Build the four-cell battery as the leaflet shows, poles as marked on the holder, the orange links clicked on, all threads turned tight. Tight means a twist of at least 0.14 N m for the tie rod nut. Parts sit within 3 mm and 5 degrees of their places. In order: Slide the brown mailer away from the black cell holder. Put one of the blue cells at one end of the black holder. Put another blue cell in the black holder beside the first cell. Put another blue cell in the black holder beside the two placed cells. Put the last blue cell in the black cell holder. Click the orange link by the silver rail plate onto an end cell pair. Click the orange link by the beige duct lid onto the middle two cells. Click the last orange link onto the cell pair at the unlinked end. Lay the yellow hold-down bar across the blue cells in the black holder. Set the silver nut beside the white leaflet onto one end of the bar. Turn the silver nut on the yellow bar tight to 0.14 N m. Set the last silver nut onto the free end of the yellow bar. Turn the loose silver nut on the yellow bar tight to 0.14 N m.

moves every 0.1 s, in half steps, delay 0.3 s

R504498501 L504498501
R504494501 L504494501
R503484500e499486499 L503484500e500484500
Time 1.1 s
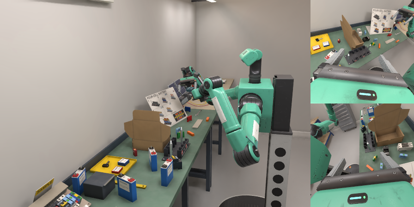C515 R553617755488554417405518526110e617653834 L544601628460557572585494552110e598648549

R501470501e499472499 L501468501e500470500
R503458503e499460499 L504456501e500456500
R504448501e497454500 L504448501e500446497
R504444501e494450500 L504444501e498444496
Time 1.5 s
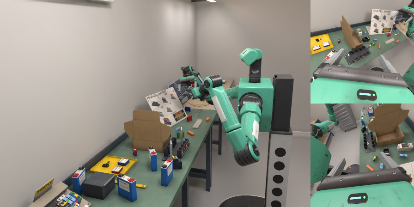C515 R553615755488554417405518526110e617652834 L544599628460557572585494552110e598646549

R503454500e497458500 L503454503e499454499
R501462501e499462499 L503460503e500460500
R501462501e501462499 L501460501e500460500
R504456501e499458499 L503454500e500454500
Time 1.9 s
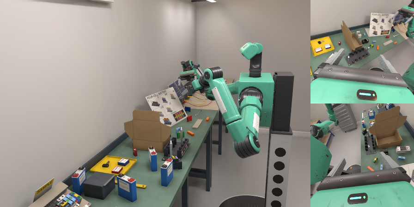C515 R553603755488554417405518526110e616640834 L544587628460557572585494552110e597634548

R504456501e500458500 L504456501e500456500
R504456501e500460500 L504456501e501458499
R504458501e499460499 L504458501e501458499
R504460501e499462499 L504458501e500458500
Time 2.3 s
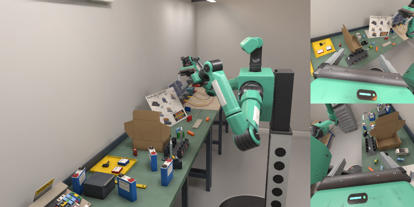C515 R553595755488554417405518526110e616633834 L544579628460557572585494552110e597627548

R501462501e501462499 L504462501e500462500
R501470501e504468498 L501470501e503472503
R504484501e504482498 L501484501
L504494501
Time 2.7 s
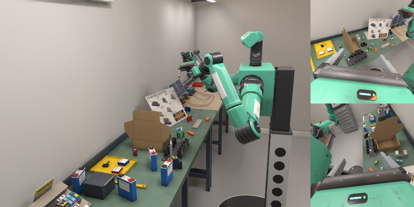C515 R553586755488554417405518526110e616623834 L544570628460557572585494552110e598617548

L504498501
hold
hold
hold
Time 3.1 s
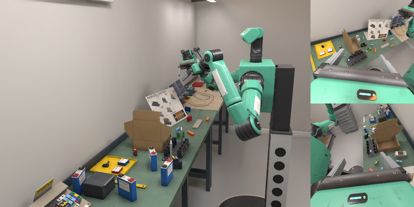C515 R553584755488554417405518526110e617620834 L544568628460557572585494552110e598615549

B500502500
B500506500
B500513500
B500519499
R500498494 B499525499
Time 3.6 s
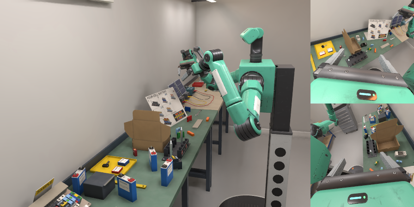C515 R553584755488554417405518526110e616620833 L544568627460557572585494552110e598615548

B499531499
B499537500
B500542499
B499546499
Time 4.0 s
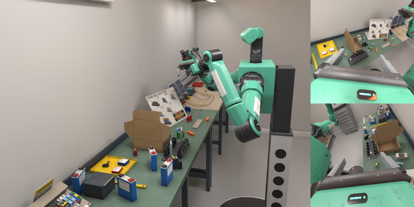C515 R551584747488554416405518526110e614620823 L541568619460557572585494552110e594615538

B499551499
B499556499
B499560499
B499563499
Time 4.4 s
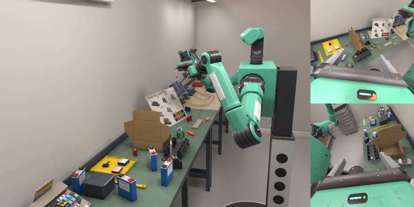C515 R545584730488554417405518526110e608620805 L535568602460557572585494552110e588615520

B499566499
B499569498
B499572498
B499573498
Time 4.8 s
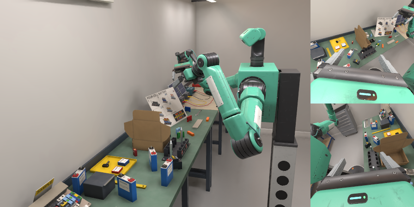C515 R538584705487554417405518526110e601620779 L527568577460557572585494552110e579615495

B499574499
B499575499
B499576498
B499575498
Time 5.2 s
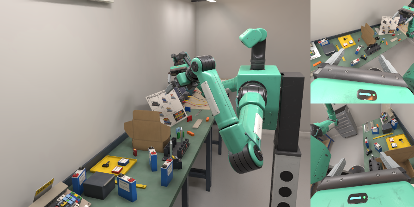C515 R528584676487554417405518527110e592620750 L517568549461557572586494551110e569615466

B499574498
B499573499
B499571499
B499569499
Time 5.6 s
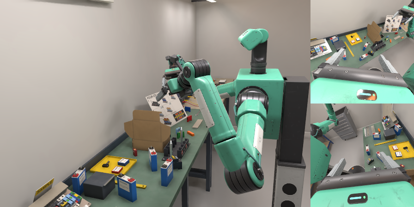C515 R520584650486554417406518527110e585620727 L508568523461557572586494551110e561615443

B499566498
B499563498
B499559499
B499555499
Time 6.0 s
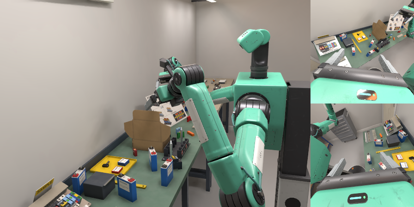C515 R509584618486554417406518528110e573620692 L497568491461557573586494551110e548615408

B499551499
B499546499
B499541499
B500535499
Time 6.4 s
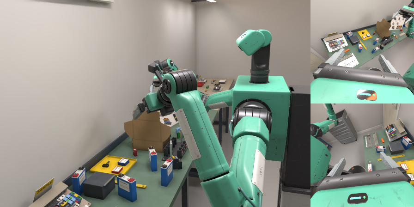C515 R501584595486554417406518528110e566620670 L489568468462557573586494550110e540615385

B500530499
B500524500
B499518500
B499512500
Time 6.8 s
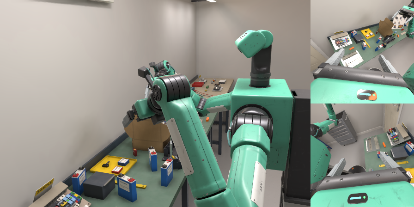C515 R496584579486554417406518528110e562620655 L483568452462557573586494550110e534615371

hold
hold
hold
hold
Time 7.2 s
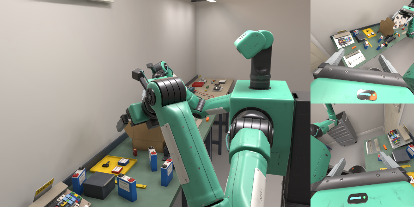C515 R494584573486554417406518528110e560620650 L481568445462557573586494550110e533615365

hold
hold
hold
hold
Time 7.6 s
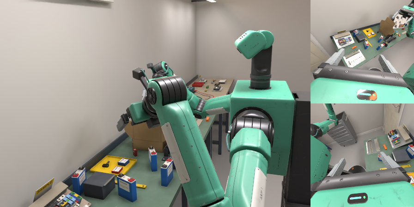C515 R494584574486554417406518528110e560620650 L481568446462557573586494550110e533615366

hold
R508498512500502500500
R512498525500508500492
R520500543500514503500
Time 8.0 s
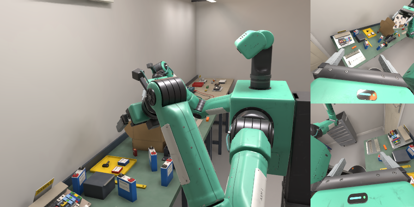C515 R494584573486554417406518528110e560620650 L481568446462557573586494550110e533615366

R526502557502522504492
R528504567503528503500
R527508574503534503492
R527514577502536504500
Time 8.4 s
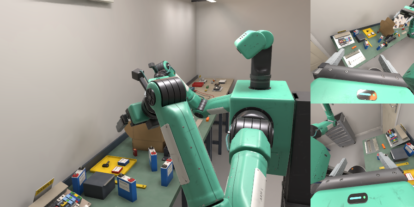C515 R496584578481554418407518533102e565620653 L481568446462557573586494550110e533615366

R528518581503538503493
R530522582503538503500
R530526585503538503494e614496519
R533532588503536503500e618492512
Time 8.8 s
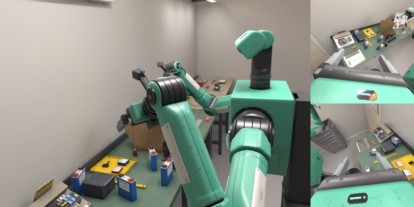C515 R501587595458554427419514558079e590620663 L481568446462557573586494550110e533615366

R534536589504536501494e622482507
R534538587504536501500e617478500
R533540582504536501494e590510486
R531546584504536501500e561554470
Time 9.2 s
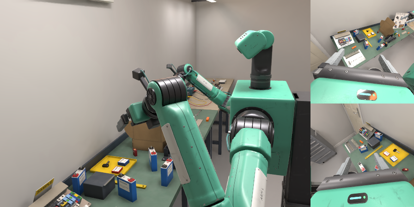C515 R507593614439555443438512578067e616618666 L481568446462557573586494550110e533615366

R533554588504536501496e554570460
R534560592506538500500e552568456
R536564591504538498500
R537572586504538498500
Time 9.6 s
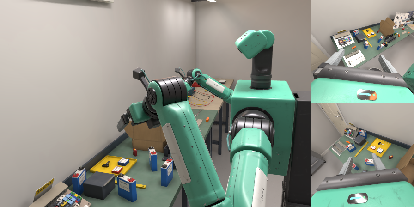C515 R513601630427555460458509590061e629622663 L481568446462557573586494550110e533615366

R535576582504536498500
R532582580504534498500
R531586575504534498500
R529592568504532498500
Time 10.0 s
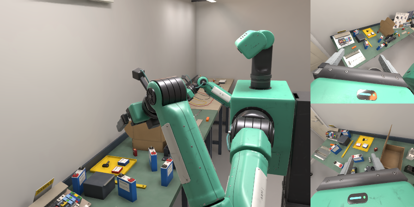C515 R520616651418556486487505599057e643639650 L481568446462557573586494550110e533615366

R526596560504530498500
R523598552501528499500
R521600545501526499500
R518596533503522500500
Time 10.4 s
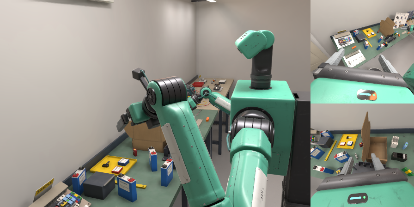C515 R526634667418557507511502599057e650649639 L481568446462557573586494550110e533615366

R515588525503518500500
R509564517501514499500
R507542510501508499500
R504518504501504499500
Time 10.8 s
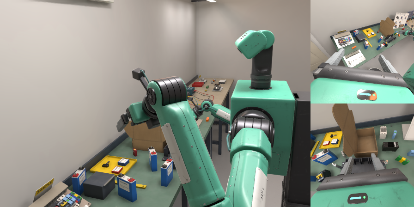C515 R529653675421557521526501596057e652656630 L481568446462557573586494550110e533615366

hold
hold
hold
hold
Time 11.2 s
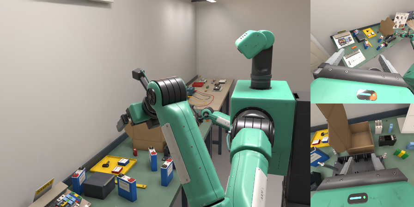C515 R530663678423557527533500594057e652660624 L481568446462557573586494550110e533615366

hold
hold
R503498500
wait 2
R497502500
R492508500
R479518499
R469526498499502501500
R459532500
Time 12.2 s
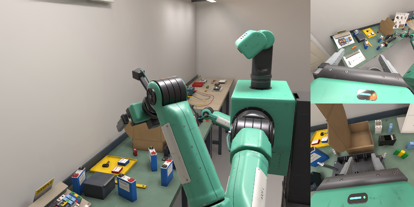C515 R530663678423557527533500594057e651661624 L481568446462557573586494550110e533615366

R453536500500502500500
R456536500
R463534501501502501500
R472528504
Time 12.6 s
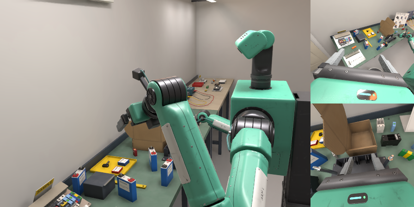C515 R522670678423557528534501594057e644664624 L481568446462557573586494550110e533615366

R477522504
R485518505
R489514506
R493508504
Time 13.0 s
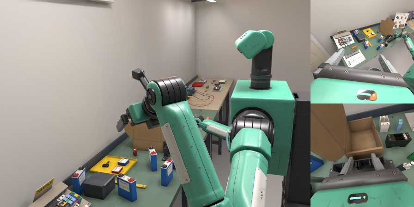C515 R514676678423557529535500594057e637667623 L481568446462557573586494550110e533615366

R496504502
R500502500
hold
R503498500
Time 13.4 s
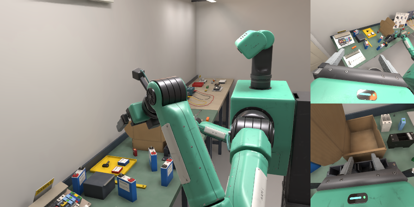C515 R512679679423557529535500594057e635668623 L481568446462557573586494550110e533615366

hold
hold
R497498503
R493498504
R490498505
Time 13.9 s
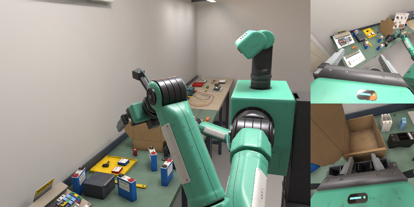C515 R511680679423557529535500594057e635668623 L481568446462557573586494550110e533615366

R492498503
R492500503
R490500505
R490500505
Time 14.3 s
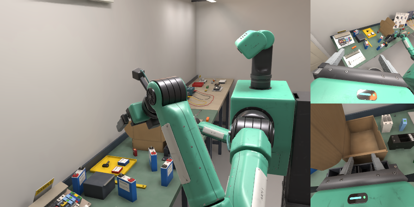C515 R509680680423557529535500594057e633668624 L481568446462557573586494550110e533615366

R490500505
R490500505
R492500506
R492500506
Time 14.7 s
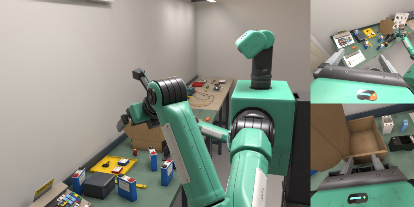C515 R507679681423557529535500594057e631668624 L481568446462557573586494550110e533615366

R490500505
R490500505
R490500505
R490500505
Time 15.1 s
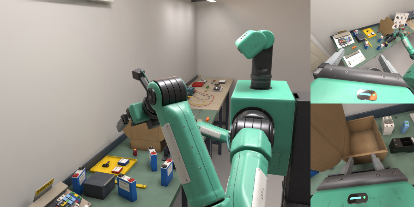C515 R505679682423557529535500594057e628668625 L481568446462557573586494550110e533615366

R490500505
R490500505
R493500504
R496500504
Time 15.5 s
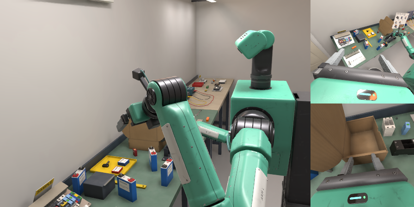C515 R502679683423557529535500594057e626668626 L481568446462557573586494550110e533615366

hold
hold
hold
R507498498
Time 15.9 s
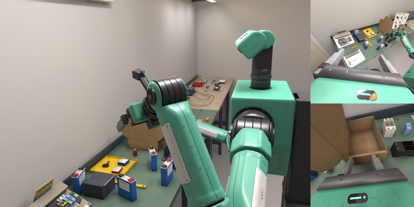C515 R501679683423557529535500594057e624668626 L481568446462557573586494550110e533615366

R513492495
R524482492
R535470489
R546458483
R553444478
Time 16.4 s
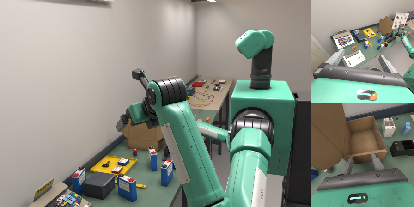C515 R503678682423557529535500594057e627668626 L481568446462557573586494550110e533615366

R557434474499496499500
R556430470499492499500
R548430457499482499500
R538432442498472496497
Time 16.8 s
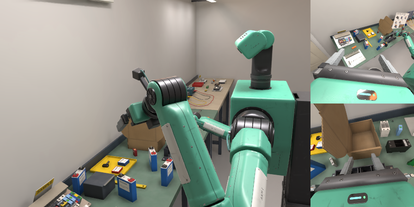C515 R512669679423557529535500594057e634666626 L481568446462557573586494550110e533615366

R519438427500460494500
R501444416498452493500
R480454410498448493500e486454556
R462460409500444492500e460458561
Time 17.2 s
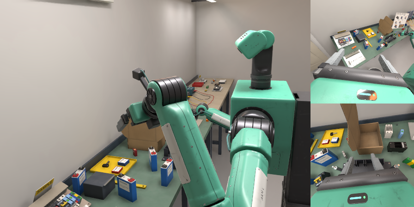C515 R522654668421559516520500598054e645659631 L481568446462557573586494550110e533615366

R449468411501444493500
R439474416501446493500
R432480420501448493500
R427484426503450494500e385484538
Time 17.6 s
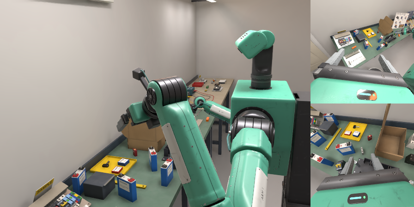C515 R516645650424564486482500598054e643649642 L481568446462557573586494550110e533615366

R423488433503450494500e372498520
R419492438503452494500e362504508
R416496446504454496500e361502496
R414500455506456497500e362498486
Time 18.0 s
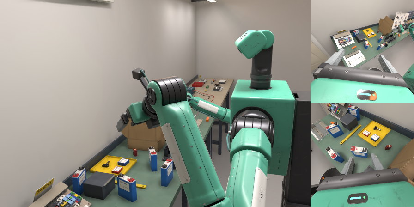C515 R500642631440568459443500582054e617643653 L481568446462557573586494550110e533615366

R411504463506458497500
R411508472506462497500
R420510483504468498500
R435508491504474498500
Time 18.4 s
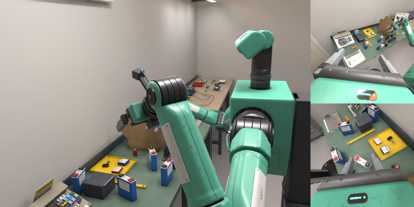C515 R481642621459572444419500559054e588642650 L481568446462557573586494550110e533615366

R453506497503482500500
R472504501503490500500
R490502502
R499498501500500500500
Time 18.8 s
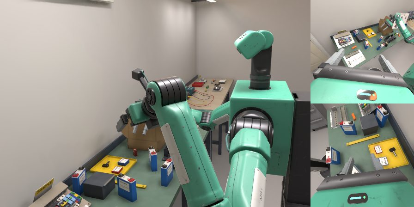C515 R466644618472574439409500542054e568637645 L481568446462557573586494550110e533615366

hold
hold
hold
hold
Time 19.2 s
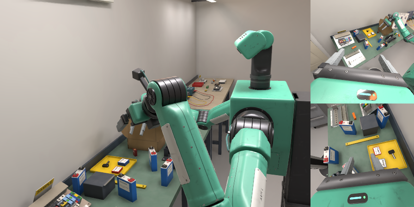C515 R464645618473574438408500540054e566636644 L481568446462557573586494550110e533615366

R504500501
hold
R503498503
R503498503
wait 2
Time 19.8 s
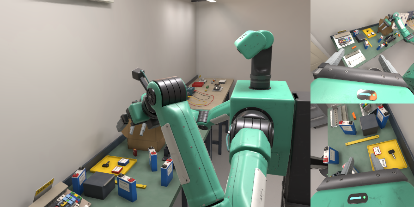C515 R464645618473574439408500540054e566636645 L481568446462557573586494550110e533615366

B503502505
B511507518
B521515536
B529522551
B534526559
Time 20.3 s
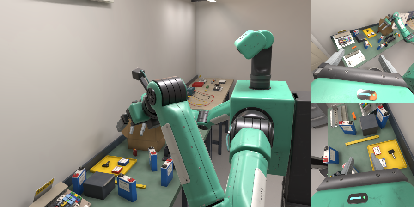C515 R464645618473574438408500540054e565636644 L481568446461557573586494550110e533615365

B534525559
B529521551
B520515536
B509507517
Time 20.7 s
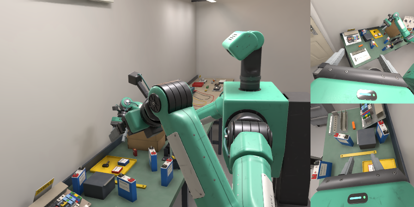C515 R436645593482574435404500527054e533636633 L477568425452557567579494562110e540615352

hold
hold
hold
hold
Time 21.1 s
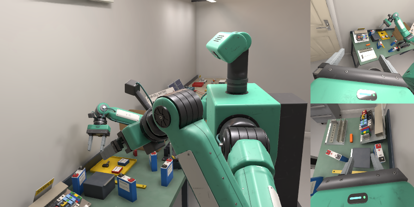C515 R417645570489574434401500516054e510637622 L476568407445557561571494570110e546615343

hold
hold
hold
hold
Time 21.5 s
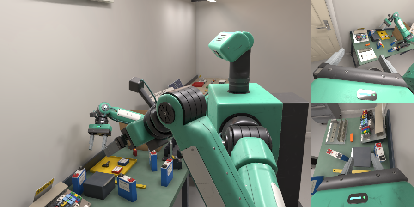C515 R417645571489574434401500516054e510636621 L476568408445557561571494570110e547615343

hold
hold
R496502502
R490508502
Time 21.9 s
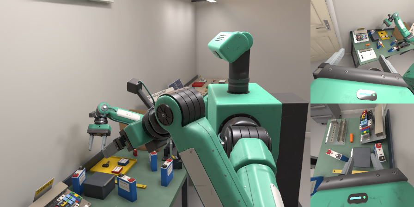C515 R418645571489574434401500516054e510636621 L477568408445557561571494570110e546615343

R477518504
R466526504
R455532504
R449536507
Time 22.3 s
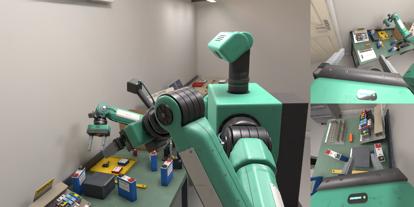C515 R416646571489574434401500516054e508636620 L476568408445557561571494570110e546615343

R452534507501500501500
R461528507
R473520505
R485512505
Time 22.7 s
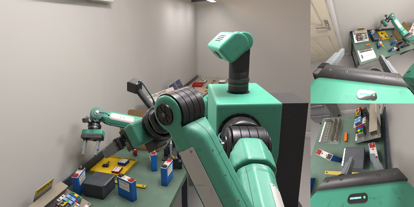C515 R405654572489574433401500516054e501633614 L476568408445557561571494570110e546615343

hold
hold
hold
hold
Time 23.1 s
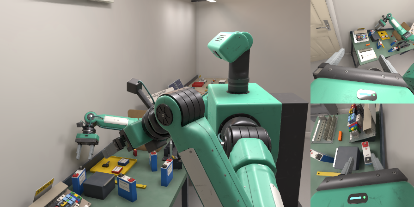C515 R400658572489574434401500516054e498631611 L476568408445557561571494570110e546615343

hold
R499504501
R493510499
R490520493500498500500
R487530488
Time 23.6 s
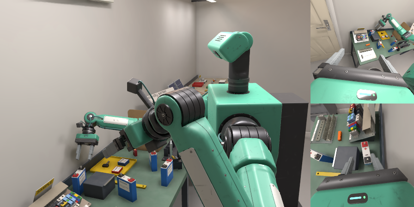C515 R399658573489574434401500516054e498631611 L477568408445557561571494570110e546615343

R485542481500498500500
R486548474
R490550466
R495548468500500500497
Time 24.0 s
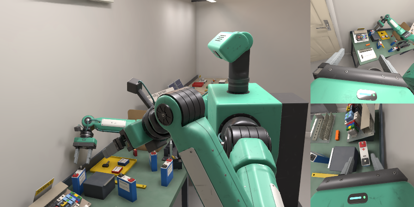C515 R397664570490574434401500515054e496631608 L476568408445557561571494570110e546615343

R499542472
R499536477
R499528483
R501520490500500500497
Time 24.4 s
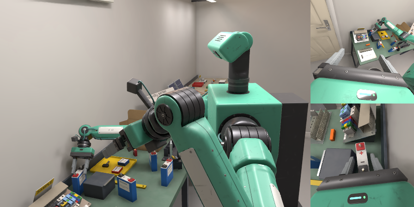C515 R394675563491574434401500515051e493633600 L476568408445557561571494570110e546615343

R503510494
R503506497
hold
hold
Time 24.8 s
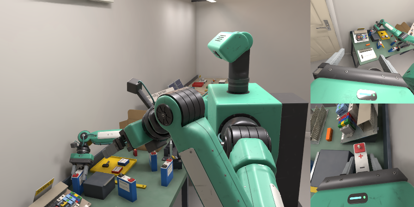C515 R394680560491574434401501514048e492634597 L476568408445557561571494570110e546615343

R503496503500500500460
R503498503500500500460
R503498503501500501468
hold
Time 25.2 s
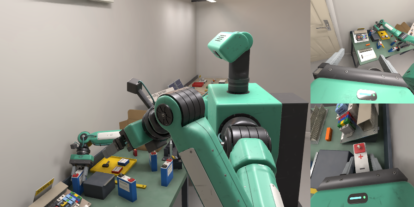C515 R394681560491574434401501514032e492634597 L476568408445557561571494570110e546615343

R501498501500500500500
hold
hold
hold
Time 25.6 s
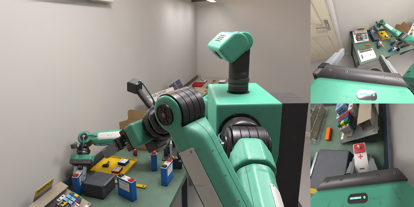C515 R394681560491574434401501514032e492634597 L477568408445557561571494570110e546615343

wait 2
R504492501
R504486501
R503468503
R503448508500502500500e500492506
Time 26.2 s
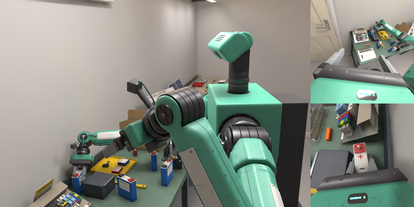C515 R394681560491574434401501514032e492634597 L476568408445557561571494570110e546615343

R508428518499506501500
R511416529499512501500
R513406542500516500500
R513404550500522500500
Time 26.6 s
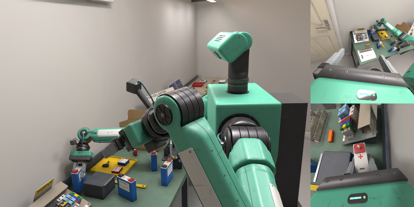C515 R394672561489574434401501516032e494634600 L476568408445557561571494570110e546615343

R515404555499526501500
R515406555499528501500
R515406555499528501500e521486539
R515404555500528500500
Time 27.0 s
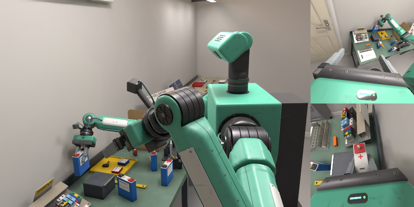C515 R396656570481575436404500529032e497632609 L476568408445557561571494570110e546615343

R516406556500528500500
R516408556499526501500
R516414550499522501500
R513426542500518500500
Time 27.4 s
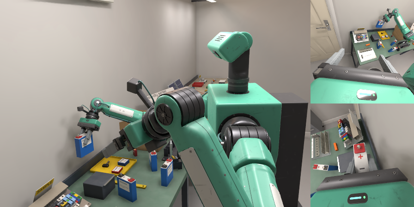C515 R398637581468575442413500549032e503630619 L476568408445557561571494570110e546615343

R511446529500512500500
R508464518500506500500
R506482508
hold
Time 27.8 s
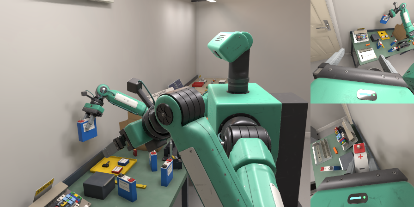C515 R401621591459575447421500562032e505624626 L477568408445557561571494570110e546615343

hold
hold
R504494501
hold
hold
R506492500
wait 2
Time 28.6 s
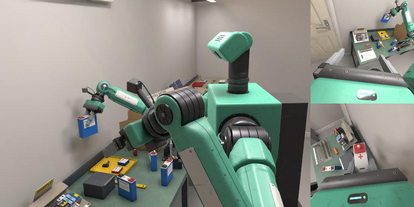C515 R401618593459575448422500563032e506622627 L476568408445557561571494570110e546615343

hold
B497498495
B490493482
B480486464
R512492511 B471480449
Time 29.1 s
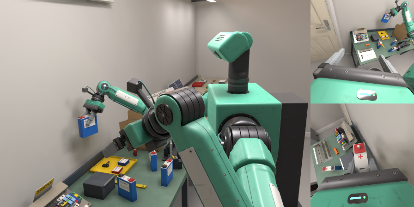C515 R401618592459575448422500563032e507622628 L476568408445557561571494570110e546615343

B466476441
B466476440
B471479448
B479485463
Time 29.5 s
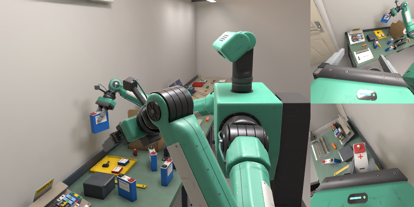C515 R423618618453575453430500571032e537622644 L476568426453557567579494561110e537615356

B490493481
hold
hold
hold
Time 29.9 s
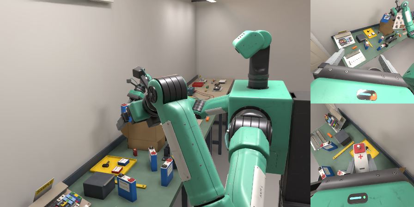C515 R455618646446574460440500580032e564622653 L481567449462557573587495550110e532615367

hold
hold
hold
hold
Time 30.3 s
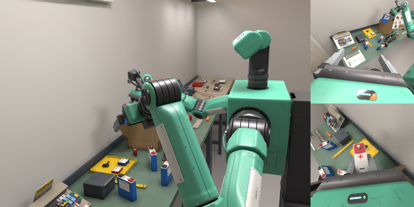C515 R453618645447575460440500580032e563622653 L479568448462557573587494549110e531615367

hold
hold
hold
R515492498500502500500
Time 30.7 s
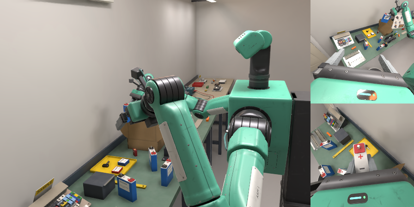C515 R454618646447575460440500580032e564622653 L480568448462557573587494549110e531615367

R530490498500504500500
R549488497500510503500
R566486499500514503500
R588486503500518500500
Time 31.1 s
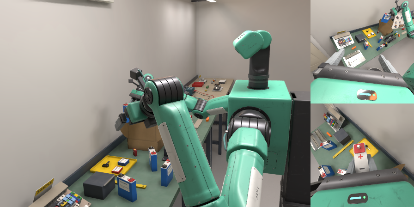C515 R455618645447575461441501581032e566622654 L480568448462557573587494549110e531615367

R599488508500520500500
R605492513500522500500e598514524
R605496519500522500500
R603500525500524500500
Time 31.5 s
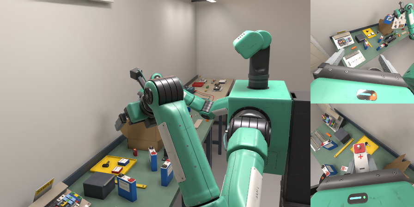C515 R470616646442574467451500587032e583626660 L480568448462557573587494549110e531615367

R601502529499526499500
R600506533499526499500
R600510536500526500500e620484500
R598514539500526500500e598514482
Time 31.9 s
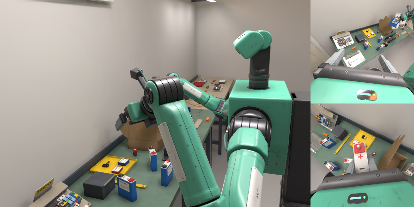C515 R488616650437574477465499594032e601627664 L480568448462557573587494549110e531615367

R595518542500528500500e582532470
R591526549500530500500e577544462
R587530554500532500500e566550455
R580540555499532499500
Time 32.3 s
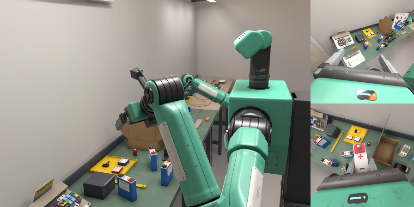C515 R511619658433574490486500599032e630627662 L480568448462557573587494549110e531615367

R570548560500534497500
R552558562501534499500
R533566561500532500500
R516566553500526500500
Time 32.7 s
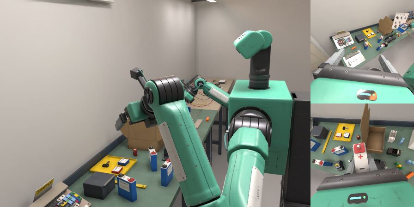C515 R528627670433574505508500600032e643638652 L480568448462557573587494549110e531615367

R503558544500522500500
R497540530500514500500
R495524514500508500500
R499508504
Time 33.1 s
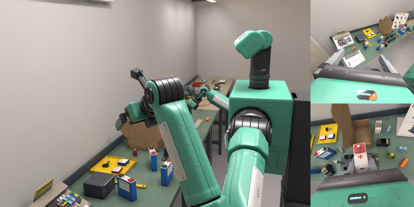C515 R533641682436574519529500596032e646645645 L480568448462557573587494549110e531615367

R503500500
hold
hold
hold
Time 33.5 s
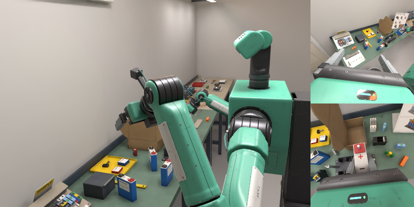C515 R532646685437574523534500594032e645646645 L480568448462557573587494549110e531615367

R497500500
R492506503
R486518506500502500500
R485530508
R486540506
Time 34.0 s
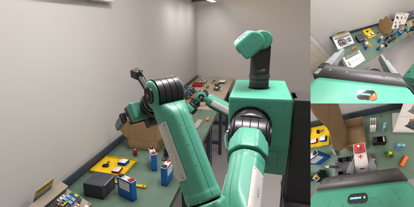C515 R531647686437574523534500594032e644646645 L480568448462557573587494549110e531615367

R489548503
R494546500
R500536500
R504524498
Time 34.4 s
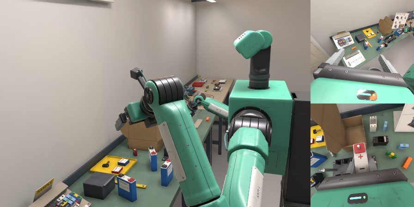C515 R528654687437574523535500594032e643648644 L480568448462557573587494550110e531615367

R504512498
R503502497
R503496497
hold
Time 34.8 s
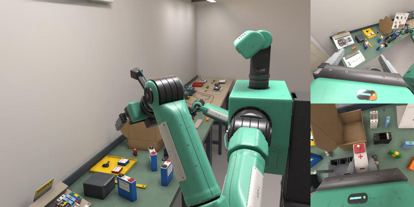C515 R527663688437574523535500594032e643651641 L480568448462557573587494549110e531615367

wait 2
R504496498
R503500497
R501504499
R501510499501500499500
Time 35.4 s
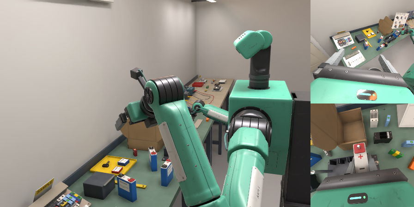C515 R527664688437574523535500594032e643651641 L480568448462557573587494549110e531615367

R503520497
R503528497
R504534498
R503536500e496520480
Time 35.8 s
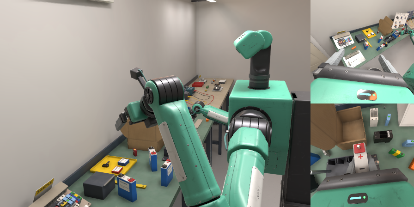C515 R526667688438575524535500594032e643652640 L480568448462557573587494549110e531615367

R504534498e496518480
R503528497e498512487
R503518497e500506494
R504512498e500504497
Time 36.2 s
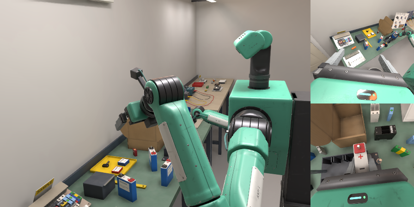C515 R527676688438575523535500594032e643656636 L480568448462557573587494549110e531615367

R504504498e500502497
R503500497e499500499
Re499502499
R501500499
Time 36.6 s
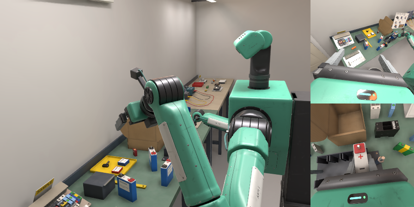C515 R527679688438575524535500594032e643657635 L480568448462557573587494549110e531615367

hold
hold
R503496500
hold
hold
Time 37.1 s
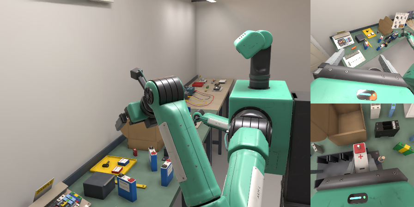C515 R527679688438575523535500594032e643657635 L480568448462557573587494549110e531615367

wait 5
R501498499500500500510
R501498499500500500505
hold
hold
hold
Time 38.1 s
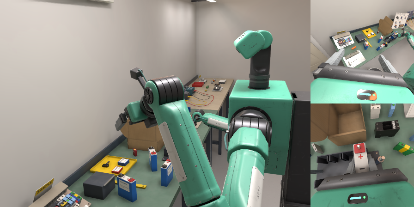C515 R527679688438574523535500594042e643657635 L480568448462557573587494549110e531615367

R503498500
R506494500
R508482497501500501500
R511470494
R517458491
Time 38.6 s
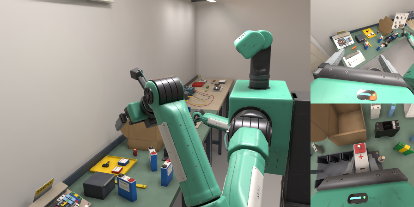C515 R527679688438575523535500594037e643657635 L480568448462557573587494549110e531615367

R519446485500502500507
R517442470499504501500
R514444453500508503516
R506448435502512504500
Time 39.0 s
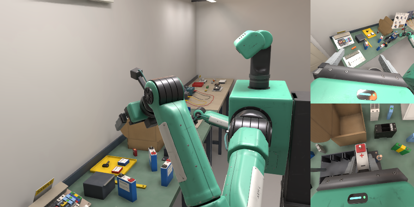C515 R529672686437574524535499594037e646655636 L480568448462557573587494549110e531615367

R502452422503514506506
R500458415503516506500
R499462417503518506500
R497466427503516506500
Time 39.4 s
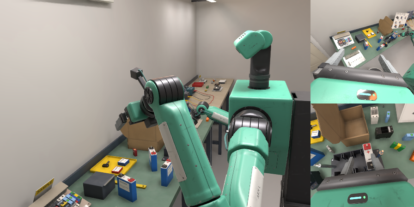C515 R532661675438573529542499591060e648657633 L480568448462557573587494549110e531615367

R499472439502512504500
R500480456500506503500
R500488473500502500503
R501494490500502500500
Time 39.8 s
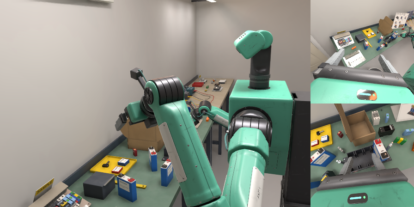C515 R531654660439570538552499586060e645661629 L480568448462557573587494550110e531615367

hold
hold
hold
hold
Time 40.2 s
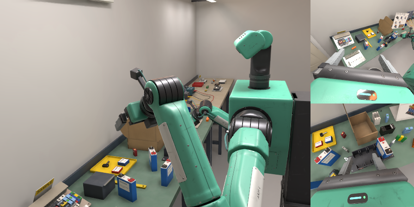C515 R531651654440569540555499584063e643663628 L480568448462557573587494549110e531615367

hold
hold
R501500501
R501502501
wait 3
B499504504
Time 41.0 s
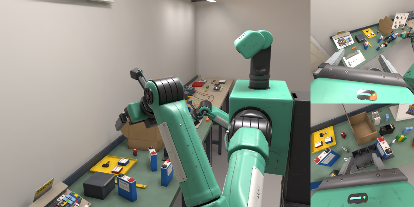C515 R531652654440569540555499584063e643663628 L480568448462557573587494549110e531615367

B495515515
B489530530
B483543543
B480551551
B479553554
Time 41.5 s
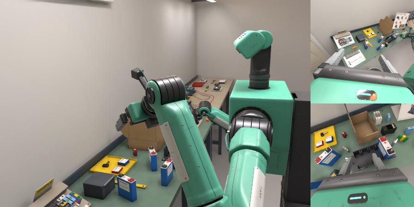C515 R528653652439569539553500585063e641663626 L481568445461557572586494551110e534615363

B480550552
B483543545
B488532533
B494518519
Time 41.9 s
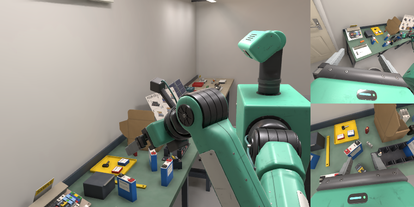C515 R510651615434569530541499591063e625663608 L492568403451556566578494563110e556615333

hold
hold
R500502506
hold
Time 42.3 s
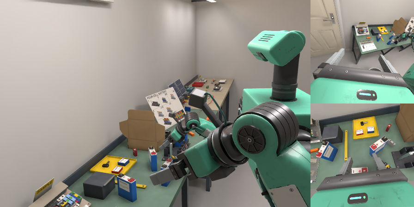C515 R500651590431569524531499595063e615663594 L504568377444556561571494570110e574614313

hold
hold
hold
hold
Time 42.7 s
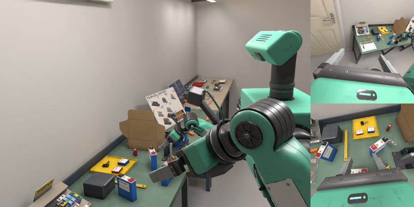C515 R499652591431569523531499595063e614663594 L504568379445557561571494570110e574615314

hold
hold
R497494494500502500500
R491488489500504503500
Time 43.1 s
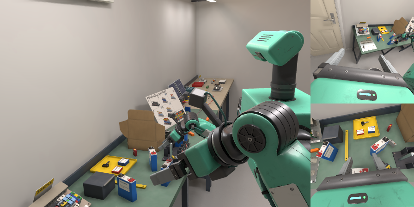C515 R500652590431569523531499595063e614663594 L504568378445557561571494570110e574615314

R479482475502508504500
R472482463502510504500
R469482457500510506500e439504503
R472486457500508506500e454446569
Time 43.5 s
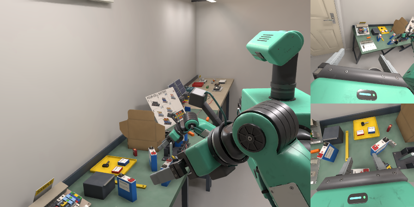C515 R498650589431568525533499594063e610664593 L504568378445557561571494570110e574615314

R474490457502508504500e453384626
R479494461500508503500e441358628
R482498464499508501500e428368597
R482502464499506501500e422386566
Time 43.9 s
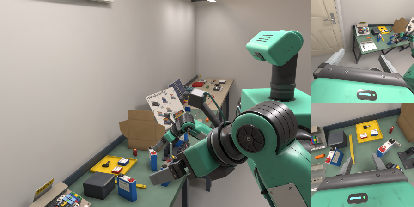C515 R491647579431565530540500592063e598654606 L504568378445557561571494570110e574615314

R482502464501506501500e418404544
R479500464501506501500e416422523
R477500463500508503500e413436509
R476504461500508503500e412452495
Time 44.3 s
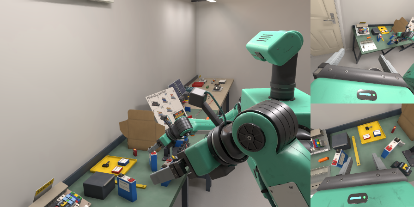C515 R487647571432564535545500589063e581630621 L504568378444557561571494570110e574615314

R476506458501508501500e415464489
R470510450501508501500e404472471
R460514438500512503500e389480454
R455522431502514504500e383486440
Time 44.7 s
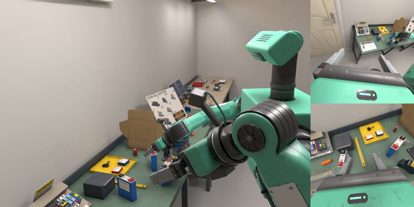C515 R482648564432562539550500586063e568621621 L504568378445557561571494570110e574615314

R455530431504514504500e390494430
R461536439503512503500e410498432
R470536450502512504500e430502440
R480532465500510503500e453506453
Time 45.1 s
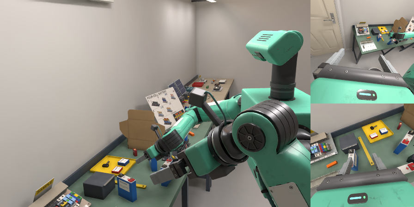C515 R474651551435560546558500582063e545616612 L504568378444557561571494570110e574615314

R489524479501506501500e472506471
R497514492e487504485
Re494500495
hold
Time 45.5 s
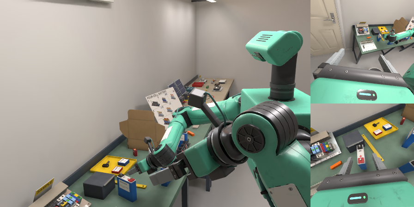C515 R466659539438557553565500576063e529617597 L504568378445557561571494570110e574615314

hold
hold
hold
R497506506
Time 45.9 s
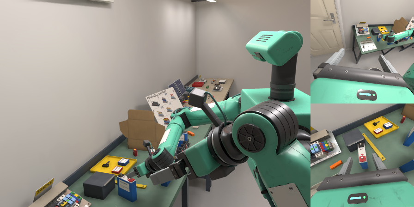C515 R466660538438557554565500576063e528617597 L504568378445557561571494570110e574615314

R492514509e496488502
R482526516e489472500
R474536522499500501500e484462499
R467548529e484462499
R464550535499500499494e483464495
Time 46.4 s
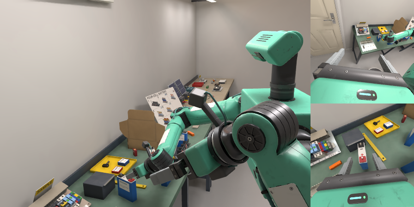C515 R464664540438557554565500576063e527614597 L504568378445557561571494570110e574615314

R469548534499500499500e484470493
R473542529499500501491e487482491
R481532520e491494492
R488524516500500500497
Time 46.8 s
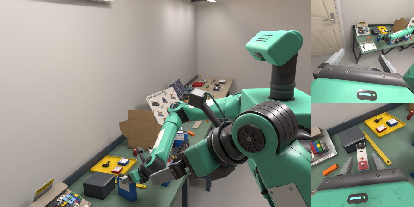C515 R456674546438557554565500576057e524607596 L504568378445557561571494570110e574615314

R495514509
R499508504
hold
R501500501
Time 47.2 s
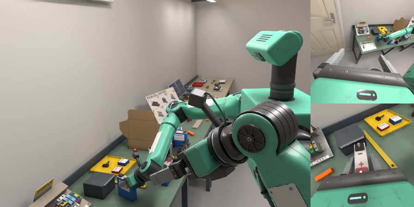C515 R452680549438557554566500575048e523606595 L504568378445557561571494570110e574615314

R501498501500500500460
R501498501500500500460
R503498503500500500469
hold
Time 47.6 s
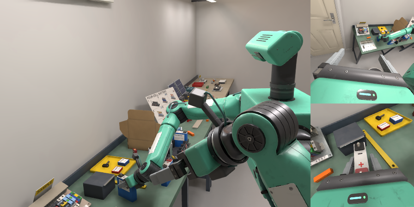C515 R452681549438557554566500576037e523607595 L504568378445557561571494570110e574615314

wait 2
R501496501
R501490501
R503474503
R504456504499498501500
R507440507499494501500
R512426511500488500500
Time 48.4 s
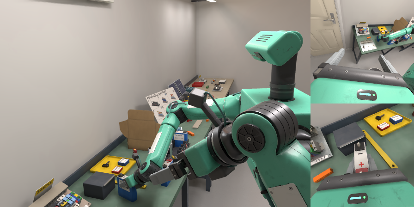C515 R452680550438557554566500576032e523606596 L504568378445557561571494570110e574615314

R516416518500482500500e534446546
R519414523500476500500e549440556
R522416526501470501500e563442562
R522418523501468501500
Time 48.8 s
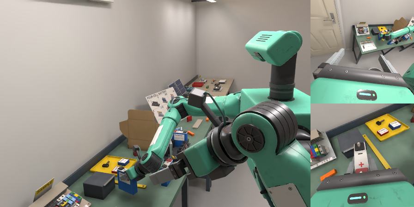C515 R453669551436558550562500579032e526601600 L504568378445557561571494570110e574615314

R522420523500468500500
R522420523500468500500
R522418523499468501500
R522418523500468503500e589466542 Le499496499
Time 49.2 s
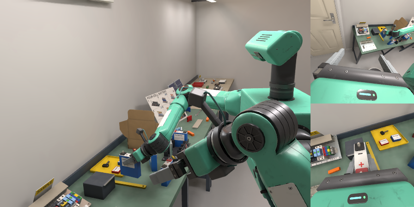C515 R457650556426558534542500591032e543587616 L504568378445557561571494570110e574615314

R522424523501474501500e579470533 Le499500499
R520434519500480500500e566480523
R513452512500486500500
R509470508500492503500
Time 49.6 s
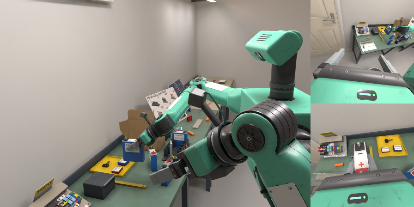C515 R461636561420558517522501598032e558581624 L504568378445557561571494570110e574615314

R506486503
R503492500500498500500
hold
hold
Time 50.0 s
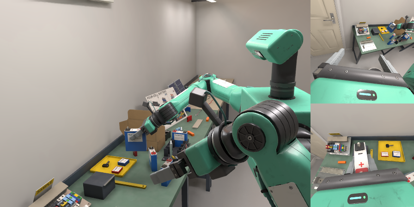C515 R464626564418557508510501599032e569579628 L504568378445557561571494570110e574615314

hold
hold
R506494500
hold
hold
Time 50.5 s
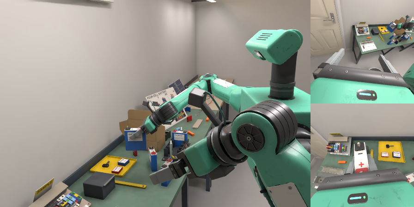C515 R464626564418557508510500600032e569579629 L504568378445557561571494570110e574615314

hold
B500499497
B500494487
B499487472
B499480458
B499475446
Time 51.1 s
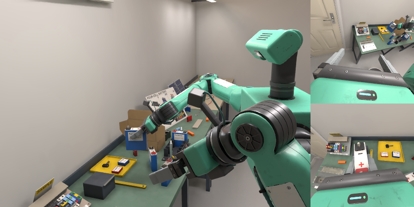C515 R465626566419557509511500599032e572579630 L502568380445557562572494569110e572615315

B498471436
B497468430
B497466426
B497466426
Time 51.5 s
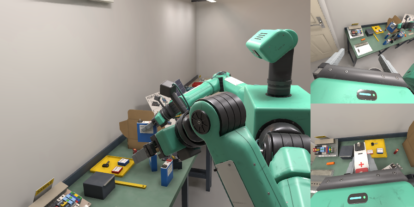C515 R480626593420558519524500597032e590579640 L493568403454557568580494560110e557615327

B497467428
B498470435
B499474443
B499480455
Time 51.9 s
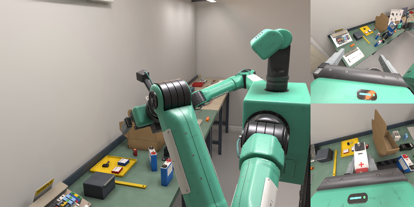C515 R518626636427558537546501589032e640579656 L485568449471557577592494539110e526615363

B499486469
B500493484
hold
hold
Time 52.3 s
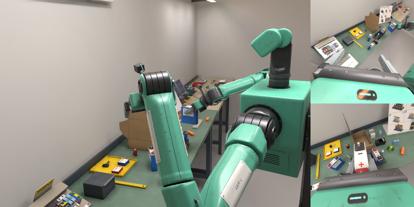C515 R543626657433557547558501582032e667579659 L485568476482557580597494526110e514615384

hold
hold
hold
R500502503500498500500
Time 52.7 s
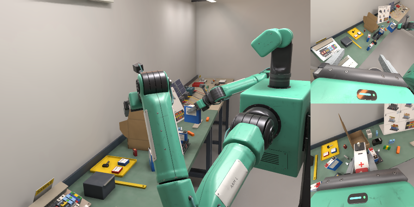C515 R544626657434557548559500581032e668579659 L484568477483557581597494525110e513615386

R493510507500494500500
R484522518501490501500
R478534529501484501500
R472546539500478500500
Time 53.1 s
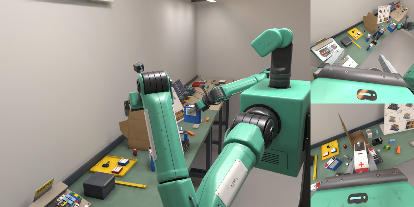C515 R544627657433558547558501582032e668579659 L485568477483557580597494525110e513615386

R468554546501476499500
R470550546501478499500e473504505
R474540539501482501500e470500505
R484526526501488501500e477502504
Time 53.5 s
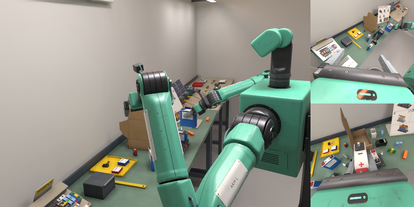C515 R536637666427557537545500589032e666582660 L485568477483557580597494525110e513615386

R492514514500492500500
hold
R501494501
hold
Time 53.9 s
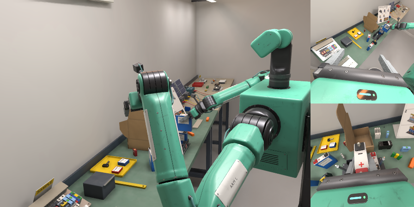C515 R532645672423557529536500593032e662582661 L485568477483557580597494525110e513615386

hold
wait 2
R496498499
R486504503
R473516508
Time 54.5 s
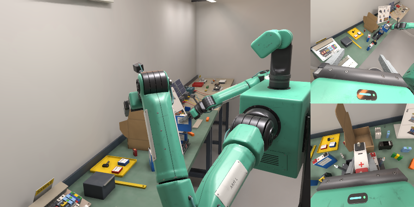C515 R532645673423557529535500594032e662582661 L485568477483557580597494525110e513615386

R465526511501500501500
R466540510
R473546508
R486548503
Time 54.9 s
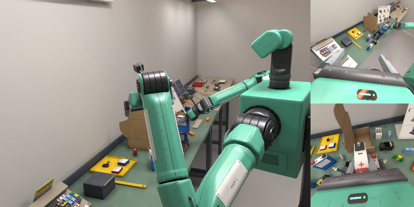C515 R527648674423557529535501594032e658583661 L485568477483557580597494525110e513615386

R497542500
R504530498
R506518497
hold
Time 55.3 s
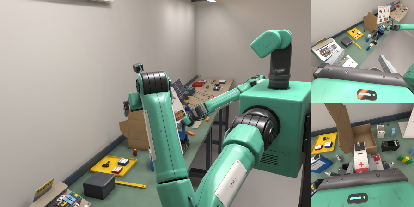C515 R521659676423557529535500594032e650590662 L485568477483557580597494525110e513615386

R503498497
hold
hold
hold
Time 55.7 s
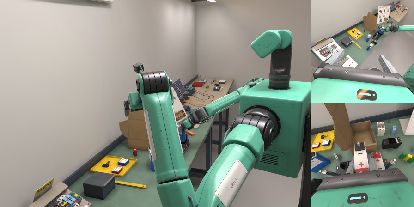C515 R522663676423557529535500594032e649594662 L485568477483557580597494525110e513615386

R503496500500498503500e501514499
R503500500e501516499
R504506498e501516499
R503508497e500522497
R503518497e498530496
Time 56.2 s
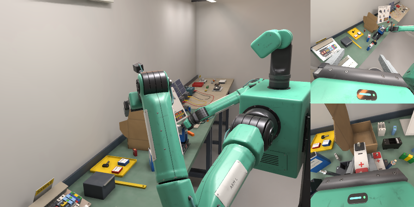C515 R521664676422556528535501594032e650595662 L485568477483557580597494525110e513615386

R504528498e497538494
R504534498e498544493
R500542500e494546492
R500534497e495544490
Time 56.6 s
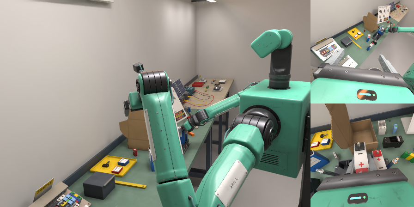C515 R522667676422556529535500594032e650599661 L485568477483557580597494525110e513615386

R503528497e498540490
R503518497e498530493
R501514499e497522494
R501504499e498514496
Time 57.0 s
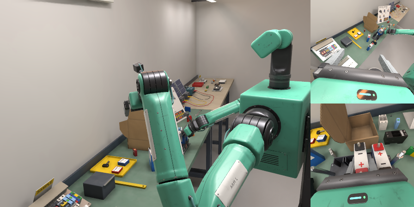C515 R522677676422556528535501594032e651611659 L485568477483557580597494525110e513615386

R503500497e498514496
hold
hold
R503496500
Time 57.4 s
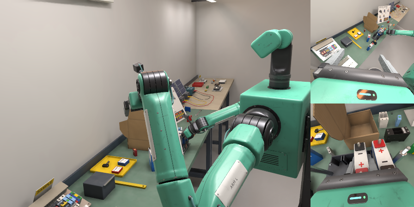C515 R521679676422556528535501594032e651614658 L485568477483557581597494525110e513615386

hold
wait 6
R504496498500500500510 L503500500
R501498499500500500505 L504506507
L506514514500502500494
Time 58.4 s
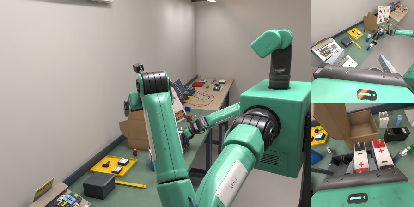C515 R522679676422556528535501594032e651614658 L485568477483557580597494525110e513615386

R503500500 L510530531500506500500
L511544546499508501494
L513558559499510501500
L515566566501512501493
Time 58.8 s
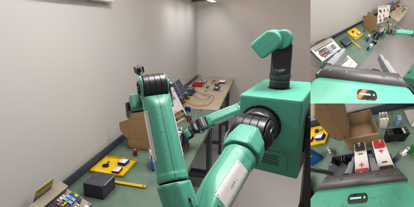C515 R522679676422556528535501594037e651614658 L485572480485557581597494523104e513617386

R503498497 L517570570501512501500
R506494497 L518570572499514501494
R510484495 L518570569499516501500e496474493
R515474495 L518570569500516503493e491462492
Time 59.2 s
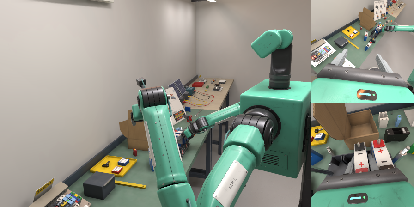C515 R522679676422556528535501594037e651614658 L488586494491557582599495515091e514619386

R524460492 L518570572500516503500
R529448489 L518568569500516503494
R531448490499498501500 L515556555501514501500e473422502
R529456492 L510544542501510501500e472476518
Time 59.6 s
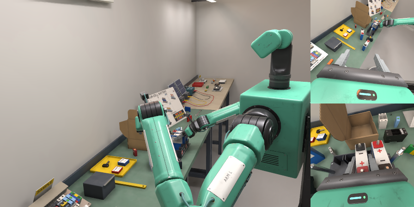C515 R525674675422556528535501594037e655611658 L490601510500558582600496503078e512611385

R528458493500498500500 L507538537499508501500e469544539
R534452490500496500500 L510544542499510501494
R548438490500492500500 L512556555500514500500
R563428488500490500500 L518566566500518503497
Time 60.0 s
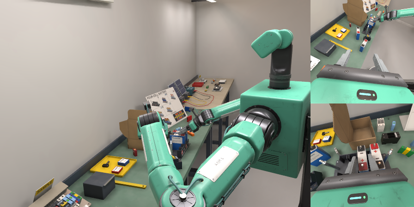C515 R530665673422556527534501594037e661606659 L492611520506558581600497495072e508603386

R566424488500490500500 L519570570500518503500
R566426488500490500500 L519570570500516503500
R565426486500488500500 L517570570500516503500
R562428487500488500500 L515570569500516503500
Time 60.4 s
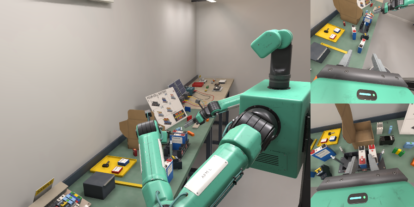C515 R542650671420556522528501596037e676595657 L495626534515558580598498483063e500626404

R562428487501488499500 L514570567499514501500
R563426488501488499500 L515570566499512501500
R565424486500488500500 L516570567500512503500
R563428485500490500500 L515566563501512501500
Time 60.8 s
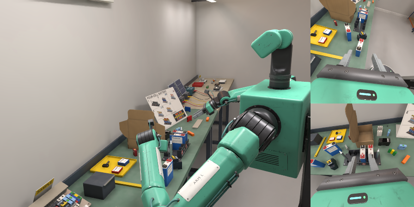C515 R556635669419557516520500598037e692588650 L498641550524559577596499471063e498640420

R556434487500490500500 L512558558501510501500
R545446490 L509548544500508500500
R529462492500496500500 L505532530
R517478494 L502518515
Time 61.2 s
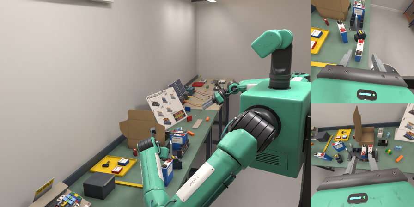C515 R569620667418557510512500599037e705585642 L500655564530559575593500463063e499649434

R508490494500498500500 L500506506501500501500
hold
R500498497
hold
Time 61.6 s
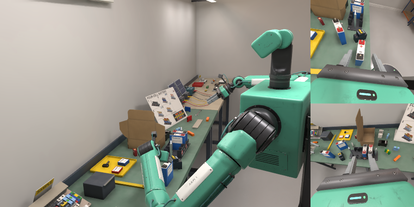C515 R574615666418557508510500600037e709584639 L501661569532559575592500461063e500652439

hold
hold
hold
L501496496
R498496496 L501496493
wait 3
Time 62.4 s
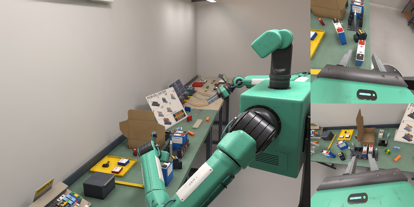C515 R574615666418557508510500600037e709584639 L501660568532559575592500461063e500651439

L501504501
L502514507
L506526517
L511538527499498501500
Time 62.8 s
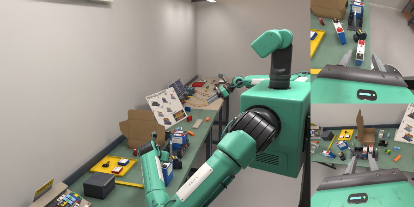C515 R573615666418557508510500600037e709584639 L501660568532559575592500461063e500651439

L514546535
L515548539500498500494
L517546535
L514540529500500500494
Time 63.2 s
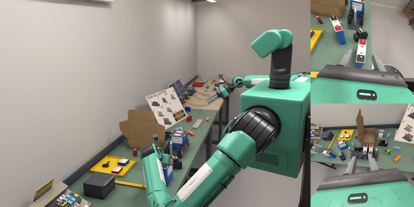C515 R573615666418557508510500600037e709584639 L503668574531559575592500462063e502655444

L511530521
L508522512500500500497
L506514505
L503508503
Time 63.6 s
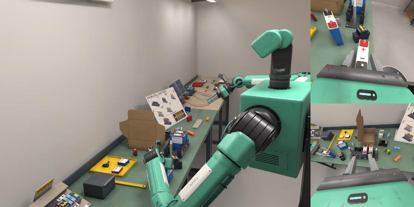C515 R573615666418557508510500600037e709584639 L505677581531559574592500462051e504658449

hold
hold
L500498497500500500460
L500498497500500500460
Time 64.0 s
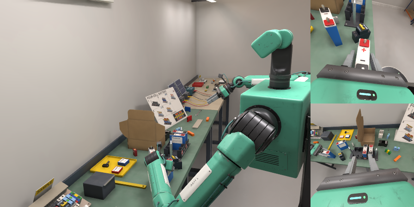C515 R573615666418557508510500600037e709584639 L506680583531559574592500462048e506660451

L501498496500500500468
hold
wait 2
L500494497
L500488497
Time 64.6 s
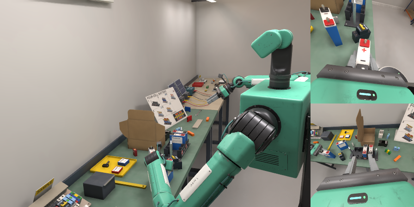C515 R573615666418557508510500600037e709584639 L506680583531559574592500462032e506660451

L500472497
L501454499501498501500
L500434497501496501500
L498416496503494500500
L496402499503490500500
L497398500500486500500
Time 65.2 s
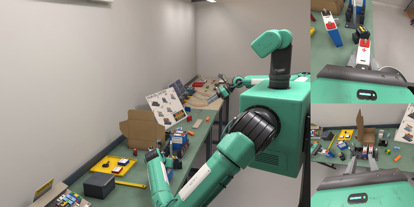C515 R573615666418557508510500600037e709584639 L506675583530560574593500462032e504659451

L496394502500480500500e480482525
L494394500501476499500
L494394500503470500500
L492398500501464501500
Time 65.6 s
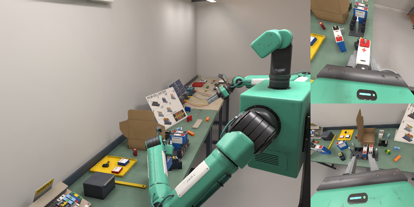C515 R573615666418557508510500600037e709584639 L505657583525560576595500469032e499654453

L489410500500458500500
L487426502500452500500
L486456500501446501500
L487486499503446500500
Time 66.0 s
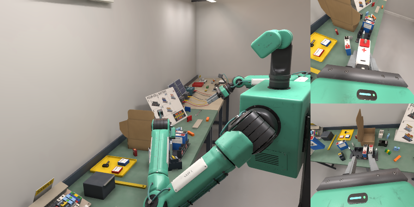C515 R573615666418557508510500600037e709584639 L504636583507559580600500491032e495650460

L490512496501452499500
L491528495500460500500
L497530494500474500500
L500524494500486500500
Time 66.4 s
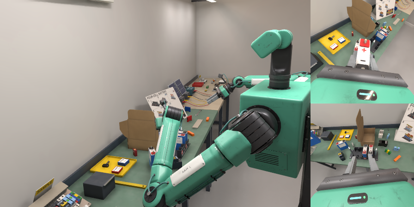C515 R573615666418557508510500600037e709584639 L500626584473559576595500533032e497651472

L500512494500494500500
hold
hold
hold
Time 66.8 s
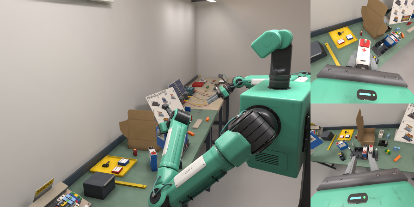C515 R573615666418557508510500600037e709584639 L499632584461559570587500548032e501655473

B502495500
B504485501
L503496500 B507474501
B510465501
B513456501
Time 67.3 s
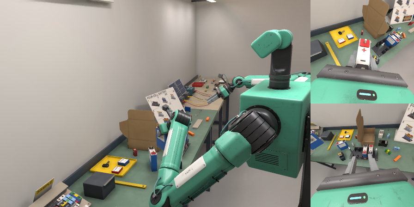C515 R573615666418557508510500600037e709584640 L499633584461559571587500549032e501655473

B515448502
R503498500 B517442502
B518438502
B519436502
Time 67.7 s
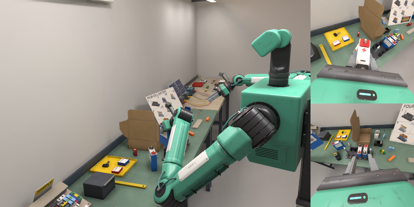C515 R578615680418557508509500600037e713584654 L504633597461559570587500549032e506655487

B519434502
B519435502
B518438502
B517443501
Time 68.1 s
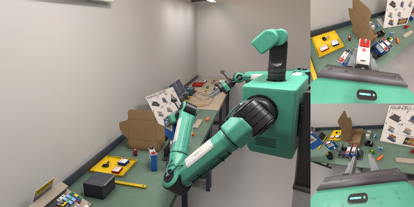C515 R587615709418557507509500600037e724584687 L513633626460559570587500549032e517655518

B515449501
B512457501
B510465501
B507475501
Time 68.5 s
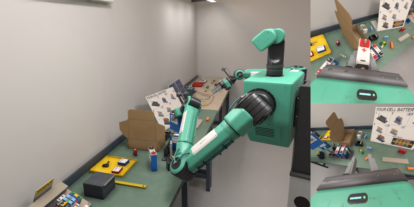C515 R594615732418557507508500600037e730584706 L521633648460559570587500550032e524655537

B504486501
hold
hold
hold
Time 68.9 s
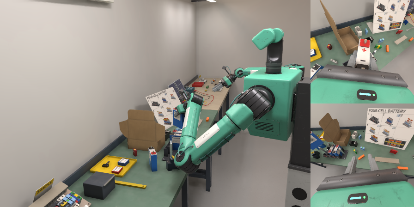C515 R599615747418557506508500600037e735584722 L526633663459559570587500550032e529655552

hold
hold
hold
hold
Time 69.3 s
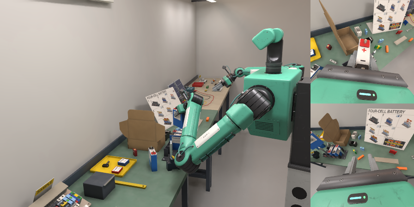C515 R598614747418557506508500600037e735584723 L526633663459559570586500550032e530655553

hold
L501500493500494500500
L503504491501486501500e493492504
L504510493503478500500e439430492
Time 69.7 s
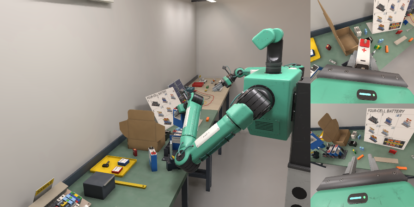C515 R599615748418557506508500600037e735584723 L526633664459559570587500550032e530655553

L500514492501468499500e394364494
L491522486499458499500e396336521
L488530481499448499500e431358550
L489528482500442500500e471408572
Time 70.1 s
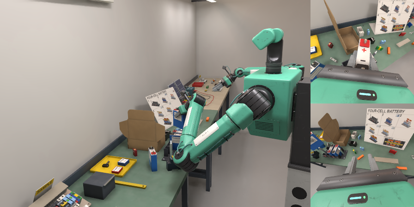C515 R599615748418557506508500600037e735584723 L527635663451558565580500561032e519641552

L495524487500446500500e498454575
L500520489500456500500e506476563
L501514490500472500500e506486541
L500506492500484500500e504490523
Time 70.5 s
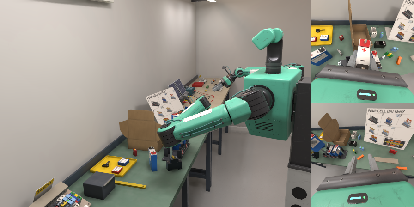C515 R599615748418557506508500600037e735584723 L524642661431559542551500586032e510620565

hold
R501498496
hold
hold
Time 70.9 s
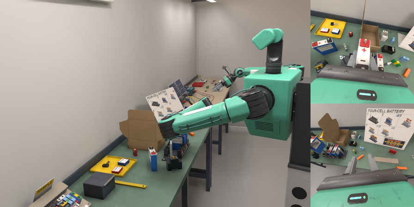C515 R599615748418557506508500600037e735584723 L524645660424559528534500594032e511618570

hold
hold
L496500502e497492503
L489506506e494484503
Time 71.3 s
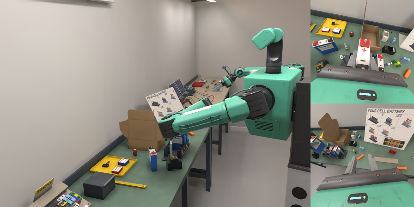C515 R599615748418557506508500600037e735584723 L524645660424559528534500594032e511618570

L482516511e493476504
L478526512503500500500e493472504
L478536512e493466510
L483546509e495464514
L490546505e499470518
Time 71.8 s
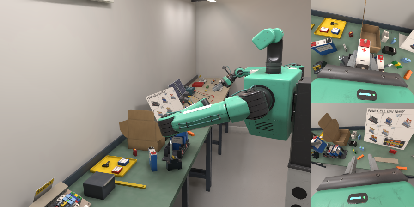C515 R599615748418557506508500600037e735584723 L522648662424559528534500594032e510616571

L497540500e501476517
L501526496e502482515
L504512496e502488513
L504504496e502492510
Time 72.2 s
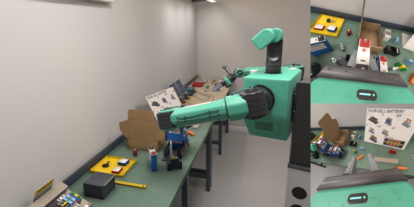C515 R599615748418557506508500600037e735584723 L517657665424558528534499594032e509609573

hold
L500494497
hold
hold
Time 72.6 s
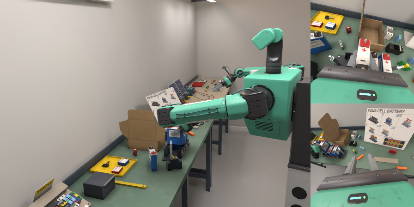C515 R599615748418557506508500600037e735584723 L518662665424559528534499594032e509606575

hold
L501496496e502492507
L501500496e502488510
L501510496e502490510
L503520494501498499500e503494511
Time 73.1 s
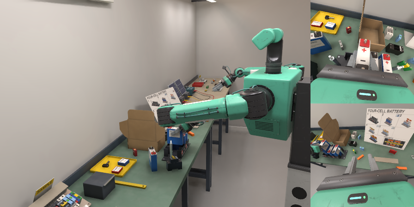C515 R599615748418557506508500600037e735584723 L517662665424559528534499594032e509606575

L501530496e506490520
L503538497e508490524
L500542497e508502518
L500536497
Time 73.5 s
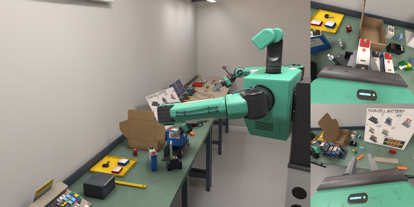C515 R599615748418557506508500600037e735584723 L517666664424559528533498594032e509603578

L501528496
L500518497
L501510499
L501504499
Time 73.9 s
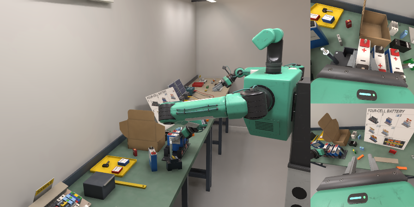C515 R599615748418557506508500600037e735584723 L517675664424559528533498594032e510605580

hold
hold
L503496497
hold
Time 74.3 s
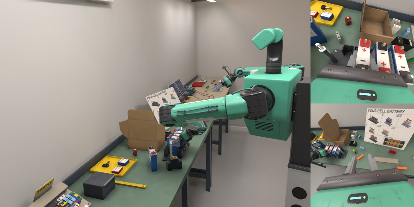C515 R599615748418557506508500600037e735584723 L517678665424559528533498594032e511607580

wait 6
L500498497500500500510
L500498497500500500505
hold
hold
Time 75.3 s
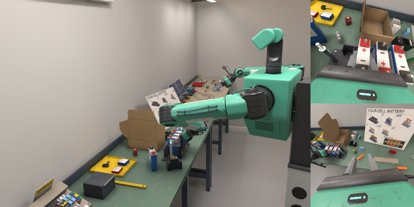C515 R599615748418557506508500600037e735584723 L517678664424559528533499594041e511607580

hold
L503496497
L504490496
L511478494
L515464492
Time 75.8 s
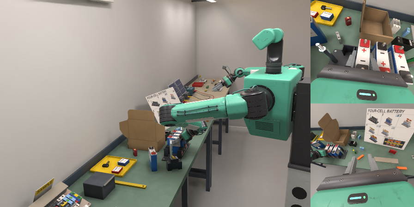C515 R599615748418557506508500600037e735584723 L518678664424559528533499594037e511607580

L521448489e495460506
L522434488500502500500e493436510
L518416487500504500500e493428504
L511404485500504500503e490428490
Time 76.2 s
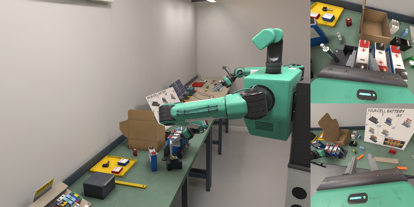C515 R599615748418557506508500600037e735584723 L520673664424559528533499594037e510602581

L502396486500506500500
L495392487500508500500
L490390485500510500500
L488390481500510500504e488428451
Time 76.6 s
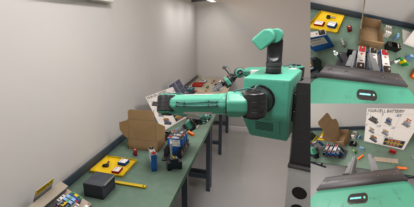C515 R599615748418557506508500600037e735584723 L523654661425559530536498593040e508587578

L487390479500512500500e491428445
L484392477500514500503e491432431
L481394471500516500500e492440418
L476398464500518500503e497450412
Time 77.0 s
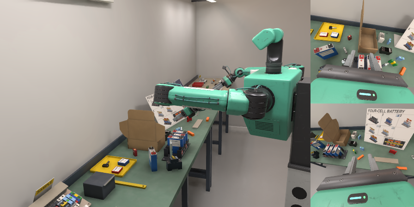C515 R599615748418557506508500600037e735584723 L522634659427559535542498591044e505576571

L473402458500520500500e498456397
L469410452500522500504e502466387
L463420443500526500500e506482371
L458432436500530500504e512500361
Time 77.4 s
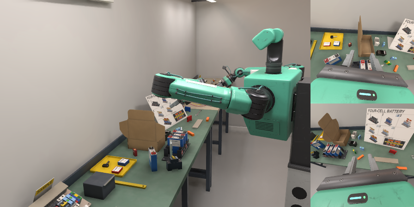C515 R599615748418557506508500600037e735584723 L517609652433559544554499584050e504560548

L454454429500532500500e519520354
L452478425501534501503e526540355
L452504425501534501500e533548362
L454530427500534500500
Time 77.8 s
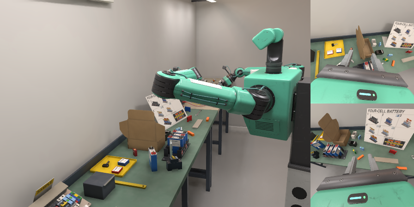C515 R599615748418557506508500600037e735584723 L509593640443559557570499571058e507559518

L457554432500532500500
L463570440500528500500
L470584447500524500500
L474592454499522501500
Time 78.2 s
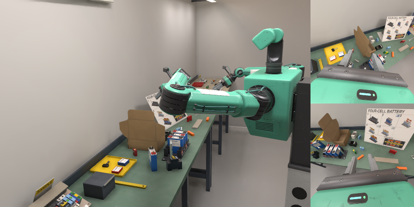C515 R599615747418557506508500600037e735584723 L499596625459559570586499552061e516571492

L479598461499520501500
L485602467500518500500e516526477
L486606471500514500500e509518487
L489606476500512500500
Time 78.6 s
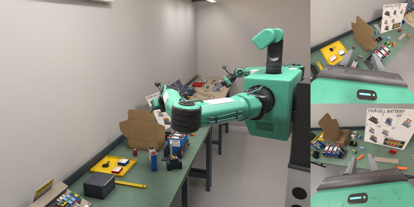C515 R599615747418557506508500600037e735584723 L493612615470559575593500537061e521579482

L491608481500512500500
L494606483500510500500
L497596486500508500500
L498580490500506500500e484510520
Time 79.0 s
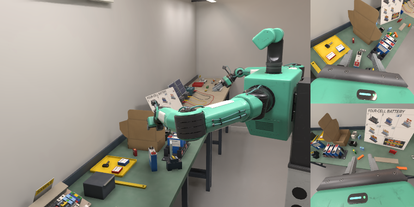C515 R599615747418557506508500600037e735584723 L490637609479559578597500526061e524585479

L500556494499504501500
L501532496499504501500
L501514496500502500500
hold
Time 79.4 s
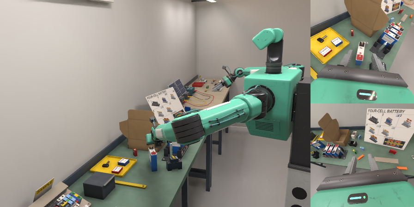C515 R599615747418557506508500600037e735584723 L488657607484559579598500520061e521588482

hold
hold
hold
hold
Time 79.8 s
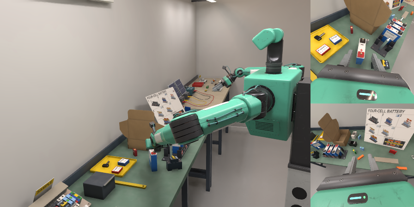C515 R599615747418557506508500600037e735584723 L488660606485559579598500519061e521588482

hold
L504498501
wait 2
L503500500
L502506504
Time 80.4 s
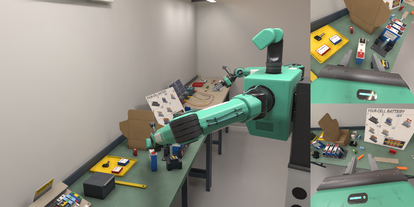C515 R599615747418557506508500600037e735584723 L489660607485559579598500519061e521588482

L499512513
L495524523
L493536534
L493546543
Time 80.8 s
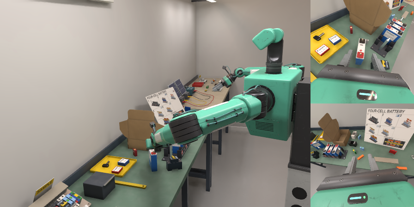C515 R599615747418557506508500600037e735584723 L488661608485559580598500519061e520589484

L493550548500500500497
L494548544
L496542537500500500493
L497534527
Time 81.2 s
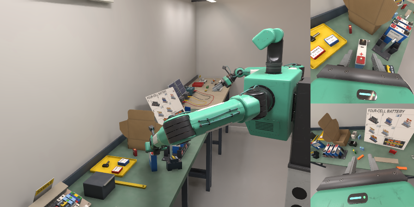C515 R599615748418557506508500600037e735584723 L487669616485559579598500519061e515592491

L499524518501500501497
L499516510
L500508503
L500502500
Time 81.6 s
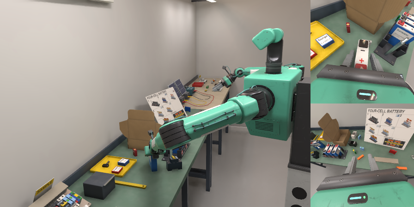C515 R599615748418557506508500600037e735584723 L485679624485559579598500519048e511602500

hold
hold
L501498499500500500460
L503498497500500500460
L503498497500500500463
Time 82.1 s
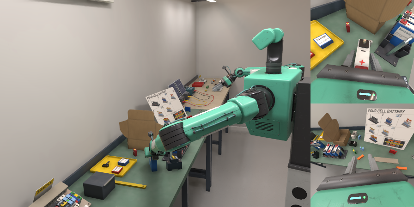C515 R599615748418557506508500600037e735584723 L485680624485559580598500519048e511603501

hold
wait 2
L501494499
L503486497
L504470498
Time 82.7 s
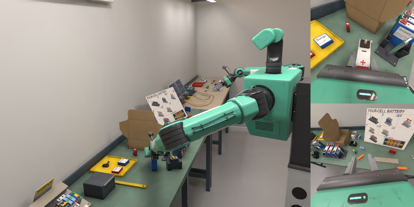C515 R599615748418557506508500600037e735584723 L485680624485559580598500519032e511603501

L508448497501498501500e504482484
L520430494501494501500
L534414488500492500500
L548410484500486500500
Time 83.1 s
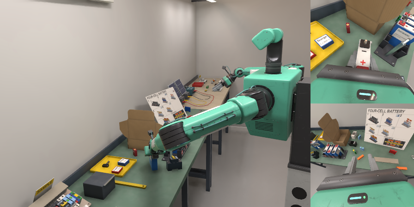C515 R598615748418557506508500600037e735584723 L485675624485559579598500519032e512601499

L558408485501480501500e521500465
L566410493501476501500
L568412503501472499500
L570420516501466499500
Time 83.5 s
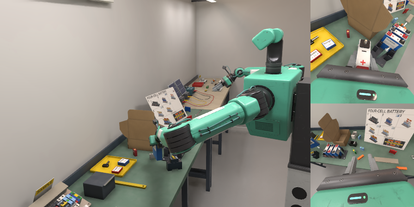C515 R599615747418557506508500600037e735584723 L494658621476559577596500529032e517601490

L567426527500460500500
L565438542501454501500e452536616
L561452555501450501500e446542663
L550470566501448501500e457548695
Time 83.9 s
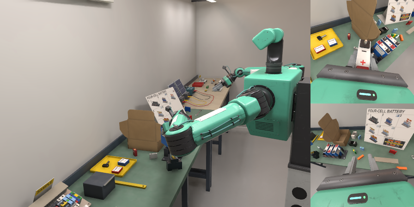C515 R599615747418557506508500600037e735584723 L508641624458559569585500552032e515605495

L538490577500448500500e476546705
L518512580500450500500e488514689
L500530576500456500500e495478657
L484548564500466500500e498458616
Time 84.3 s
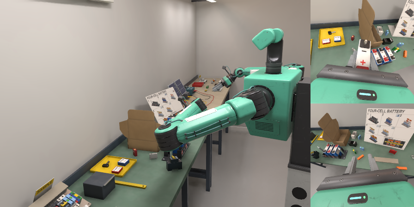C515 R599615748418557506508500600037e735584723 L517635635438559552564500577032e506612521

L478560547500476500500e500454582
L480568528500486500500e502462557
L486570512500494500500e503472538
L496564502e502478527
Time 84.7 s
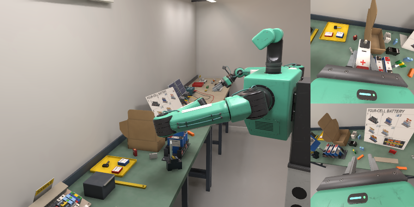C515 R599615748418557506508500600037e735584723 L515646652425559530537500593032e505608558

L500552497e504480525
L501534496e504486520
L503518494e502488513
L503504497
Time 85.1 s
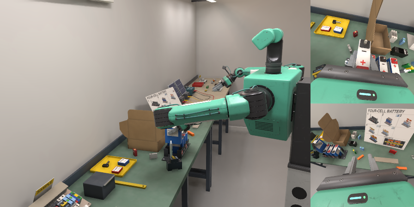C515 R599615748418557506508500600037e735584723 L513660654424558528534499594032e505603565

hold
hold
hold
hold
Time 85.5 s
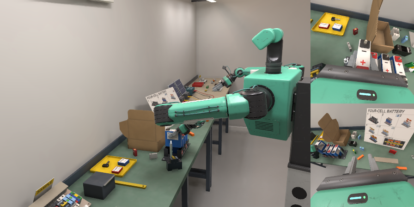C515 R599615748418557506508500600037e735584723 L513663654424559528534500594032e505601566

hold
L501496496
L500496494
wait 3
L501496496500498500500e500494506
L501496493e500486508
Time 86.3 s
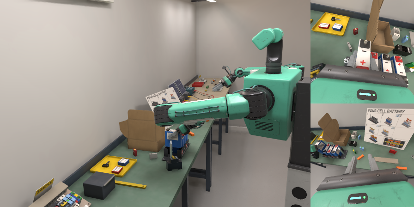C515 R599615748418557506508500600037e735584723 L512663654424559528534500594032e505601566

L500500492e499480507
L498506493e500484508
L498518493e502498507
L500526494501498499500e504514507
L503534494e504522504
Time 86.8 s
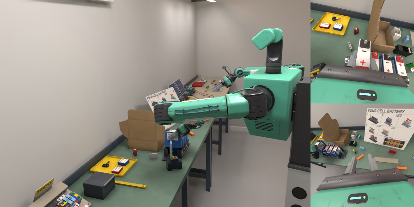C515 R599615748418557506508500600037e735584723 L512663653424559527534500594032e505599567

L503540494e506526505
L501538496e506522508
L501534496
L501524496
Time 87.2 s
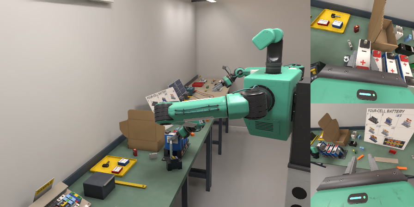C515 R599615748418557506508500600037e735584723 L512670653424559528533498594032e506602568

L501514496
L501506496
L501502496
hold
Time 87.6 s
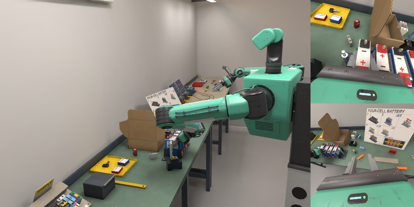C515 R599615748418557506508500600037e735584723 L512678653424559527533499594032e507606569

hold
L498500496500500500510
L498500496500500500505
L501500496
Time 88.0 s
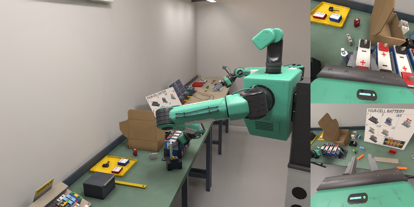C515 R599615748418557506508500600037e735584723 L512679653424559527533499594032e507606569

L504496496
L507490496
L510478495
L514466491
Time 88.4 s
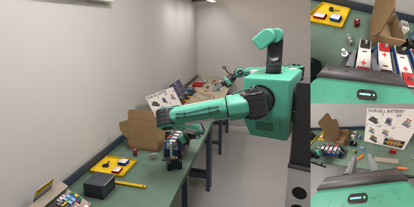C515 R599615748418557506508500600037e735584723 L512679653424559528533499594037e507606568

L516452485
L518442478499500499508e491464492
L506436464498498496500
L487434447497498494516
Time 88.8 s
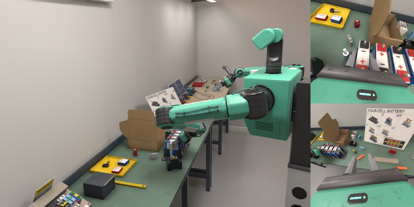C515 R599615748418557506508500600037e735584723 L514675652424559527533499594037e506605568

L466438422497498494500
L446444400496494496528e481452395
L444464401496496493500e488458390
L440476409496496493524e496464387
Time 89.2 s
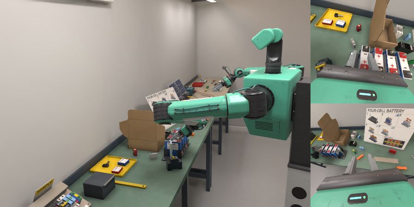C515 R599615749418557506508500600037e735584723 L515662646427562527534498594037e502595556

L442482413496498493500
L442486410496498493506
Re496500502 L442490404497498492500e523482376
L440492403497498492505e531484381
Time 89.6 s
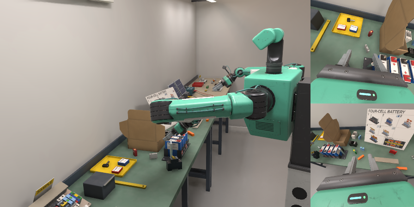C515 R599615747418557506508500600037e735584723 L503654624429566524531499595067e502587530

L440494403498498493500e539488385
L440496406498498493505e544494391
L439498407498498493500e549496398
L442500407497498494505e551498408
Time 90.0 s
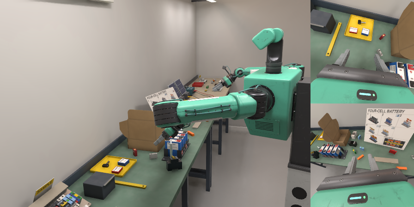C515 R599615748418557506508500600037e735584723 L492652607433571522530500595078e506584510

L442502407497498494500
L442504407497498492506
L440506406497498492500
L442508407497498494503
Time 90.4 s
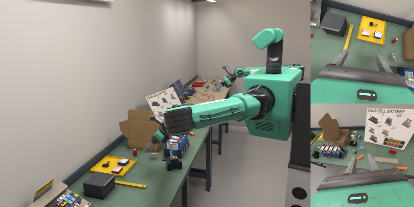C515 R599615747418557506508500600037e735584723 L478652585436574520529500596088e520583484

L442510407497498494500
L442512407498498493500
L442514407498498493500
L443518406497498494500
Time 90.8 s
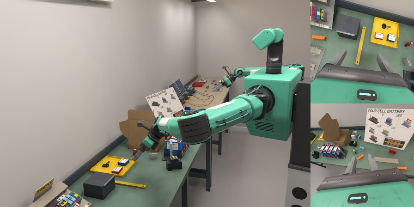C515 R599615747418557506508500600037e735584723 L465654565440578517528500596097e531585471

L443520409497498494500
L445524410497498492500
L445528410497496492500
L446534411498498493500
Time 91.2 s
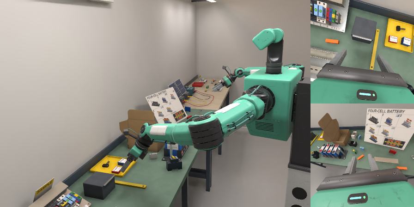C515 R599615747418557506508500600037e735584723 L453658545444582515527500596097e537587465

L448540415497498494500
L452548420496498493500
L459550432496498493500e474496522
Re497502500 L467548445497498494500e473498524
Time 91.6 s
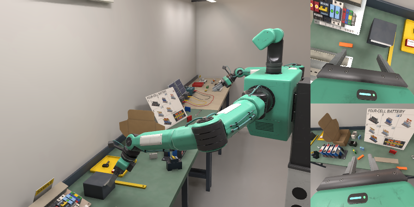C515 R599615747418557506508500600037e735584723 L442664528449585514525500597097e538587464

L479536464498498496500e475500521
L489524476e485502513
L497510489
hold
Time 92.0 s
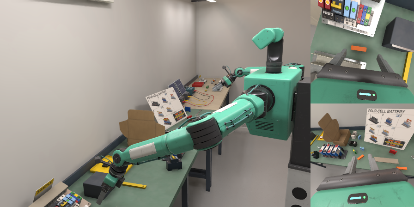C515 R599615747418557506508500600037e735584723 L433675513453588511524500597097e534587468

hold
hold
hold
hold
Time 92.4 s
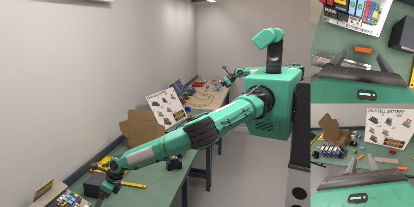C515 R599615747418557506508500600037e735584723 L432678510454588511524501597097e532587470

hold
L503498503
hold
L503498503
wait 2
L499504501
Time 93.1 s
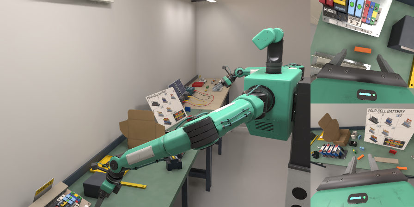C515 R599615747418557506508500600037e735584723 L432678511454588511524501597097e532587470

L494514503
L488528508
L483540509501498499497
L483548509
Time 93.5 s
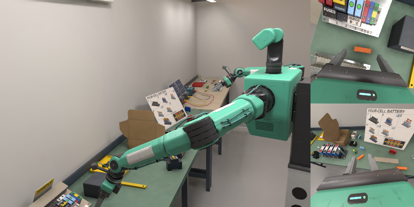C515 R599615747418557506508500600037e735584723 L431679511454588511524500597097e531587471

L486548506500500500496
L492540503
L496528502
L500516500
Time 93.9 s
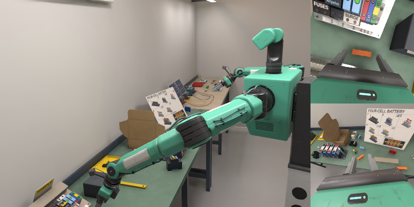C515 R599615747418557506508500600037e735584723 L428687513455588511523500597094e526589476

L500508500
hold
L501498499500500500497
L501496499500500500497
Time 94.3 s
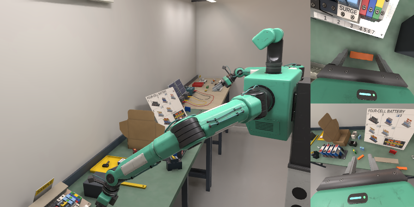C515 R599615747418557506508500600037e735584723 L426694513454588511523500597090e522592481

hold
hold
L503498500500500500460
L503498500500500500460
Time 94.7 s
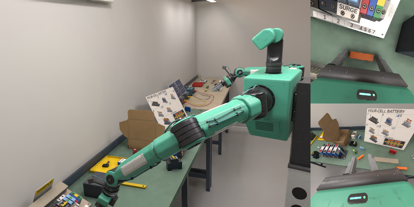C515 R599615747418557506508500600037e735584723 L426695513455588511523500597090e522592481

L503498500500500500460
L503498500500500500490
L503498500500500500490
L503498500500500500490
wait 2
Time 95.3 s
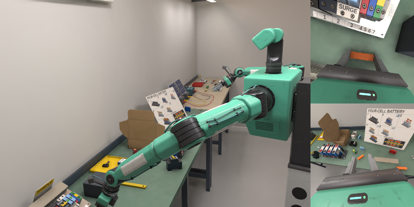C515 R599615747418557506508500600037e735584723 L426695513455588511523500597071e522592481

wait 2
L500494500
L501488499
L503476500
L506462500
L511444497
L520432494
L529424489
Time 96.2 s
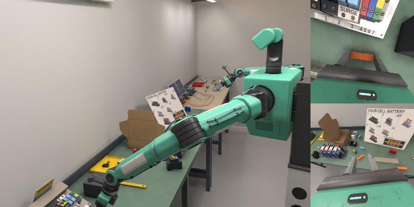C515 R598615747418557506508500600037e735584723 L426692513455589511523500597071e524590479

L536420487500502500500
L539418487
L541418486500504500500
L542418484
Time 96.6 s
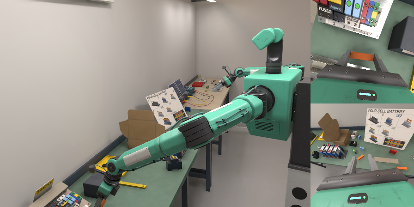C515 R599615747418557506508500600037e735584723 L431677512454588511523500597071e533587469

L542420484501502499500
L538430489501502499500
L531440490e536512479
L521458492e524514486
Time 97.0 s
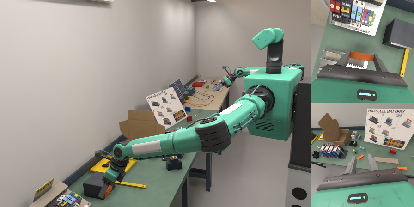C515 R599615747418557506508500600037e735584723 L438662509454588512525500597071e542587461

L513474495
L507488498
hold
hold
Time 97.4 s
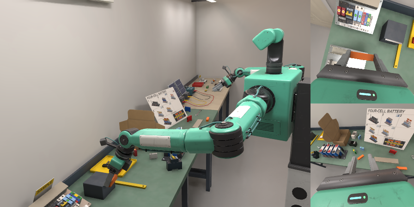C515 R599615747418557506508500600037e735585723 L445649507455589512526500596071e551589456

hold
B500499500
B501494500
B502488500
B503481500
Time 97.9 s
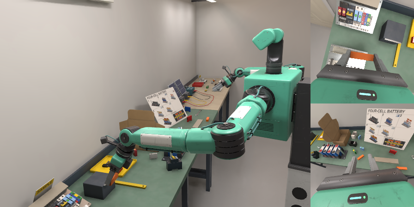C515 R599615747418557506508500600037e735585723 L445648507455589512526500596071e551589456

B504475500
B506468500
B507463500
B507458500
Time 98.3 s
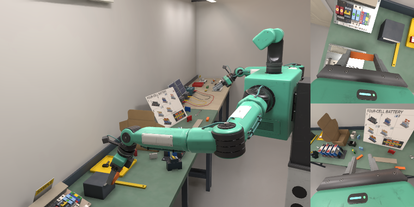C515 R601615752418557507508500600037e738585730 L448649512455589513526500596071e554589462

B508453500
B509447501
B510443501
B510439500
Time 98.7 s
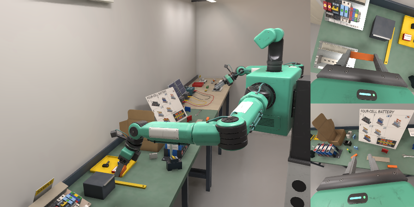C515 R608615768418557506508500600037e745585746 L455649527455589513526500596071e561589479

B511436500
B512432500
B512430500
B512428500
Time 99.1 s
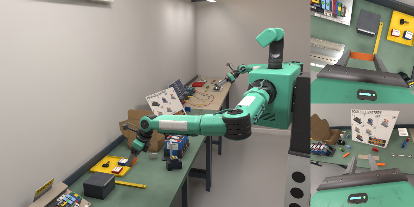C515 R617615787418557506508500600037e753585764 L464648547455589512526500597071e570589496

B513428500
B513427500
B512427501
B512427501
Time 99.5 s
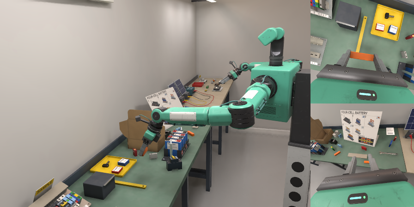C515 R631615818418557506507500600037e769585798 L478648578455589512526500597071e586589530

B513427500
B512429500
B512432500
B511435500
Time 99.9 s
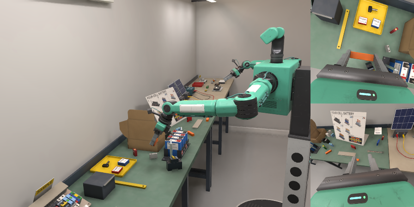C515 R643615843418557506507500600037e779585820 L490648603455589512526500597071e596589552

B511438500
B510442501
B509446500
B508450500
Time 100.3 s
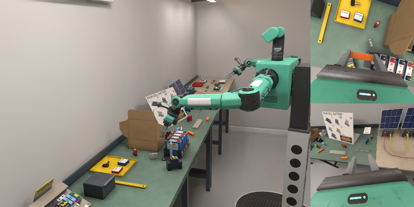C515 R655615871418557506507500600037e791585847 L503648630455589512526500597071e608589579

B508455500
B507461500
B506467500
B505473500
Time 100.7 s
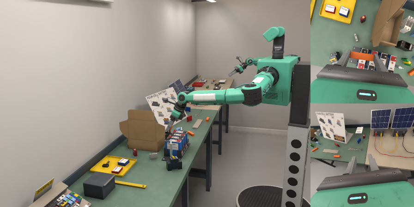C515 R665615893418557506507500600037e801585869 L513648652455589512526500597071e618589600

B504479501
L501500496 B502485500
B501492500
hold
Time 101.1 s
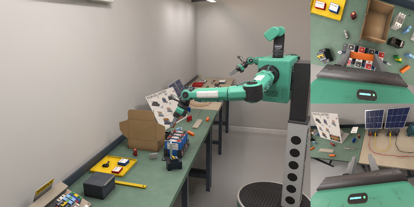C515 R672615907418557506507500600037e808585884 L520648666455589512526500597071e625589616

hold
hold
hold
hold
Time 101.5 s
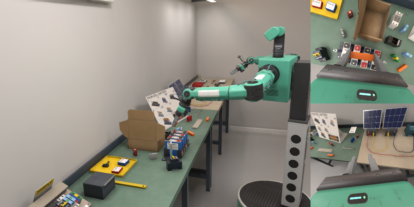C515 R673615910418557506507500600037e809585886 L521648669455588512526500597071e626590618

hold
hold
hold
L497502506500502500500
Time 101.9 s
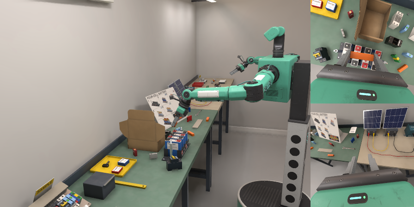C515 R673615910418557506507500600037e809585886 L521648668455589512526500597071e626589618

L492508514
L487516532500506500500
L485524546500508503500
L485530554500508503500
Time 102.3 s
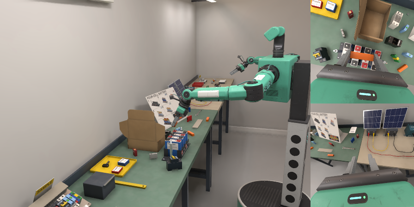C515 R673615909418557506507500600037e809585886 L520649669455589512526500596071e626589618

L485530554500508500500
L490520543500506500500
L495512528501504501500
L500504511
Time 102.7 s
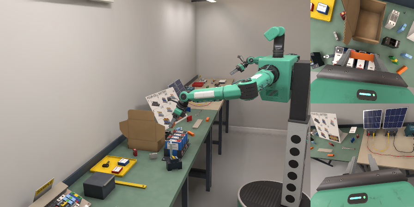C515 R673615910418557506507500600037e809585886 L516655679455588515532500595071e617587624

hold
L501496499500500500500
L501498499
hold
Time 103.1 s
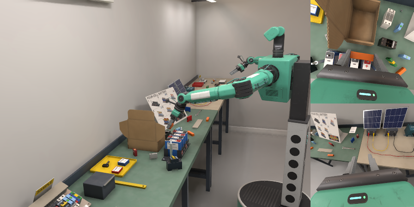C515 R673615910418557506507500600037e809585886 L515658684456588516534500594071e614587626

L503498500
hold
hold
L507498498
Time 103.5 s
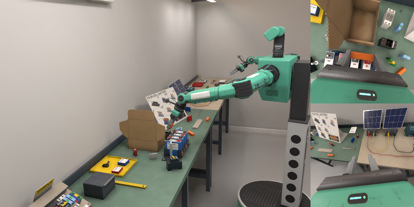C515 R673615910418557506507500600037e809585886 L515658684456588516534500594071e614587626

L511498497
L517500497
L520504496500502497500
L518506498
L514508500
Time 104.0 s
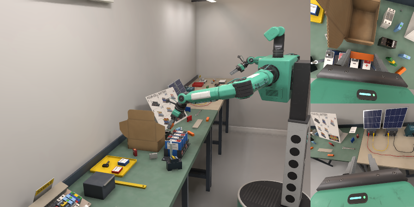C515 R673615910418557506507500600037e809585886 L516658684456588516534500594071e616587625

L508508500
L506506500
hold
hold
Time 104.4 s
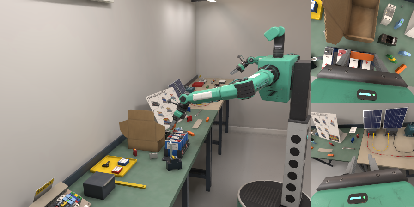C515 R673615910418557506507500600037e809585886 L519660684457589516535499594071e617587624

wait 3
L501500499
L501502499
L503508497
L503512497
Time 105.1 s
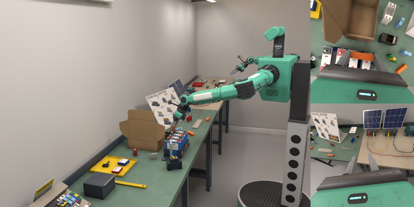C515 R673615910418557506507500600037e809585886 L519660684457589516535499594071e617587624

L501516499
L501516499
L503518500
L503518500
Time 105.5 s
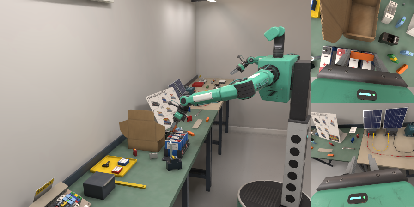C515 R673615910418557506507500600037e809585886 L519663683457589516535499594071e616587624

L501518499
L503520497500500500500
L503524497
L503524497
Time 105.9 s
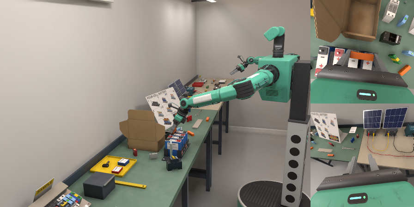C515 R673615910418557506507500600037e809585886 L519666684456588517535500594071e615587625

hold
hold
L503520497
L503516497
L501508499
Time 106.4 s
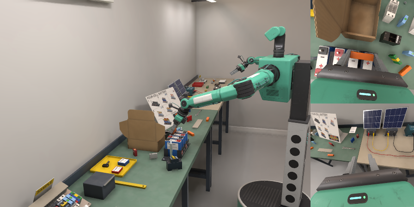C515 R673615910418557506507500600037e809585886 L519666684456588517535500594071e615587625

L501500499
L501494499
L501490499
hold
hold
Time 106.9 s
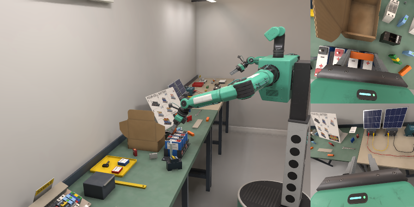C515 R673615910418557506507500600037e809585886 L519666684456588516535500594071e615587625

L503496500500500500500
hold
hold
hold
L504496498500500500511
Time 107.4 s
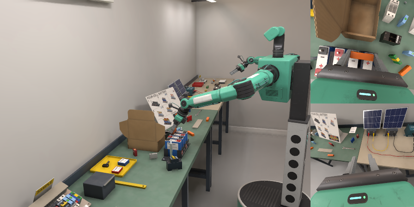C515 R673615910418557506507500600037e809585886 L519666684456588516535500594071e616587625

hold
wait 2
L500496500
L500490500
L503478500501500499500
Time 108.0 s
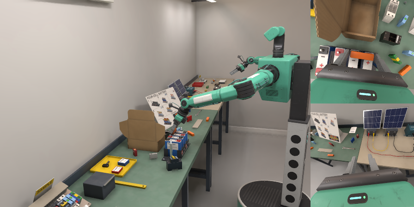C515 R673615910418557506507500600037e809585886 L520666684456588516535500594082e616587624

L507466501
L514458508500500500503
L523456522500500503500
L534460540503498506503
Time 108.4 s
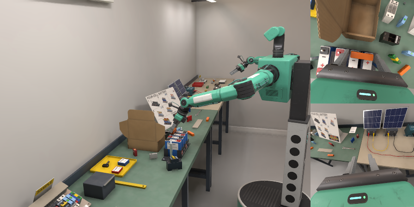C515 R673615910418557506507500600037e809585886 L519663684456588517535499594082e617587624

L545468561503498508500
L554480577503498508500
L558488587503498508500
L560494589503498508504
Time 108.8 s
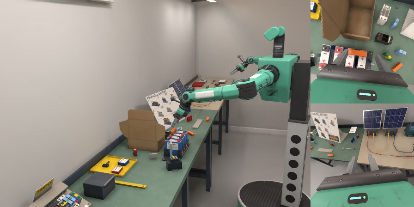C515 R673615910418557506507500600037e809585886 L524655688455587517534499594086e619587622

L560498591503500508500
L561500590503500508500
L563502591504498507500
L561502590504498507500
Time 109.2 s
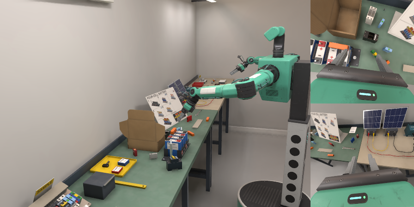C515 R673615910418557506507500600037e809585886 L536652709448583518533500594090e615587625

Re499502501 L561504590503500508500e444492554
L561504590503500508504e437494567
L561504590502498507500e435496576
L561508587503498506500e435502584
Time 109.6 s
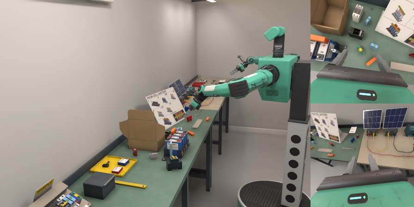C515 R673615910418557506507500600037e809585886 L547653726444580519532500595090e608587631

L560508589504498507500
L560508589503500508500
L561510587502500507500e443514614
L560512586502498507503e449518622
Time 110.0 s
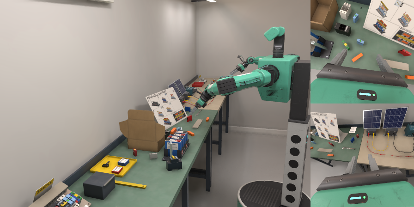C515 R673615910418557506507500600037e809586886 L561655748438576520531500595094e592587651

L560514586502498507500e456522623
L560516586502500507500e466526627
L558516584503500508500e478532630
L558518584504498507500e487534631
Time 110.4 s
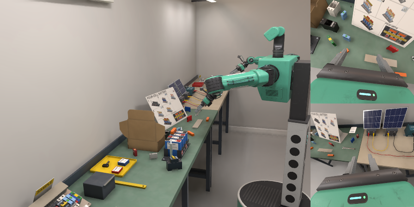C515 R673615910418557506507500600037e809586886 L572657765434573520530500595097e582589669

L558520584504498507500e497536629
L557524583502500507500e507536627
L557528583502500507500e514518634
L555532579503498508500e522490644
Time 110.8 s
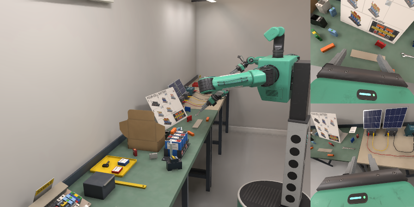C515 R673615910418557506507500600037e809586886 L585661786430568521528500596097e577597703

L552536576503498508500e533482643
L548542569503500508500e540494625
L542544558503500508500e539520593
L531540543503500506500e535532565
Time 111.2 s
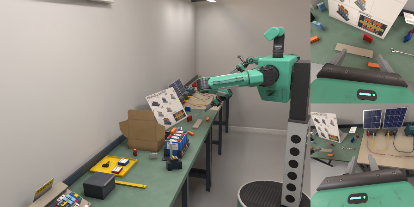C515 R673615910418557506507500600037e809586886 L597668805426564521527500596097e581598733

L521528528
L512516514501500501500
L506508503
L501502499
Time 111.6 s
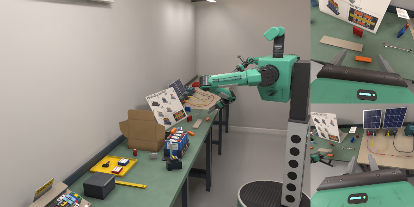C515 R673615910418557506507500600037e809585886 L604677817422559521527500596097e588603748

hold
hold
hold
hold
hold
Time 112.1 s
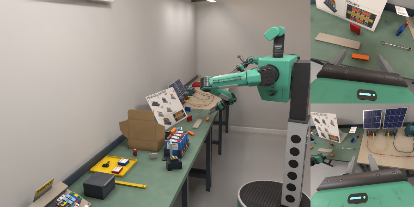C515 R673615910418557506507500600037e809585886 L605679818422559522527500596097e588604749

L500498494
hold
L498498496
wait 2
L500506497
L497516497
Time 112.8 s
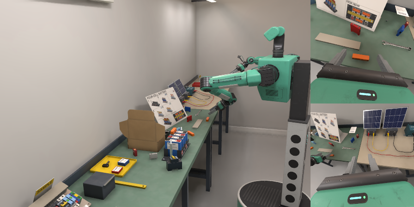C515 R673615910418557506507500600037e809585886 L605679818422559522527500596097e588604749

L492530500
L487538502501500501497
L485544502
L483544503500500500495
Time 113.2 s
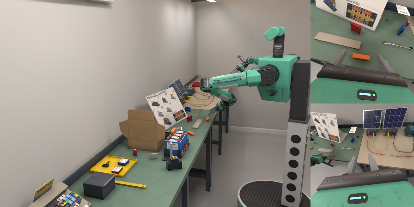C515 R673615910418557506507500600037e809585886 L604682818422559521527500596097e589606749

L486536503e507514507
L492526500
L494514500
L497508497
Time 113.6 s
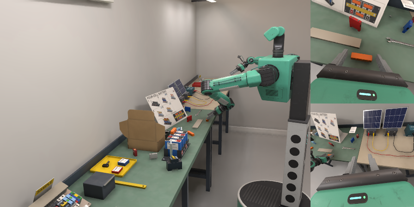C515 R673615910418557506507500600037e809585886 L601691819422559521526500596090e590610749

hold
hold
L501498499500500500460
L501498499500500500460
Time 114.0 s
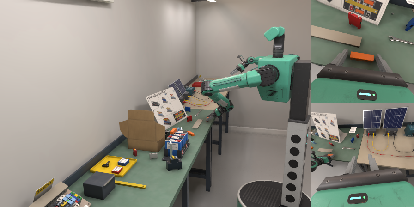C515 R673615910418557506507500600037e809586886 L600694819422559521527500596090e590612750

L500498497500500500460
L500498497500500500490
L500498497500500500490
L500498497500500500490
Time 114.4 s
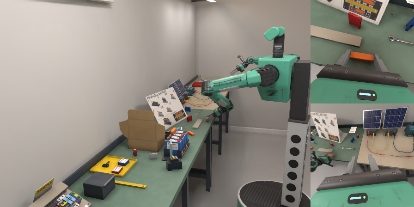C515 R673615910418557506507500600037e809586886 L600694819422559521527500596071e590612750

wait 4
L501496499
L501492499
L501482499
L500472497
L500468497
L500468497
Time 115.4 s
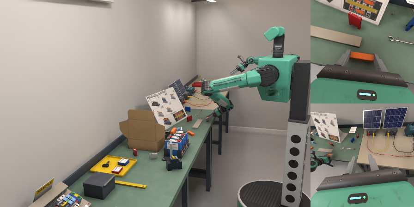C515 R673615910418557506507500600037e809586886 L600693819422559521527501596071e590611750

L500474497
L500480497
hold
hold
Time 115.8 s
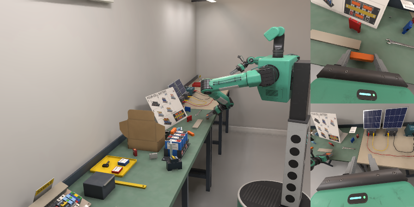C515 R673615910418557506507500600037e809586886 L599687819422559521527500596071e589607748

hold
B499502505
B496510518
B491519536
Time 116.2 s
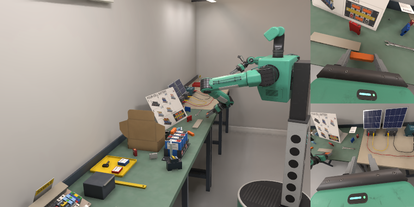C515 R673615910418557506507500600037e809586886 L599685819422559521527501596071e588607748

L498498490503500500500 B487527551
B485531560
B486531560
B488527551
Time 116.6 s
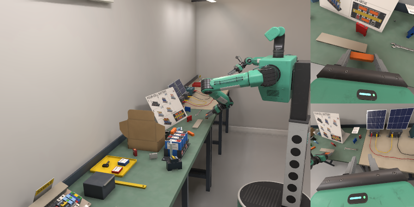C515 R664616904418557501502501600037e801586886 L596685810421559517521501598071e588607737

B492519536
B496508517
hold
hold
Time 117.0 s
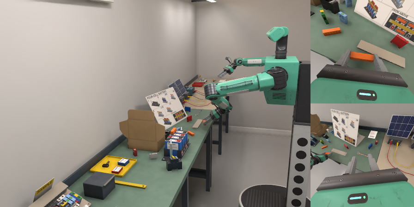C515 R634614873419557487484500599037e771586882 L584685768419559503504500600071e590607695

hold
hold
hold
hold
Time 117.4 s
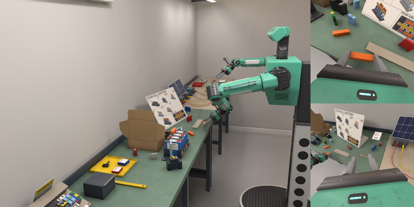C515 R632615872419557485482500598037e770586882 L584685766419558501502500600071e591607694

hold
hold
L501488496
L498472490
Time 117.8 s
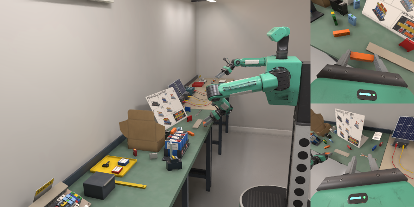C515 R632615871419557485482500598037e770586882 L584685765419559501502500600071e591607694

L494450483500502500500
L491430478500504500500
R501496496 L485414469500504500500e483436454
L479408461500504500500e484424444
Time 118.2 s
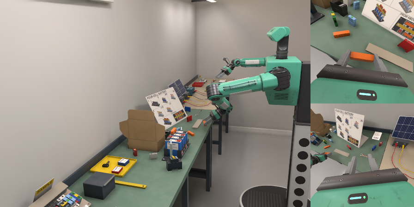C515 R632615871419557485482500598037e770586882 L583682765419559502502500600071e589603691

L473408450500504500500
L470414442500506500500
L467424433500506500500
L462430429500506500500e506440399
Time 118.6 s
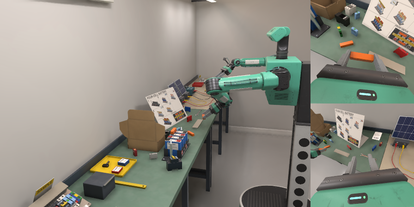C515 R632615871419557485482500598037e770585882 L580664758419559505506500600071e586589679

L461436425500506500500e515444396
L459442421500506500500e523454387
L456450415500506500500e531464381
L453458412500506500500e540474378
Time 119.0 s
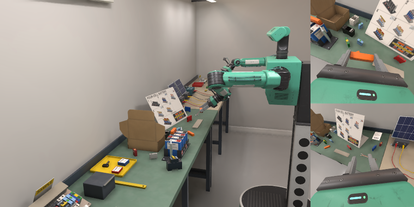C515 R632615871419557485482500598037e770585882 L573650746420559508510500600071e587579663

L453466410500506500500e548482378
L452472408500508500500e557492383
L452478408500508500500e561500390
L452484408501508501500
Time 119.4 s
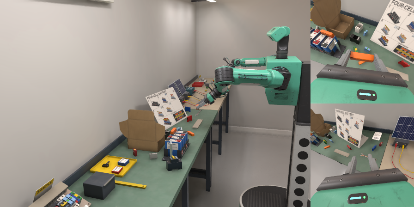C515 R632615871419557485482500598037e770586882 L563638726420559512515500599071e597570631

L453492407501508501500e569534403
L451500405500508500500e571536410
L450510407500506500500e567534423
L453518410500506500500e563540436
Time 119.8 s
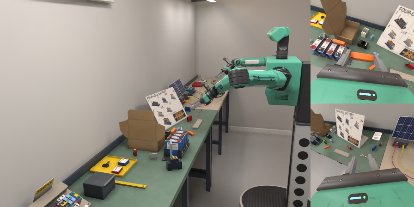C515 R632615871419557485482500598037e770586882 L553634707421559517521500598071e612573608

L456526412500508500500
L458534417500508503500
L462548423500508503500
L465560432500508500500
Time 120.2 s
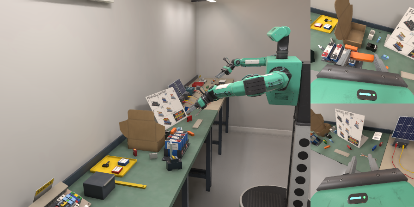C515 R632615871419557485482500598037e770586882 L542637687422559521526500596071e626581594

L473562444
L480558457500504500500
L489544473500504500500
L495528485
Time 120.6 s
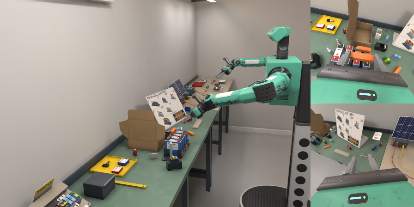C515 R632615871419557485482500598037e770586882 L535646673423559526532500595071e631584590

L500512494
hold
hold
hold
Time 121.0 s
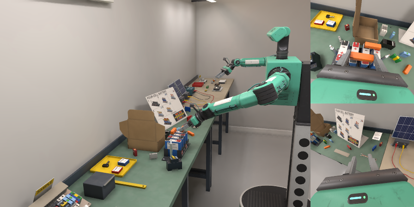C515 R632615871419557485482500598037e770586882 L532656666424559528534500594071e632586589

hold
L500502500
L500506500501500501500
Re496498502 L499510499e497514503
L499512499502500504500
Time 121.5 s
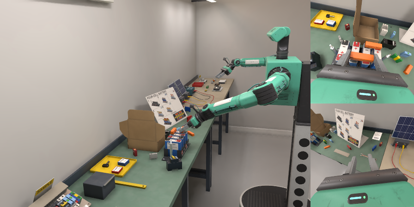C515 R632615871419557485482500598037e770586882 L532657666424559528534500594071e631586589

L499518499
L499518501503500503500
L500518500e495516506
L501518499e500526503
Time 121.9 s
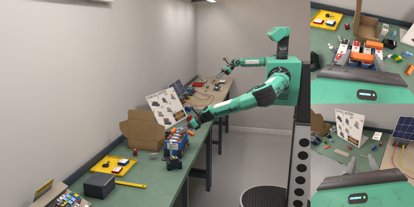C515 R632615871419557485482500598037e770585882 L531660666423557528534500594071e631588590

L503520500e504536501
L503520500e504536501
L504520501e504532501
L504524501e499526504
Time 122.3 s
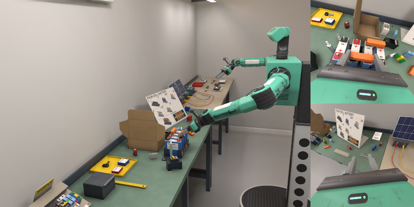C515 R632615871419557485482500598037e770585882 L530665666422556528534499594071e631594590

L504528501e499522504
L504528501e500520503
L504530501e496512504
Le496512504
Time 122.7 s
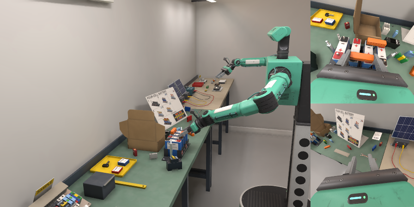C515 R633615871419557485482500598037e770585882 L530665666421555528534501594071e632597590

hold
hold
L504524501
L504520501
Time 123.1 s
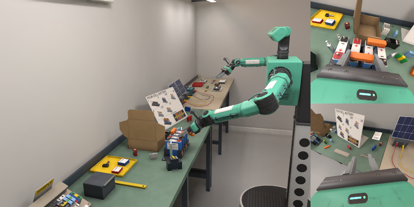C515 R633615871419557485482500598037e769585882 L530665666421555528534501594071e633599589

L504512501
L503502500
L503498500
L503494500
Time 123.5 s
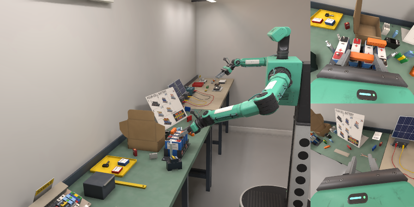C515 R632615871419557485482500598037e770585882 L530665666421555528534501594071e633599589

L503492500
hold
hold
L503496500500500500500
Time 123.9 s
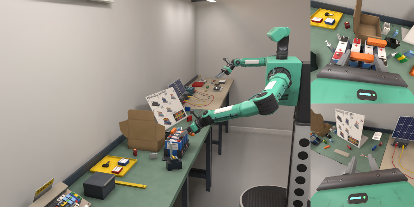C515 R632615871419557485482500598037e770586882 L530665666422556528534500594071e633599589

hold
hold
hold
L503498500
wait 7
L503498500500500500511
hold
hold
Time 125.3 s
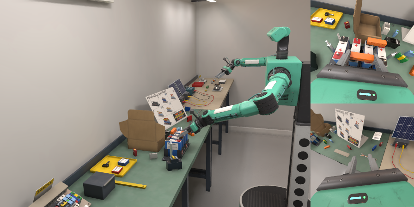C515 R632615871419557485482500598037e770585882 L530665666422556528534500594071e633599589

hold
L501498499
L503492497
L506484497501498499500
L510472495
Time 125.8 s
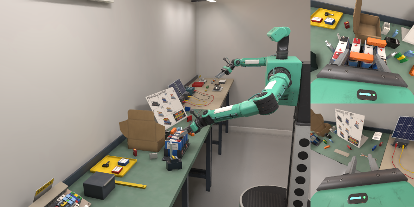C515 R632615871419557485482500598037e770585882 L530665666422556528534500594082e633599589

L515460495
L531448493
L548440490500496500503
L565438489500494500500
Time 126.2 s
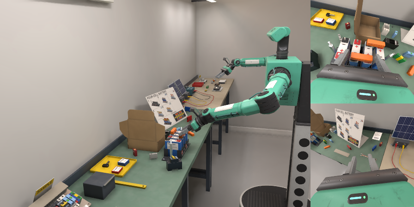C515 R632615871419557485482500598037e770585882 L532659665422557527533500594082e635596588

L578438493500492500500
L585440500500490500500
L585444508500488500504
L574446520500484500500
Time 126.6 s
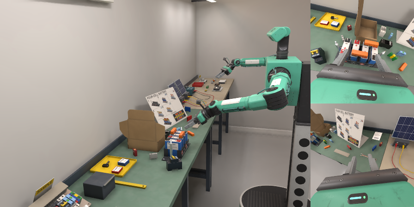C515 R632615871419557485482500598037e770585882 L545647664421557524529500596085e645589582

L558450535500480500500
L537458557500478500500
L522466573500476500504
L514478587500478500500e382552573
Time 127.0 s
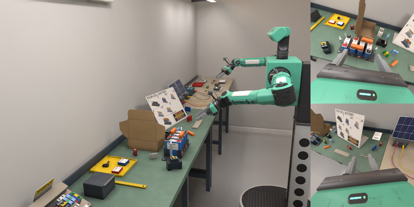C515 R632615871419557485482500598037e770585882 L560635668419557515518500598089e649587580

L516490594500480500500e376552592
L524498594500480500500e379552609
L537506592500480500504e389550613
L550514585500482500500e406552618
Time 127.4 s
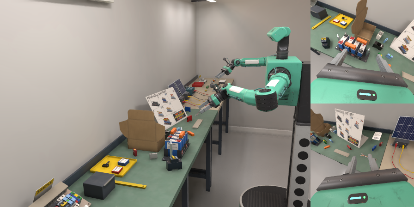C515 R632615871419557485482500598037e770585882 L563631683418557503504500600093e633594589

L556522574499482499500e419542619
L553526558499484499500e437524605
L545528542499486501500e451504588
L541530535500488500500e452466584
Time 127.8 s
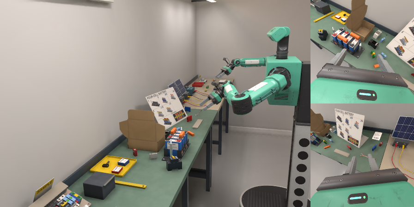C515 R632615871419557485482500598037e770585882 L573634704419557491488499599097e606607618

L533540541500486500500e443428600
L520550552500482500500e443418622
L499562559499482499500e459442629
L481568564500484497500e474462621
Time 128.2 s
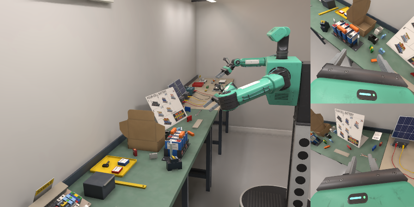C515 R632615871419557485482500598037e770585882 L581641714420557482478500598097e594601638

L465570561501486499500e484470608
L457570555501488499500e492474605
L451572553501488499500e497496588
L446570549501490499500e502522568
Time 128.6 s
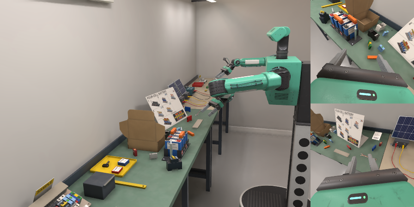C515 R632615872419557485482500598037e770585882 L579653727422557473468500595097e588592658

L449568540501492499500
L453560533
L464546524500498500500
L478530515500498500500
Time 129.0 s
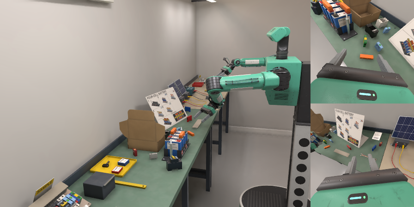C515 R632615871419557485482500598037e770586882 L567669738425557466459500591097e586591677

L489514506
hold
hold
hold
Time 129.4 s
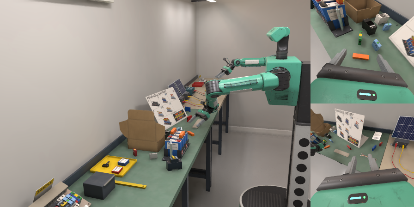C515 R632615871419557485482500598037e770585882 L560678743426557464457501590097e588599684

hold
L500506497
L497516494
L491530492501498501500
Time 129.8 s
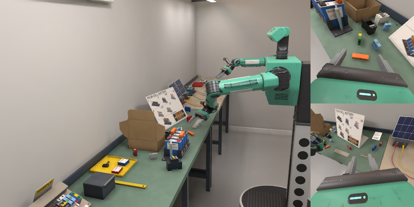C515 R632615871419557485482500598037e770585882 L560678743426557465457501590097e588599684

L485540489501498501497
L483546486
L483546486500500500496
L485538489
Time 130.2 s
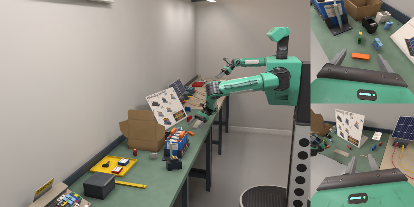C515 R632615871419557485482500598037e770585882 L558683742426557464456500590097e588601684

L490526493e503510506
L496514496
L498506496
hold
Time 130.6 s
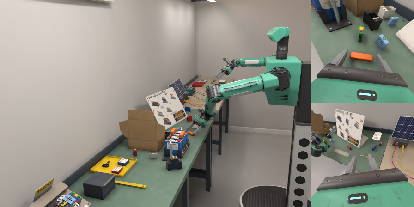C515 R632615871419557485482500598037e770585882 L555692740426557464456500590090e589607684

L501500496501500499497
L501500499501500499460
L501498499500500500460
L501498499500500500460
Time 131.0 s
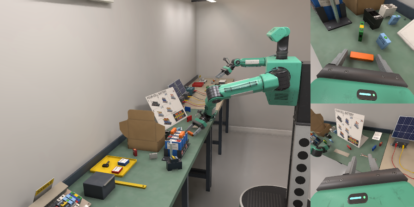C515 R632615871419557485482500598037e770586882 L554694739426557464456500590087e589607684

L501498499501500501490
L500498497501500501490
L501498496500500500490
hold
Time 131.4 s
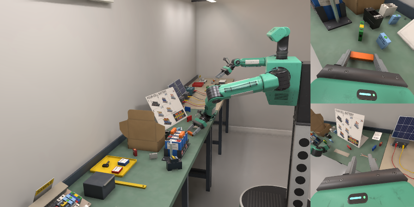C515 R632615871419557485482500598037e770586882 L554694740426557464456500590071e589607684

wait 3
L501496499
L501492499
L501482499
L500474497
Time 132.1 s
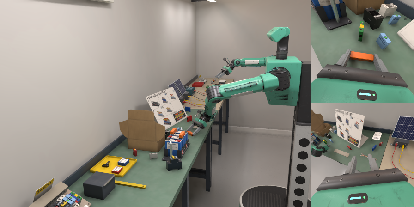C515 R632615871419557485482500598037e770586882 L554694739426557464456500590071e589607684

L501468496
L503468497
L501472499
L501482499
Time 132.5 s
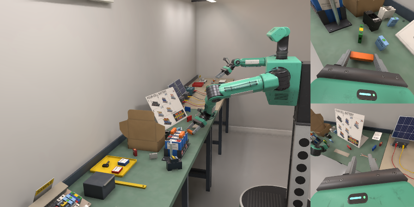C515 R632615871419557485482500598037e770586882 L554690739426558464456500590071e589605683

L500490497
hold
hold
hold
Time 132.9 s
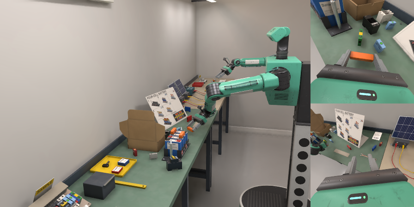C515 R632615871419557485482500598037e770586882 L554685739426558464456500590071e588602682

L501498499e501510496
Le505536483
L503500497e510558471
L503500497e514568467
Le516564471
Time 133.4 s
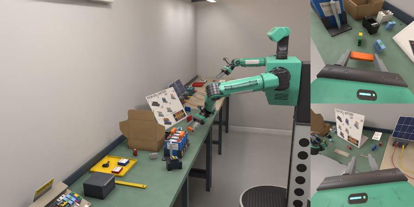C515 R632615871419557485482500598037e770586882 L554685739426558464456500590071e588603681

Le518560475
Le514542485
hold
hold
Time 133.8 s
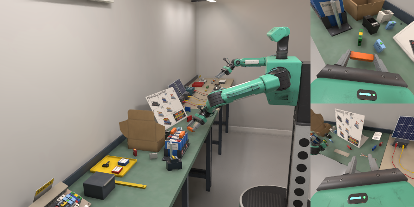C515 R632615871419557485482500598037e770585882 L554685739427558464456500590071e592618673

L504488496
L510474490500502500500e490470493
L515452481500504500500e481440488
L519432471500506500500e477416481
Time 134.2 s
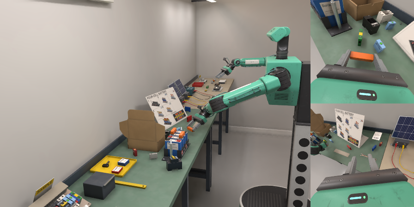C515 R632615871419557485482500598037e770585882 L554685739426557464456500590071e592621672

L521418460500508500500e476390470
L520410450500510500500e482376464
L515408443500512500500e494396445
L509412437499514499500e504422419
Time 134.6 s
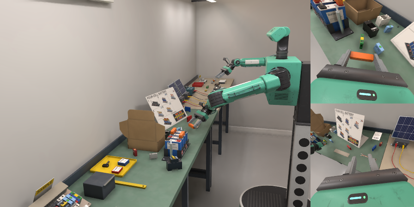C515 R632615871419557485482500598037e770585882 L557676736425557467459500591071e589609669

Re494500503 L502418431499514499500e515436405
L495424424500516500500e525442394
L487428420500518500500
L480436416500520500500
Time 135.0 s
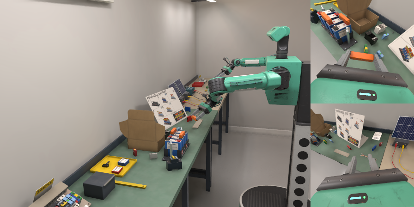C515 R632615871419557485482500598037e770585882 L560655724422557475469500595071e589585651

L473446412500520500500e563484368
L466456411500522500500
L457466408500522500500
L452474408501522501500
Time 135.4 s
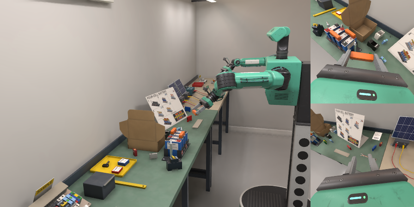C515 R632615871419557485482500598037e770585882 L557641707419557486483500599071e600576624

L447486413501522501500e587512404
L442494416500522500500e579516424
L436508419500522500500e566516444
L431518425500522500500
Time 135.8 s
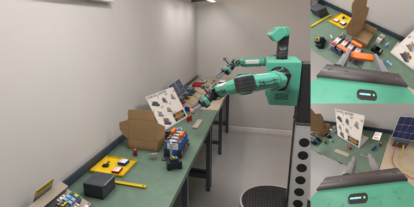C515 R632615871419557485482500598037e770585882 L548634688418557500499499600071e619578600

L428530433500522500500
L429542442500522500500
L428552454501520501500
L428560466501518501500e474516516
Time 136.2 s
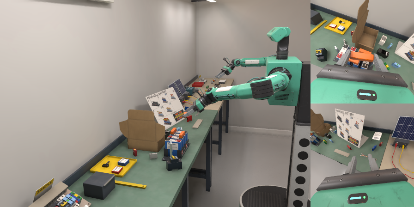C515 R632615871419557485482500598037e770586882 L536636673419558511513500599071e629581591

L436560478500514500500e464522524
L447556489500512500500e461516530
L465540497
L480526501500504500500
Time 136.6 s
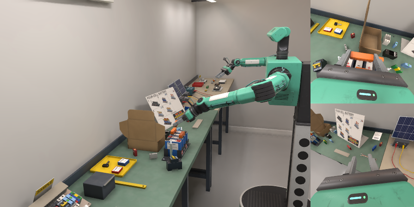C515 R632615871419557485482500598037e770585882 L520647662421557523528499596071e629583591

L494512503
hold
L503498500
hold
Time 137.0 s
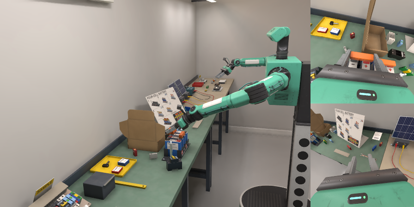C515 R632615871419557485482500598037e770585882 L511657660423557528534499594071e622586596

hold
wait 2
L501496501
hold
hold
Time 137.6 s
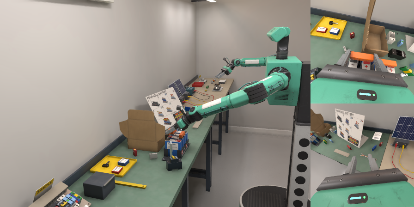C515 R632615871419557485482500598037e770585882 L511657660423557528534499594071e622586596

L503498500
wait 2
L503502500
L501504499500500503500
L501508499500498503500
L500512500500498503500
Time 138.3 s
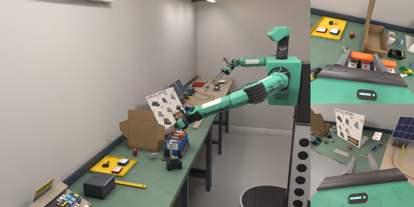C515 R632615871419557485482500598037e770585882 L511657660423557528534499594071e622586596

L500518500
L500520500501500501500
L501518499
L503518500
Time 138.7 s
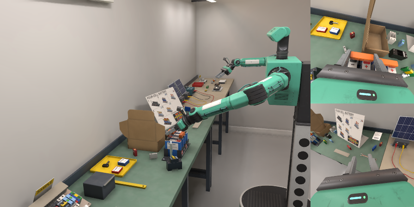C515 R632615871419557485482500598037e770585882 L510660660422556527533500594071e622589597

L503518500e500526503
L503518500e501528501
L506518500e496516504
L504524501500500500500e493518507
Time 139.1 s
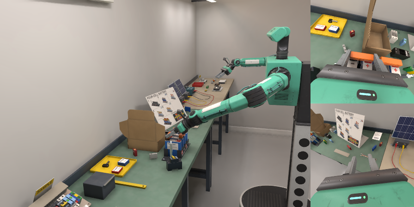C515 R632615871419557485482500598037e770585882 L510664660421556527533500594071e621593597

L504528501e495514506
L503528500e499514504
hold
hold
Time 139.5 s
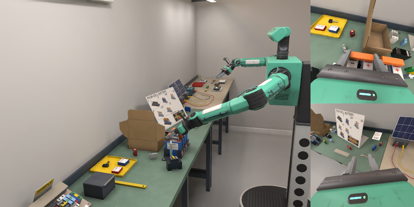C515 R633615871419557485482500598037e770585882 L510665660421554527533500595071e622595597

hold
L504528501
hold
L504524501
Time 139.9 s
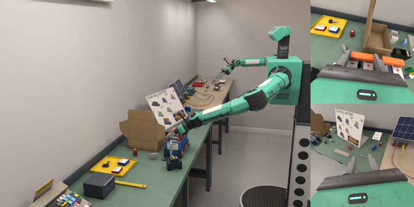C515 R633615871419557485482500598037e769585882 L510665660420554528533500595071e622596597

L504518501
L504510501e500506500
L504502498e501506499
L504496498
L503492500
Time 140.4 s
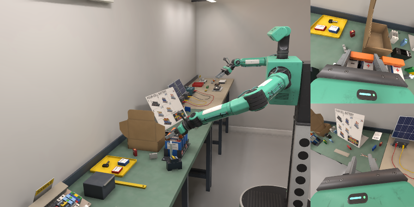C515 R632615871419557485482500598037e770585882 L510665660421554527533500595071e622596597

hold
hold
L503496500500500500500
hold
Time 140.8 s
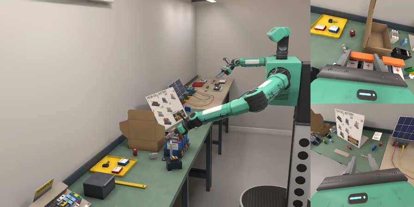C515 R632615871419557485482500598037e770585882 L510665660421555527533500594071e623597596

hold
hold
L503498500
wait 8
L503498500500500500511
hold
hold
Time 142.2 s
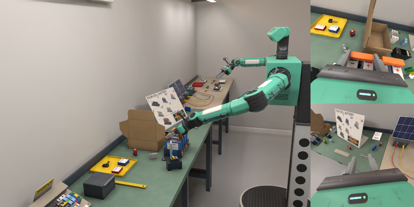C515 R632615871419557485482500598037e770585882 L510665660421555527533500594071e623597596

hold
L501496499
L504488498
L510476495500500497497
L514464491
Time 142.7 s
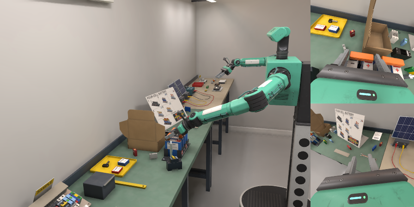C515 R632615871419557485482500598037e770585882 L510664660421555527533500594082e623597596

L516454482498500496485
L520452467496500493500
L522454453494500489485
L524464445494500483500
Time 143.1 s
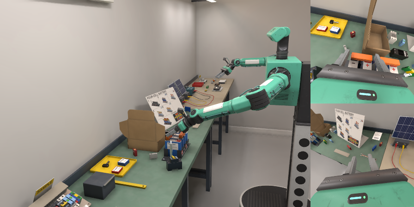C515 R632615871419557485482500598037e770585882 L512658658422557527533500595064e626593594

L520474450494500483500
L513484463495500487500
L508492480
L505496491
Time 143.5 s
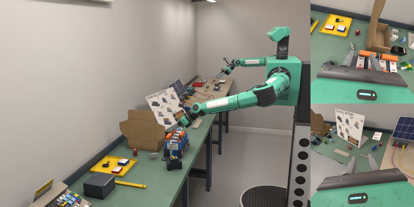C515 R632615871419557485482500598037e770585882 L517650648428565525533500595049e632588589

L503498497499500499500
hold
hold
B501502500
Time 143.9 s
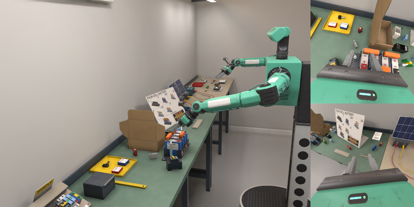C515 R632615871419557485482500598037e770585882 L518649645431568524533500595049e634587588

B506507500
B512515500
B519524500
B526532500
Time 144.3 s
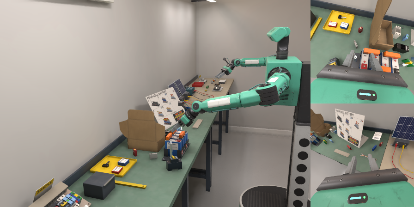C515 R632615871419557485482500598037e770585882 L517649645431568523533501595049e633587588

B532539500
B536545500
B539549500
B541552500
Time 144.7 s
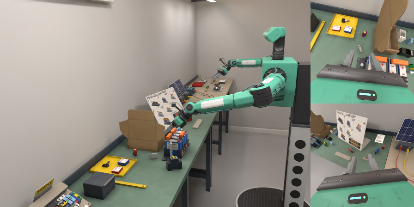C515 R617615862419557485482500598037e754585873 L502649636431568523533501595049e618587579

B542553500
B542553500
B542552500
B539549500
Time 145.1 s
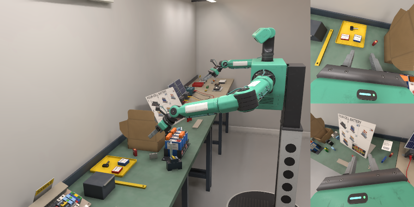C515 R596615849419557485482500598037e737585862 L482649623431568523533501595049e601587568

B536544501
B531539501
B526532500
B519525500
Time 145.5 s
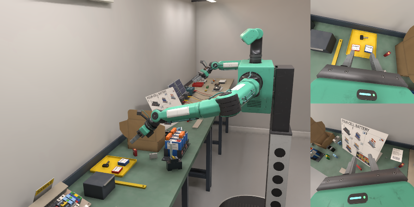C515 R570615833419557485482500598037e708585844 L455650607431568524533500595049e572587550

B513516500
B506508500
hold
hold
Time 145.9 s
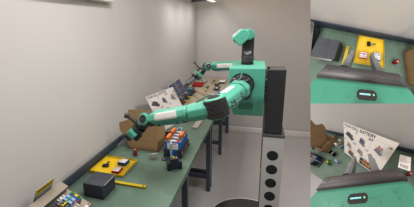C515 R557615825419557485482500598037e696585837 L443650599431568524533500595049e560587542

hold
hold
hold
hold
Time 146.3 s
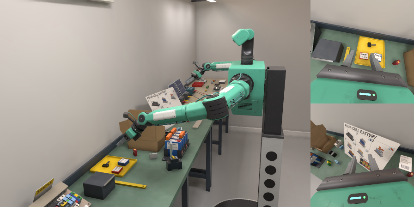C515 R558615825419557485482500598037e696585836 L444649600431568524533501595049e560587542

hold
hold
L505502494
L509510487500500497500
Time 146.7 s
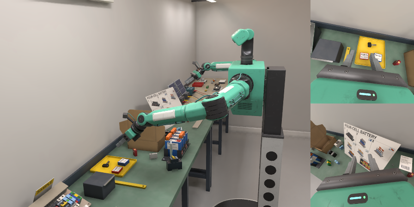C515 R557615825419557485482500598037e695585837 L443650599431568524533500595049e559587542

L515524473497500492500
L518536460495500487500
L522548447495500485500
L525556438494500480500
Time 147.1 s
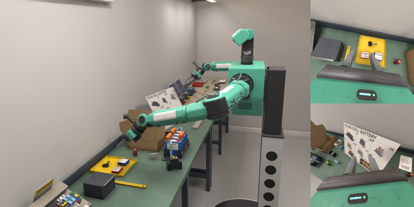C515 R557615825419557485482500598037e695585836 L444651598432569523533500595049e560587542

L525562435492500479500
L523562437492500479500
L521554446494500483500
L517544456494500486500
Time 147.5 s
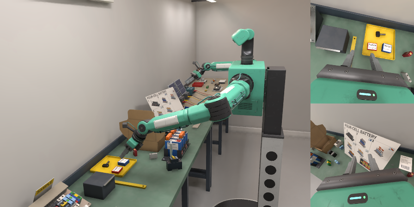C515 R558615825419557485482500598037e695585836 L449664585443580520533500594049e562589541

L513530468495500490500
L509518481497500494500
L505506491
hold
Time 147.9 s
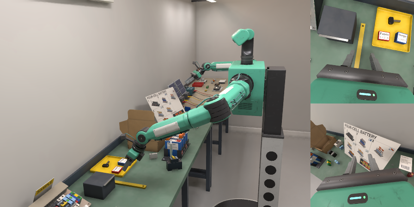C515 R557615825419557485482500598037e695585836 L453674576451586517533500594049e561589541

hold
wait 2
L497504500500500500497
L493510502500498500491
L487522505
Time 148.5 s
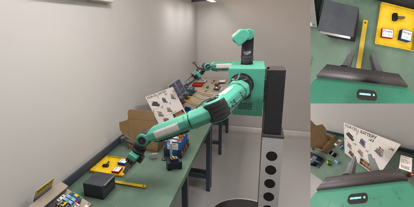C515 R557615825419557485482500598037e695585836 L453675574453587516533500594049e561590541

L482532505500500500496
L483542503
L486546503e465512525
L493546502
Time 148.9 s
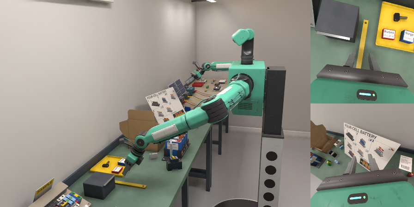C515 R557615825419557485482500598037e695585836 L450680574453587516532500595036e557591544

L497538500
L503528500
L504516498
L503506500
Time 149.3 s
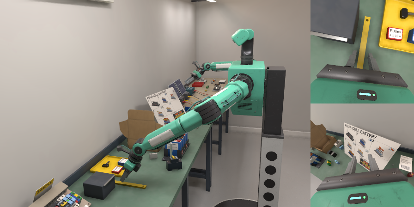C515 R557615825419557485482500598037e695585836 L448689575453587516532500595036e552593548

hold
hold
hold
L503500500
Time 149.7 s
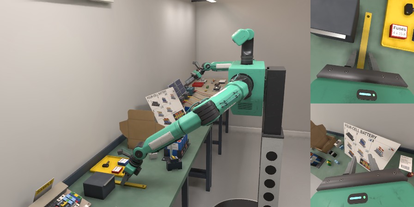C515 R557615825419557485482500598037e695585836 L448693575453587516532500595036e551595549

L503504500
L503506500
L501506501
L500508500
L501508499
L503506500
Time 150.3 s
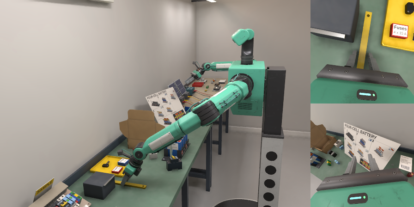C515 R557615825419557485482500598037e695585836 L448694575453587516532500595036e550596549

L503498500
hold
hold
hold
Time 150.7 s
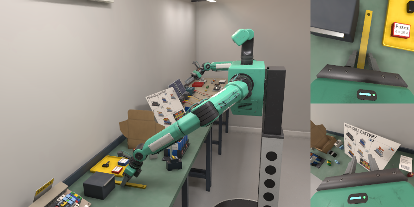C515 R558615825419557485482500598037e695585836 L448695575453587516532500595036e550596550

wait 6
L503496500
hold
hold
hold
L500498500500500500464
hold
hold
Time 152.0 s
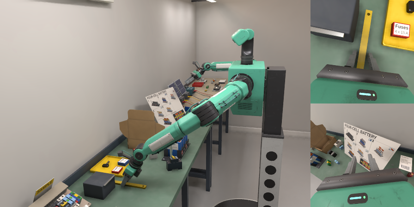C515 R557615825419557485482500598037e695585836 L448695575453587516532500595036e550596550

L503498500
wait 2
L503494500
L503486500
L501472501
L500458506501498499500
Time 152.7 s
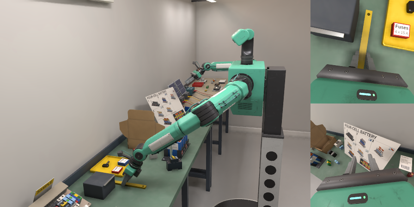C515 R557615825419557485482500598037e695585836 L448695575453587516532500595021e550596550

L500440514503492494500
L499426521504486493500
L500416527504478490500
L498412528502472489500
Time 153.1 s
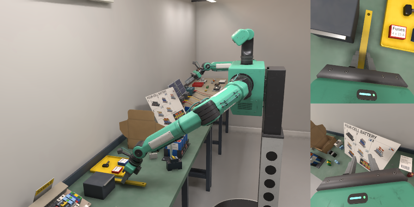C515 R557615825419557485482500598037e695585836 L448689576454587516531499595021e552593548

L498406523500466489500
L499402513497462492500
L499396499496458499500
L500394486494454503500e503474500
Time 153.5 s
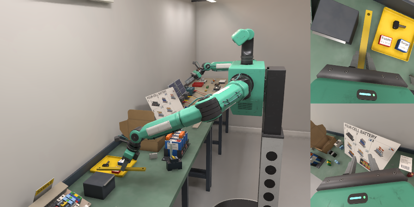C515 R557615825419557485482500598037e695585836 L447671581458590510514495599021e552588547

L502394474495454506500e504472498
L503398467493454507500
L506408464493458510500
L504420466495464512500
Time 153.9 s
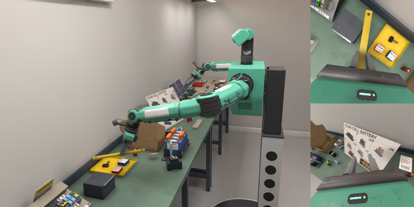C515 R557615825419557485482500598037e695585836 L447650580459591494482498598021e554583546

L505444474496474507500
L504464484499484504500
L503484491
L503494497499498501500
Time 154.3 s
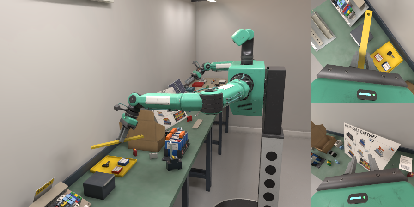C515 R557615825419557485482500598037e695586836 L448633574457588479457500590021e556581545

hold
hold
hold
B499496500
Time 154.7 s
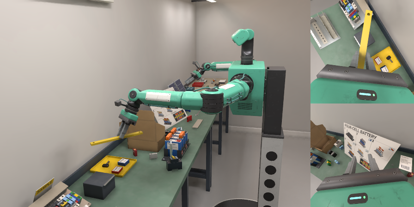C515 R557615825419557485482500598037e695585836 L448629571457587475450500587021e556581545

B497489500
B494480500
B492472500
B490464501
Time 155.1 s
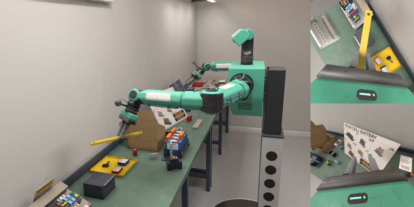C515 R558614826419557485482500598037e696585838 L448629572457587475450500587021e557581546

L504492504 B489457501
B487450501
B485445500
B483441500
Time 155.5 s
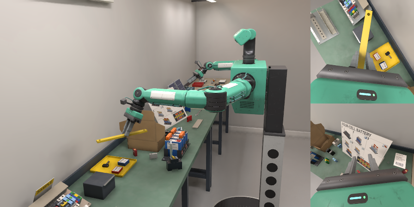C515 R566615837419557485482500598037e705585850 L457629583457587475450500587021e566581559

B483437501
B482433501
B481431501
B481430501
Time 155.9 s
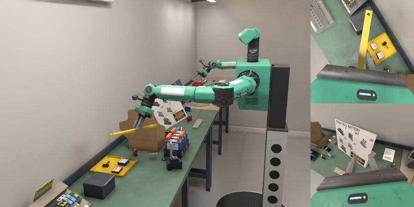C515 R580615857419557485482500598037e720585872 L471629603457587475450500587021e581581580

B481431501
B482432500
B482434500
B483437501
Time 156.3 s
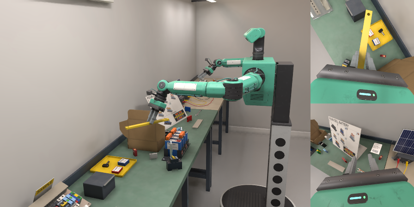C515 R594615879419557485482500598037e732585891 L487629624457587475450500586021e594581598

B484441501
B485446501
B487452500
B489458500
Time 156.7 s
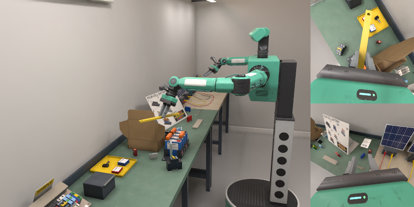C515 R611615903419557485481500598037e749585915 L503629648457587475449500586021e611581622

B491465500
B492473501
B495482501
B497490500
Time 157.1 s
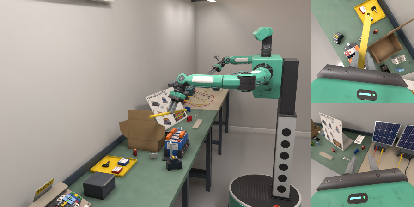C515 R625615923419557484481500598037e763585936 L517628668457587475449500586021e626581643

hold
hold
hold
hold
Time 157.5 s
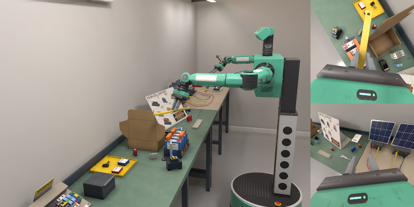C515 R628615928419557484481500598037e766585940 L522628673457587475449500586021e629581647

hold
L504492498500494500500
L504490496500486500500
L504494493499472501500
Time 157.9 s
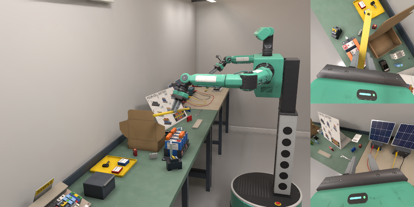C515 R628615928419557485481500598037e766585940 L521629673457587475449500586021e629581647

L505502491499460501500
L508524491499450501500
L508548494500444500500
L508572494500448500500
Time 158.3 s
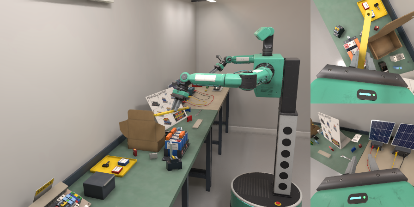C515 R628615928419557485481500598037e766585940 L522628672461586468437500578021e626580649

L507586496500456500500
L507586496499466501500e466510531
L507574498499476501500e475512523
L506550500500486500500e481514518
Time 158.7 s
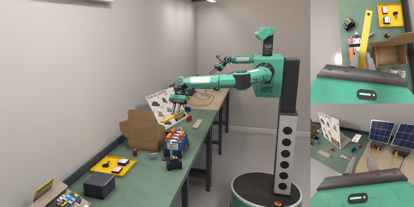C515 R628615928419557485481500598037e766585940 L523640670476587456413500549021e619582655

L504532501500494500500e489510512
L503512500
hold
L503496500
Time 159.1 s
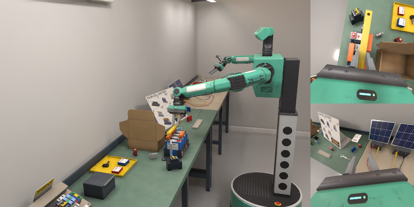C515 R628615928419557485481500598037e766585940 L523654670483586453406500534021e615585658

hold
hold
hold
L504500501
L507504501503498500500
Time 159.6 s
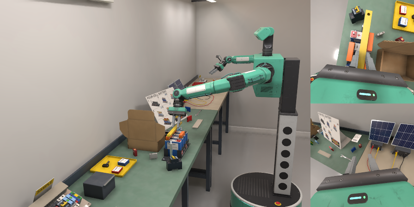C515 R628615928419557485481500598037e766585940 L523656670483586452406500534021e615585659

L511510502
L513514504
L512516505501500499500
L507514504
L503510503
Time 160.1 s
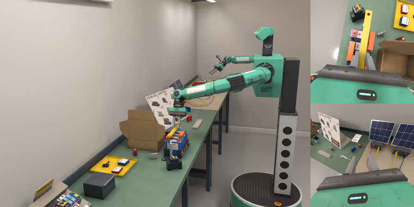C515 R628615928419557485481500598037e766585940 L525658671483587453406500533021e615585658

L503506500
L503502500
hold
L503498500
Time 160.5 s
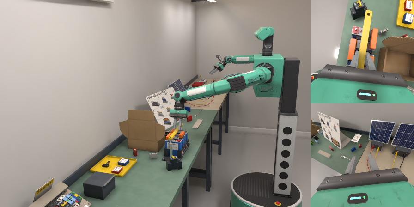C515 R628615928419557485481500598037e766585940 L525661672484587454406500533021e615586659

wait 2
L503498500501500501500
L504502498
L504504498501502501500
L503506497
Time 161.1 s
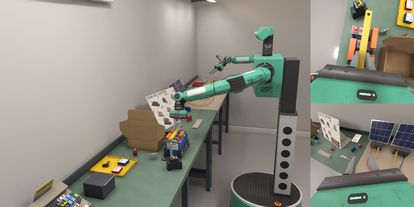C515 R628615928419557485481500598037e766585940 L526662672484587454406500533021e615586659

L501506499
L501508501
L501508501
L503508500
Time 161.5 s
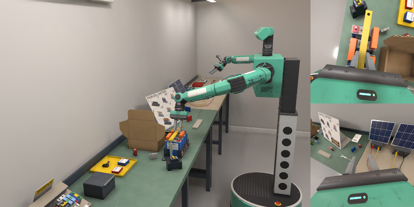C515 R628615928419557485481500598037e766585940 L526663671483588455406499534021e615587658

L503508500
L503510500
L503510500
L503510500
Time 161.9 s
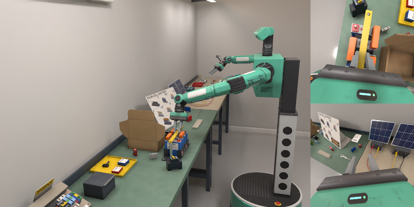C515 R628615928419557485481500598037e766585940 L526665671483588455406499534021e615587658

L503508500
L501510501
L501514501
L501520501
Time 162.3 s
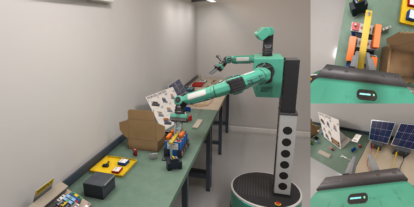C515 R628615928419557485481500598037e766585940 L526668671483587454406499534021e615588659

L503524500
L499502499500500500500
L500502500
hold
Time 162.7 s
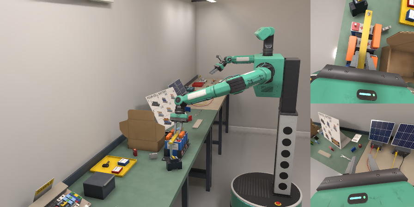C515 R629615928419557484481500598037e766585940 L526668671482587454406499534021e614589659

hold
hold
hold
L501498499500500500500
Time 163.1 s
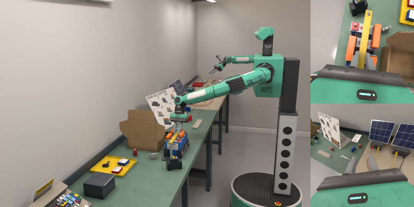C515 R628615928419557485481500598037e766585940 L525668671483587454406499533021e614589659

hold
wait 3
L501498499500500500510
L503498500500500500505
hold
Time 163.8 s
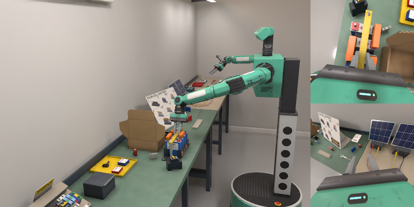C515 R628615928419557485481500598037e766585940 L525668671483587454406499533021e614589659

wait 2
L503494500503500500500
L503486500
L504472498
L506458505
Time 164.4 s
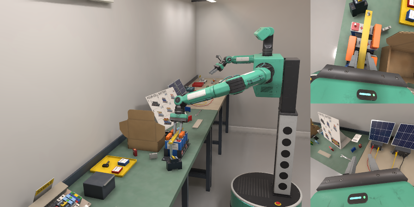C515 R628615928419557485481500598037e766585940 L526668671483587454406499533026e614589659

L511454518499502501500
L514460538497506500500
L519470559496510502500
L525482581494512503500
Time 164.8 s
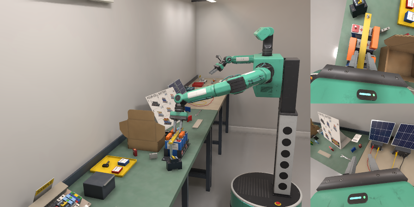C515 R628614928419557485481500598037e766585940 L526662672483588455406499534026e616587658

L532490595493514502500
L533494602492518503503e475494526
L535496604493518504500e473494529
L535496606493520504500e469494536
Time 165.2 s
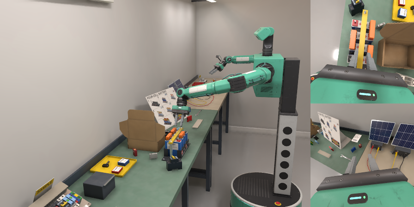C515 R628615928419557485481500598037e766585940 L530657686478586453409498541026e614586659

L535498604490520505500e466500539
L532494604492522506500e463500545
L532496606492524506500e461498554
L532494606492524506500e458500559
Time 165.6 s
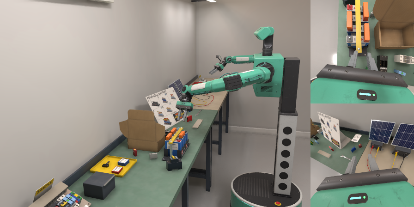C515 R628615928419557485481500598037e766585940 L537656709468582452416499554029e608585666

L533494605492524509500e460502564
L533494605493524510503e460500569
L533496605492524509500e460504575
L532494606493524507500e462500579
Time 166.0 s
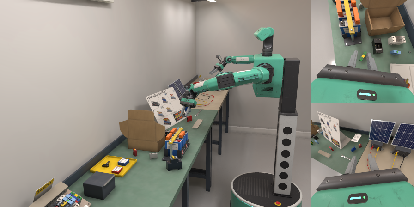C515 R628614928419557485481500598037e766585940 L543655732456577453426499567029e600584677

L532496606493524507500e465502582
L533496608495524509500e468504587
L535496606495524509500e472504589
L532494606495524512500e475504594
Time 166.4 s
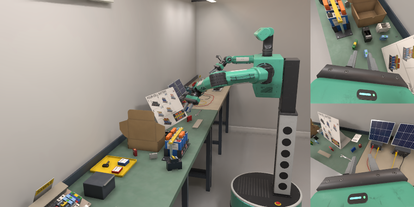C515 R628615928419557485481500598037e766586940 L548654752445571457437499578032e593585689

L532496606496524510500e481506597
L533496608496522510500e485500601
L533494605496520510500e491482612
L533492605497520509500e497476609
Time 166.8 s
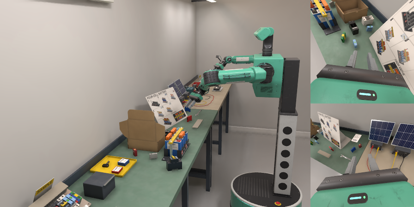C515 R628615928419557485481500598037e766585940 L555653779432564466454499589032e586585713

L533494605497518509500e504490607
L532496598499516507500
L530498588500514506500e511502587
L524494569499512504500e512486572
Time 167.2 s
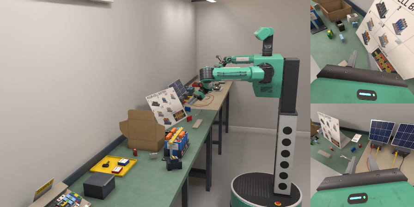C515 R628615928419557485481500598037e766585940 L562652802423559475468499595032e585582736

L516496545500508503500e512480552
L509498522e508484532
Le503494511
hold
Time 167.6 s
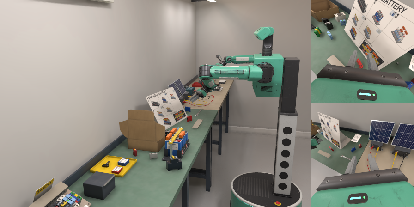C515 R628615928419557484481500598037e766585940 L567652820419555481477500597032e587580752

hold
hold
hold
hold
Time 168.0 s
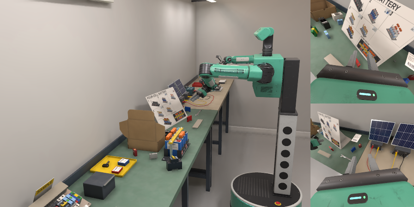C515 R628615928419557484481500598037e766586940 L568652822419555482478499597032e587579753

L501500496
hold
hold
hold
B501502497
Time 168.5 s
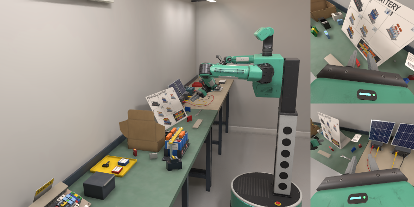C515 R628615928419557484481500598037e766586940 L568652822419555482478499597032e587580753

B502510487
B505521474
B508531460
B511540449
B513548439
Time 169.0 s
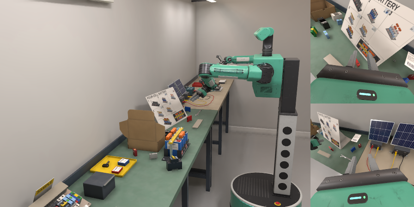C515 R630615929419557486483500598037e767586938 L567652823418555483479499598032e586580753

B514553431
B516556426
B517558424
B517558425
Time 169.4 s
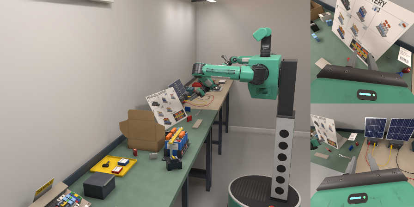C515 R642615926418557497497500600037e779586917 L565652831417555495493499600032e573580759

B515555428
B514550435
B512543444
B509535454
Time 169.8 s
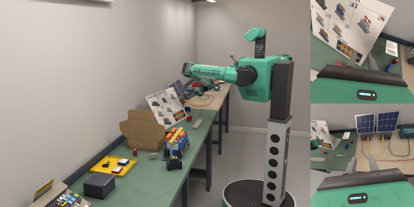C515 R661615919420557518522500598037e794586872 L563652846418555516518499598032e552580777

B506526466
B504515480
hold
hold
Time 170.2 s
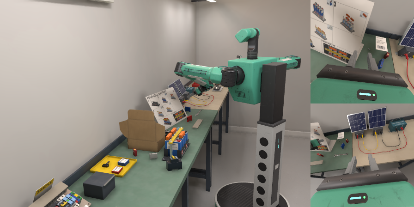C515 R673615913424557530537500593037e796586847 L564652855422555528533499594032e544580788

hold
hold
hold
hold
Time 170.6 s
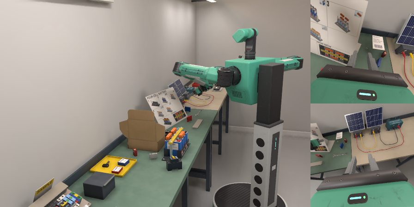C515 R675615912424557532539500592037e796586845 L565652857422555530536499593032e543580789

hold
hold
hold
hold
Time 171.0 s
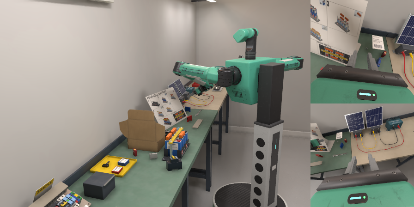C515 R675615912424557532539500592037e796586845 L565652857422555530535499593032e543580789

L496496504
L493498513
L488506527499500501500
L479516538
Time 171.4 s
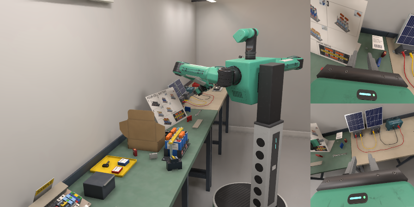C515 R675615912424557532539500592037e796586845 L565652857422555530536499593032e543580789

L473536543
L469554542501502501500
L474574533
L478582526e520556516
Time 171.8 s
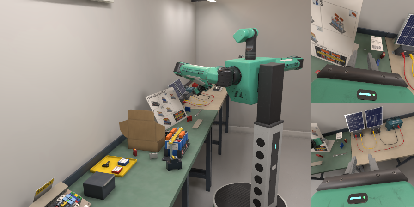C515 R675615912424557532539500592037e796586845 L562654863422555530535500594032e545581790

Re499498504 L486580517e525552518
L493568510
L497546503
L497534497
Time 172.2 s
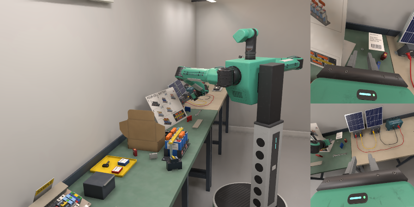C515 R675615912424557532539500592037e796587845 L556669871422554530536500593032e548591793

L499512499
hold
hold
hold
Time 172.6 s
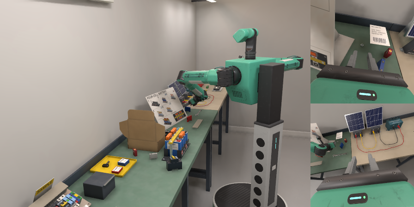C515 R675615912424557532539500592037e796586845 L555680873422554530536500593032e551599795

hold
hold
hold
L497496497
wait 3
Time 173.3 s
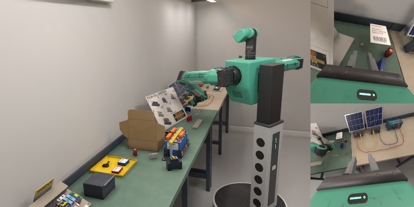C515 R675615912424557532539500592037e796586845 L555681873422554530536500593032e551599795

L496502499
L490506502500500500497
L479510505501502501500
L471516508502504504496
L464522510502504504500
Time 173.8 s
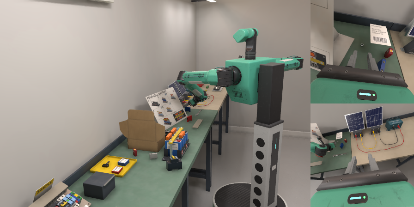C515 R675615912424557532539500592037e796586845 L554681873422554530536500593032e551599795

L459524511
L458522513501502501500
L461522513501504501500
L465520511
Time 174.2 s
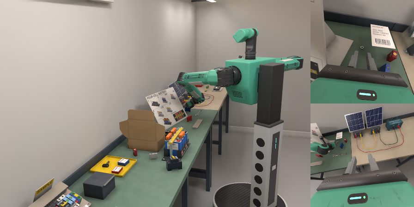C515 R675615912424557532539500592037e796586845 L548685875421552532538500593027e551601794

L468518511
L471514511
L475510509
L479508508
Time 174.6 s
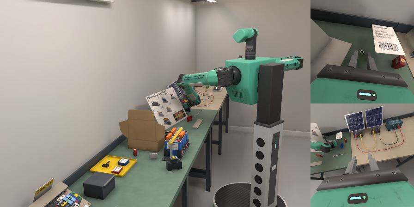C515 R675615912424557532539500592037e796586845 L539691879421552534539500592027e550606793

L485506505
L489502500
L493500499
hold
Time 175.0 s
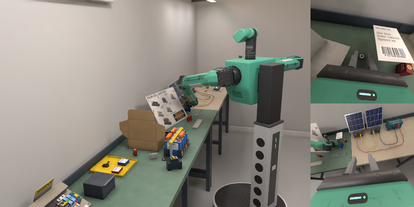C515 R675615912424557532539500592037e796586845 L534693881421552534539500592027e551608793

hold
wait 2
L500502497
L500504497
L500506497
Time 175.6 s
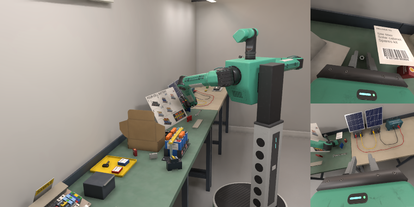C515 R675615912424557532539500592037e796586845 L533693881421552534539500592027e551608793

L501506499
L501508499
L500498497
hold
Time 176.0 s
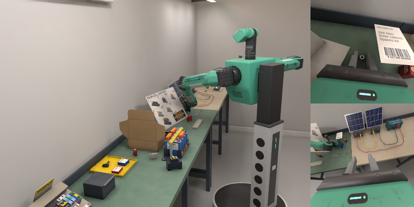C515 R675615912424557532539500592037e796586845 L533695881421552534539500592026e552610793

hold
hold
hold
hold
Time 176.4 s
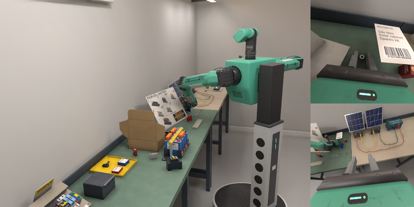C515 R675615912424557532539500592037e796586845 L533695881421552534539500592027e551610793

L500498497
hold
hold
L503498497
hold
hold
L500496497500500500481
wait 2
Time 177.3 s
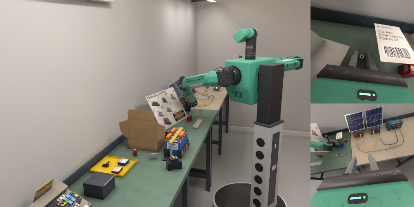C515 R675615912424557532539500592037e796586845 L533695881421552534539500592027e552610793

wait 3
L500496497
L501494496
L510490493
L515484490
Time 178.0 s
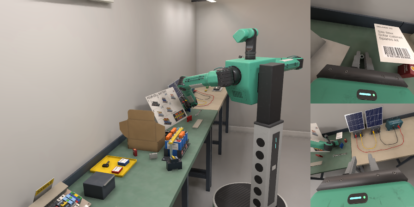C515 R675615912424557532539500592037e796586845 L533694881421552534539500592014e551609793

L528478485
L538474480
L550468476
L557462471
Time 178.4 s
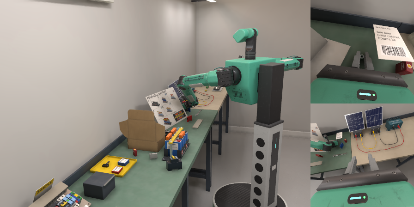C515 R675615912424557532539500592037e796586845 L537692879421552534540500592014e550607793

L563454468
L560446468e500466506
L549432474500500500500e499454507
L535418480500502500500
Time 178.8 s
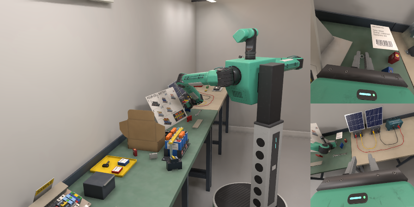C515 R675615912424557532539500592037e796586845 L549684874421552534540500592014e549602793

L516404485500504500500
L503394491500504500500
L494390495500506500500e480424481
L491388495500508500500
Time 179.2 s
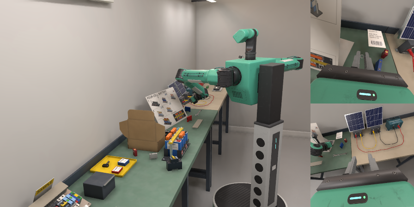C515 R675615912424557532539500592037e796586845 L557670871422552535541500591014e548594793

L491388495500510500500
L490392490500510500500
L487390491500512500500e476430458
L484390488500514500500e474430451
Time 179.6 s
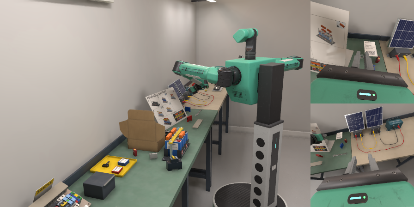C515 R675615912424557532539500592037e796586845 L556644870424552540547500588014e541575786

L481394485500518500500e471432440
L475404482500524500500
L472426480500528500500
L469456477500530500500
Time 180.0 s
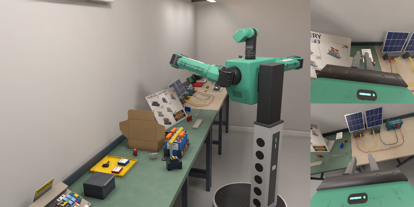C515 R675615912424557532539500592037e796586845 L553621868429552548556500583014e535560775

L472498477500530500500
L477534481500528500500
L484562485500522500500e471536467
L490568490501516499500e478536480
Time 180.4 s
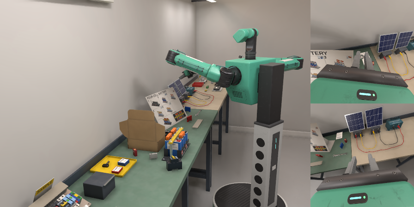C515 R675615912424557532539500592037e796586845 L547611863441552562573500569014e527555758

L496554493501510499500
L498534493500506500500
L500516494
hold
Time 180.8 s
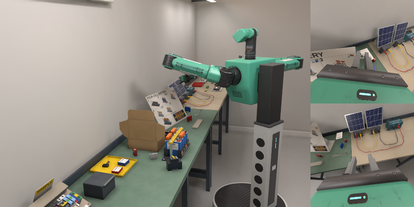C515 R675615912424557532539500592037e796586845 L545624862450552569581500559014e522562753

hold
hold
B499501502
B497503510
B493507521
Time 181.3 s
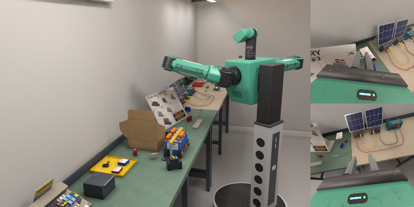C515 R675615912424557532539500592037e796586845 L545626861450552570581500558014e522564753

B489510532
B485513542
B481516551
B478519560
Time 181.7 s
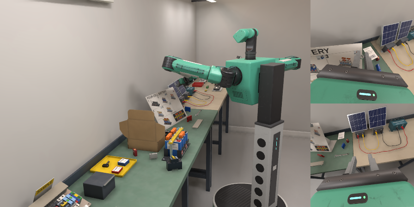C515 R665615908422557527533500594037e789586848 L538627851446552567578500563014e521564741

B476521567
B474522573
B472523577
B471524580
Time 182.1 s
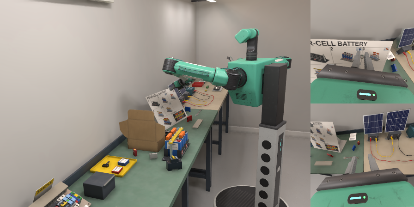C515 R635615892419557514517500599037e769586855 L520626814436552557566500575014e522564703

B470525581
B471525580
B472523577
B473522574
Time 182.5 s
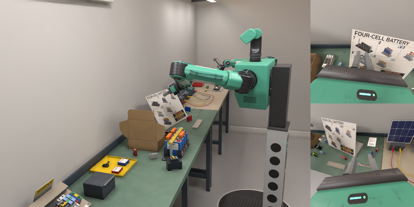C515 R605615868418557497496500600037e747586858 L508626768426552542550500587014e531564666

B475521569
B478519562
B481517554
B484514545
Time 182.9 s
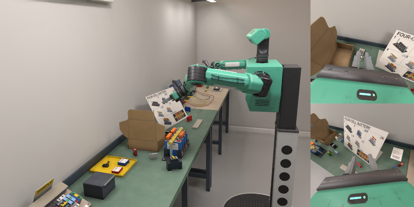C515 R575615830421557477472500596037e711586855 L507626709418552523527500596014e557564610

B488511535
B491508524
B495504513
hold
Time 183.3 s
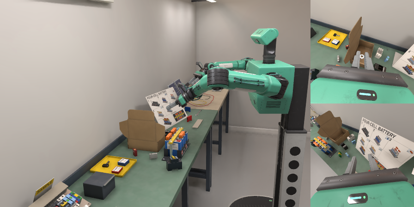C515 R563614806425557466459500591037e694586850 L512626677415552511513500599014e576564586

hold
hold
hold
hold
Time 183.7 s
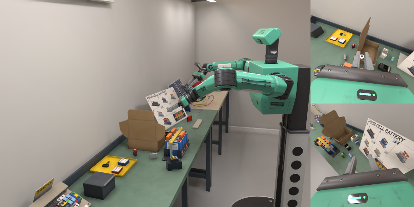C515 R562615802426557464457500590037e692586849 L514626672415552509511500599014e579564583

L503486494
L503472497500504500500
L501450499500506500500
L501428496501510501500e523462478
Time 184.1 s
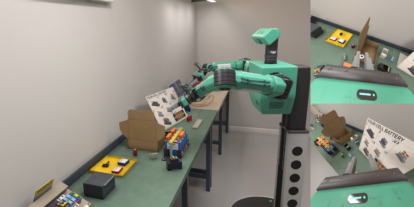C515 R562615802426557464457500590037e692586849 L513626672415552509511500599014e579564583

L502410489501514501500e534452466
L502398483500518500500e542452458
L501396476500522500500e549458450
L499402469500528500500e556466443
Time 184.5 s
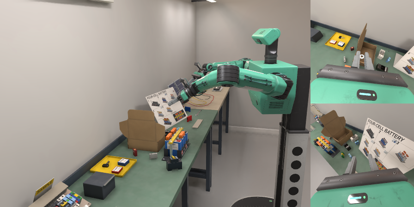C515 R562615803426557464457500590037e692586849 L513612671416551515518500598014e584556577

L500420459500536500500e563478433
L501442449501542499500e565494427
L502476445501546499500
L502506445500546500500
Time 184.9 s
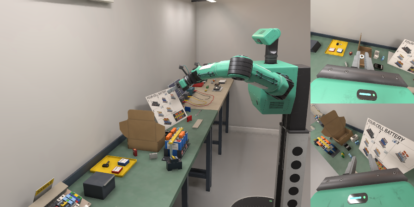C515 R562615803426557464457500590037e692586849 L513592666421552532538500593014e597548565

L502536448501542501500
L503564453501540501500e517576453
L506586459500536500500e504598460
L506598464500530500500e502592472
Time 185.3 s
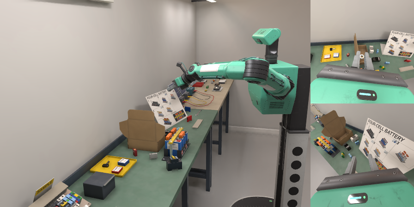C515 R562615802426557464457500590037e692586849 L514592654435552556565500576014e608553552

L506602473499524501500
R503498500 L506602479500522503500
L505602483500518500500
L505606486500516500500
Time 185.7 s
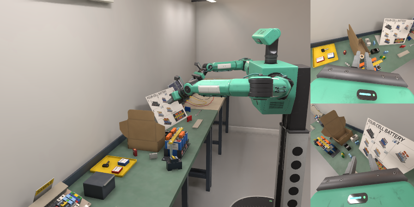C515 R562615802426557464457500590037e692586849 L514612647449552569580500560014e609572545

L505606488500514500500
L505608488500512500500
L505600491499512501500
L505588494500510503500e491552513
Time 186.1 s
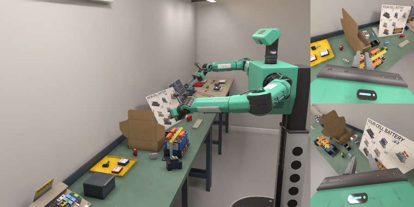C515 R562615802426557464457500590037e692586849 L515635643458551575587499549014e608588544

L504566496
L503544497500502500500
L504524498
L503506500500502500500
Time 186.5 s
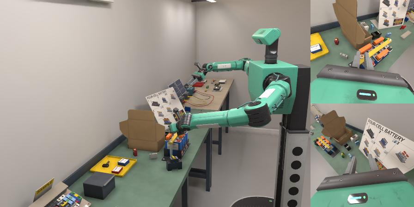C515 R562615802426557464457500590037e692585849 L515654642462551578590500544014e607599546

hold
hold
L503498500
hold
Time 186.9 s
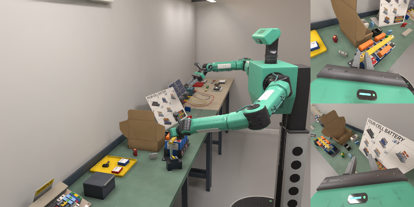C515 R562615802426557464457500590037e692586849 L515657642463551578591500543014e607602547

hold
L501498499
L499500499
L497500497
L497504497
L496508496
L496512499
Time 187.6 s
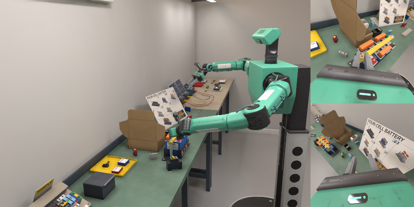C515 R562615802426557464457500590037e692586849 L515657642464551578591500542014e607602547

L497512497
L500508497
L501504499
hold
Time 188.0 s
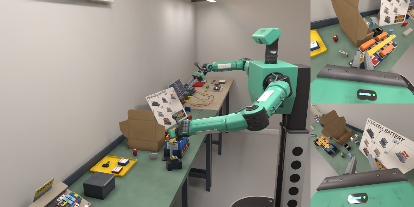C515 R562615802426557464457500590037e692586849 L513660642464551578591500542014e606604548

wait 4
L501498499
L501500499501502499500
L501502499
L501504499
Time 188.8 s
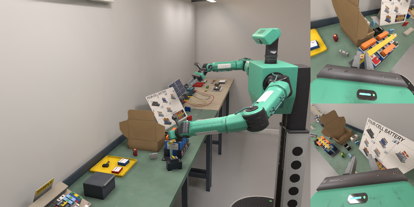C515 R562615802426557464457500590037e692586849 L513660642463551578590500543014e606604548

L501506499
L501508499
L501508499
L501498499
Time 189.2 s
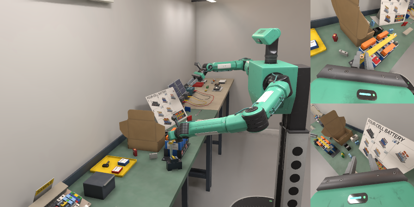C515 R562615802426557464457500590037e692586849 L513661641465551578591499542014e606605548

hold
hold
hold
hold
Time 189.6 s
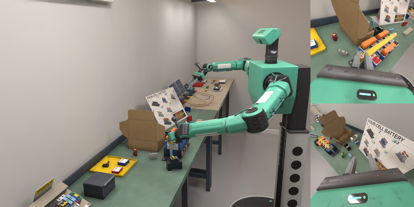C515 R562615802426557464457500590037e692586849 L513662641464551578591499542014e606605549

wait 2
L504500498500508500500
L504502498500524500500
L503502500500534500500
L501502501500538500500
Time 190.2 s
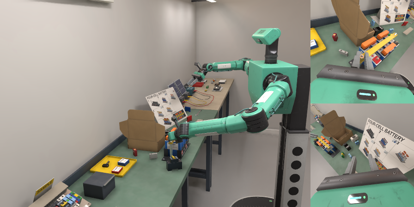C515 R562615802426557464457500590037e692586849 L513662641466551579592499540014e605606549

L501502501501538501500
L501502501501538501500
L501500501501536501500
L503502500501536501500
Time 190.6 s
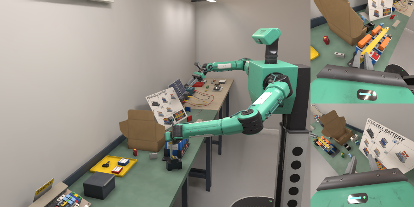C515 R562615802426557464457500590037e692586849 L514663641489551585599499514012e600610554

L503502500500536503500
L503502500500536503500
L503500500499528501500
hold
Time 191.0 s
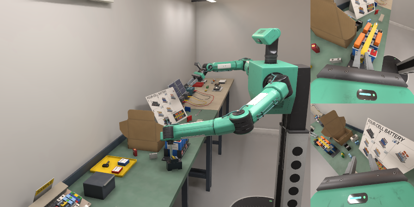C515 R562615802426557464457500590037e692586849 L514663641512550585599499486012e592612564

hold
hold
L501498499
L501494499
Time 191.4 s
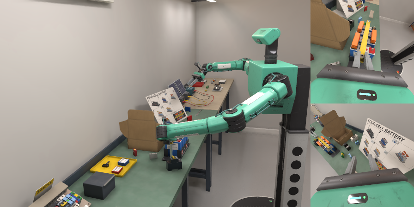C515 R562615802426557464457500590037e692586849 L514663641523551583597499474012e588612569

L501492501
hold
hold
hold
L503498500500500500500
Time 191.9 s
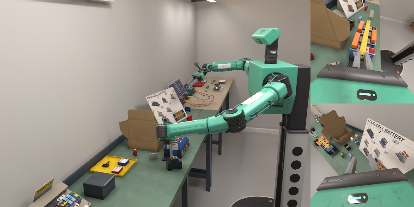C515 R562615802426557464457500590037e692586849 L514663641523551583597499474012e588612569

hold
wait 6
L503498500500500500510
L503498500500500500509
hold
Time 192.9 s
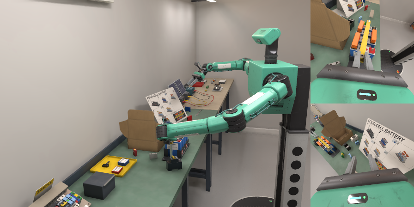C515 R562615802426557464457500590037e692586849 L514663641523552583597499474012e588612569

L501498499499500501500
L501494499497502503500
L501494499490506505500
L501498499483508506500
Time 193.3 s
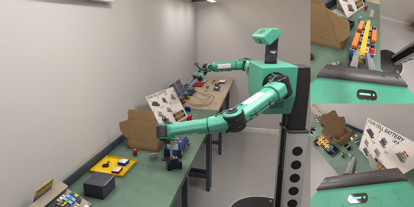C515 R562615802426557464457500590037e692586849 L514663641523552583597499474021e588612569

L503500500476508511500
L503502500472510512500
L503500497469512512500
L503500497468512514500
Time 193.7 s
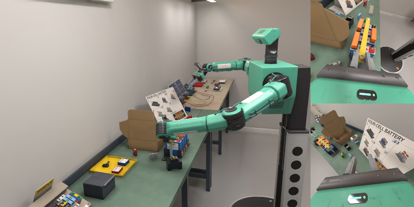C515 R562615802426557464457500590037e692586849 L514662641524560577595500470021e587608569

L503502497468512514500
L503502497468512514500
L501500496469512515500
L501500496468510517500
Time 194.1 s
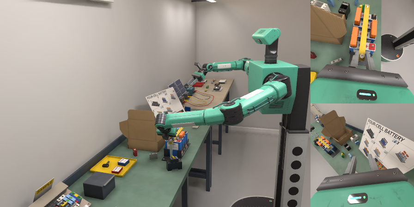C515 R562615802426557464457500590037e692586849 L514663641523578559593501462021e584601571

L501500496468510517500
L501500496469512518500
L501500496471512517500e489468517
Re494500500 L500502494472512518500
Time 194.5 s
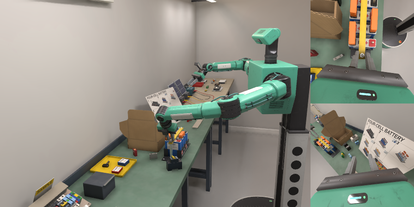C515 R562615802426557464457500590037e692586849 L514664641518591537589501455021e582595573

L500502494472510518500e489472517
L501502496477510516500
L500496497482508513500
L501502496488504508500
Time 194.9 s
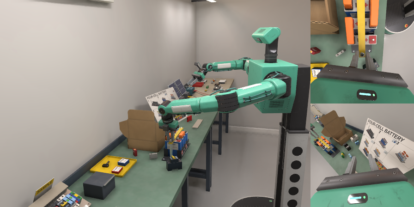C515 R562615802426557464457500590037e692585849 L514665640508599515585501447021e580589576

L501498496493502504500
hold
hold
L501498499501492499500
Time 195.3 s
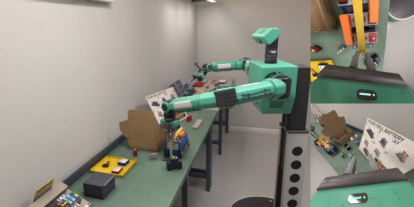C515 R562615803426557464457500590037e692585849 L513665640500600502582501443021e579586577

L501500499501454499500
L503500500499412499500
L503500497499390499500
Re496500499 L503498497500386500500e497494506
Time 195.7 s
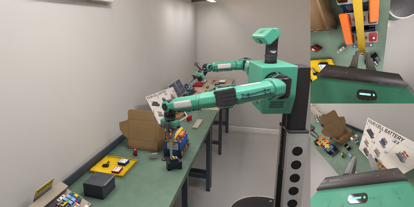C515 R562615802426557464457500590037e692585849 L514665640500600502583501444021e579586577

L503498497501386499500
L503498500501386499500
L501500499500386497500
L501500499499388499500e496490510
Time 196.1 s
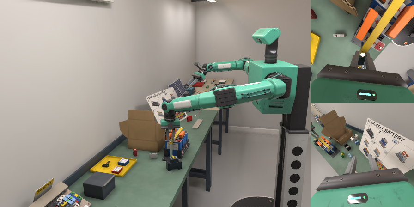C515 R562615803426557464457500590037e692585849 L514665640500600502597499524021e579585577

Re493502502 L503500497499386499500
L503498497499386499500e497492506
L501496499500386500500
L503502497500386497500
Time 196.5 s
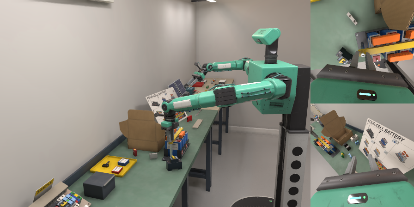C515 R562615802426557464457500590037e692586849 L514665640500600502548498588021e579583578

L500498497500386497500
L501500499499386499500
L503500497499386499500
L503498497500386500500e497490506
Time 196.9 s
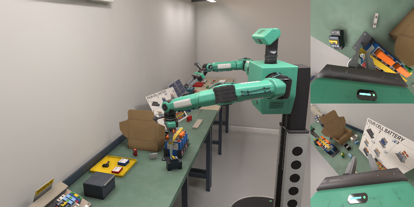C515 R562615802426557464457500590037e692585849 L514665640501600502466498594021e578582579

L503498497500386500500
L501498499500386497500
L501500499500386497500
L501500499499394499500
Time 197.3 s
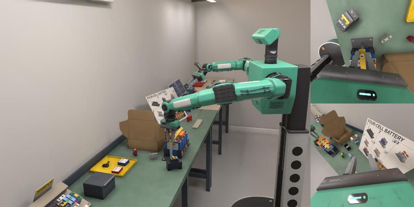C515 R562615803426557464457500590037e692585849 L513665640500600502407499538021e578580579

L503500497500434500500
L503498497500476500500
L503498497500496500500
L501498499500500500487
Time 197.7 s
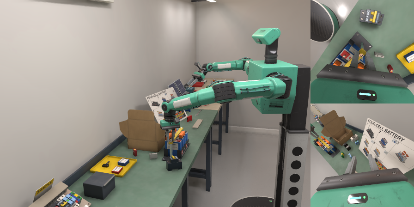C515 R562615803426557464457500590037e692585849 L513665640500600502405501468021e578580580

hold
hold
hold
L498498496501506501494
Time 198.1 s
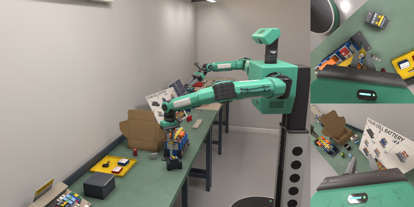C515 R562615803426557464457500590037e692585849 L514665640501600502409501458014e578579580

L498498496501544501500e497496506
L498498496500584503500
L498498496500602503500
L500498497502606504500
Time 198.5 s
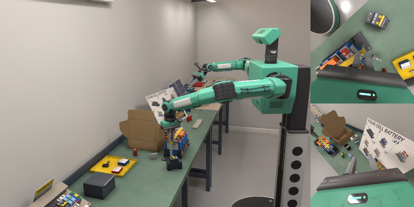C515 R562615803426557464457500590037e692585849 L514665640501600502409502459014e578580579

L500498497502608504500
L500498497502608504500
L500498497500608503500
L500498497500606503500
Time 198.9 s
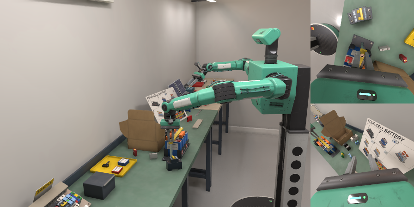C515 R562615803426557464457500590037e692585849 L514666640501600502403500525014e578580579

L501498496501606501500e500506500
L501498496501606501500
L501498496501608501500
L501498496501608501500
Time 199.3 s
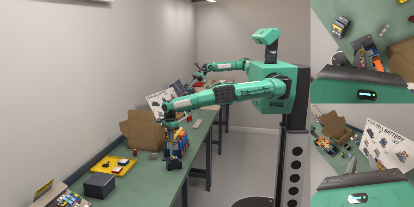C515 R562615803426557464457500590037e692585849 L514666640501600502450499587014e578583579

L501498496500606503500
L503498494502606504500e499500501
L501498493501606501500
L501498493501606501500
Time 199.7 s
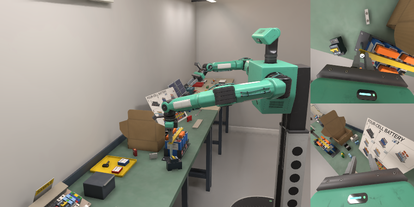C515 R562615803426557464457500590037e692585849 L514666641501600502527498596014e578584578

L501498493500606503500
L501498493500606503500
L501500493500606503500
L498500493500606503500
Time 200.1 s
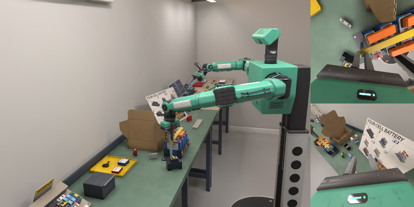C515 R562615803426557464457500590037e692585849 L514666641501600503591498541014e579585577

L498500493500606503500e496502504
L498500493500608503500
L501500496500608503504
L501500496500606503500
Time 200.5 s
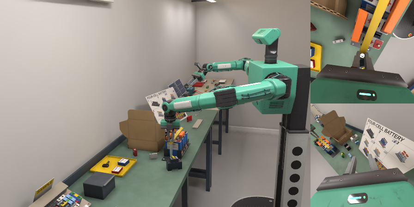C515 R562615803426557464457500590037e692585849 L514666641501600503597500474014e579587577

L501500496500606503500
L501500496500606503500e496498504
L501500496500606503500
L501500496500600503510
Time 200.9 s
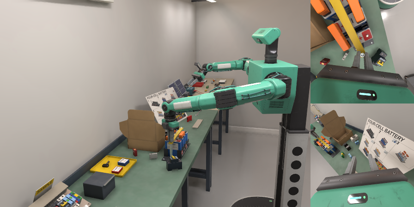C515 R562615803426557464457500590037e692585849 L514666640501600503541502409012e579588577

L501500496500564503509
L501498499500524500500
hold
L503498500
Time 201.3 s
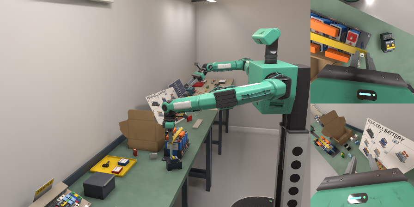C515 R562615803426557464457500590037e692585849 L514666640500600502470502405022e579588577

hold
hold
hold
hold
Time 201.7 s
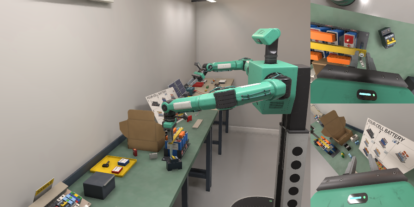C515 R562615802426557464457500590037e692585849 L514666640501600502466502406021e579588577

L503498497500456500500
L501498499500410500500
L501498499500392500500
L501498499500392497500e496492504
L503498497500390497500
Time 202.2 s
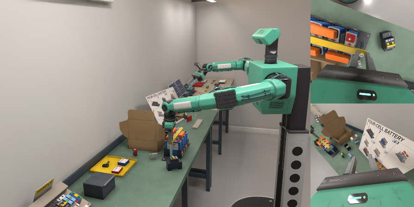C515 R562615803426557464457500590037e692585849 L514666640500600502487502401021e579588577

L503498497499390499500
L503498497499390499500
L501498499500390500500
L501498499500390500500
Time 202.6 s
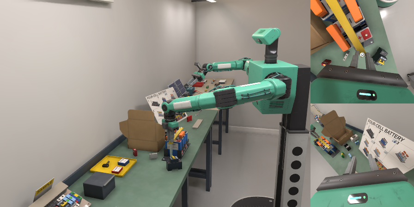C515 R562615803426557464457500590037e692585849 L514666640501600502570501428021e579586577

L503498497501390499500e497494506
L503498497500392497500
L501496499499392499500
L503500500499390499500
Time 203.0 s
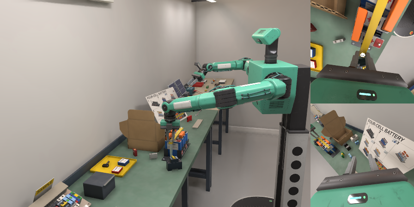C515 R562615802426557464457500590037e692585849 L514666640500600502600500501021e579586577

L501498499500390500500
Re494500500 L503498497501390499500e497494506
L503498497501390499500
L501498499499392499500
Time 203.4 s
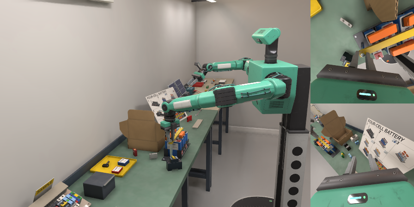C515 R562615803426557464457500590037e692585849 L514666640500600502569498573021e579585578

L501498499499392499500
L501498499499390499500
L503498497500390497500e499494504
Re492504503 L503498497501390499500
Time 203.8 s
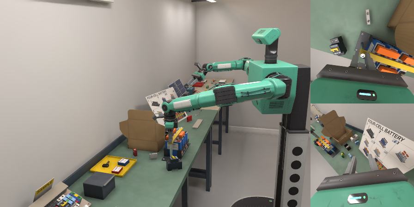C515 R562615803426557464457500590037e692585849 L514666640500600502496498600021e578583578

L503498497500390500500
L503500497499390499500e496490510
L501496499500392497500
L501496499500392497500
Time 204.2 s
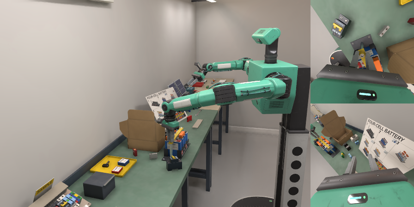C515 R562615802426557464457500590037e692585849 L514666640500600502424499566021e578582578

L503498497499398499500
L503500497500434500500
hold
L501498499500496500500
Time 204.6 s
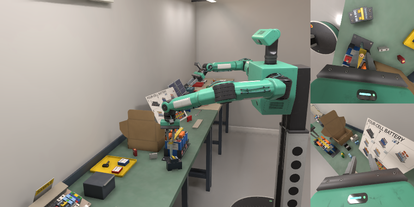C515 R562615803426557464457500590037e692586849 L514665640500600502400501493021e578580579

L501498499500500500487
hold
hold
hold
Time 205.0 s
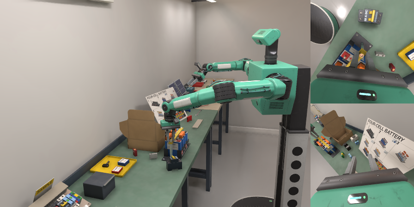C515 R562615802426557464457500590037e692586849 L514666640501600502402501482014e578580579

L500498497500508500495
L500498497501546501500
L500498497500586503500
L500498497500606503500
L500498497500610503500e497506503
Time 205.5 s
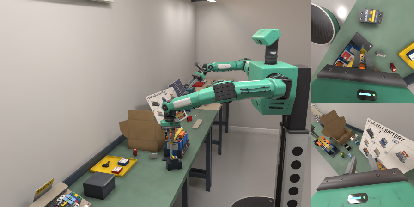C515 R562615803426557464457500590037e692586849 L514666640501600502401501484013e578580579

L501498499501608501500
L501498499501608501500
L501498499501610501500
L503498497503610503500
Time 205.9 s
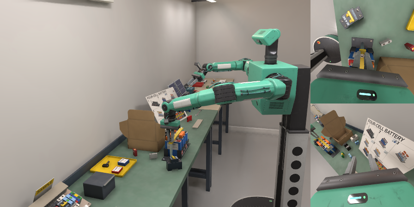C515 R562615803426557464457500590037e692585849 L514666640501600502420499560012e578581579

L503498497503610503500e500502500
L503498497501608501500
L504498496500608503500
L503498494500610503500
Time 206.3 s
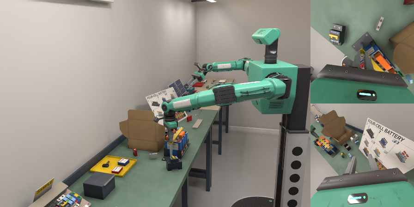C515 R562615803426557464457500590037e692585849 L513666640501600502478498597012e578583578

L503498494500610503500
L503498494500610503500
L501498493499608501500
L501498493499608501500e496502507
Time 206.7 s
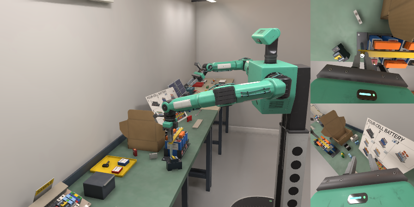C515 R562615803426557464457500590037e692585849 L514666641500600502563498578012e579585578

L500498492500610503500
L500498492500610503500
L500498492500608503500
L500498492500608503500
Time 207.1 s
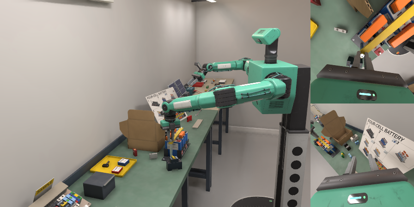C515 R562615803426557464457500590037e692585849 L514666641500600502600499509012e579586578

L497498492500610503500e496502504
L497500492499610504500e497498506
L496500493499608504500
L496500493499608504500
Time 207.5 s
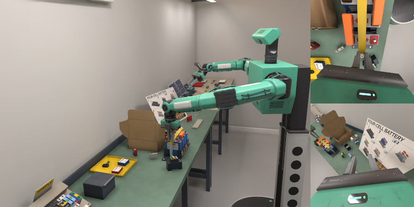C515 R562615803426557464457500590037e692585849 L514666641501600503575501434012e579587577

L496500493500610503500
L497500494502602504510
L496498496502564504509
L500500497500524503500
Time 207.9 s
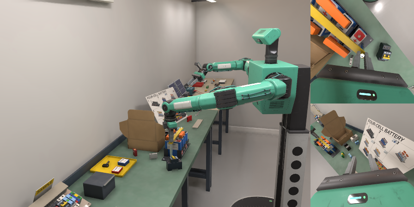C515 R562615803426557464457500590037e692585849 L514666640501600502515502401012e579587577

hold
hold
hold
L501498499
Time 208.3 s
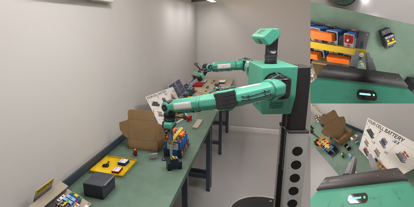C515 R561615802426557464457500590037e692585849 L513666640500600502466502406021e579588577

hold
hold
L501498499500456500500
L503498497500410497500e495492506
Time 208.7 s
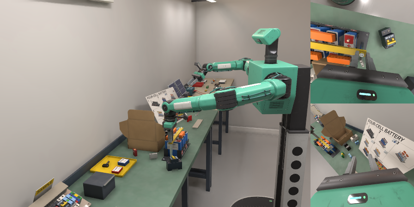C515 R562615803426557464457500590037e692585849 L514666640500600502467502406021e579588577

L503498497500392497500
L501498499499390499500
L501498499499390499500
L501498499500390500500
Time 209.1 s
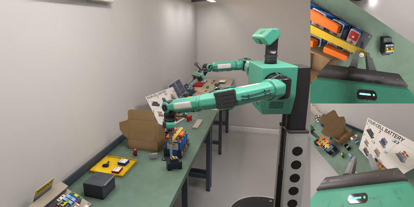C515 R562615803426557464457500590037e692586849 L514666640501600502517502402021e579587577

L503498497500392500500
L503498497501392499500e497494506
L501498499501390499500
L501498499499390499500
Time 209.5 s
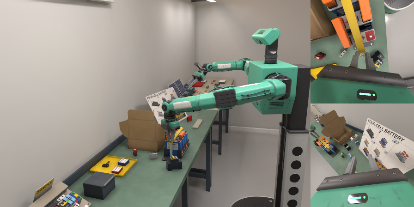C515 R562615803426557464457500590037e692586849 L514666640500600502583501444021e579587577

L504500498499390499500
L501498499501390499500
Re494500500 L503498497501390499500e497494506
L503498497499392499500
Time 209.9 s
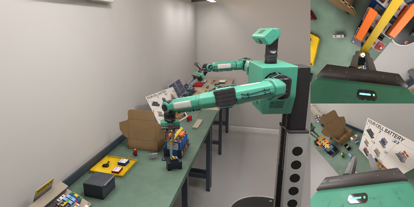C515 R562615803426557464457500590037e692585849 L514666640500600502598499521021e579586578

L501496499499392499500
L501498499499390499500
L503498497500390500500
L503498497500390500500e496490507
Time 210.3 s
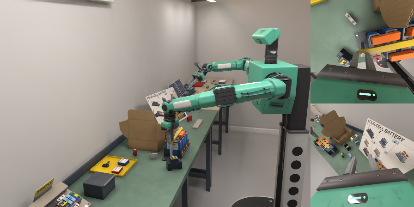C515 R562615802426557464457500590037e692585849 L514666640500600502561498579021e579584578

L503498497501390499500
L501498499500390497500
L503500497500390497500
L501498499499392499500
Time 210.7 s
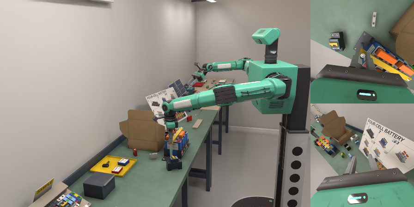C515 R562615802426557464457500590037e692585849 L514666640500600502484498599021e579583578

L501498499499392499500
L501496499499390499500e497488509
L503496497500390500500
L503498497501398499500
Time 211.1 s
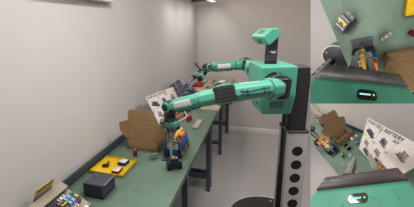C515 R562615803426557464457500590037e692585849 L514666640501600502413500549021e578582579

L503500497501436499500
L501498499500476500500
L501498499
L501498499500500500487
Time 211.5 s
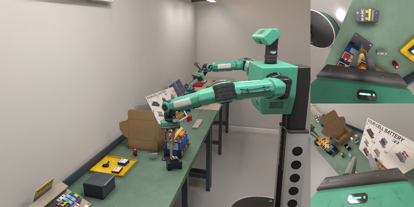C515 R562615803426557464457500590037e692585849 L514665640500600502401501486021e578580579

hold
hold
hold
L500498497500508500500
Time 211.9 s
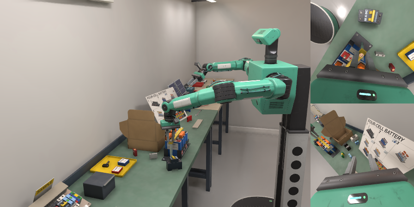C515 R562615803426557464457500590037e692585849 L514665640500600502402501482013e578580579

L500498497501544501496
L500498497500584503500
L500498497500606503500
L500498497500610503500e499508501
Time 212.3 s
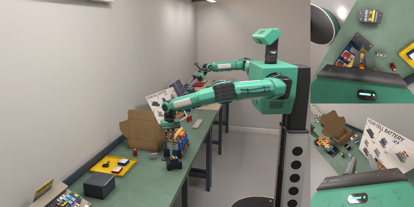C515 R562615803426557464457500590037e692585849 L514665640501600502401501487012e578580579

L500498497503610503500
L500498497503610503500
L500500497500610503500e500504503
Re493504502 L501500496500610503500
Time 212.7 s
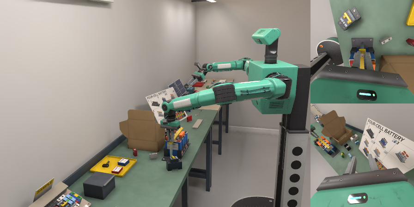C515 R562615803426557464457500590037e692585849 L514665640501600502426499567012e578582579

L501500496500608503500
L501500496501608501500
L501500496501610501500
L503500494500610503500
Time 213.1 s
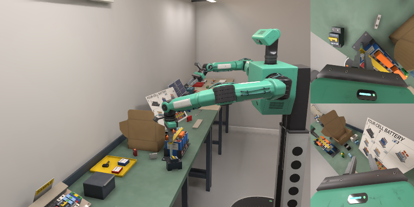C515 R562615803426557464457500590037e692585849 L514665640501600502497498600012e578582579

L503500494502610504500
L501500493501610501500
L501500493501608501500
L501500493500608503500
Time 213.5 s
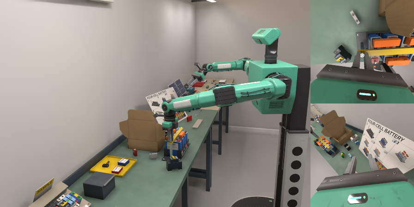C515 R562615803426557464457500590037e692585849 L514666641500600502570498571012e579585578

L501500493500610503500e497498506
L498500493499610501500
L498500493499608501500
L498500493499608504500
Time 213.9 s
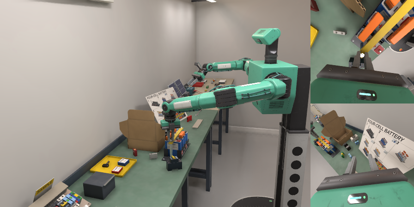C515 R562615803426557464457500590037e692585849 L514666641501600503600500498012e579586577

L498500493500610506500
L498500493500610503500
L498500493500610503500
L497500494500610503500e497498503
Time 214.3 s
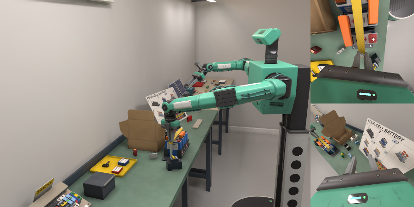C515 R562615803426557464457500590037e692586849 L514666641501600502568501427012e579587577

L497500494500608503500
L497500494500602503510
L497500494500564503509
L500500497500524503500
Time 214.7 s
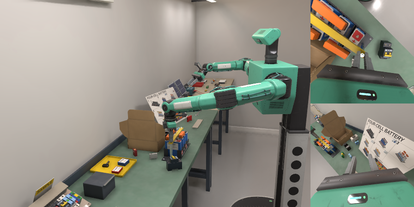C515 R562615803426557464457500590037e692586849 L514666640501600502495502400012e579587577

hold
hold
hold
hold
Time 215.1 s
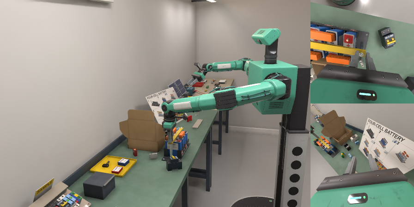C515 R562615802426557464457500590037e692586849 L513666640500600502466502406021e579588577

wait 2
L503498500500456500500
L503498500501410499500
L501498499500392497500
L503498497500392497500e496492504
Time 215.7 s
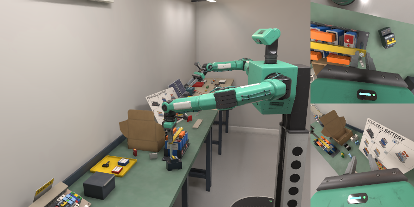C515 R562615803426557464457500590037e692586849 L513666640500600502467502406021e579588577

L503498497499390499500
L503498497499390499500
L503498497500390500500
L501498499500390500500
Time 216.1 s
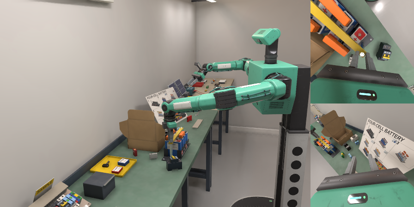C515 R562615802426557464457500590037e692585849 L514666640501600502536502407021e579587577

L501498499500392497500e496496507
Re496500502 L501498499500392497500
L501498499500390500500
L503498497500390500500
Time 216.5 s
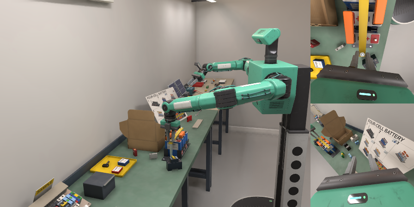C515 R562615802426557464457500590037e692585849 L514666640500600502596500472021e579586578

Re494500500 L503496497499390499500e497490506
L503498497500390497500
L501498499500390497500
L501498499500390500500
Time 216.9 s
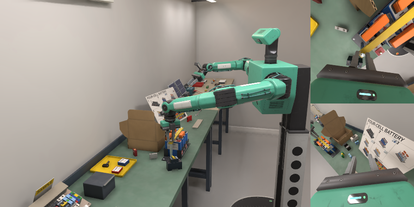C515 R562615803426557464457500590037e692585849 L514666640500600502592499540021e579586577

L501498499500392500500
L503498497499392499500e497494506
Re493502502 L503498497500390497500
L501498499499390499500e495488512
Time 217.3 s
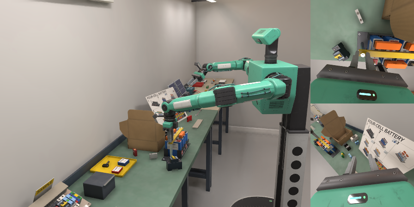C515 R562615803426557464457500590037e692585849 L514666640500600502524498597021e579584578

L503500497499390499500
L501496499500390500500
L503498497501390499500
L503498497500392497500
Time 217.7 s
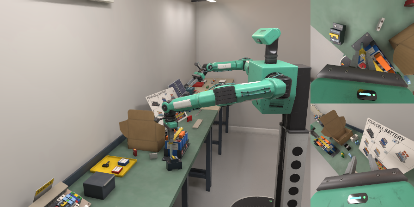C515 R562615802426557464457500590037e692586849 L514666640500600502447499585021e578582579

L503498497500392497500
L501498499499398499500e495488512
L501498499500434500500
L501498499500476500500
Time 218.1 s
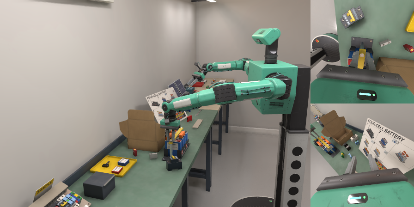C515 R562615802426557464457500590037e692586849 L514665640500600502402500521021e578581579

hold
L503500497500500500487
hold
L500498497
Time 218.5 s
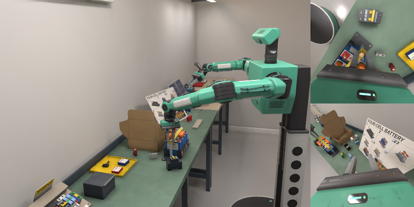C515 R562615803426557464457500590037e692585849 L514665640500600502402501482021e578579579

hold
L499498499500508500500
L499498499501546501496
L499498499501586501500
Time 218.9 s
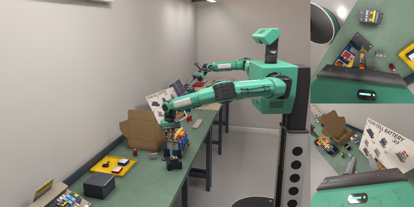C515 R562615803426557464457500590037e692585849 L514665640501600502402501482012e578579579

L499498499502606504500
L500498497502610504500
L500498497502610504500
L501498499500610503500
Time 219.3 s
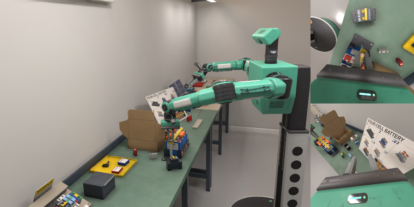C515 R562615802426557464457500590037e692585849 L514666640501600502403501523012e578581579

L501498499500610503500e499502504
Re493502502 L503498497501610501500
L503498497501610501500
L501498496501608501500
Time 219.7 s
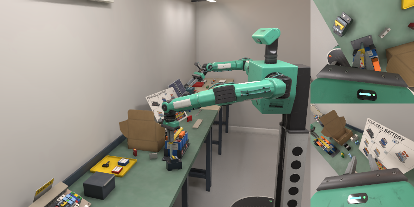C515 R562615803426557464457500590037e692585849 L514666640500600502441499581012e578583578

L503498494501608501500
L503498494500610503500
L503498494500610503500
L503498494501610501500
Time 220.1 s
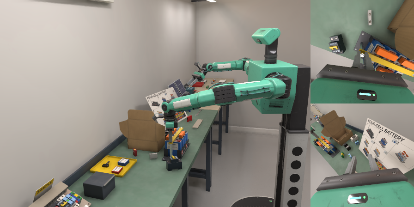C515 R562615803426557464457500590037e692585849 L514666641501600502527498596012e578583578

L501498493501610501500
L501498493500608503500
L501500493500608503500e497500506
L500500492500610503500
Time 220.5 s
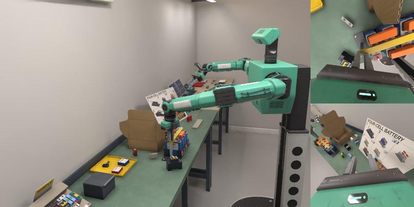C515 R562615803426557464457500590037e692585849 L514666641501600503588498547012e579586578

L500500492500610503500
L498500493499608504500
L498500493499608504500
L498500493500610503500
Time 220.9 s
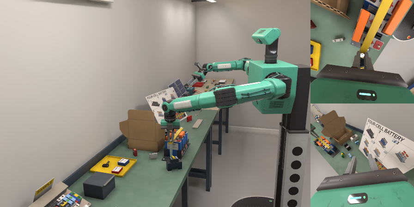C515 R562615803426557464457500590037e692585849 L514666641501600503598500478012e579586577

L498500493500610503500
L497500494500608503500e497498503
L497500494500608503500
L497500494500602506510
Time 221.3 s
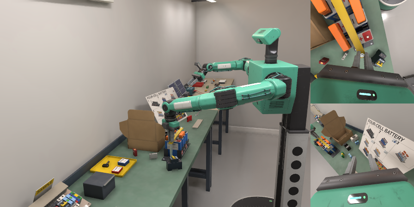C515 R562615803426557464457500590037e692585849 L514666641501600503552502415012e579587577

L496500496502566504509
hold
L503498500500504500500
L504496498
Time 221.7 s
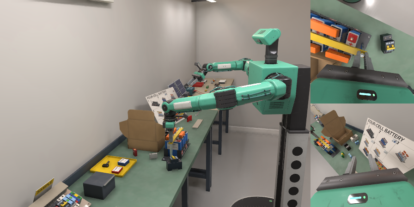C515 R562615803426557464457500590037e692586849 L514666640500600502471502404022e579588577

hold
hold
hold
L501500499500454500500
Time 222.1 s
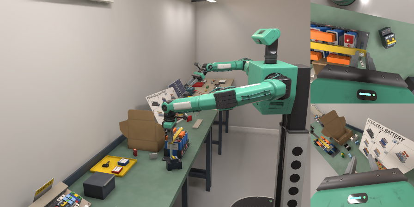C515 R562615802426557464457500590037e692586849 L514666640501600502466502406021e579588577

L501498499499410499500
L504498498499392499500
L504498498500392500500e496492504
L503498497500390500500
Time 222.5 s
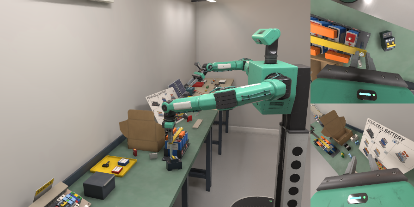C515 R562615802426557464457500590037e692586849 L513666640501600502498502400021e579588577

L501498499501390499500
L501500499500390497500
L500498497500390497500
L501498499499392499500e496496504
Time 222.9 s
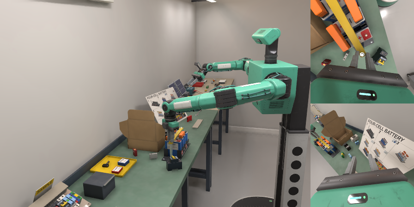C515 R562615803426557464457500590037e692585849 L514666640500600502570501429021e579587577

L503498497500392500500
L503498497500390500500
Re496502499 L503498497500390497500e497494506
L501498499500390497500
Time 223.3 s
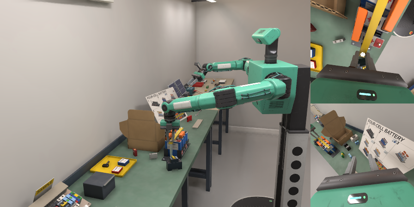C515 R562615803426557464457500590037e692585849 L514666640500600502600500501021e579586577

L501498499499390499500
L501498499500390500500
L501498499500392500500e497492506
L503498497499392499500
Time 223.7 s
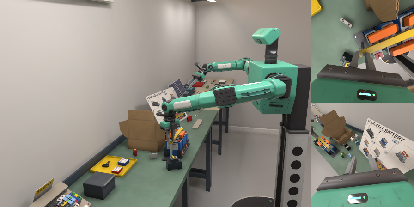C515 R562615803426557464457500590037e692585849 L514666640501600502575498566021e579585578

L503498497500390497500
L503498497501390499500
L503498497499390499500
L501498499499390499500e495490512
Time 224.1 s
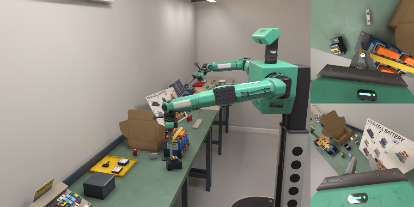C515 R562615802426557464457500590037e692585849 L514666640500600502505498600021e578583578

L501498499499390499500
L501498499500390500500
L503498497501392499500
L504500496500392497500
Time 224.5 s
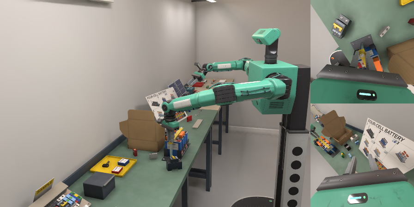C515 R562615802426557464457500590037e692585849 L514666640500600502431499573021e578582579

L503500497500398497500
L501498499500434500500
L501498499
L501498499500496500500
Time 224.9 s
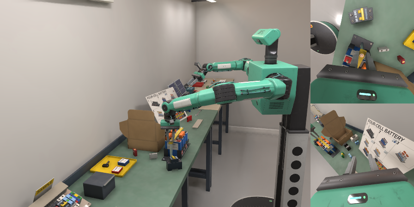C515 R562615802426557464457500590037e692586849 L514666640500600502400501493021e578581579

L501498499500500500479
hold
hold
hold
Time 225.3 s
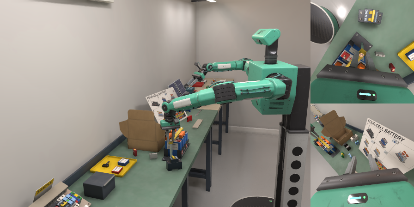C515 R562615802426557464457500590037e692586849 L514666640501600502402501482013e578581579

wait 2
L500498497501546501500
L500498497501592501500e496506504
L500498497500610503500
L500498497500610503500
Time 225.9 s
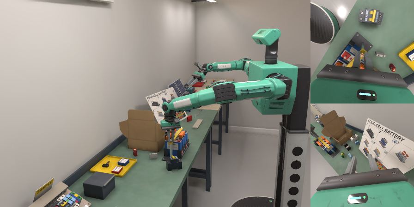C515 R562615803426557464457500590037e692586849 L514666640500600502401501485012e578581579

L500498497500610503500
L500498497503610503500
L500498497503610503500e499506501
L501498496502610504500
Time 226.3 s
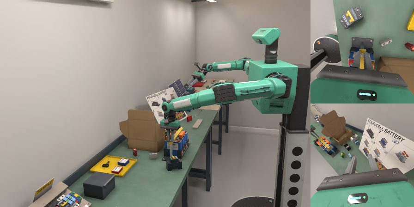C515 R562615803426557464457500590037e692585849 L514666640501600502420500560012e578582579

L501498496500612503500
L501498496500612503500
L501498496501610501500
L501498496501610501500e500506500
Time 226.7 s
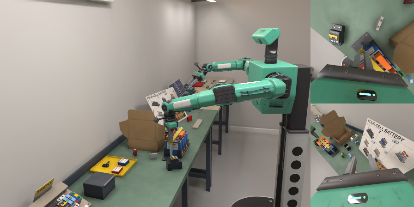C515 R562615803426557464457500590037e692585849 L514666640501600502479498598012e578583578

Re493504502 L503498494500610503500
L501500493500606503500e500504500
Re493508502 L501498493501584501500
L501498493501562501500
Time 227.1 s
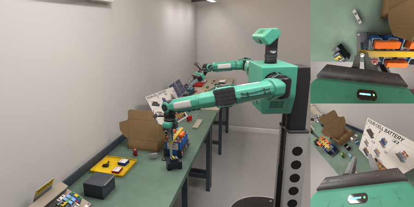C515 R562615803426557464457500590037e692584849 L514666641501600502565498576012e579585578

L501498496500498500500
hold
hold
hold
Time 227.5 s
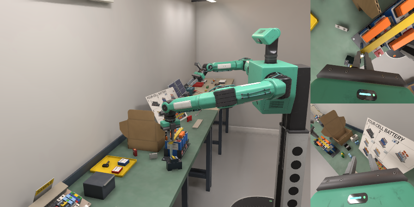C515 R562615803426557464457500590037e692585849 L514666641501600503594498533012e579586577

hold
L501498496500512500500
L501498496500526500500
L501498496499522501500
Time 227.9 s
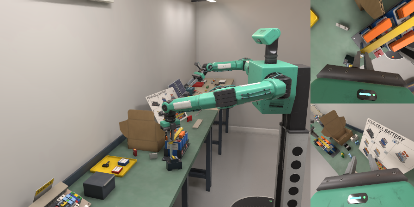C515 R562615803426557464457500590037e692585849 L514666641501600503591498542012e579586577

hold
hold
L501498499500502500512
hold
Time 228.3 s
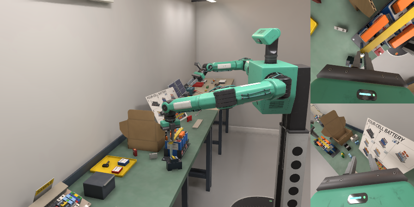C515 R562615803426557464457500590037e692585849 L514666641501600502595499531012e579586577

hold
hold
hold
L503494497
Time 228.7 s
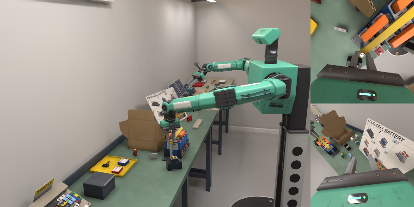C515 R562615802426557464457500590037e692585849 L514666640501600502595498530024e579586578

L503488497
L503476497
L504462498
L513446498
L523434496500498500505e511462485
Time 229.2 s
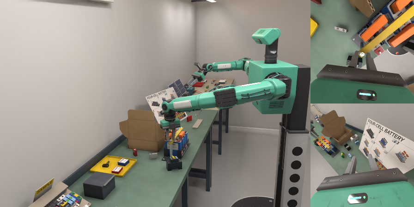C515 R562615802426557464457500590037e692585849 L514663640501600502595499530024e579585577

Re494496500 L531424493
L541422492500500500506
R503496497 L548422493
L549426491
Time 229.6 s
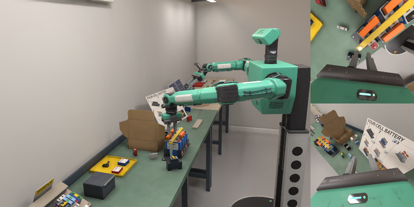C515 R562615803426557464457500590037e692586849 L517652640500600502595499531029e581580575

L544430494
L538440494
L527458495
L517474497
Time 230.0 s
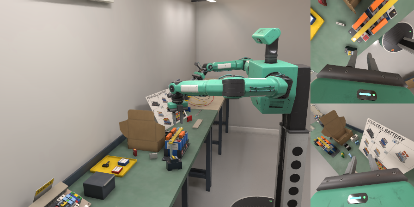C515 R562615802426557464457500590037e692585849 L527635639500600502595499530031e587571567

L510488498
hold
hold
hold
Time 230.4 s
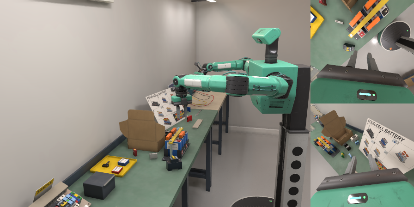C515 R562615802426557464457500590037e692585849 L531628639500600502595499530031e589568565

hold
B501501497
B503502490
B506505478
B509507467
B513510456
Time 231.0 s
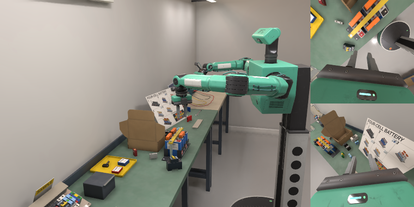C515 R563615804425557465458500591037e693585849 L530628640501600502596499529031e587568566

B516511446
B518513438
B520514431
B522516426
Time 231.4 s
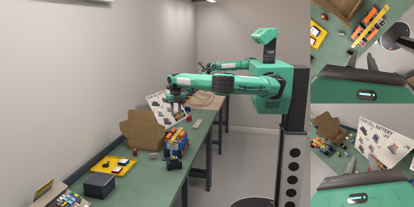C515 R573615815422557475469500595037e708585844 L520628657501600502599499517031e567568577

B523516422
B523517420
B523517420
B523516422
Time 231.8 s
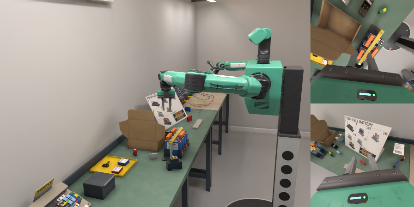C515 R593615832418557492491500600037e731585831 L508629689501600502600499496031e537568600

B522515425
B521514430
B518513437
B516512446
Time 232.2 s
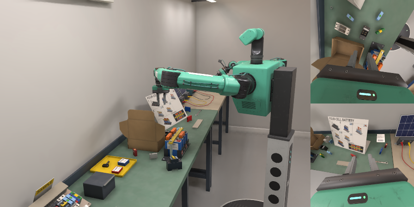C515 R619615844419557511514500599037e753585811 L503629725502600501596499473031e510568632

B513510455
B510507465
B506505477
B503503489
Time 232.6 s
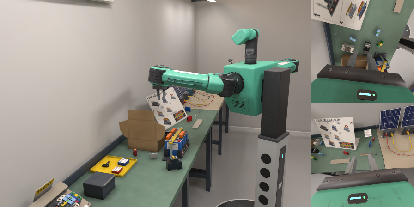C515 R636615849421557523529500596037e763585798 L504629749502600501591499458031e498568653

hold
hold
hold
hold
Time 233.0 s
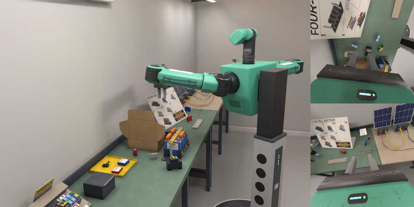C515 R644615850423557528534500594037e768585790 L505629758502600501588499453031e493568665

L501508490500506500500
L501518479500514500500
L497534465500526500500
L496548455500538500500
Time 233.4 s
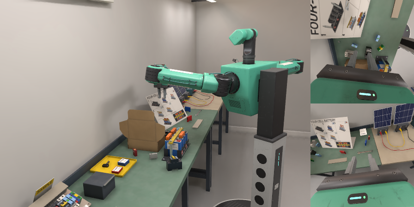C515 R644615850423557528534500594037e768585790 L506629757502600501588499452031e493568664

L488560451500552500500
L483566454500562500500
L475566465500566500500
L468564476500566500500e497526486
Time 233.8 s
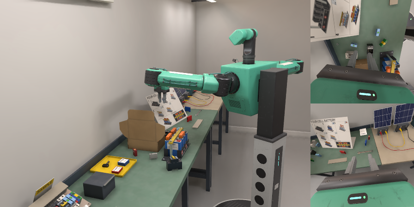C515 R644615850423557528534500594037e768585790 L504639749502600500571499430031e491574657

L460562487500568500500e499522499
L453560497501568501500e499526507
L446560507501568501500e499530518
L440560518501568501500e501524531
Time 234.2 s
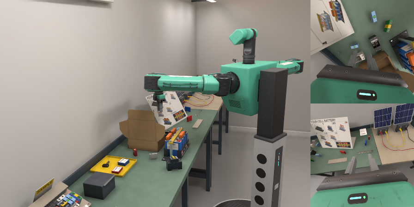C515 R643615850423557528534500594037e768584790 L498653744502600500530499405031e491580653

L433560525501564501500e501526542
L429558532501560501500
L425554539501554501500
L424552544501548501500
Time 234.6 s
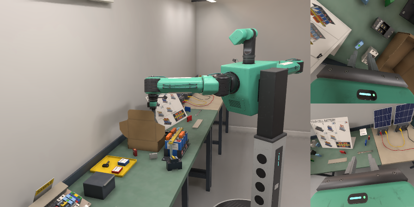C515 R643615850423557528534500594037e768585790 L485667747501600500481500402031e491585659

L428544545501540501500
L438536540501532501500
L456524530501520501500
L472514518500512503500
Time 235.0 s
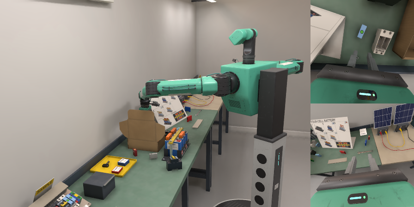C515 R643615850423557528534500594037e768585790 L469678756501600500448500414031e493593671

hold
L499500501
hold
L500498497
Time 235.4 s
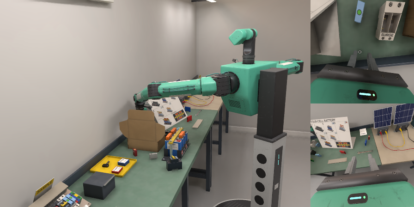C515 R643615850423557528534500594037e768585790 L462682761500600500439500421031e495597679

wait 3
L497504503
L496512507501498499494
L493524513501496499500
L491534513500494500500
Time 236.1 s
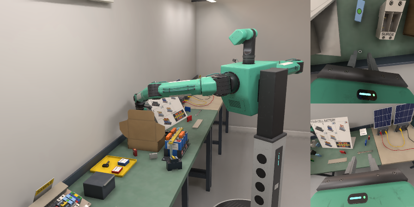C515 R644615850423557528534500594037e768585790 L461682761500600500440500420031e495597680

L492540512
L496540507500498500500
L499530501
L500520497
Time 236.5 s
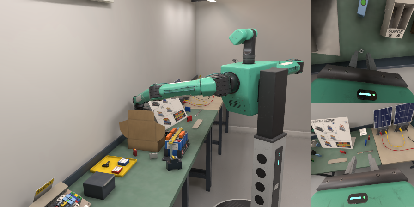C515 R643615850423557528534500594037e768585790 L460689764500600500442500418025e498602685

hold
hold
hold
hold
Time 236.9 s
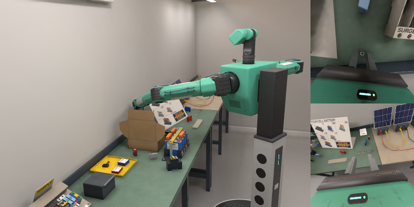C515 R643615850423557528534500594037e768585790 L459694765501600500443500418025e499605688

hold
L503500497
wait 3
L500500497
L500504497
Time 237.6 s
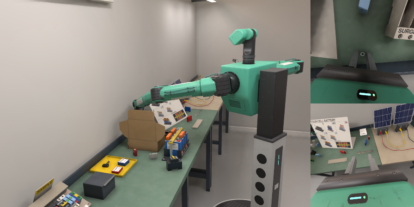C515 R643615850423557528534500594037e768585790 L460694765500600500442500418025e499605687

L501506499
L501508499
L501508499
L500508497
L500506497
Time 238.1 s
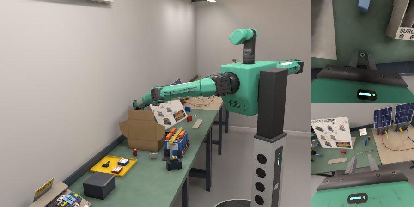C515 R643615850423557528534500594037e768585790 L460696765500600500442500418025e499606688

L500498497
hold
hold
hold
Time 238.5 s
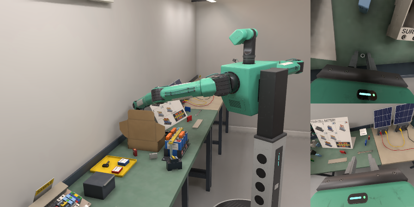C515 R644615850423557528534500594037e768585790 L460697765500600500443500418025e500607688

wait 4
L500498497
hold
L498498496
L498496496501500501483
hold
hold
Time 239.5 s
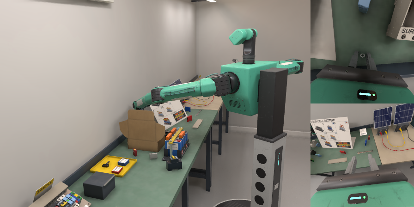C515 R643615850423557528534500594037e768585790 L459697765500600500442500418025e500607688

hold
L501500499
L501500499500500500496
hold
hold
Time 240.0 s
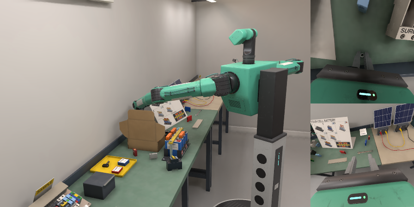C515 R644615850423557528534500594037e768585790 L459696765500600500443500418012e499607688

L500494497
L500486497500498500500
L503472494500496500500
L505460491500492500500
L509444481500482500500
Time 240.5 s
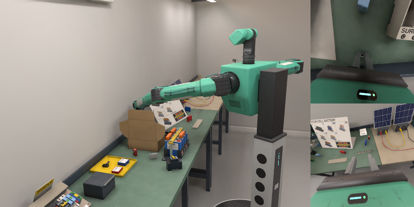C515 R643615850423557528534500594037e768585790 L459696765500600500442500418012e499607688

L515434473501468499500
L520432464501452499500
L523434458499440499500
L523442458499434499500
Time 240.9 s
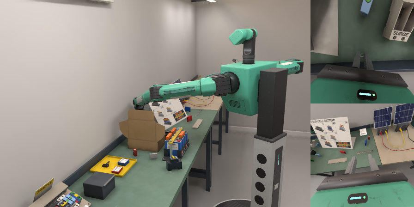C515 R643615850423557528534500594037e768585790 L460688763499600500449500414012e497601683

L521448460500432500500
L519454463500432500500
L517458464501434499500e493472461
L514460467501434499500
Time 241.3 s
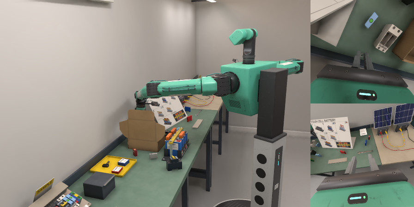C515 R644615850423557528534500594037e768585790 L465674755500600500493500400012e492591668

L512464467500432500500
L510468469499432499500
L508468471500432500500
L508470474500432500500
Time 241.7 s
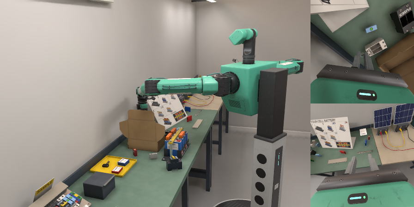C515 R643615850423557528534500594037e768585790 L469665748500600501541501409012e491586659

L508472474500432500500
L506474476500432500500e501486476
L506476476500432500500e501484482
L505478477500432500500
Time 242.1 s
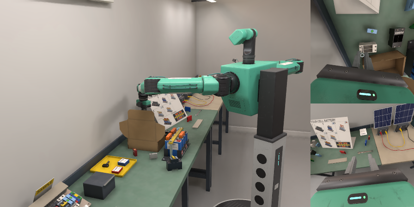C515 R643615850423557528534500594037e768585790 L471659743500600500576500435012e491584654

L502478477500432500500
L502480480500434500500
L501482482500434500500
L501482482500434500500
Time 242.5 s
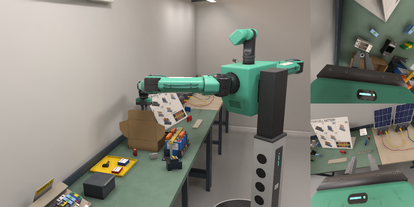C515 R643615850423557528534500594037e768585790 L472654738500600500598500480012e491581649

L499484483500434500500
L498484485500432500500e501492490
L497486486500432500500e501488493
L497486486500434500500
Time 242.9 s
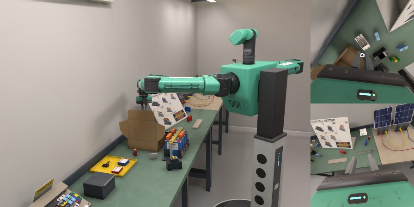C515 R643615850423557528534500594037e768585790 L472650734500600500594500535012e491580644

L498488487500434500500
L497488489500432500500
L493490490500432500500
L491490492499432501500
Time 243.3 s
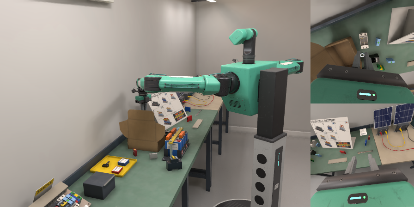C515 R643615850423557528534500594037e768584790 L471648732500600500570500571012e491578642

L493490493499432501500e501492499
L491492495501432501500e500490506
L489494498501432501500
L487494499500432500500
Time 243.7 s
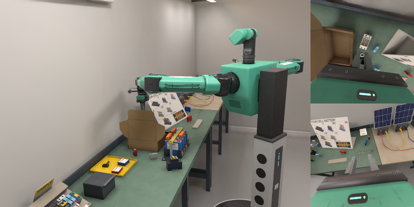C515 R643615850423557528534500594037e768585790 L470646730500600500528500596012e491578640

L487494502500434500500
L485498505500434500500
L482498508500432500500
L479500511501432501500
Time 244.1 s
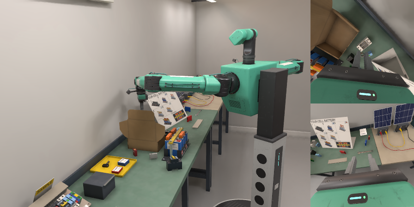C515 R643615850423557528534500594037e768585790 L467644730500600500472500596012e492577641

L478502515501434501500e498496528
L478504518500440500500
L479502519500448500500
L485502513500462500500
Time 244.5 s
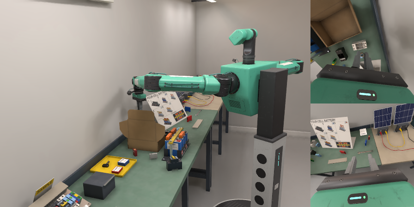C515 R643615850423557528534500594037e768585790 L463644731500600500434500575012e491577643

L489500509501478501500
L494498503501490501500
hold
hold
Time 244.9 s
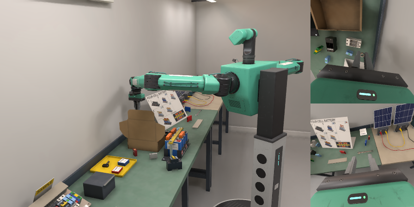C515 R643615850423557528534500594037e768585790 L459646736500600500410500543012e491577649

hold
hold
B499495504
B497487510
L504498498 B494477517
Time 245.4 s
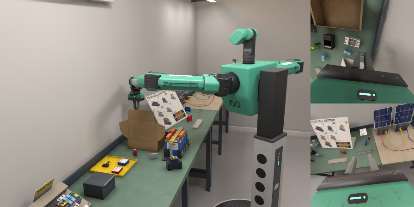C515 R643615850423557528534500594037e768585790 L458646736500600501409500541012e491576650

B492468523
L510494501499500501500 B490460529
B488452535
B487446540
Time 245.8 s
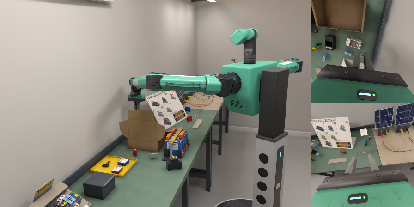C515 R642614852422557526532500595037e770585796 L460646733500600501408500539012e496577648

B486440545
B486436548
B485433550
B485432550
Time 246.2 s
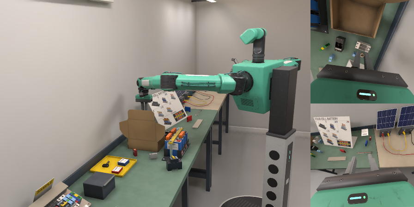C515 R644614860420557518522500598037e775585816 L475646723500600500404500529012e518576642

B485432550
B485433550
B485435549
B486439545
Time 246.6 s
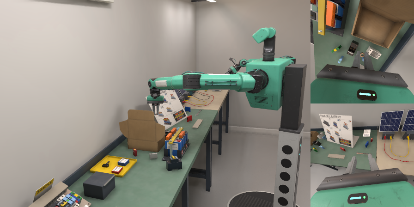C515 R643615872418557505506500600037e779585855 L498646710500600500401500513012e559576637

L500498497 B487444541
B489451537
B490458532
B492466525
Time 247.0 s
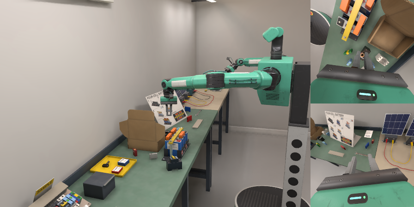C515 R641615882418557494493500600037e779585877 L518646702500600500400500500012e582577637

B493475518
B496485512
B498494505
hold
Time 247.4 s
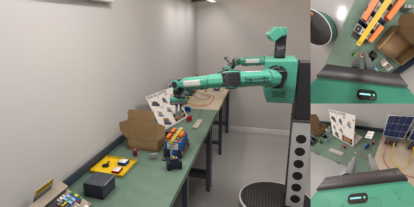C515 R638615889419557486484500599037e776585898 L533645699500600500400500491012e603577639

hold
hold
hold
hold
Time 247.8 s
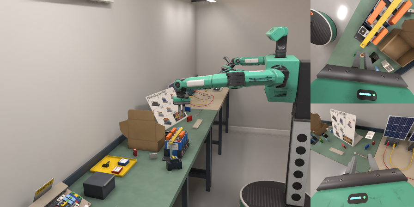C515 R637615890419557485481500598037e775585902 L536646698500600500401500489012e608577640

hold
hold
hold
L501504499
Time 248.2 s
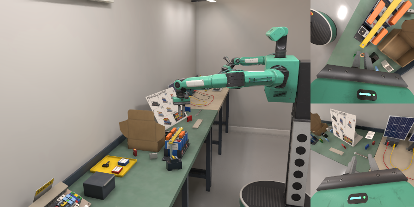C515 R637615890419557485482500598037e775585902 L536645698500600500401500489012e608576640

L500512500
L499526501
L499536501
L500542500
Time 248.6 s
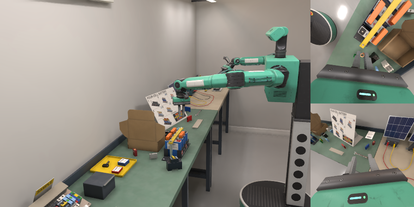C515 R637615890419557485482500598037e775585902 L536646698500600500401500489012e608577640

L501540499
L503532497
L503518497
L501508499
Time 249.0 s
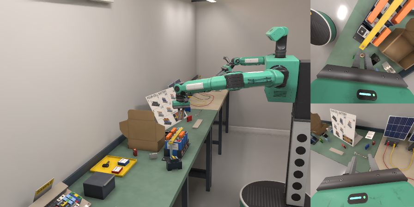C515 R637615890419557485482500598037e775585902 L535654698500600500401500489012e607580642

hold
hold
L503498500
hold
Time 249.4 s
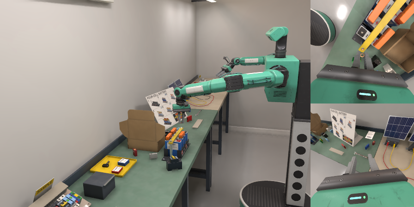C515 R637615890419557485482500598037e775585902 L535658698500600500401500489012e606582642

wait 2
L503500497
L503502494
L503508494
L501512493
L501514493
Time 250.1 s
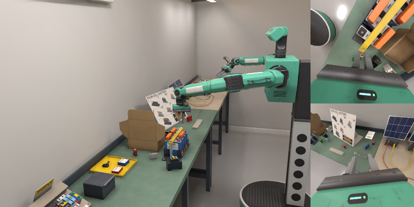C515 R637615890419557485482500598037e775585902 L535659698500600500401500489012e607582642

L503514494
L503510497
L501506499
hold
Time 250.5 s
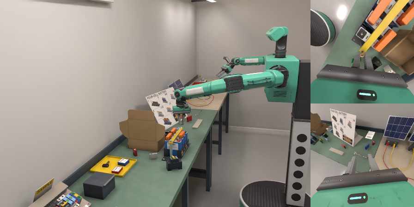C515 R637615890419557485482500598037e775585902 L535662697500600500401500489012e607583641

hold
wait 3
L504500498503502500500
L504502498
L503504497
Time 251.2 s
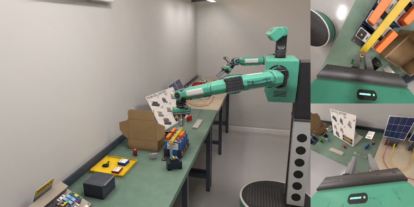C515 R637615890419557485482500598037e775585902 L535663697500600500401500489012e606583642

L501504499
L501506499
L501506499
L501506499
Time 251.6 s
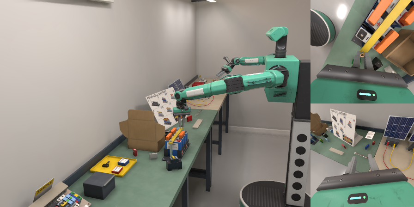C515 R637615890419557485482500598037e775585902 L535664697500600501401500490012e607584641

L501510499
L501498499
hold
hold
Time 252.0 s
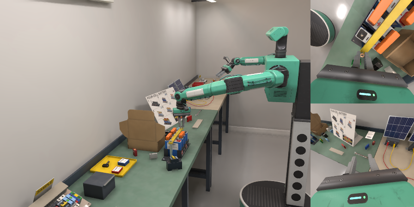C515 R637615890419557485482500598037e775585902 L535664697499600501401500490012e607584641

hold
hold
hold
L501500499500514500500
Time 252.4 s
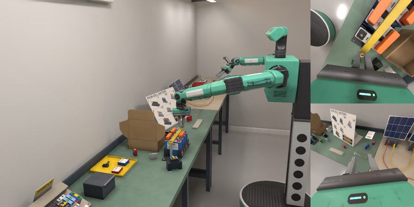C515 R637615890419557485482500598037e775585902 L535665697500600501401500490012e607584641

L501502499500550500500
L501504499500582500500
L503504500500594500500
L504502498501594501500
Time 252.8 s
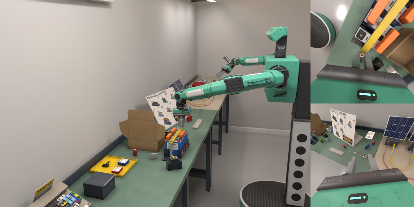C515 R637615890419557485482500598037e775585902 L535664697500600501400500498012e607585641

L504500498500594500500
L504500498500594500500
L504502498500594500500
L504502498500594500500
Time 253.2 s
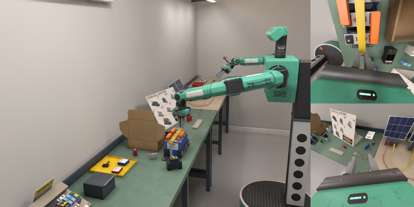C515 R637615890419557485482500598037e775585902 L535665697500600502421499561012e607586641

L504502498500596500500
L504504498500594500500
L504502498501594501500
L504502498501594501500
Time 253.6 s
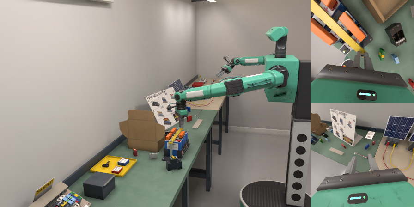C515 R637615890419557485482500598037e775585902 L535665697500600501487499599012e607588641

L504502498500596500500
L504502498500596500500
L504504498500594500500
L504502498499594501500
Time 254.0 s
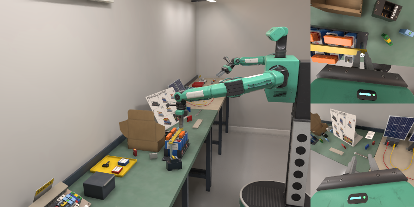C515 R637615890419557485482500598037e775585902 L535665697500600502554499584012e607589641

L504502498499594501500
L504502498500594500500
L504502498500596500500
L504502498500596500500
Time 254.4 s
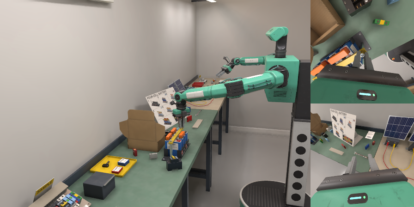C515 R637615890419557485482500598037e775585902 L535665697499600501595501530012e607590640

L504502498500594500500
L504502498500594500500
L504504498500594500500
L504504498500596500500
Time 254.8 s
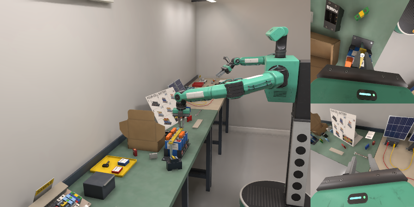C515 R637615890419557485482500598037e775585902 L535665697499600501592501462012e607591640

L504502498500596500500
L504502498500594500500
L504504498499594501500
L504504498499594501500
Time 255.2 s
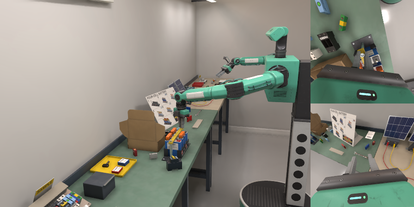C515 R637615890419557485482500598037e775585902 L535665697500600502546502411012e608592640

L504504498500594500500
L504504498500578500500
L504502498500542500500
hold
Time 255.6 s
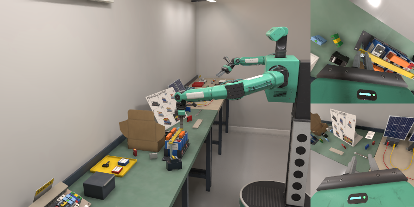C515 R637615890419557485482500598037e775585902 L535665697499600502479501402012e608592640

hold
L504496498
L504494498
L504492498
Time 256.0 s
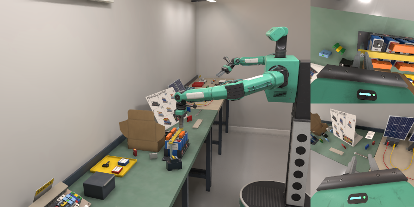C515 R637615890419557485482500598037e775585902 L535665697499600502461501408012e608592640

hold
hold
L504496498500500500500
hold
hold
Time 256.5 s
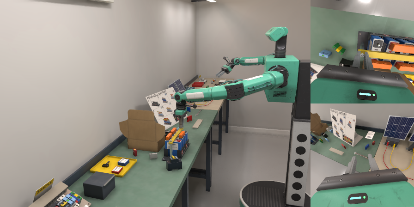C515 R637615890419557485482500598037e775585902 L535665697499600502461501408012e608592640

hold
L504496498500500500510
L504496498500500500509
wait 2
L500500500500482500500
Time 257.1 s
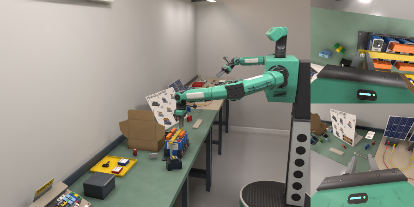C515 R637615890419557485481500598037e775585902 L535665696499600502460501408022e608592639

L500498500500440497500
L503496500500406497500
L503496500500392500500
L503498497500390500500
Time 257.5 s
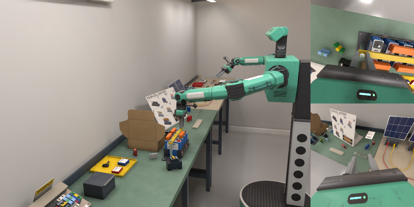C515 R637615890419557485482500598037e775585902 L535665696500600501479501402021e608592640

L501498499500390500500e497498506
Re494502503 L501498499500390500500
L501500499500392500500e496496504
Re496506502 L503500497501392499500
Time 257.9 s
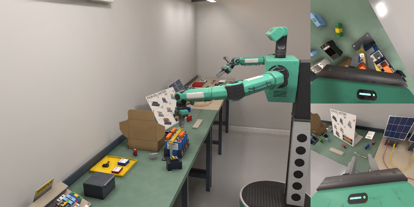C515 R637615890419557485482500598037e775585902 L535665696500600501546501411021e608593640

L501496501501390499500
L503498500500390500500
L503502497500390500500
L501498499500390500500
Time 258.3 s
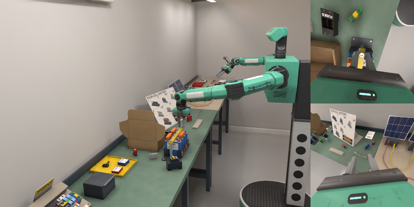C515 R637614890419557485482500598037e775585902 L535665697500600501598500482021e608591640

L501498499500390500500
L501500499500392500500
L501500499501390499500
L503500500501390499500
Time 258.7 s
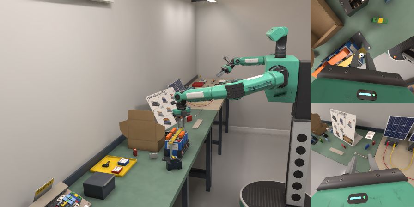C515 R637615890419557485482500598037e775585902 L535665697500600501581500558021e608592640

L503498500500390500500
L501498499500390500500
L501498499500392500500e499498504
Re496500502 L501500499500392500500
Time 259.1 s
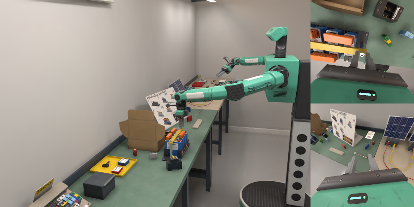C515 R637615890419557485482500598037e775585902 L535665697500600501514499599021e608593640

L501500499500390500500e493496507
L503500497500390497500
L500494500501390499500
L503498500500390500500
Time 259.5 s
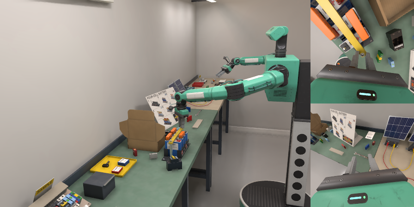C515 R637615890419557485482500598037e775585902 L535666696499600501438499579021e608593640

L504500498500390500500
L503500497501408499500
L501500499501450499500
L501498499500484500500
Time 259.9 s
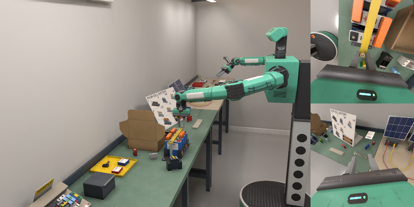C515 R637615890419557485482500598037e775586902 L535665697499600501402499520021e608593640

hold
L503498500500500500487
hold
hold
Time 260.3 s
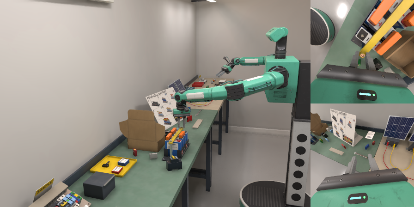C515 R637615890419557485482500598037e775586902 L535666696500600501401500487021e608593640

hold
L506498500500518500496
L506498500500558500500e497496506
L506498500500590500500
L506500500500604500500
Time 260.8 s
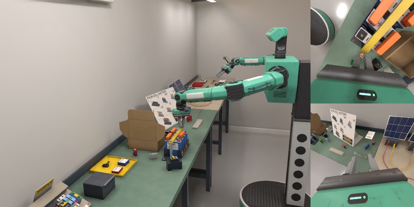C515 R637615890419557485482500598037e775586902 L535666696499600501401499488012e608593640

L506500500500608500500
L506500500499610501500
L506500500499608501500
L506500500500608500500e495498506
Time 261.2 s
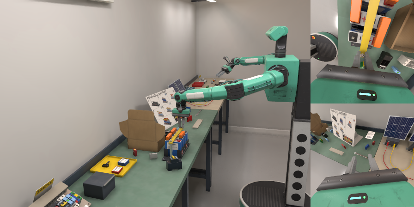C515 R637615890419557485482500598037e775584902 L535666696500600502413499550012e608593640

Re494508503 L506500500500608500500
L506500500500608500500
L506500500500608500500
L506500500500608500500
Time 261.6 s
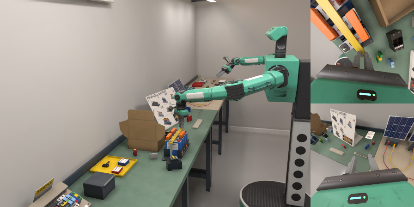C515 R637615890419557485482500598037e775585902 L535666697499600501464498593012e608593640

L506500500500608500500
L506500500500608500500
L506500500500608500500
L504500498500608500500
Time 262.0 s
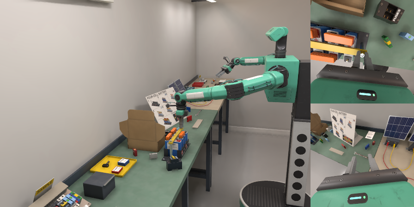C515 R637615890419557485482500598037e775585902 L535666697499600502549499587012e608592640

L504500498499608501500
L504500498499608501500
L504500498500608500500
L504500498500608500500e497498506
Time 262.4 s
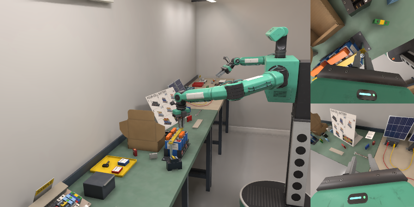C515 R637615890419557485482500598037e775585902 L535666697500600502596500527012e608593640

L504500498500608500500
L504500498500608500500
L504500498499608501500
L504500498499608501500
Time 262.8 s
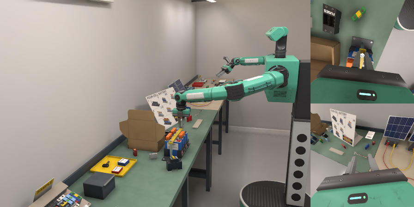C515 R637614890419557485482500598037e775584902 L535666697499600502588501452012e608593640

L504500498500608500500
L504500498500608500500e496496504
L504500498500592500510
L504500498500552500509
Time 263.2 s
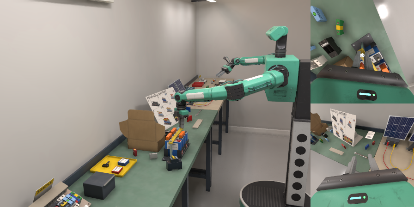C515 R637615890419557485482500598037e775584902 L535666697499600501528501404012e608593640

hold
hold
hold
hold
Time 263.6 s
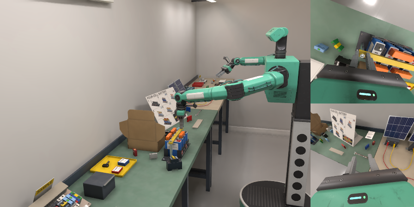C515 R637615890419557485482500598037e775585902 L535666697500600502476501403021e608593640

L503498500500456500500
L503498500500410500500
L501498499500392500500
L501498499501390499500
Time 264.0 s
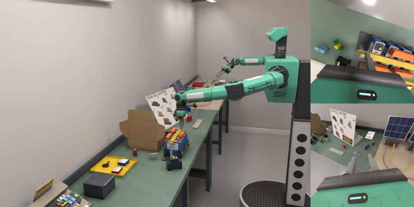C515 R637615890419557485482500598037e775585902 L535666697500600502479501402021e608593640

L501498499501390499500
L501498499500390500500e497496506
L501496499500392500500
L501496499500390500500
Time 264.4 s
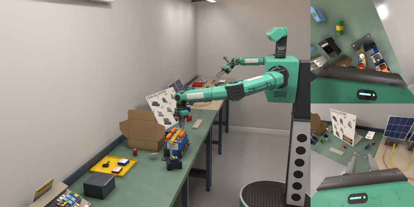C515 R637615890419557485482500598037e775585902 L535666697500600502555501416021e608593640

L501500499501390499500
L501498499501390499500
L503498500500390500500e495496506
L501498499500390500500
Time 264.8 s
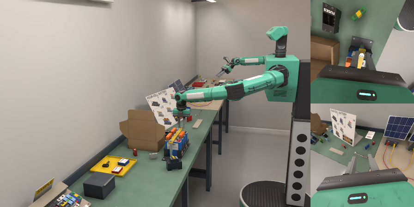C515 R637615890419557485481500598037e775584902 L535666697500600501598501481021e608593640

L501498499500392500500
L503498497501392499500
L504498498501390499500
L501498499500390500500
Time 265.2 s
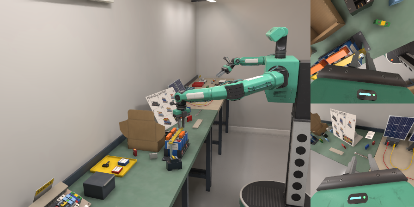C515 R637615890419557485482500598037e775585902 L535666697499600501581500558021e608593640

L501498499500392500500e497494506
Re496498502 L503498500501390499500
L503498500501390499500
L501500499499390499500e497500506
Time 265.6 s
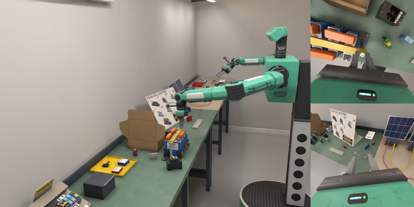C515 R637615890419557485482500598037e775585902 L535666696499600501515499599021e608593640

L500494500499392499500
L501498499500392500500
L503500497500390500500
L501498499501390499500
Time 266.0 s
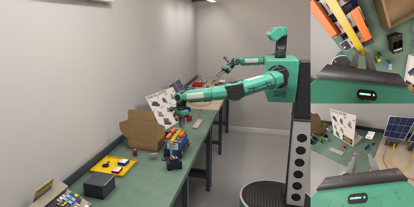C515 R637614890419557485482500598037e775585902 L535666697500600501439499579021e608593640

L503498500501390499500e496496504
Re496504502 L501498499500398500500
L501496499500436500500
L501496499500476500500
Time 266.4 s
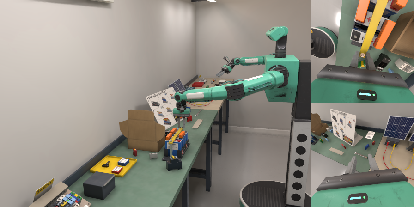C515 R637615890419557485482500598037e775585902 L535666697500600502400500501021e608593640

hold
L501498499500500500487
hold
hold
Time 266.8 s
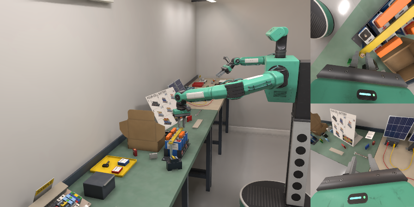C515 R637615890419557485482500598037e775585902 L535666697499600501404500472021e608591640

hold
L506498500500508500500
L506498500500546500496
L506498500500586500500
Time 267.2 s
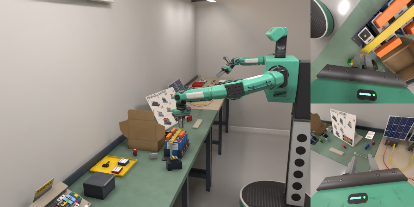C515 R637615890419557485482500598037e775585902 L535666696499600501404500472012e608591640

L506498500500606500500
L506498500500610500500
L506498500500610500500
L506498500500612500500
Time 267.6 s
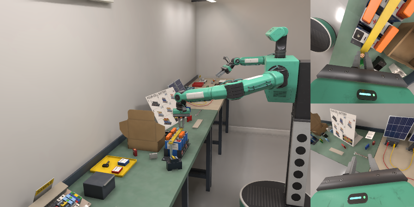C515 R637615890419557485482500598037e775585902 L535666696499600501401499513012e608592640

L506498500500612500500
L506498500500610500500
L506498500500610500500
L506498500500612500500
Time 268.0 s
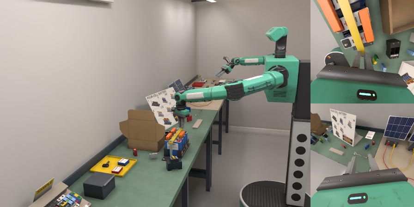C515 R637615890419557485482500598037e775585902 L535666696500600501441499580012e608592640

L506498500500612500500e499496504
L506498500500612500500
L506498500500610500500
L506498500500610500500
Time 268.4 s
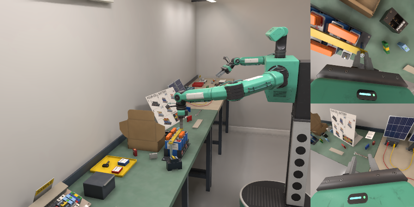C515 R637615890419557485482500598037e775585902 L535666697500600501517499599012e608593640

L506498500500612500500
L506498497500612500500
L506498497500612500500
L504498498500610500500e500496503
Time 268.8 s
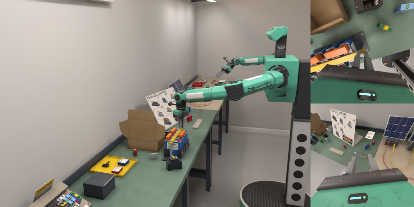C515 R637615890419557485482500598037e775584902 L535666697500600501582500557012e608593640

Re494506503 L504498498500610500500
L504498498500612500500
L504498498501612501500e497500503
L504498498501610501500
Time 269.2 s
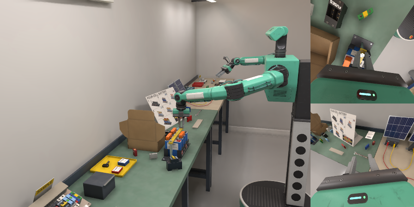C515 R637615890419557485482500598037e775584902 L535666697500600501598500480012e608593640

L504498498500610500500
L504498498499610501500
L504498498499610501500
L504498498500604500510
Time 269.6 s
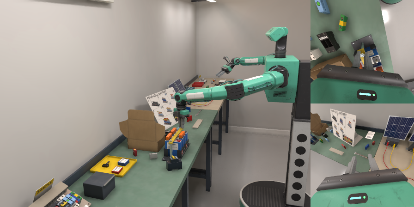C515 R637615890419557485482500598037e775585902 L535666697500600502553502415012e608593640

L504498498500566500509
L504498498500526500500
hold
hold
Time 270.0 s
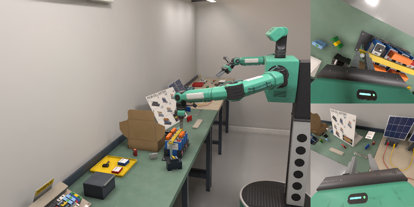C515 R637615890419557485482500598037e775585902 L535666697500600501478501402021e608593640

L500500500
hold
hold
hold
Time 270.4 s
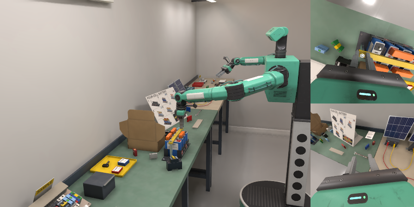C515 R637615890419557485482500598037e775585902 L535666697500600501476501403021e608594640

L503498497500456500500e495494506
L501498499500410500500
L501496499500392500500
L503496500501390499500
L503498500501390499500
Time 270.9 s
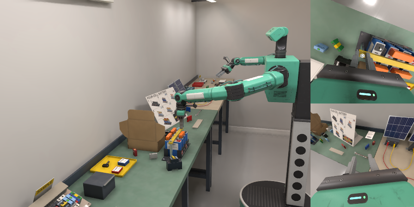C515 R637615890419557485482500598037e775585902 L535666696500600501487501401021e608593640

L501500499500390500500
L501500499500390500500e497496506
L501498499500390500500
L501498499500392500500
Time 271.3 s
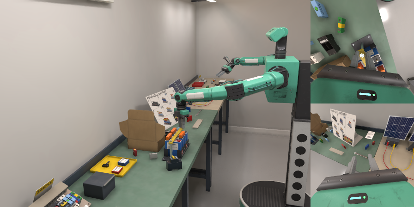C515 R637615890419557485482500598037e775586902 L535666697500600501570501429021e608593640

L504500498501392499500
L501496499501390499500
L501496499500390500500
L501498499500390500500e495496506
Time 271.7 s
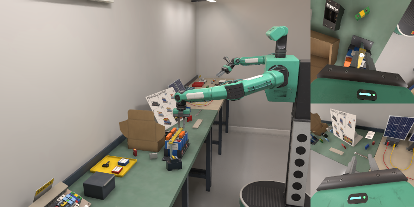C515 R637615890419557485481500598037e775584902 L535666697500600501600500491021e608593640

L501498499500390500500
L501498499500390500500
L503498500500392500500
L504500498501392499500
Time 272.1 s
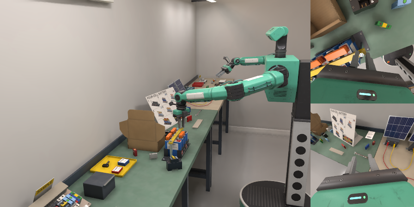C515 R637615890419557485482500598037e775584902 L535666697500600501575499566021e608593640

L501498499501390499500
L501498499500390500500e497496506
Re496498502 L501498499499390499500
L503498500500390500500e493496507
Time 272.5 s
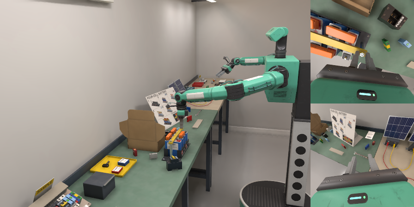C515 R637615890419557485482500598037e775585902 L535666697500600502495498600021e608593640

Re496508504 L503498500500390500500
L501494499501390499500
L501498499501392499500
L503500497500392500500
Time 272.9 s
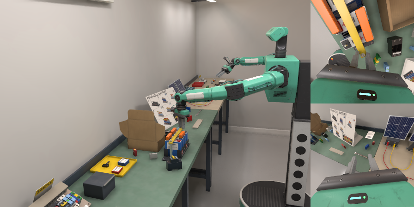C515 R637615890419557485482500598037e775585902 L535666697499600501424499565021e608592640

L501498499500398500500
L501498499501434499500
hold
hold
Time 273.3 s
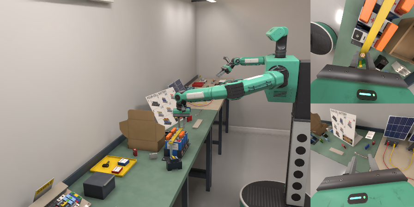C515 R637615890419557485482500598037e775585902 L535666697499600501400499491021e608592640

L504498498500500500487
hold
L506498500
hold
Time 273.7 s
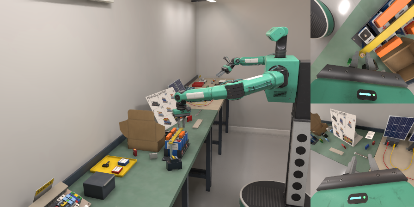C515 R637615890419557485482500598037e775585902 L535666697500600502404500472021e608592640

L506498500500508500496
L506498500500546500500
L506498500500586500500
L506500500499606501500
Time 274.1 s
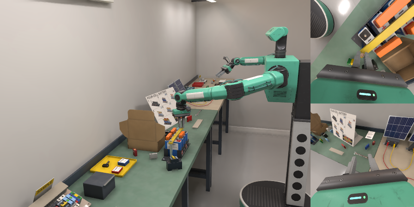C515 R637615890419557485482500598037e775585902 L535666697499600502404500472012e608592640

L506500500499610501500
L506500500500612500500
L506500500500612500500
L506500500500612500500e497500506
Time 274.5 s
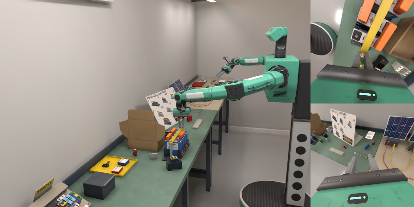C515 R637615890419557485482500598037e775585902 L535666697499600502403499522012e608592640

L506500500500612500500
L506500500500612500500
L506500500499610501500
L506500500499610501500
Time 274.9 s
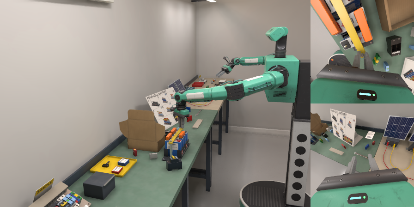C515 R637614890419557485482500598037e775584902 L535666697499600502458498591012e608593640

L506500500500612500500e495496506
Re494508503 L506500500500612500500
L506500500500612500500
L506500500500612500500
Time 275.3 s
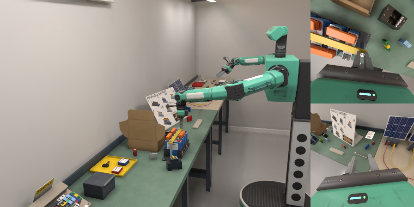C515 R637615890419557485482500598037e775585902 L535666697499600501536499593012e608592640

L504500498500612500500
L504500498500612500500
L504500498500612500500
L504500498499610501500
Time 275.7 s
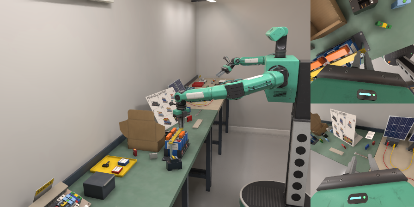C515 R637615890419557485482500598037e775585902 L535666697499600502592500539012e608592640

L504500498499610501500
L504500498500610500500
L504500498500610500500
L504500498500612500500
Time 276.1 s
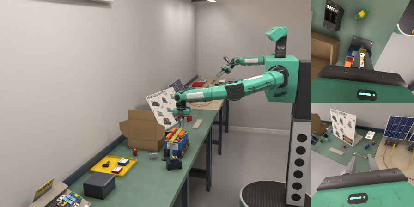C515 R637615890419557485482500598037e775585902 L535666697499600502595501469012e608593640

L504500498499612501500e497498506
Re494500503 L504500498499610501500
L504500498500602500510e499498504
Re494508503 L504500498500566500509
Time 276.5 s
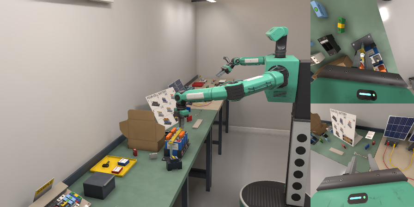C515 R637615890419557485482500598037e775585902 L535666697500600502544502410012e608593640

L503498500500526500500
hold
L500496500
hold
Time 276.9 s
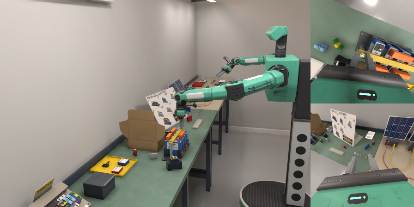C515 R637614890419557485482500598037e775584902 L535666697500600502478502402021e608593640

hold
L501498499500454500500e499494504
Re496498499 L501498499500410500500
L501498499500392500500e496498504
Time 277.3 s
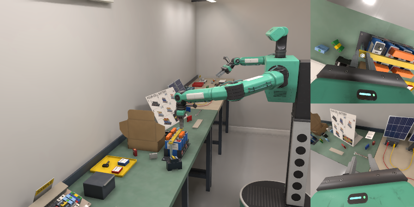C515 R637615890419557485482500598037e775585902 L535666697500600501476501403021e608594640

L503500497500392500500
L501494499500390500500
L503498500501390499500
L503498500501390499500
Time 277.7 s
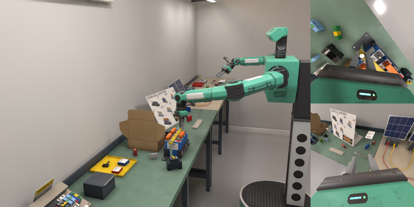C515 R637615890419557485482500598037e775585902 L535666697500600501537501407021e608593640

L501498499500392500500
L501498499500392500500e499498504
L503498500500390500500
L501498499500390500500
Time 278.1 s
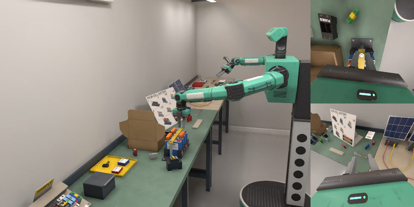C515 R637615890419557485482500598037e775585902 L535666697500600501596501471021e608593640

L503500497501390499500e496500504
L501498499501390499500
L501498499500390500500
L501498499500390500500
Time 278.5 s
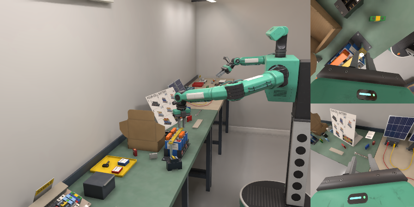C515 R637615890419557485482500598037e775584902 L535666697500600501587499549021e608593640

L501498499500392500500
L501496499500392500500e499498504
Re496500502 L503498500500390500500
L503498500501390499500e495496506
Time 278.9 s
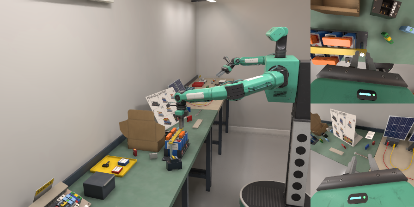C515 R637615890419557485482500598037e775585902 L535666696500600501534499594021e608593640

L503500497501390499500
L500494500500390500500
L503498500499390499500
L503498500500392497500
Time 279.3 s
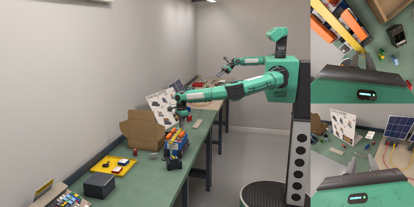C515 R637615890419557485482500598037e775585902 L535666697500600502447498585021e608592640

L501500499501392499500
L501500499500390500500
L503498497500398500500e495496506
Re496494502 L501498499500436500500
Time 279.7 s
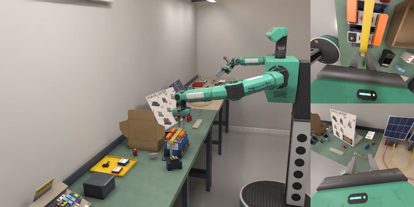C515 R637615890419557485482500598037e775585902 L535666697500600502402500521021e608593640

L501498499500476500500
hold
L503500497500500500479
hold
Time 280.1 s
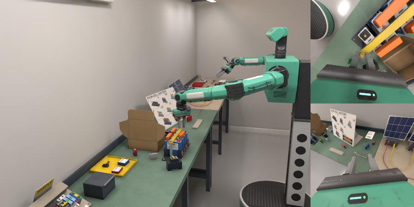C515 R637615890419557485482500598037e775585902 L535666697500600501404500473021e608592640

hold
hold
hold
hold
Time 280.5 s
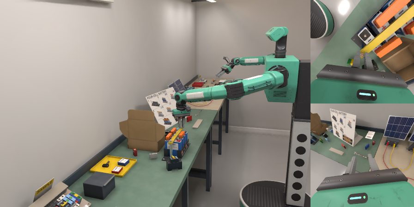C515 R637615890419557485482500598037e775584902 L535666696499600501404500472012e608592640

L506496500500544500500
L506496500500588500500
L506496500500608500500
L506496500500610500500
L506496500500610500500
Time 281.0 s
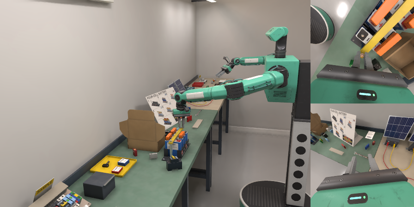C515 R637615890419557485482500598037e775584902 L535666696499600501400499502012e608592640

L506496500500608500500
L506496500499608501500
L506496500500610503500
L506498500501610501500
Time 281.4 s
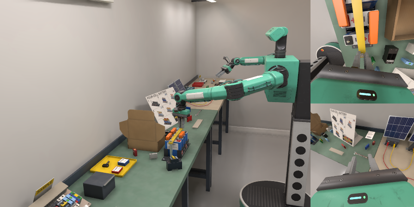C515 R637615890419557485482500598037e775584902 L535666696500600501425499566012e608592640

L506498500500610500500e499498504
Re494502503 L506498500500610500500
L506498500500610500500
L506498500500608500500e499500504
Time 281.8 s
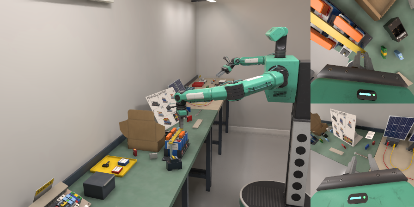C515 R637615890419557485482500598037e775584902 L535666697499600501504499600012e608593640

Re494500503 L506498500500608500500
L506498500499610501500e499500504
Re494508503 L506498497499610501500
L504498498500610500500e499496504
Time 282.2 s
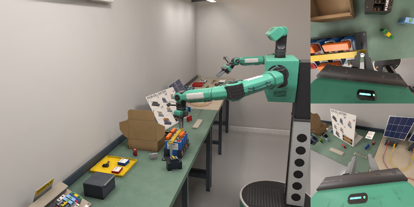C515 R637614890419557485482500598037e775584902 L535666697499600502566499575012e608593640

Re494508503 L504498498500610500500
L504498498500610500500e497498506
Re494508503 L504498498499604501500
L504498498499582501500e495496506
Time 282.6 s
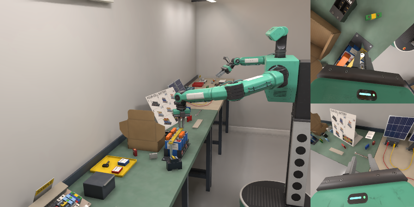C515 R637614890419557485482500598037e775584902 L535666697499600502600501505012e608593640

Re494506503 L504498498500558500500
L504498498500546500500
L504498498500544500500
L504496498500542500500
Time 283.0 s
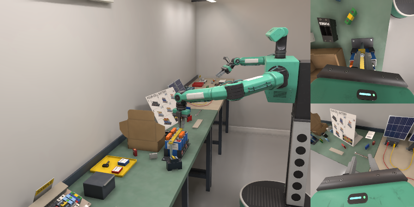C515 R637615890419557485482500598037e775585902 L535666697499600502581501442012e608593640

L504496498500542500500
L504496498500542500500
L504496498500544500500
L504496498500544500500
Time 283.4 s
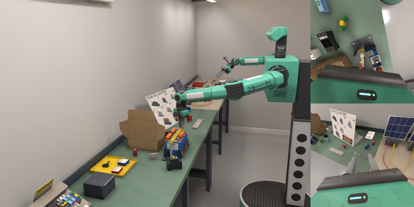C515 R637615890419557485482500598037e775585902 L535666697500600502556502417012e608592640

L504496498499542501500
L504496498499542501500
L504496498500544500500
L504496498500544500500
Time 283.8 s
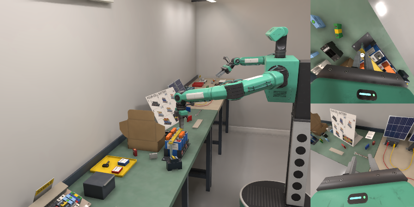C515 R637615890419557485482500598037e775585902 L535666697500600501527501404012e608592640

L504496498500542500500
L503498500500490500500
hold
hold
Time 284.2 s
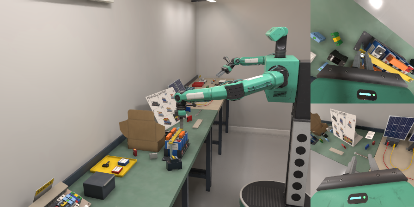C515 R637615890419557485482500598037e775585902 L535666697499600501496501400012e608593640

L501498499
hold
L501498499500502500500
L501498499500516500500
L501498499500528500500
hold
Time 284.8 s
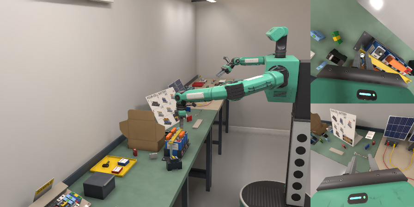C515 R637615890419557485482500598037e775585902 L535666697499600501507501400012e608593640

L501498499500508500500
hold
hold
L503498500501502501512
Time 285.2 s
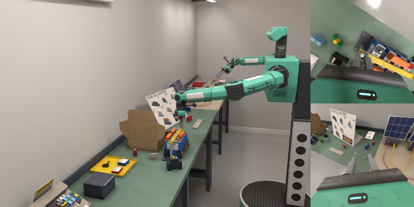C515 R637615890419557485482500598037e775585902 L535666697500600501496501400012e608593640

hold
hold
hold
L501496499
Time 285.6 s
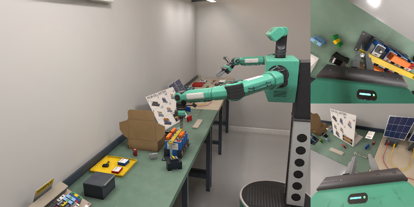C515 R637615890419557485482500598037e775585902 L535666697499600502495502400023e608593640

L501492499
L503484497
L504472498
L508458497
L518444492
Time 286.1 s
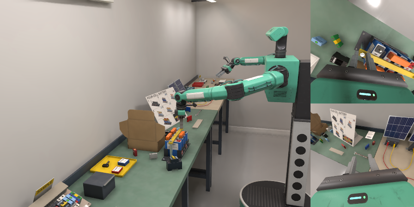C515 R637615890419557485482500598037e775585902 L535665697499600502494502400024e608592640

L531434485
L546430480
L553432478
L554440480
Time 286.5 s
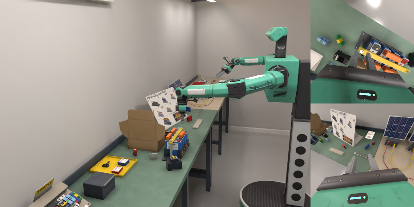C515 R637615890419557485481500598037e775585902 L539654695499600502494502400024e611589635

L547450481e524478471
L532466486
L518480492
L510492495
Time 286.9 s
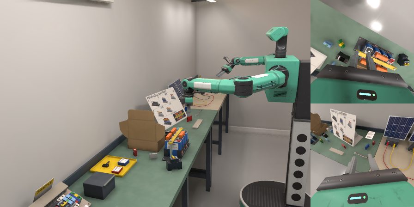C515 R637615890419557485482500598037e775585902 L549641691499600502494502400024e617584626

L504496498
hold
hold
hold
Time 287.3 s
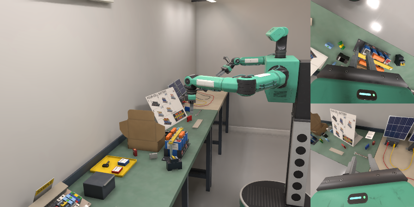C515 R637615890419557485482500598037e775585902 L552639690499600502494502400024e619583625

hold
hold
hold
hold
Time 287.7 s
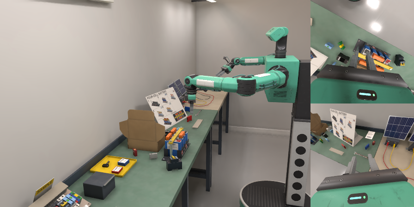C515 R637615890419557485482500598037e775585902 L552639690499600502494502400024e619583625

hold
hold
hold
hold
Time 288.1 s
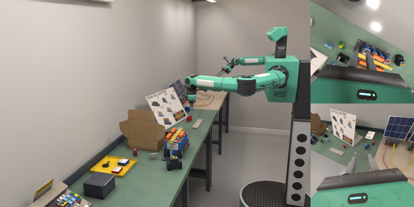C515 R637615890419557485482500598037e775585902 L552639690499600502494502400024e619583625

done
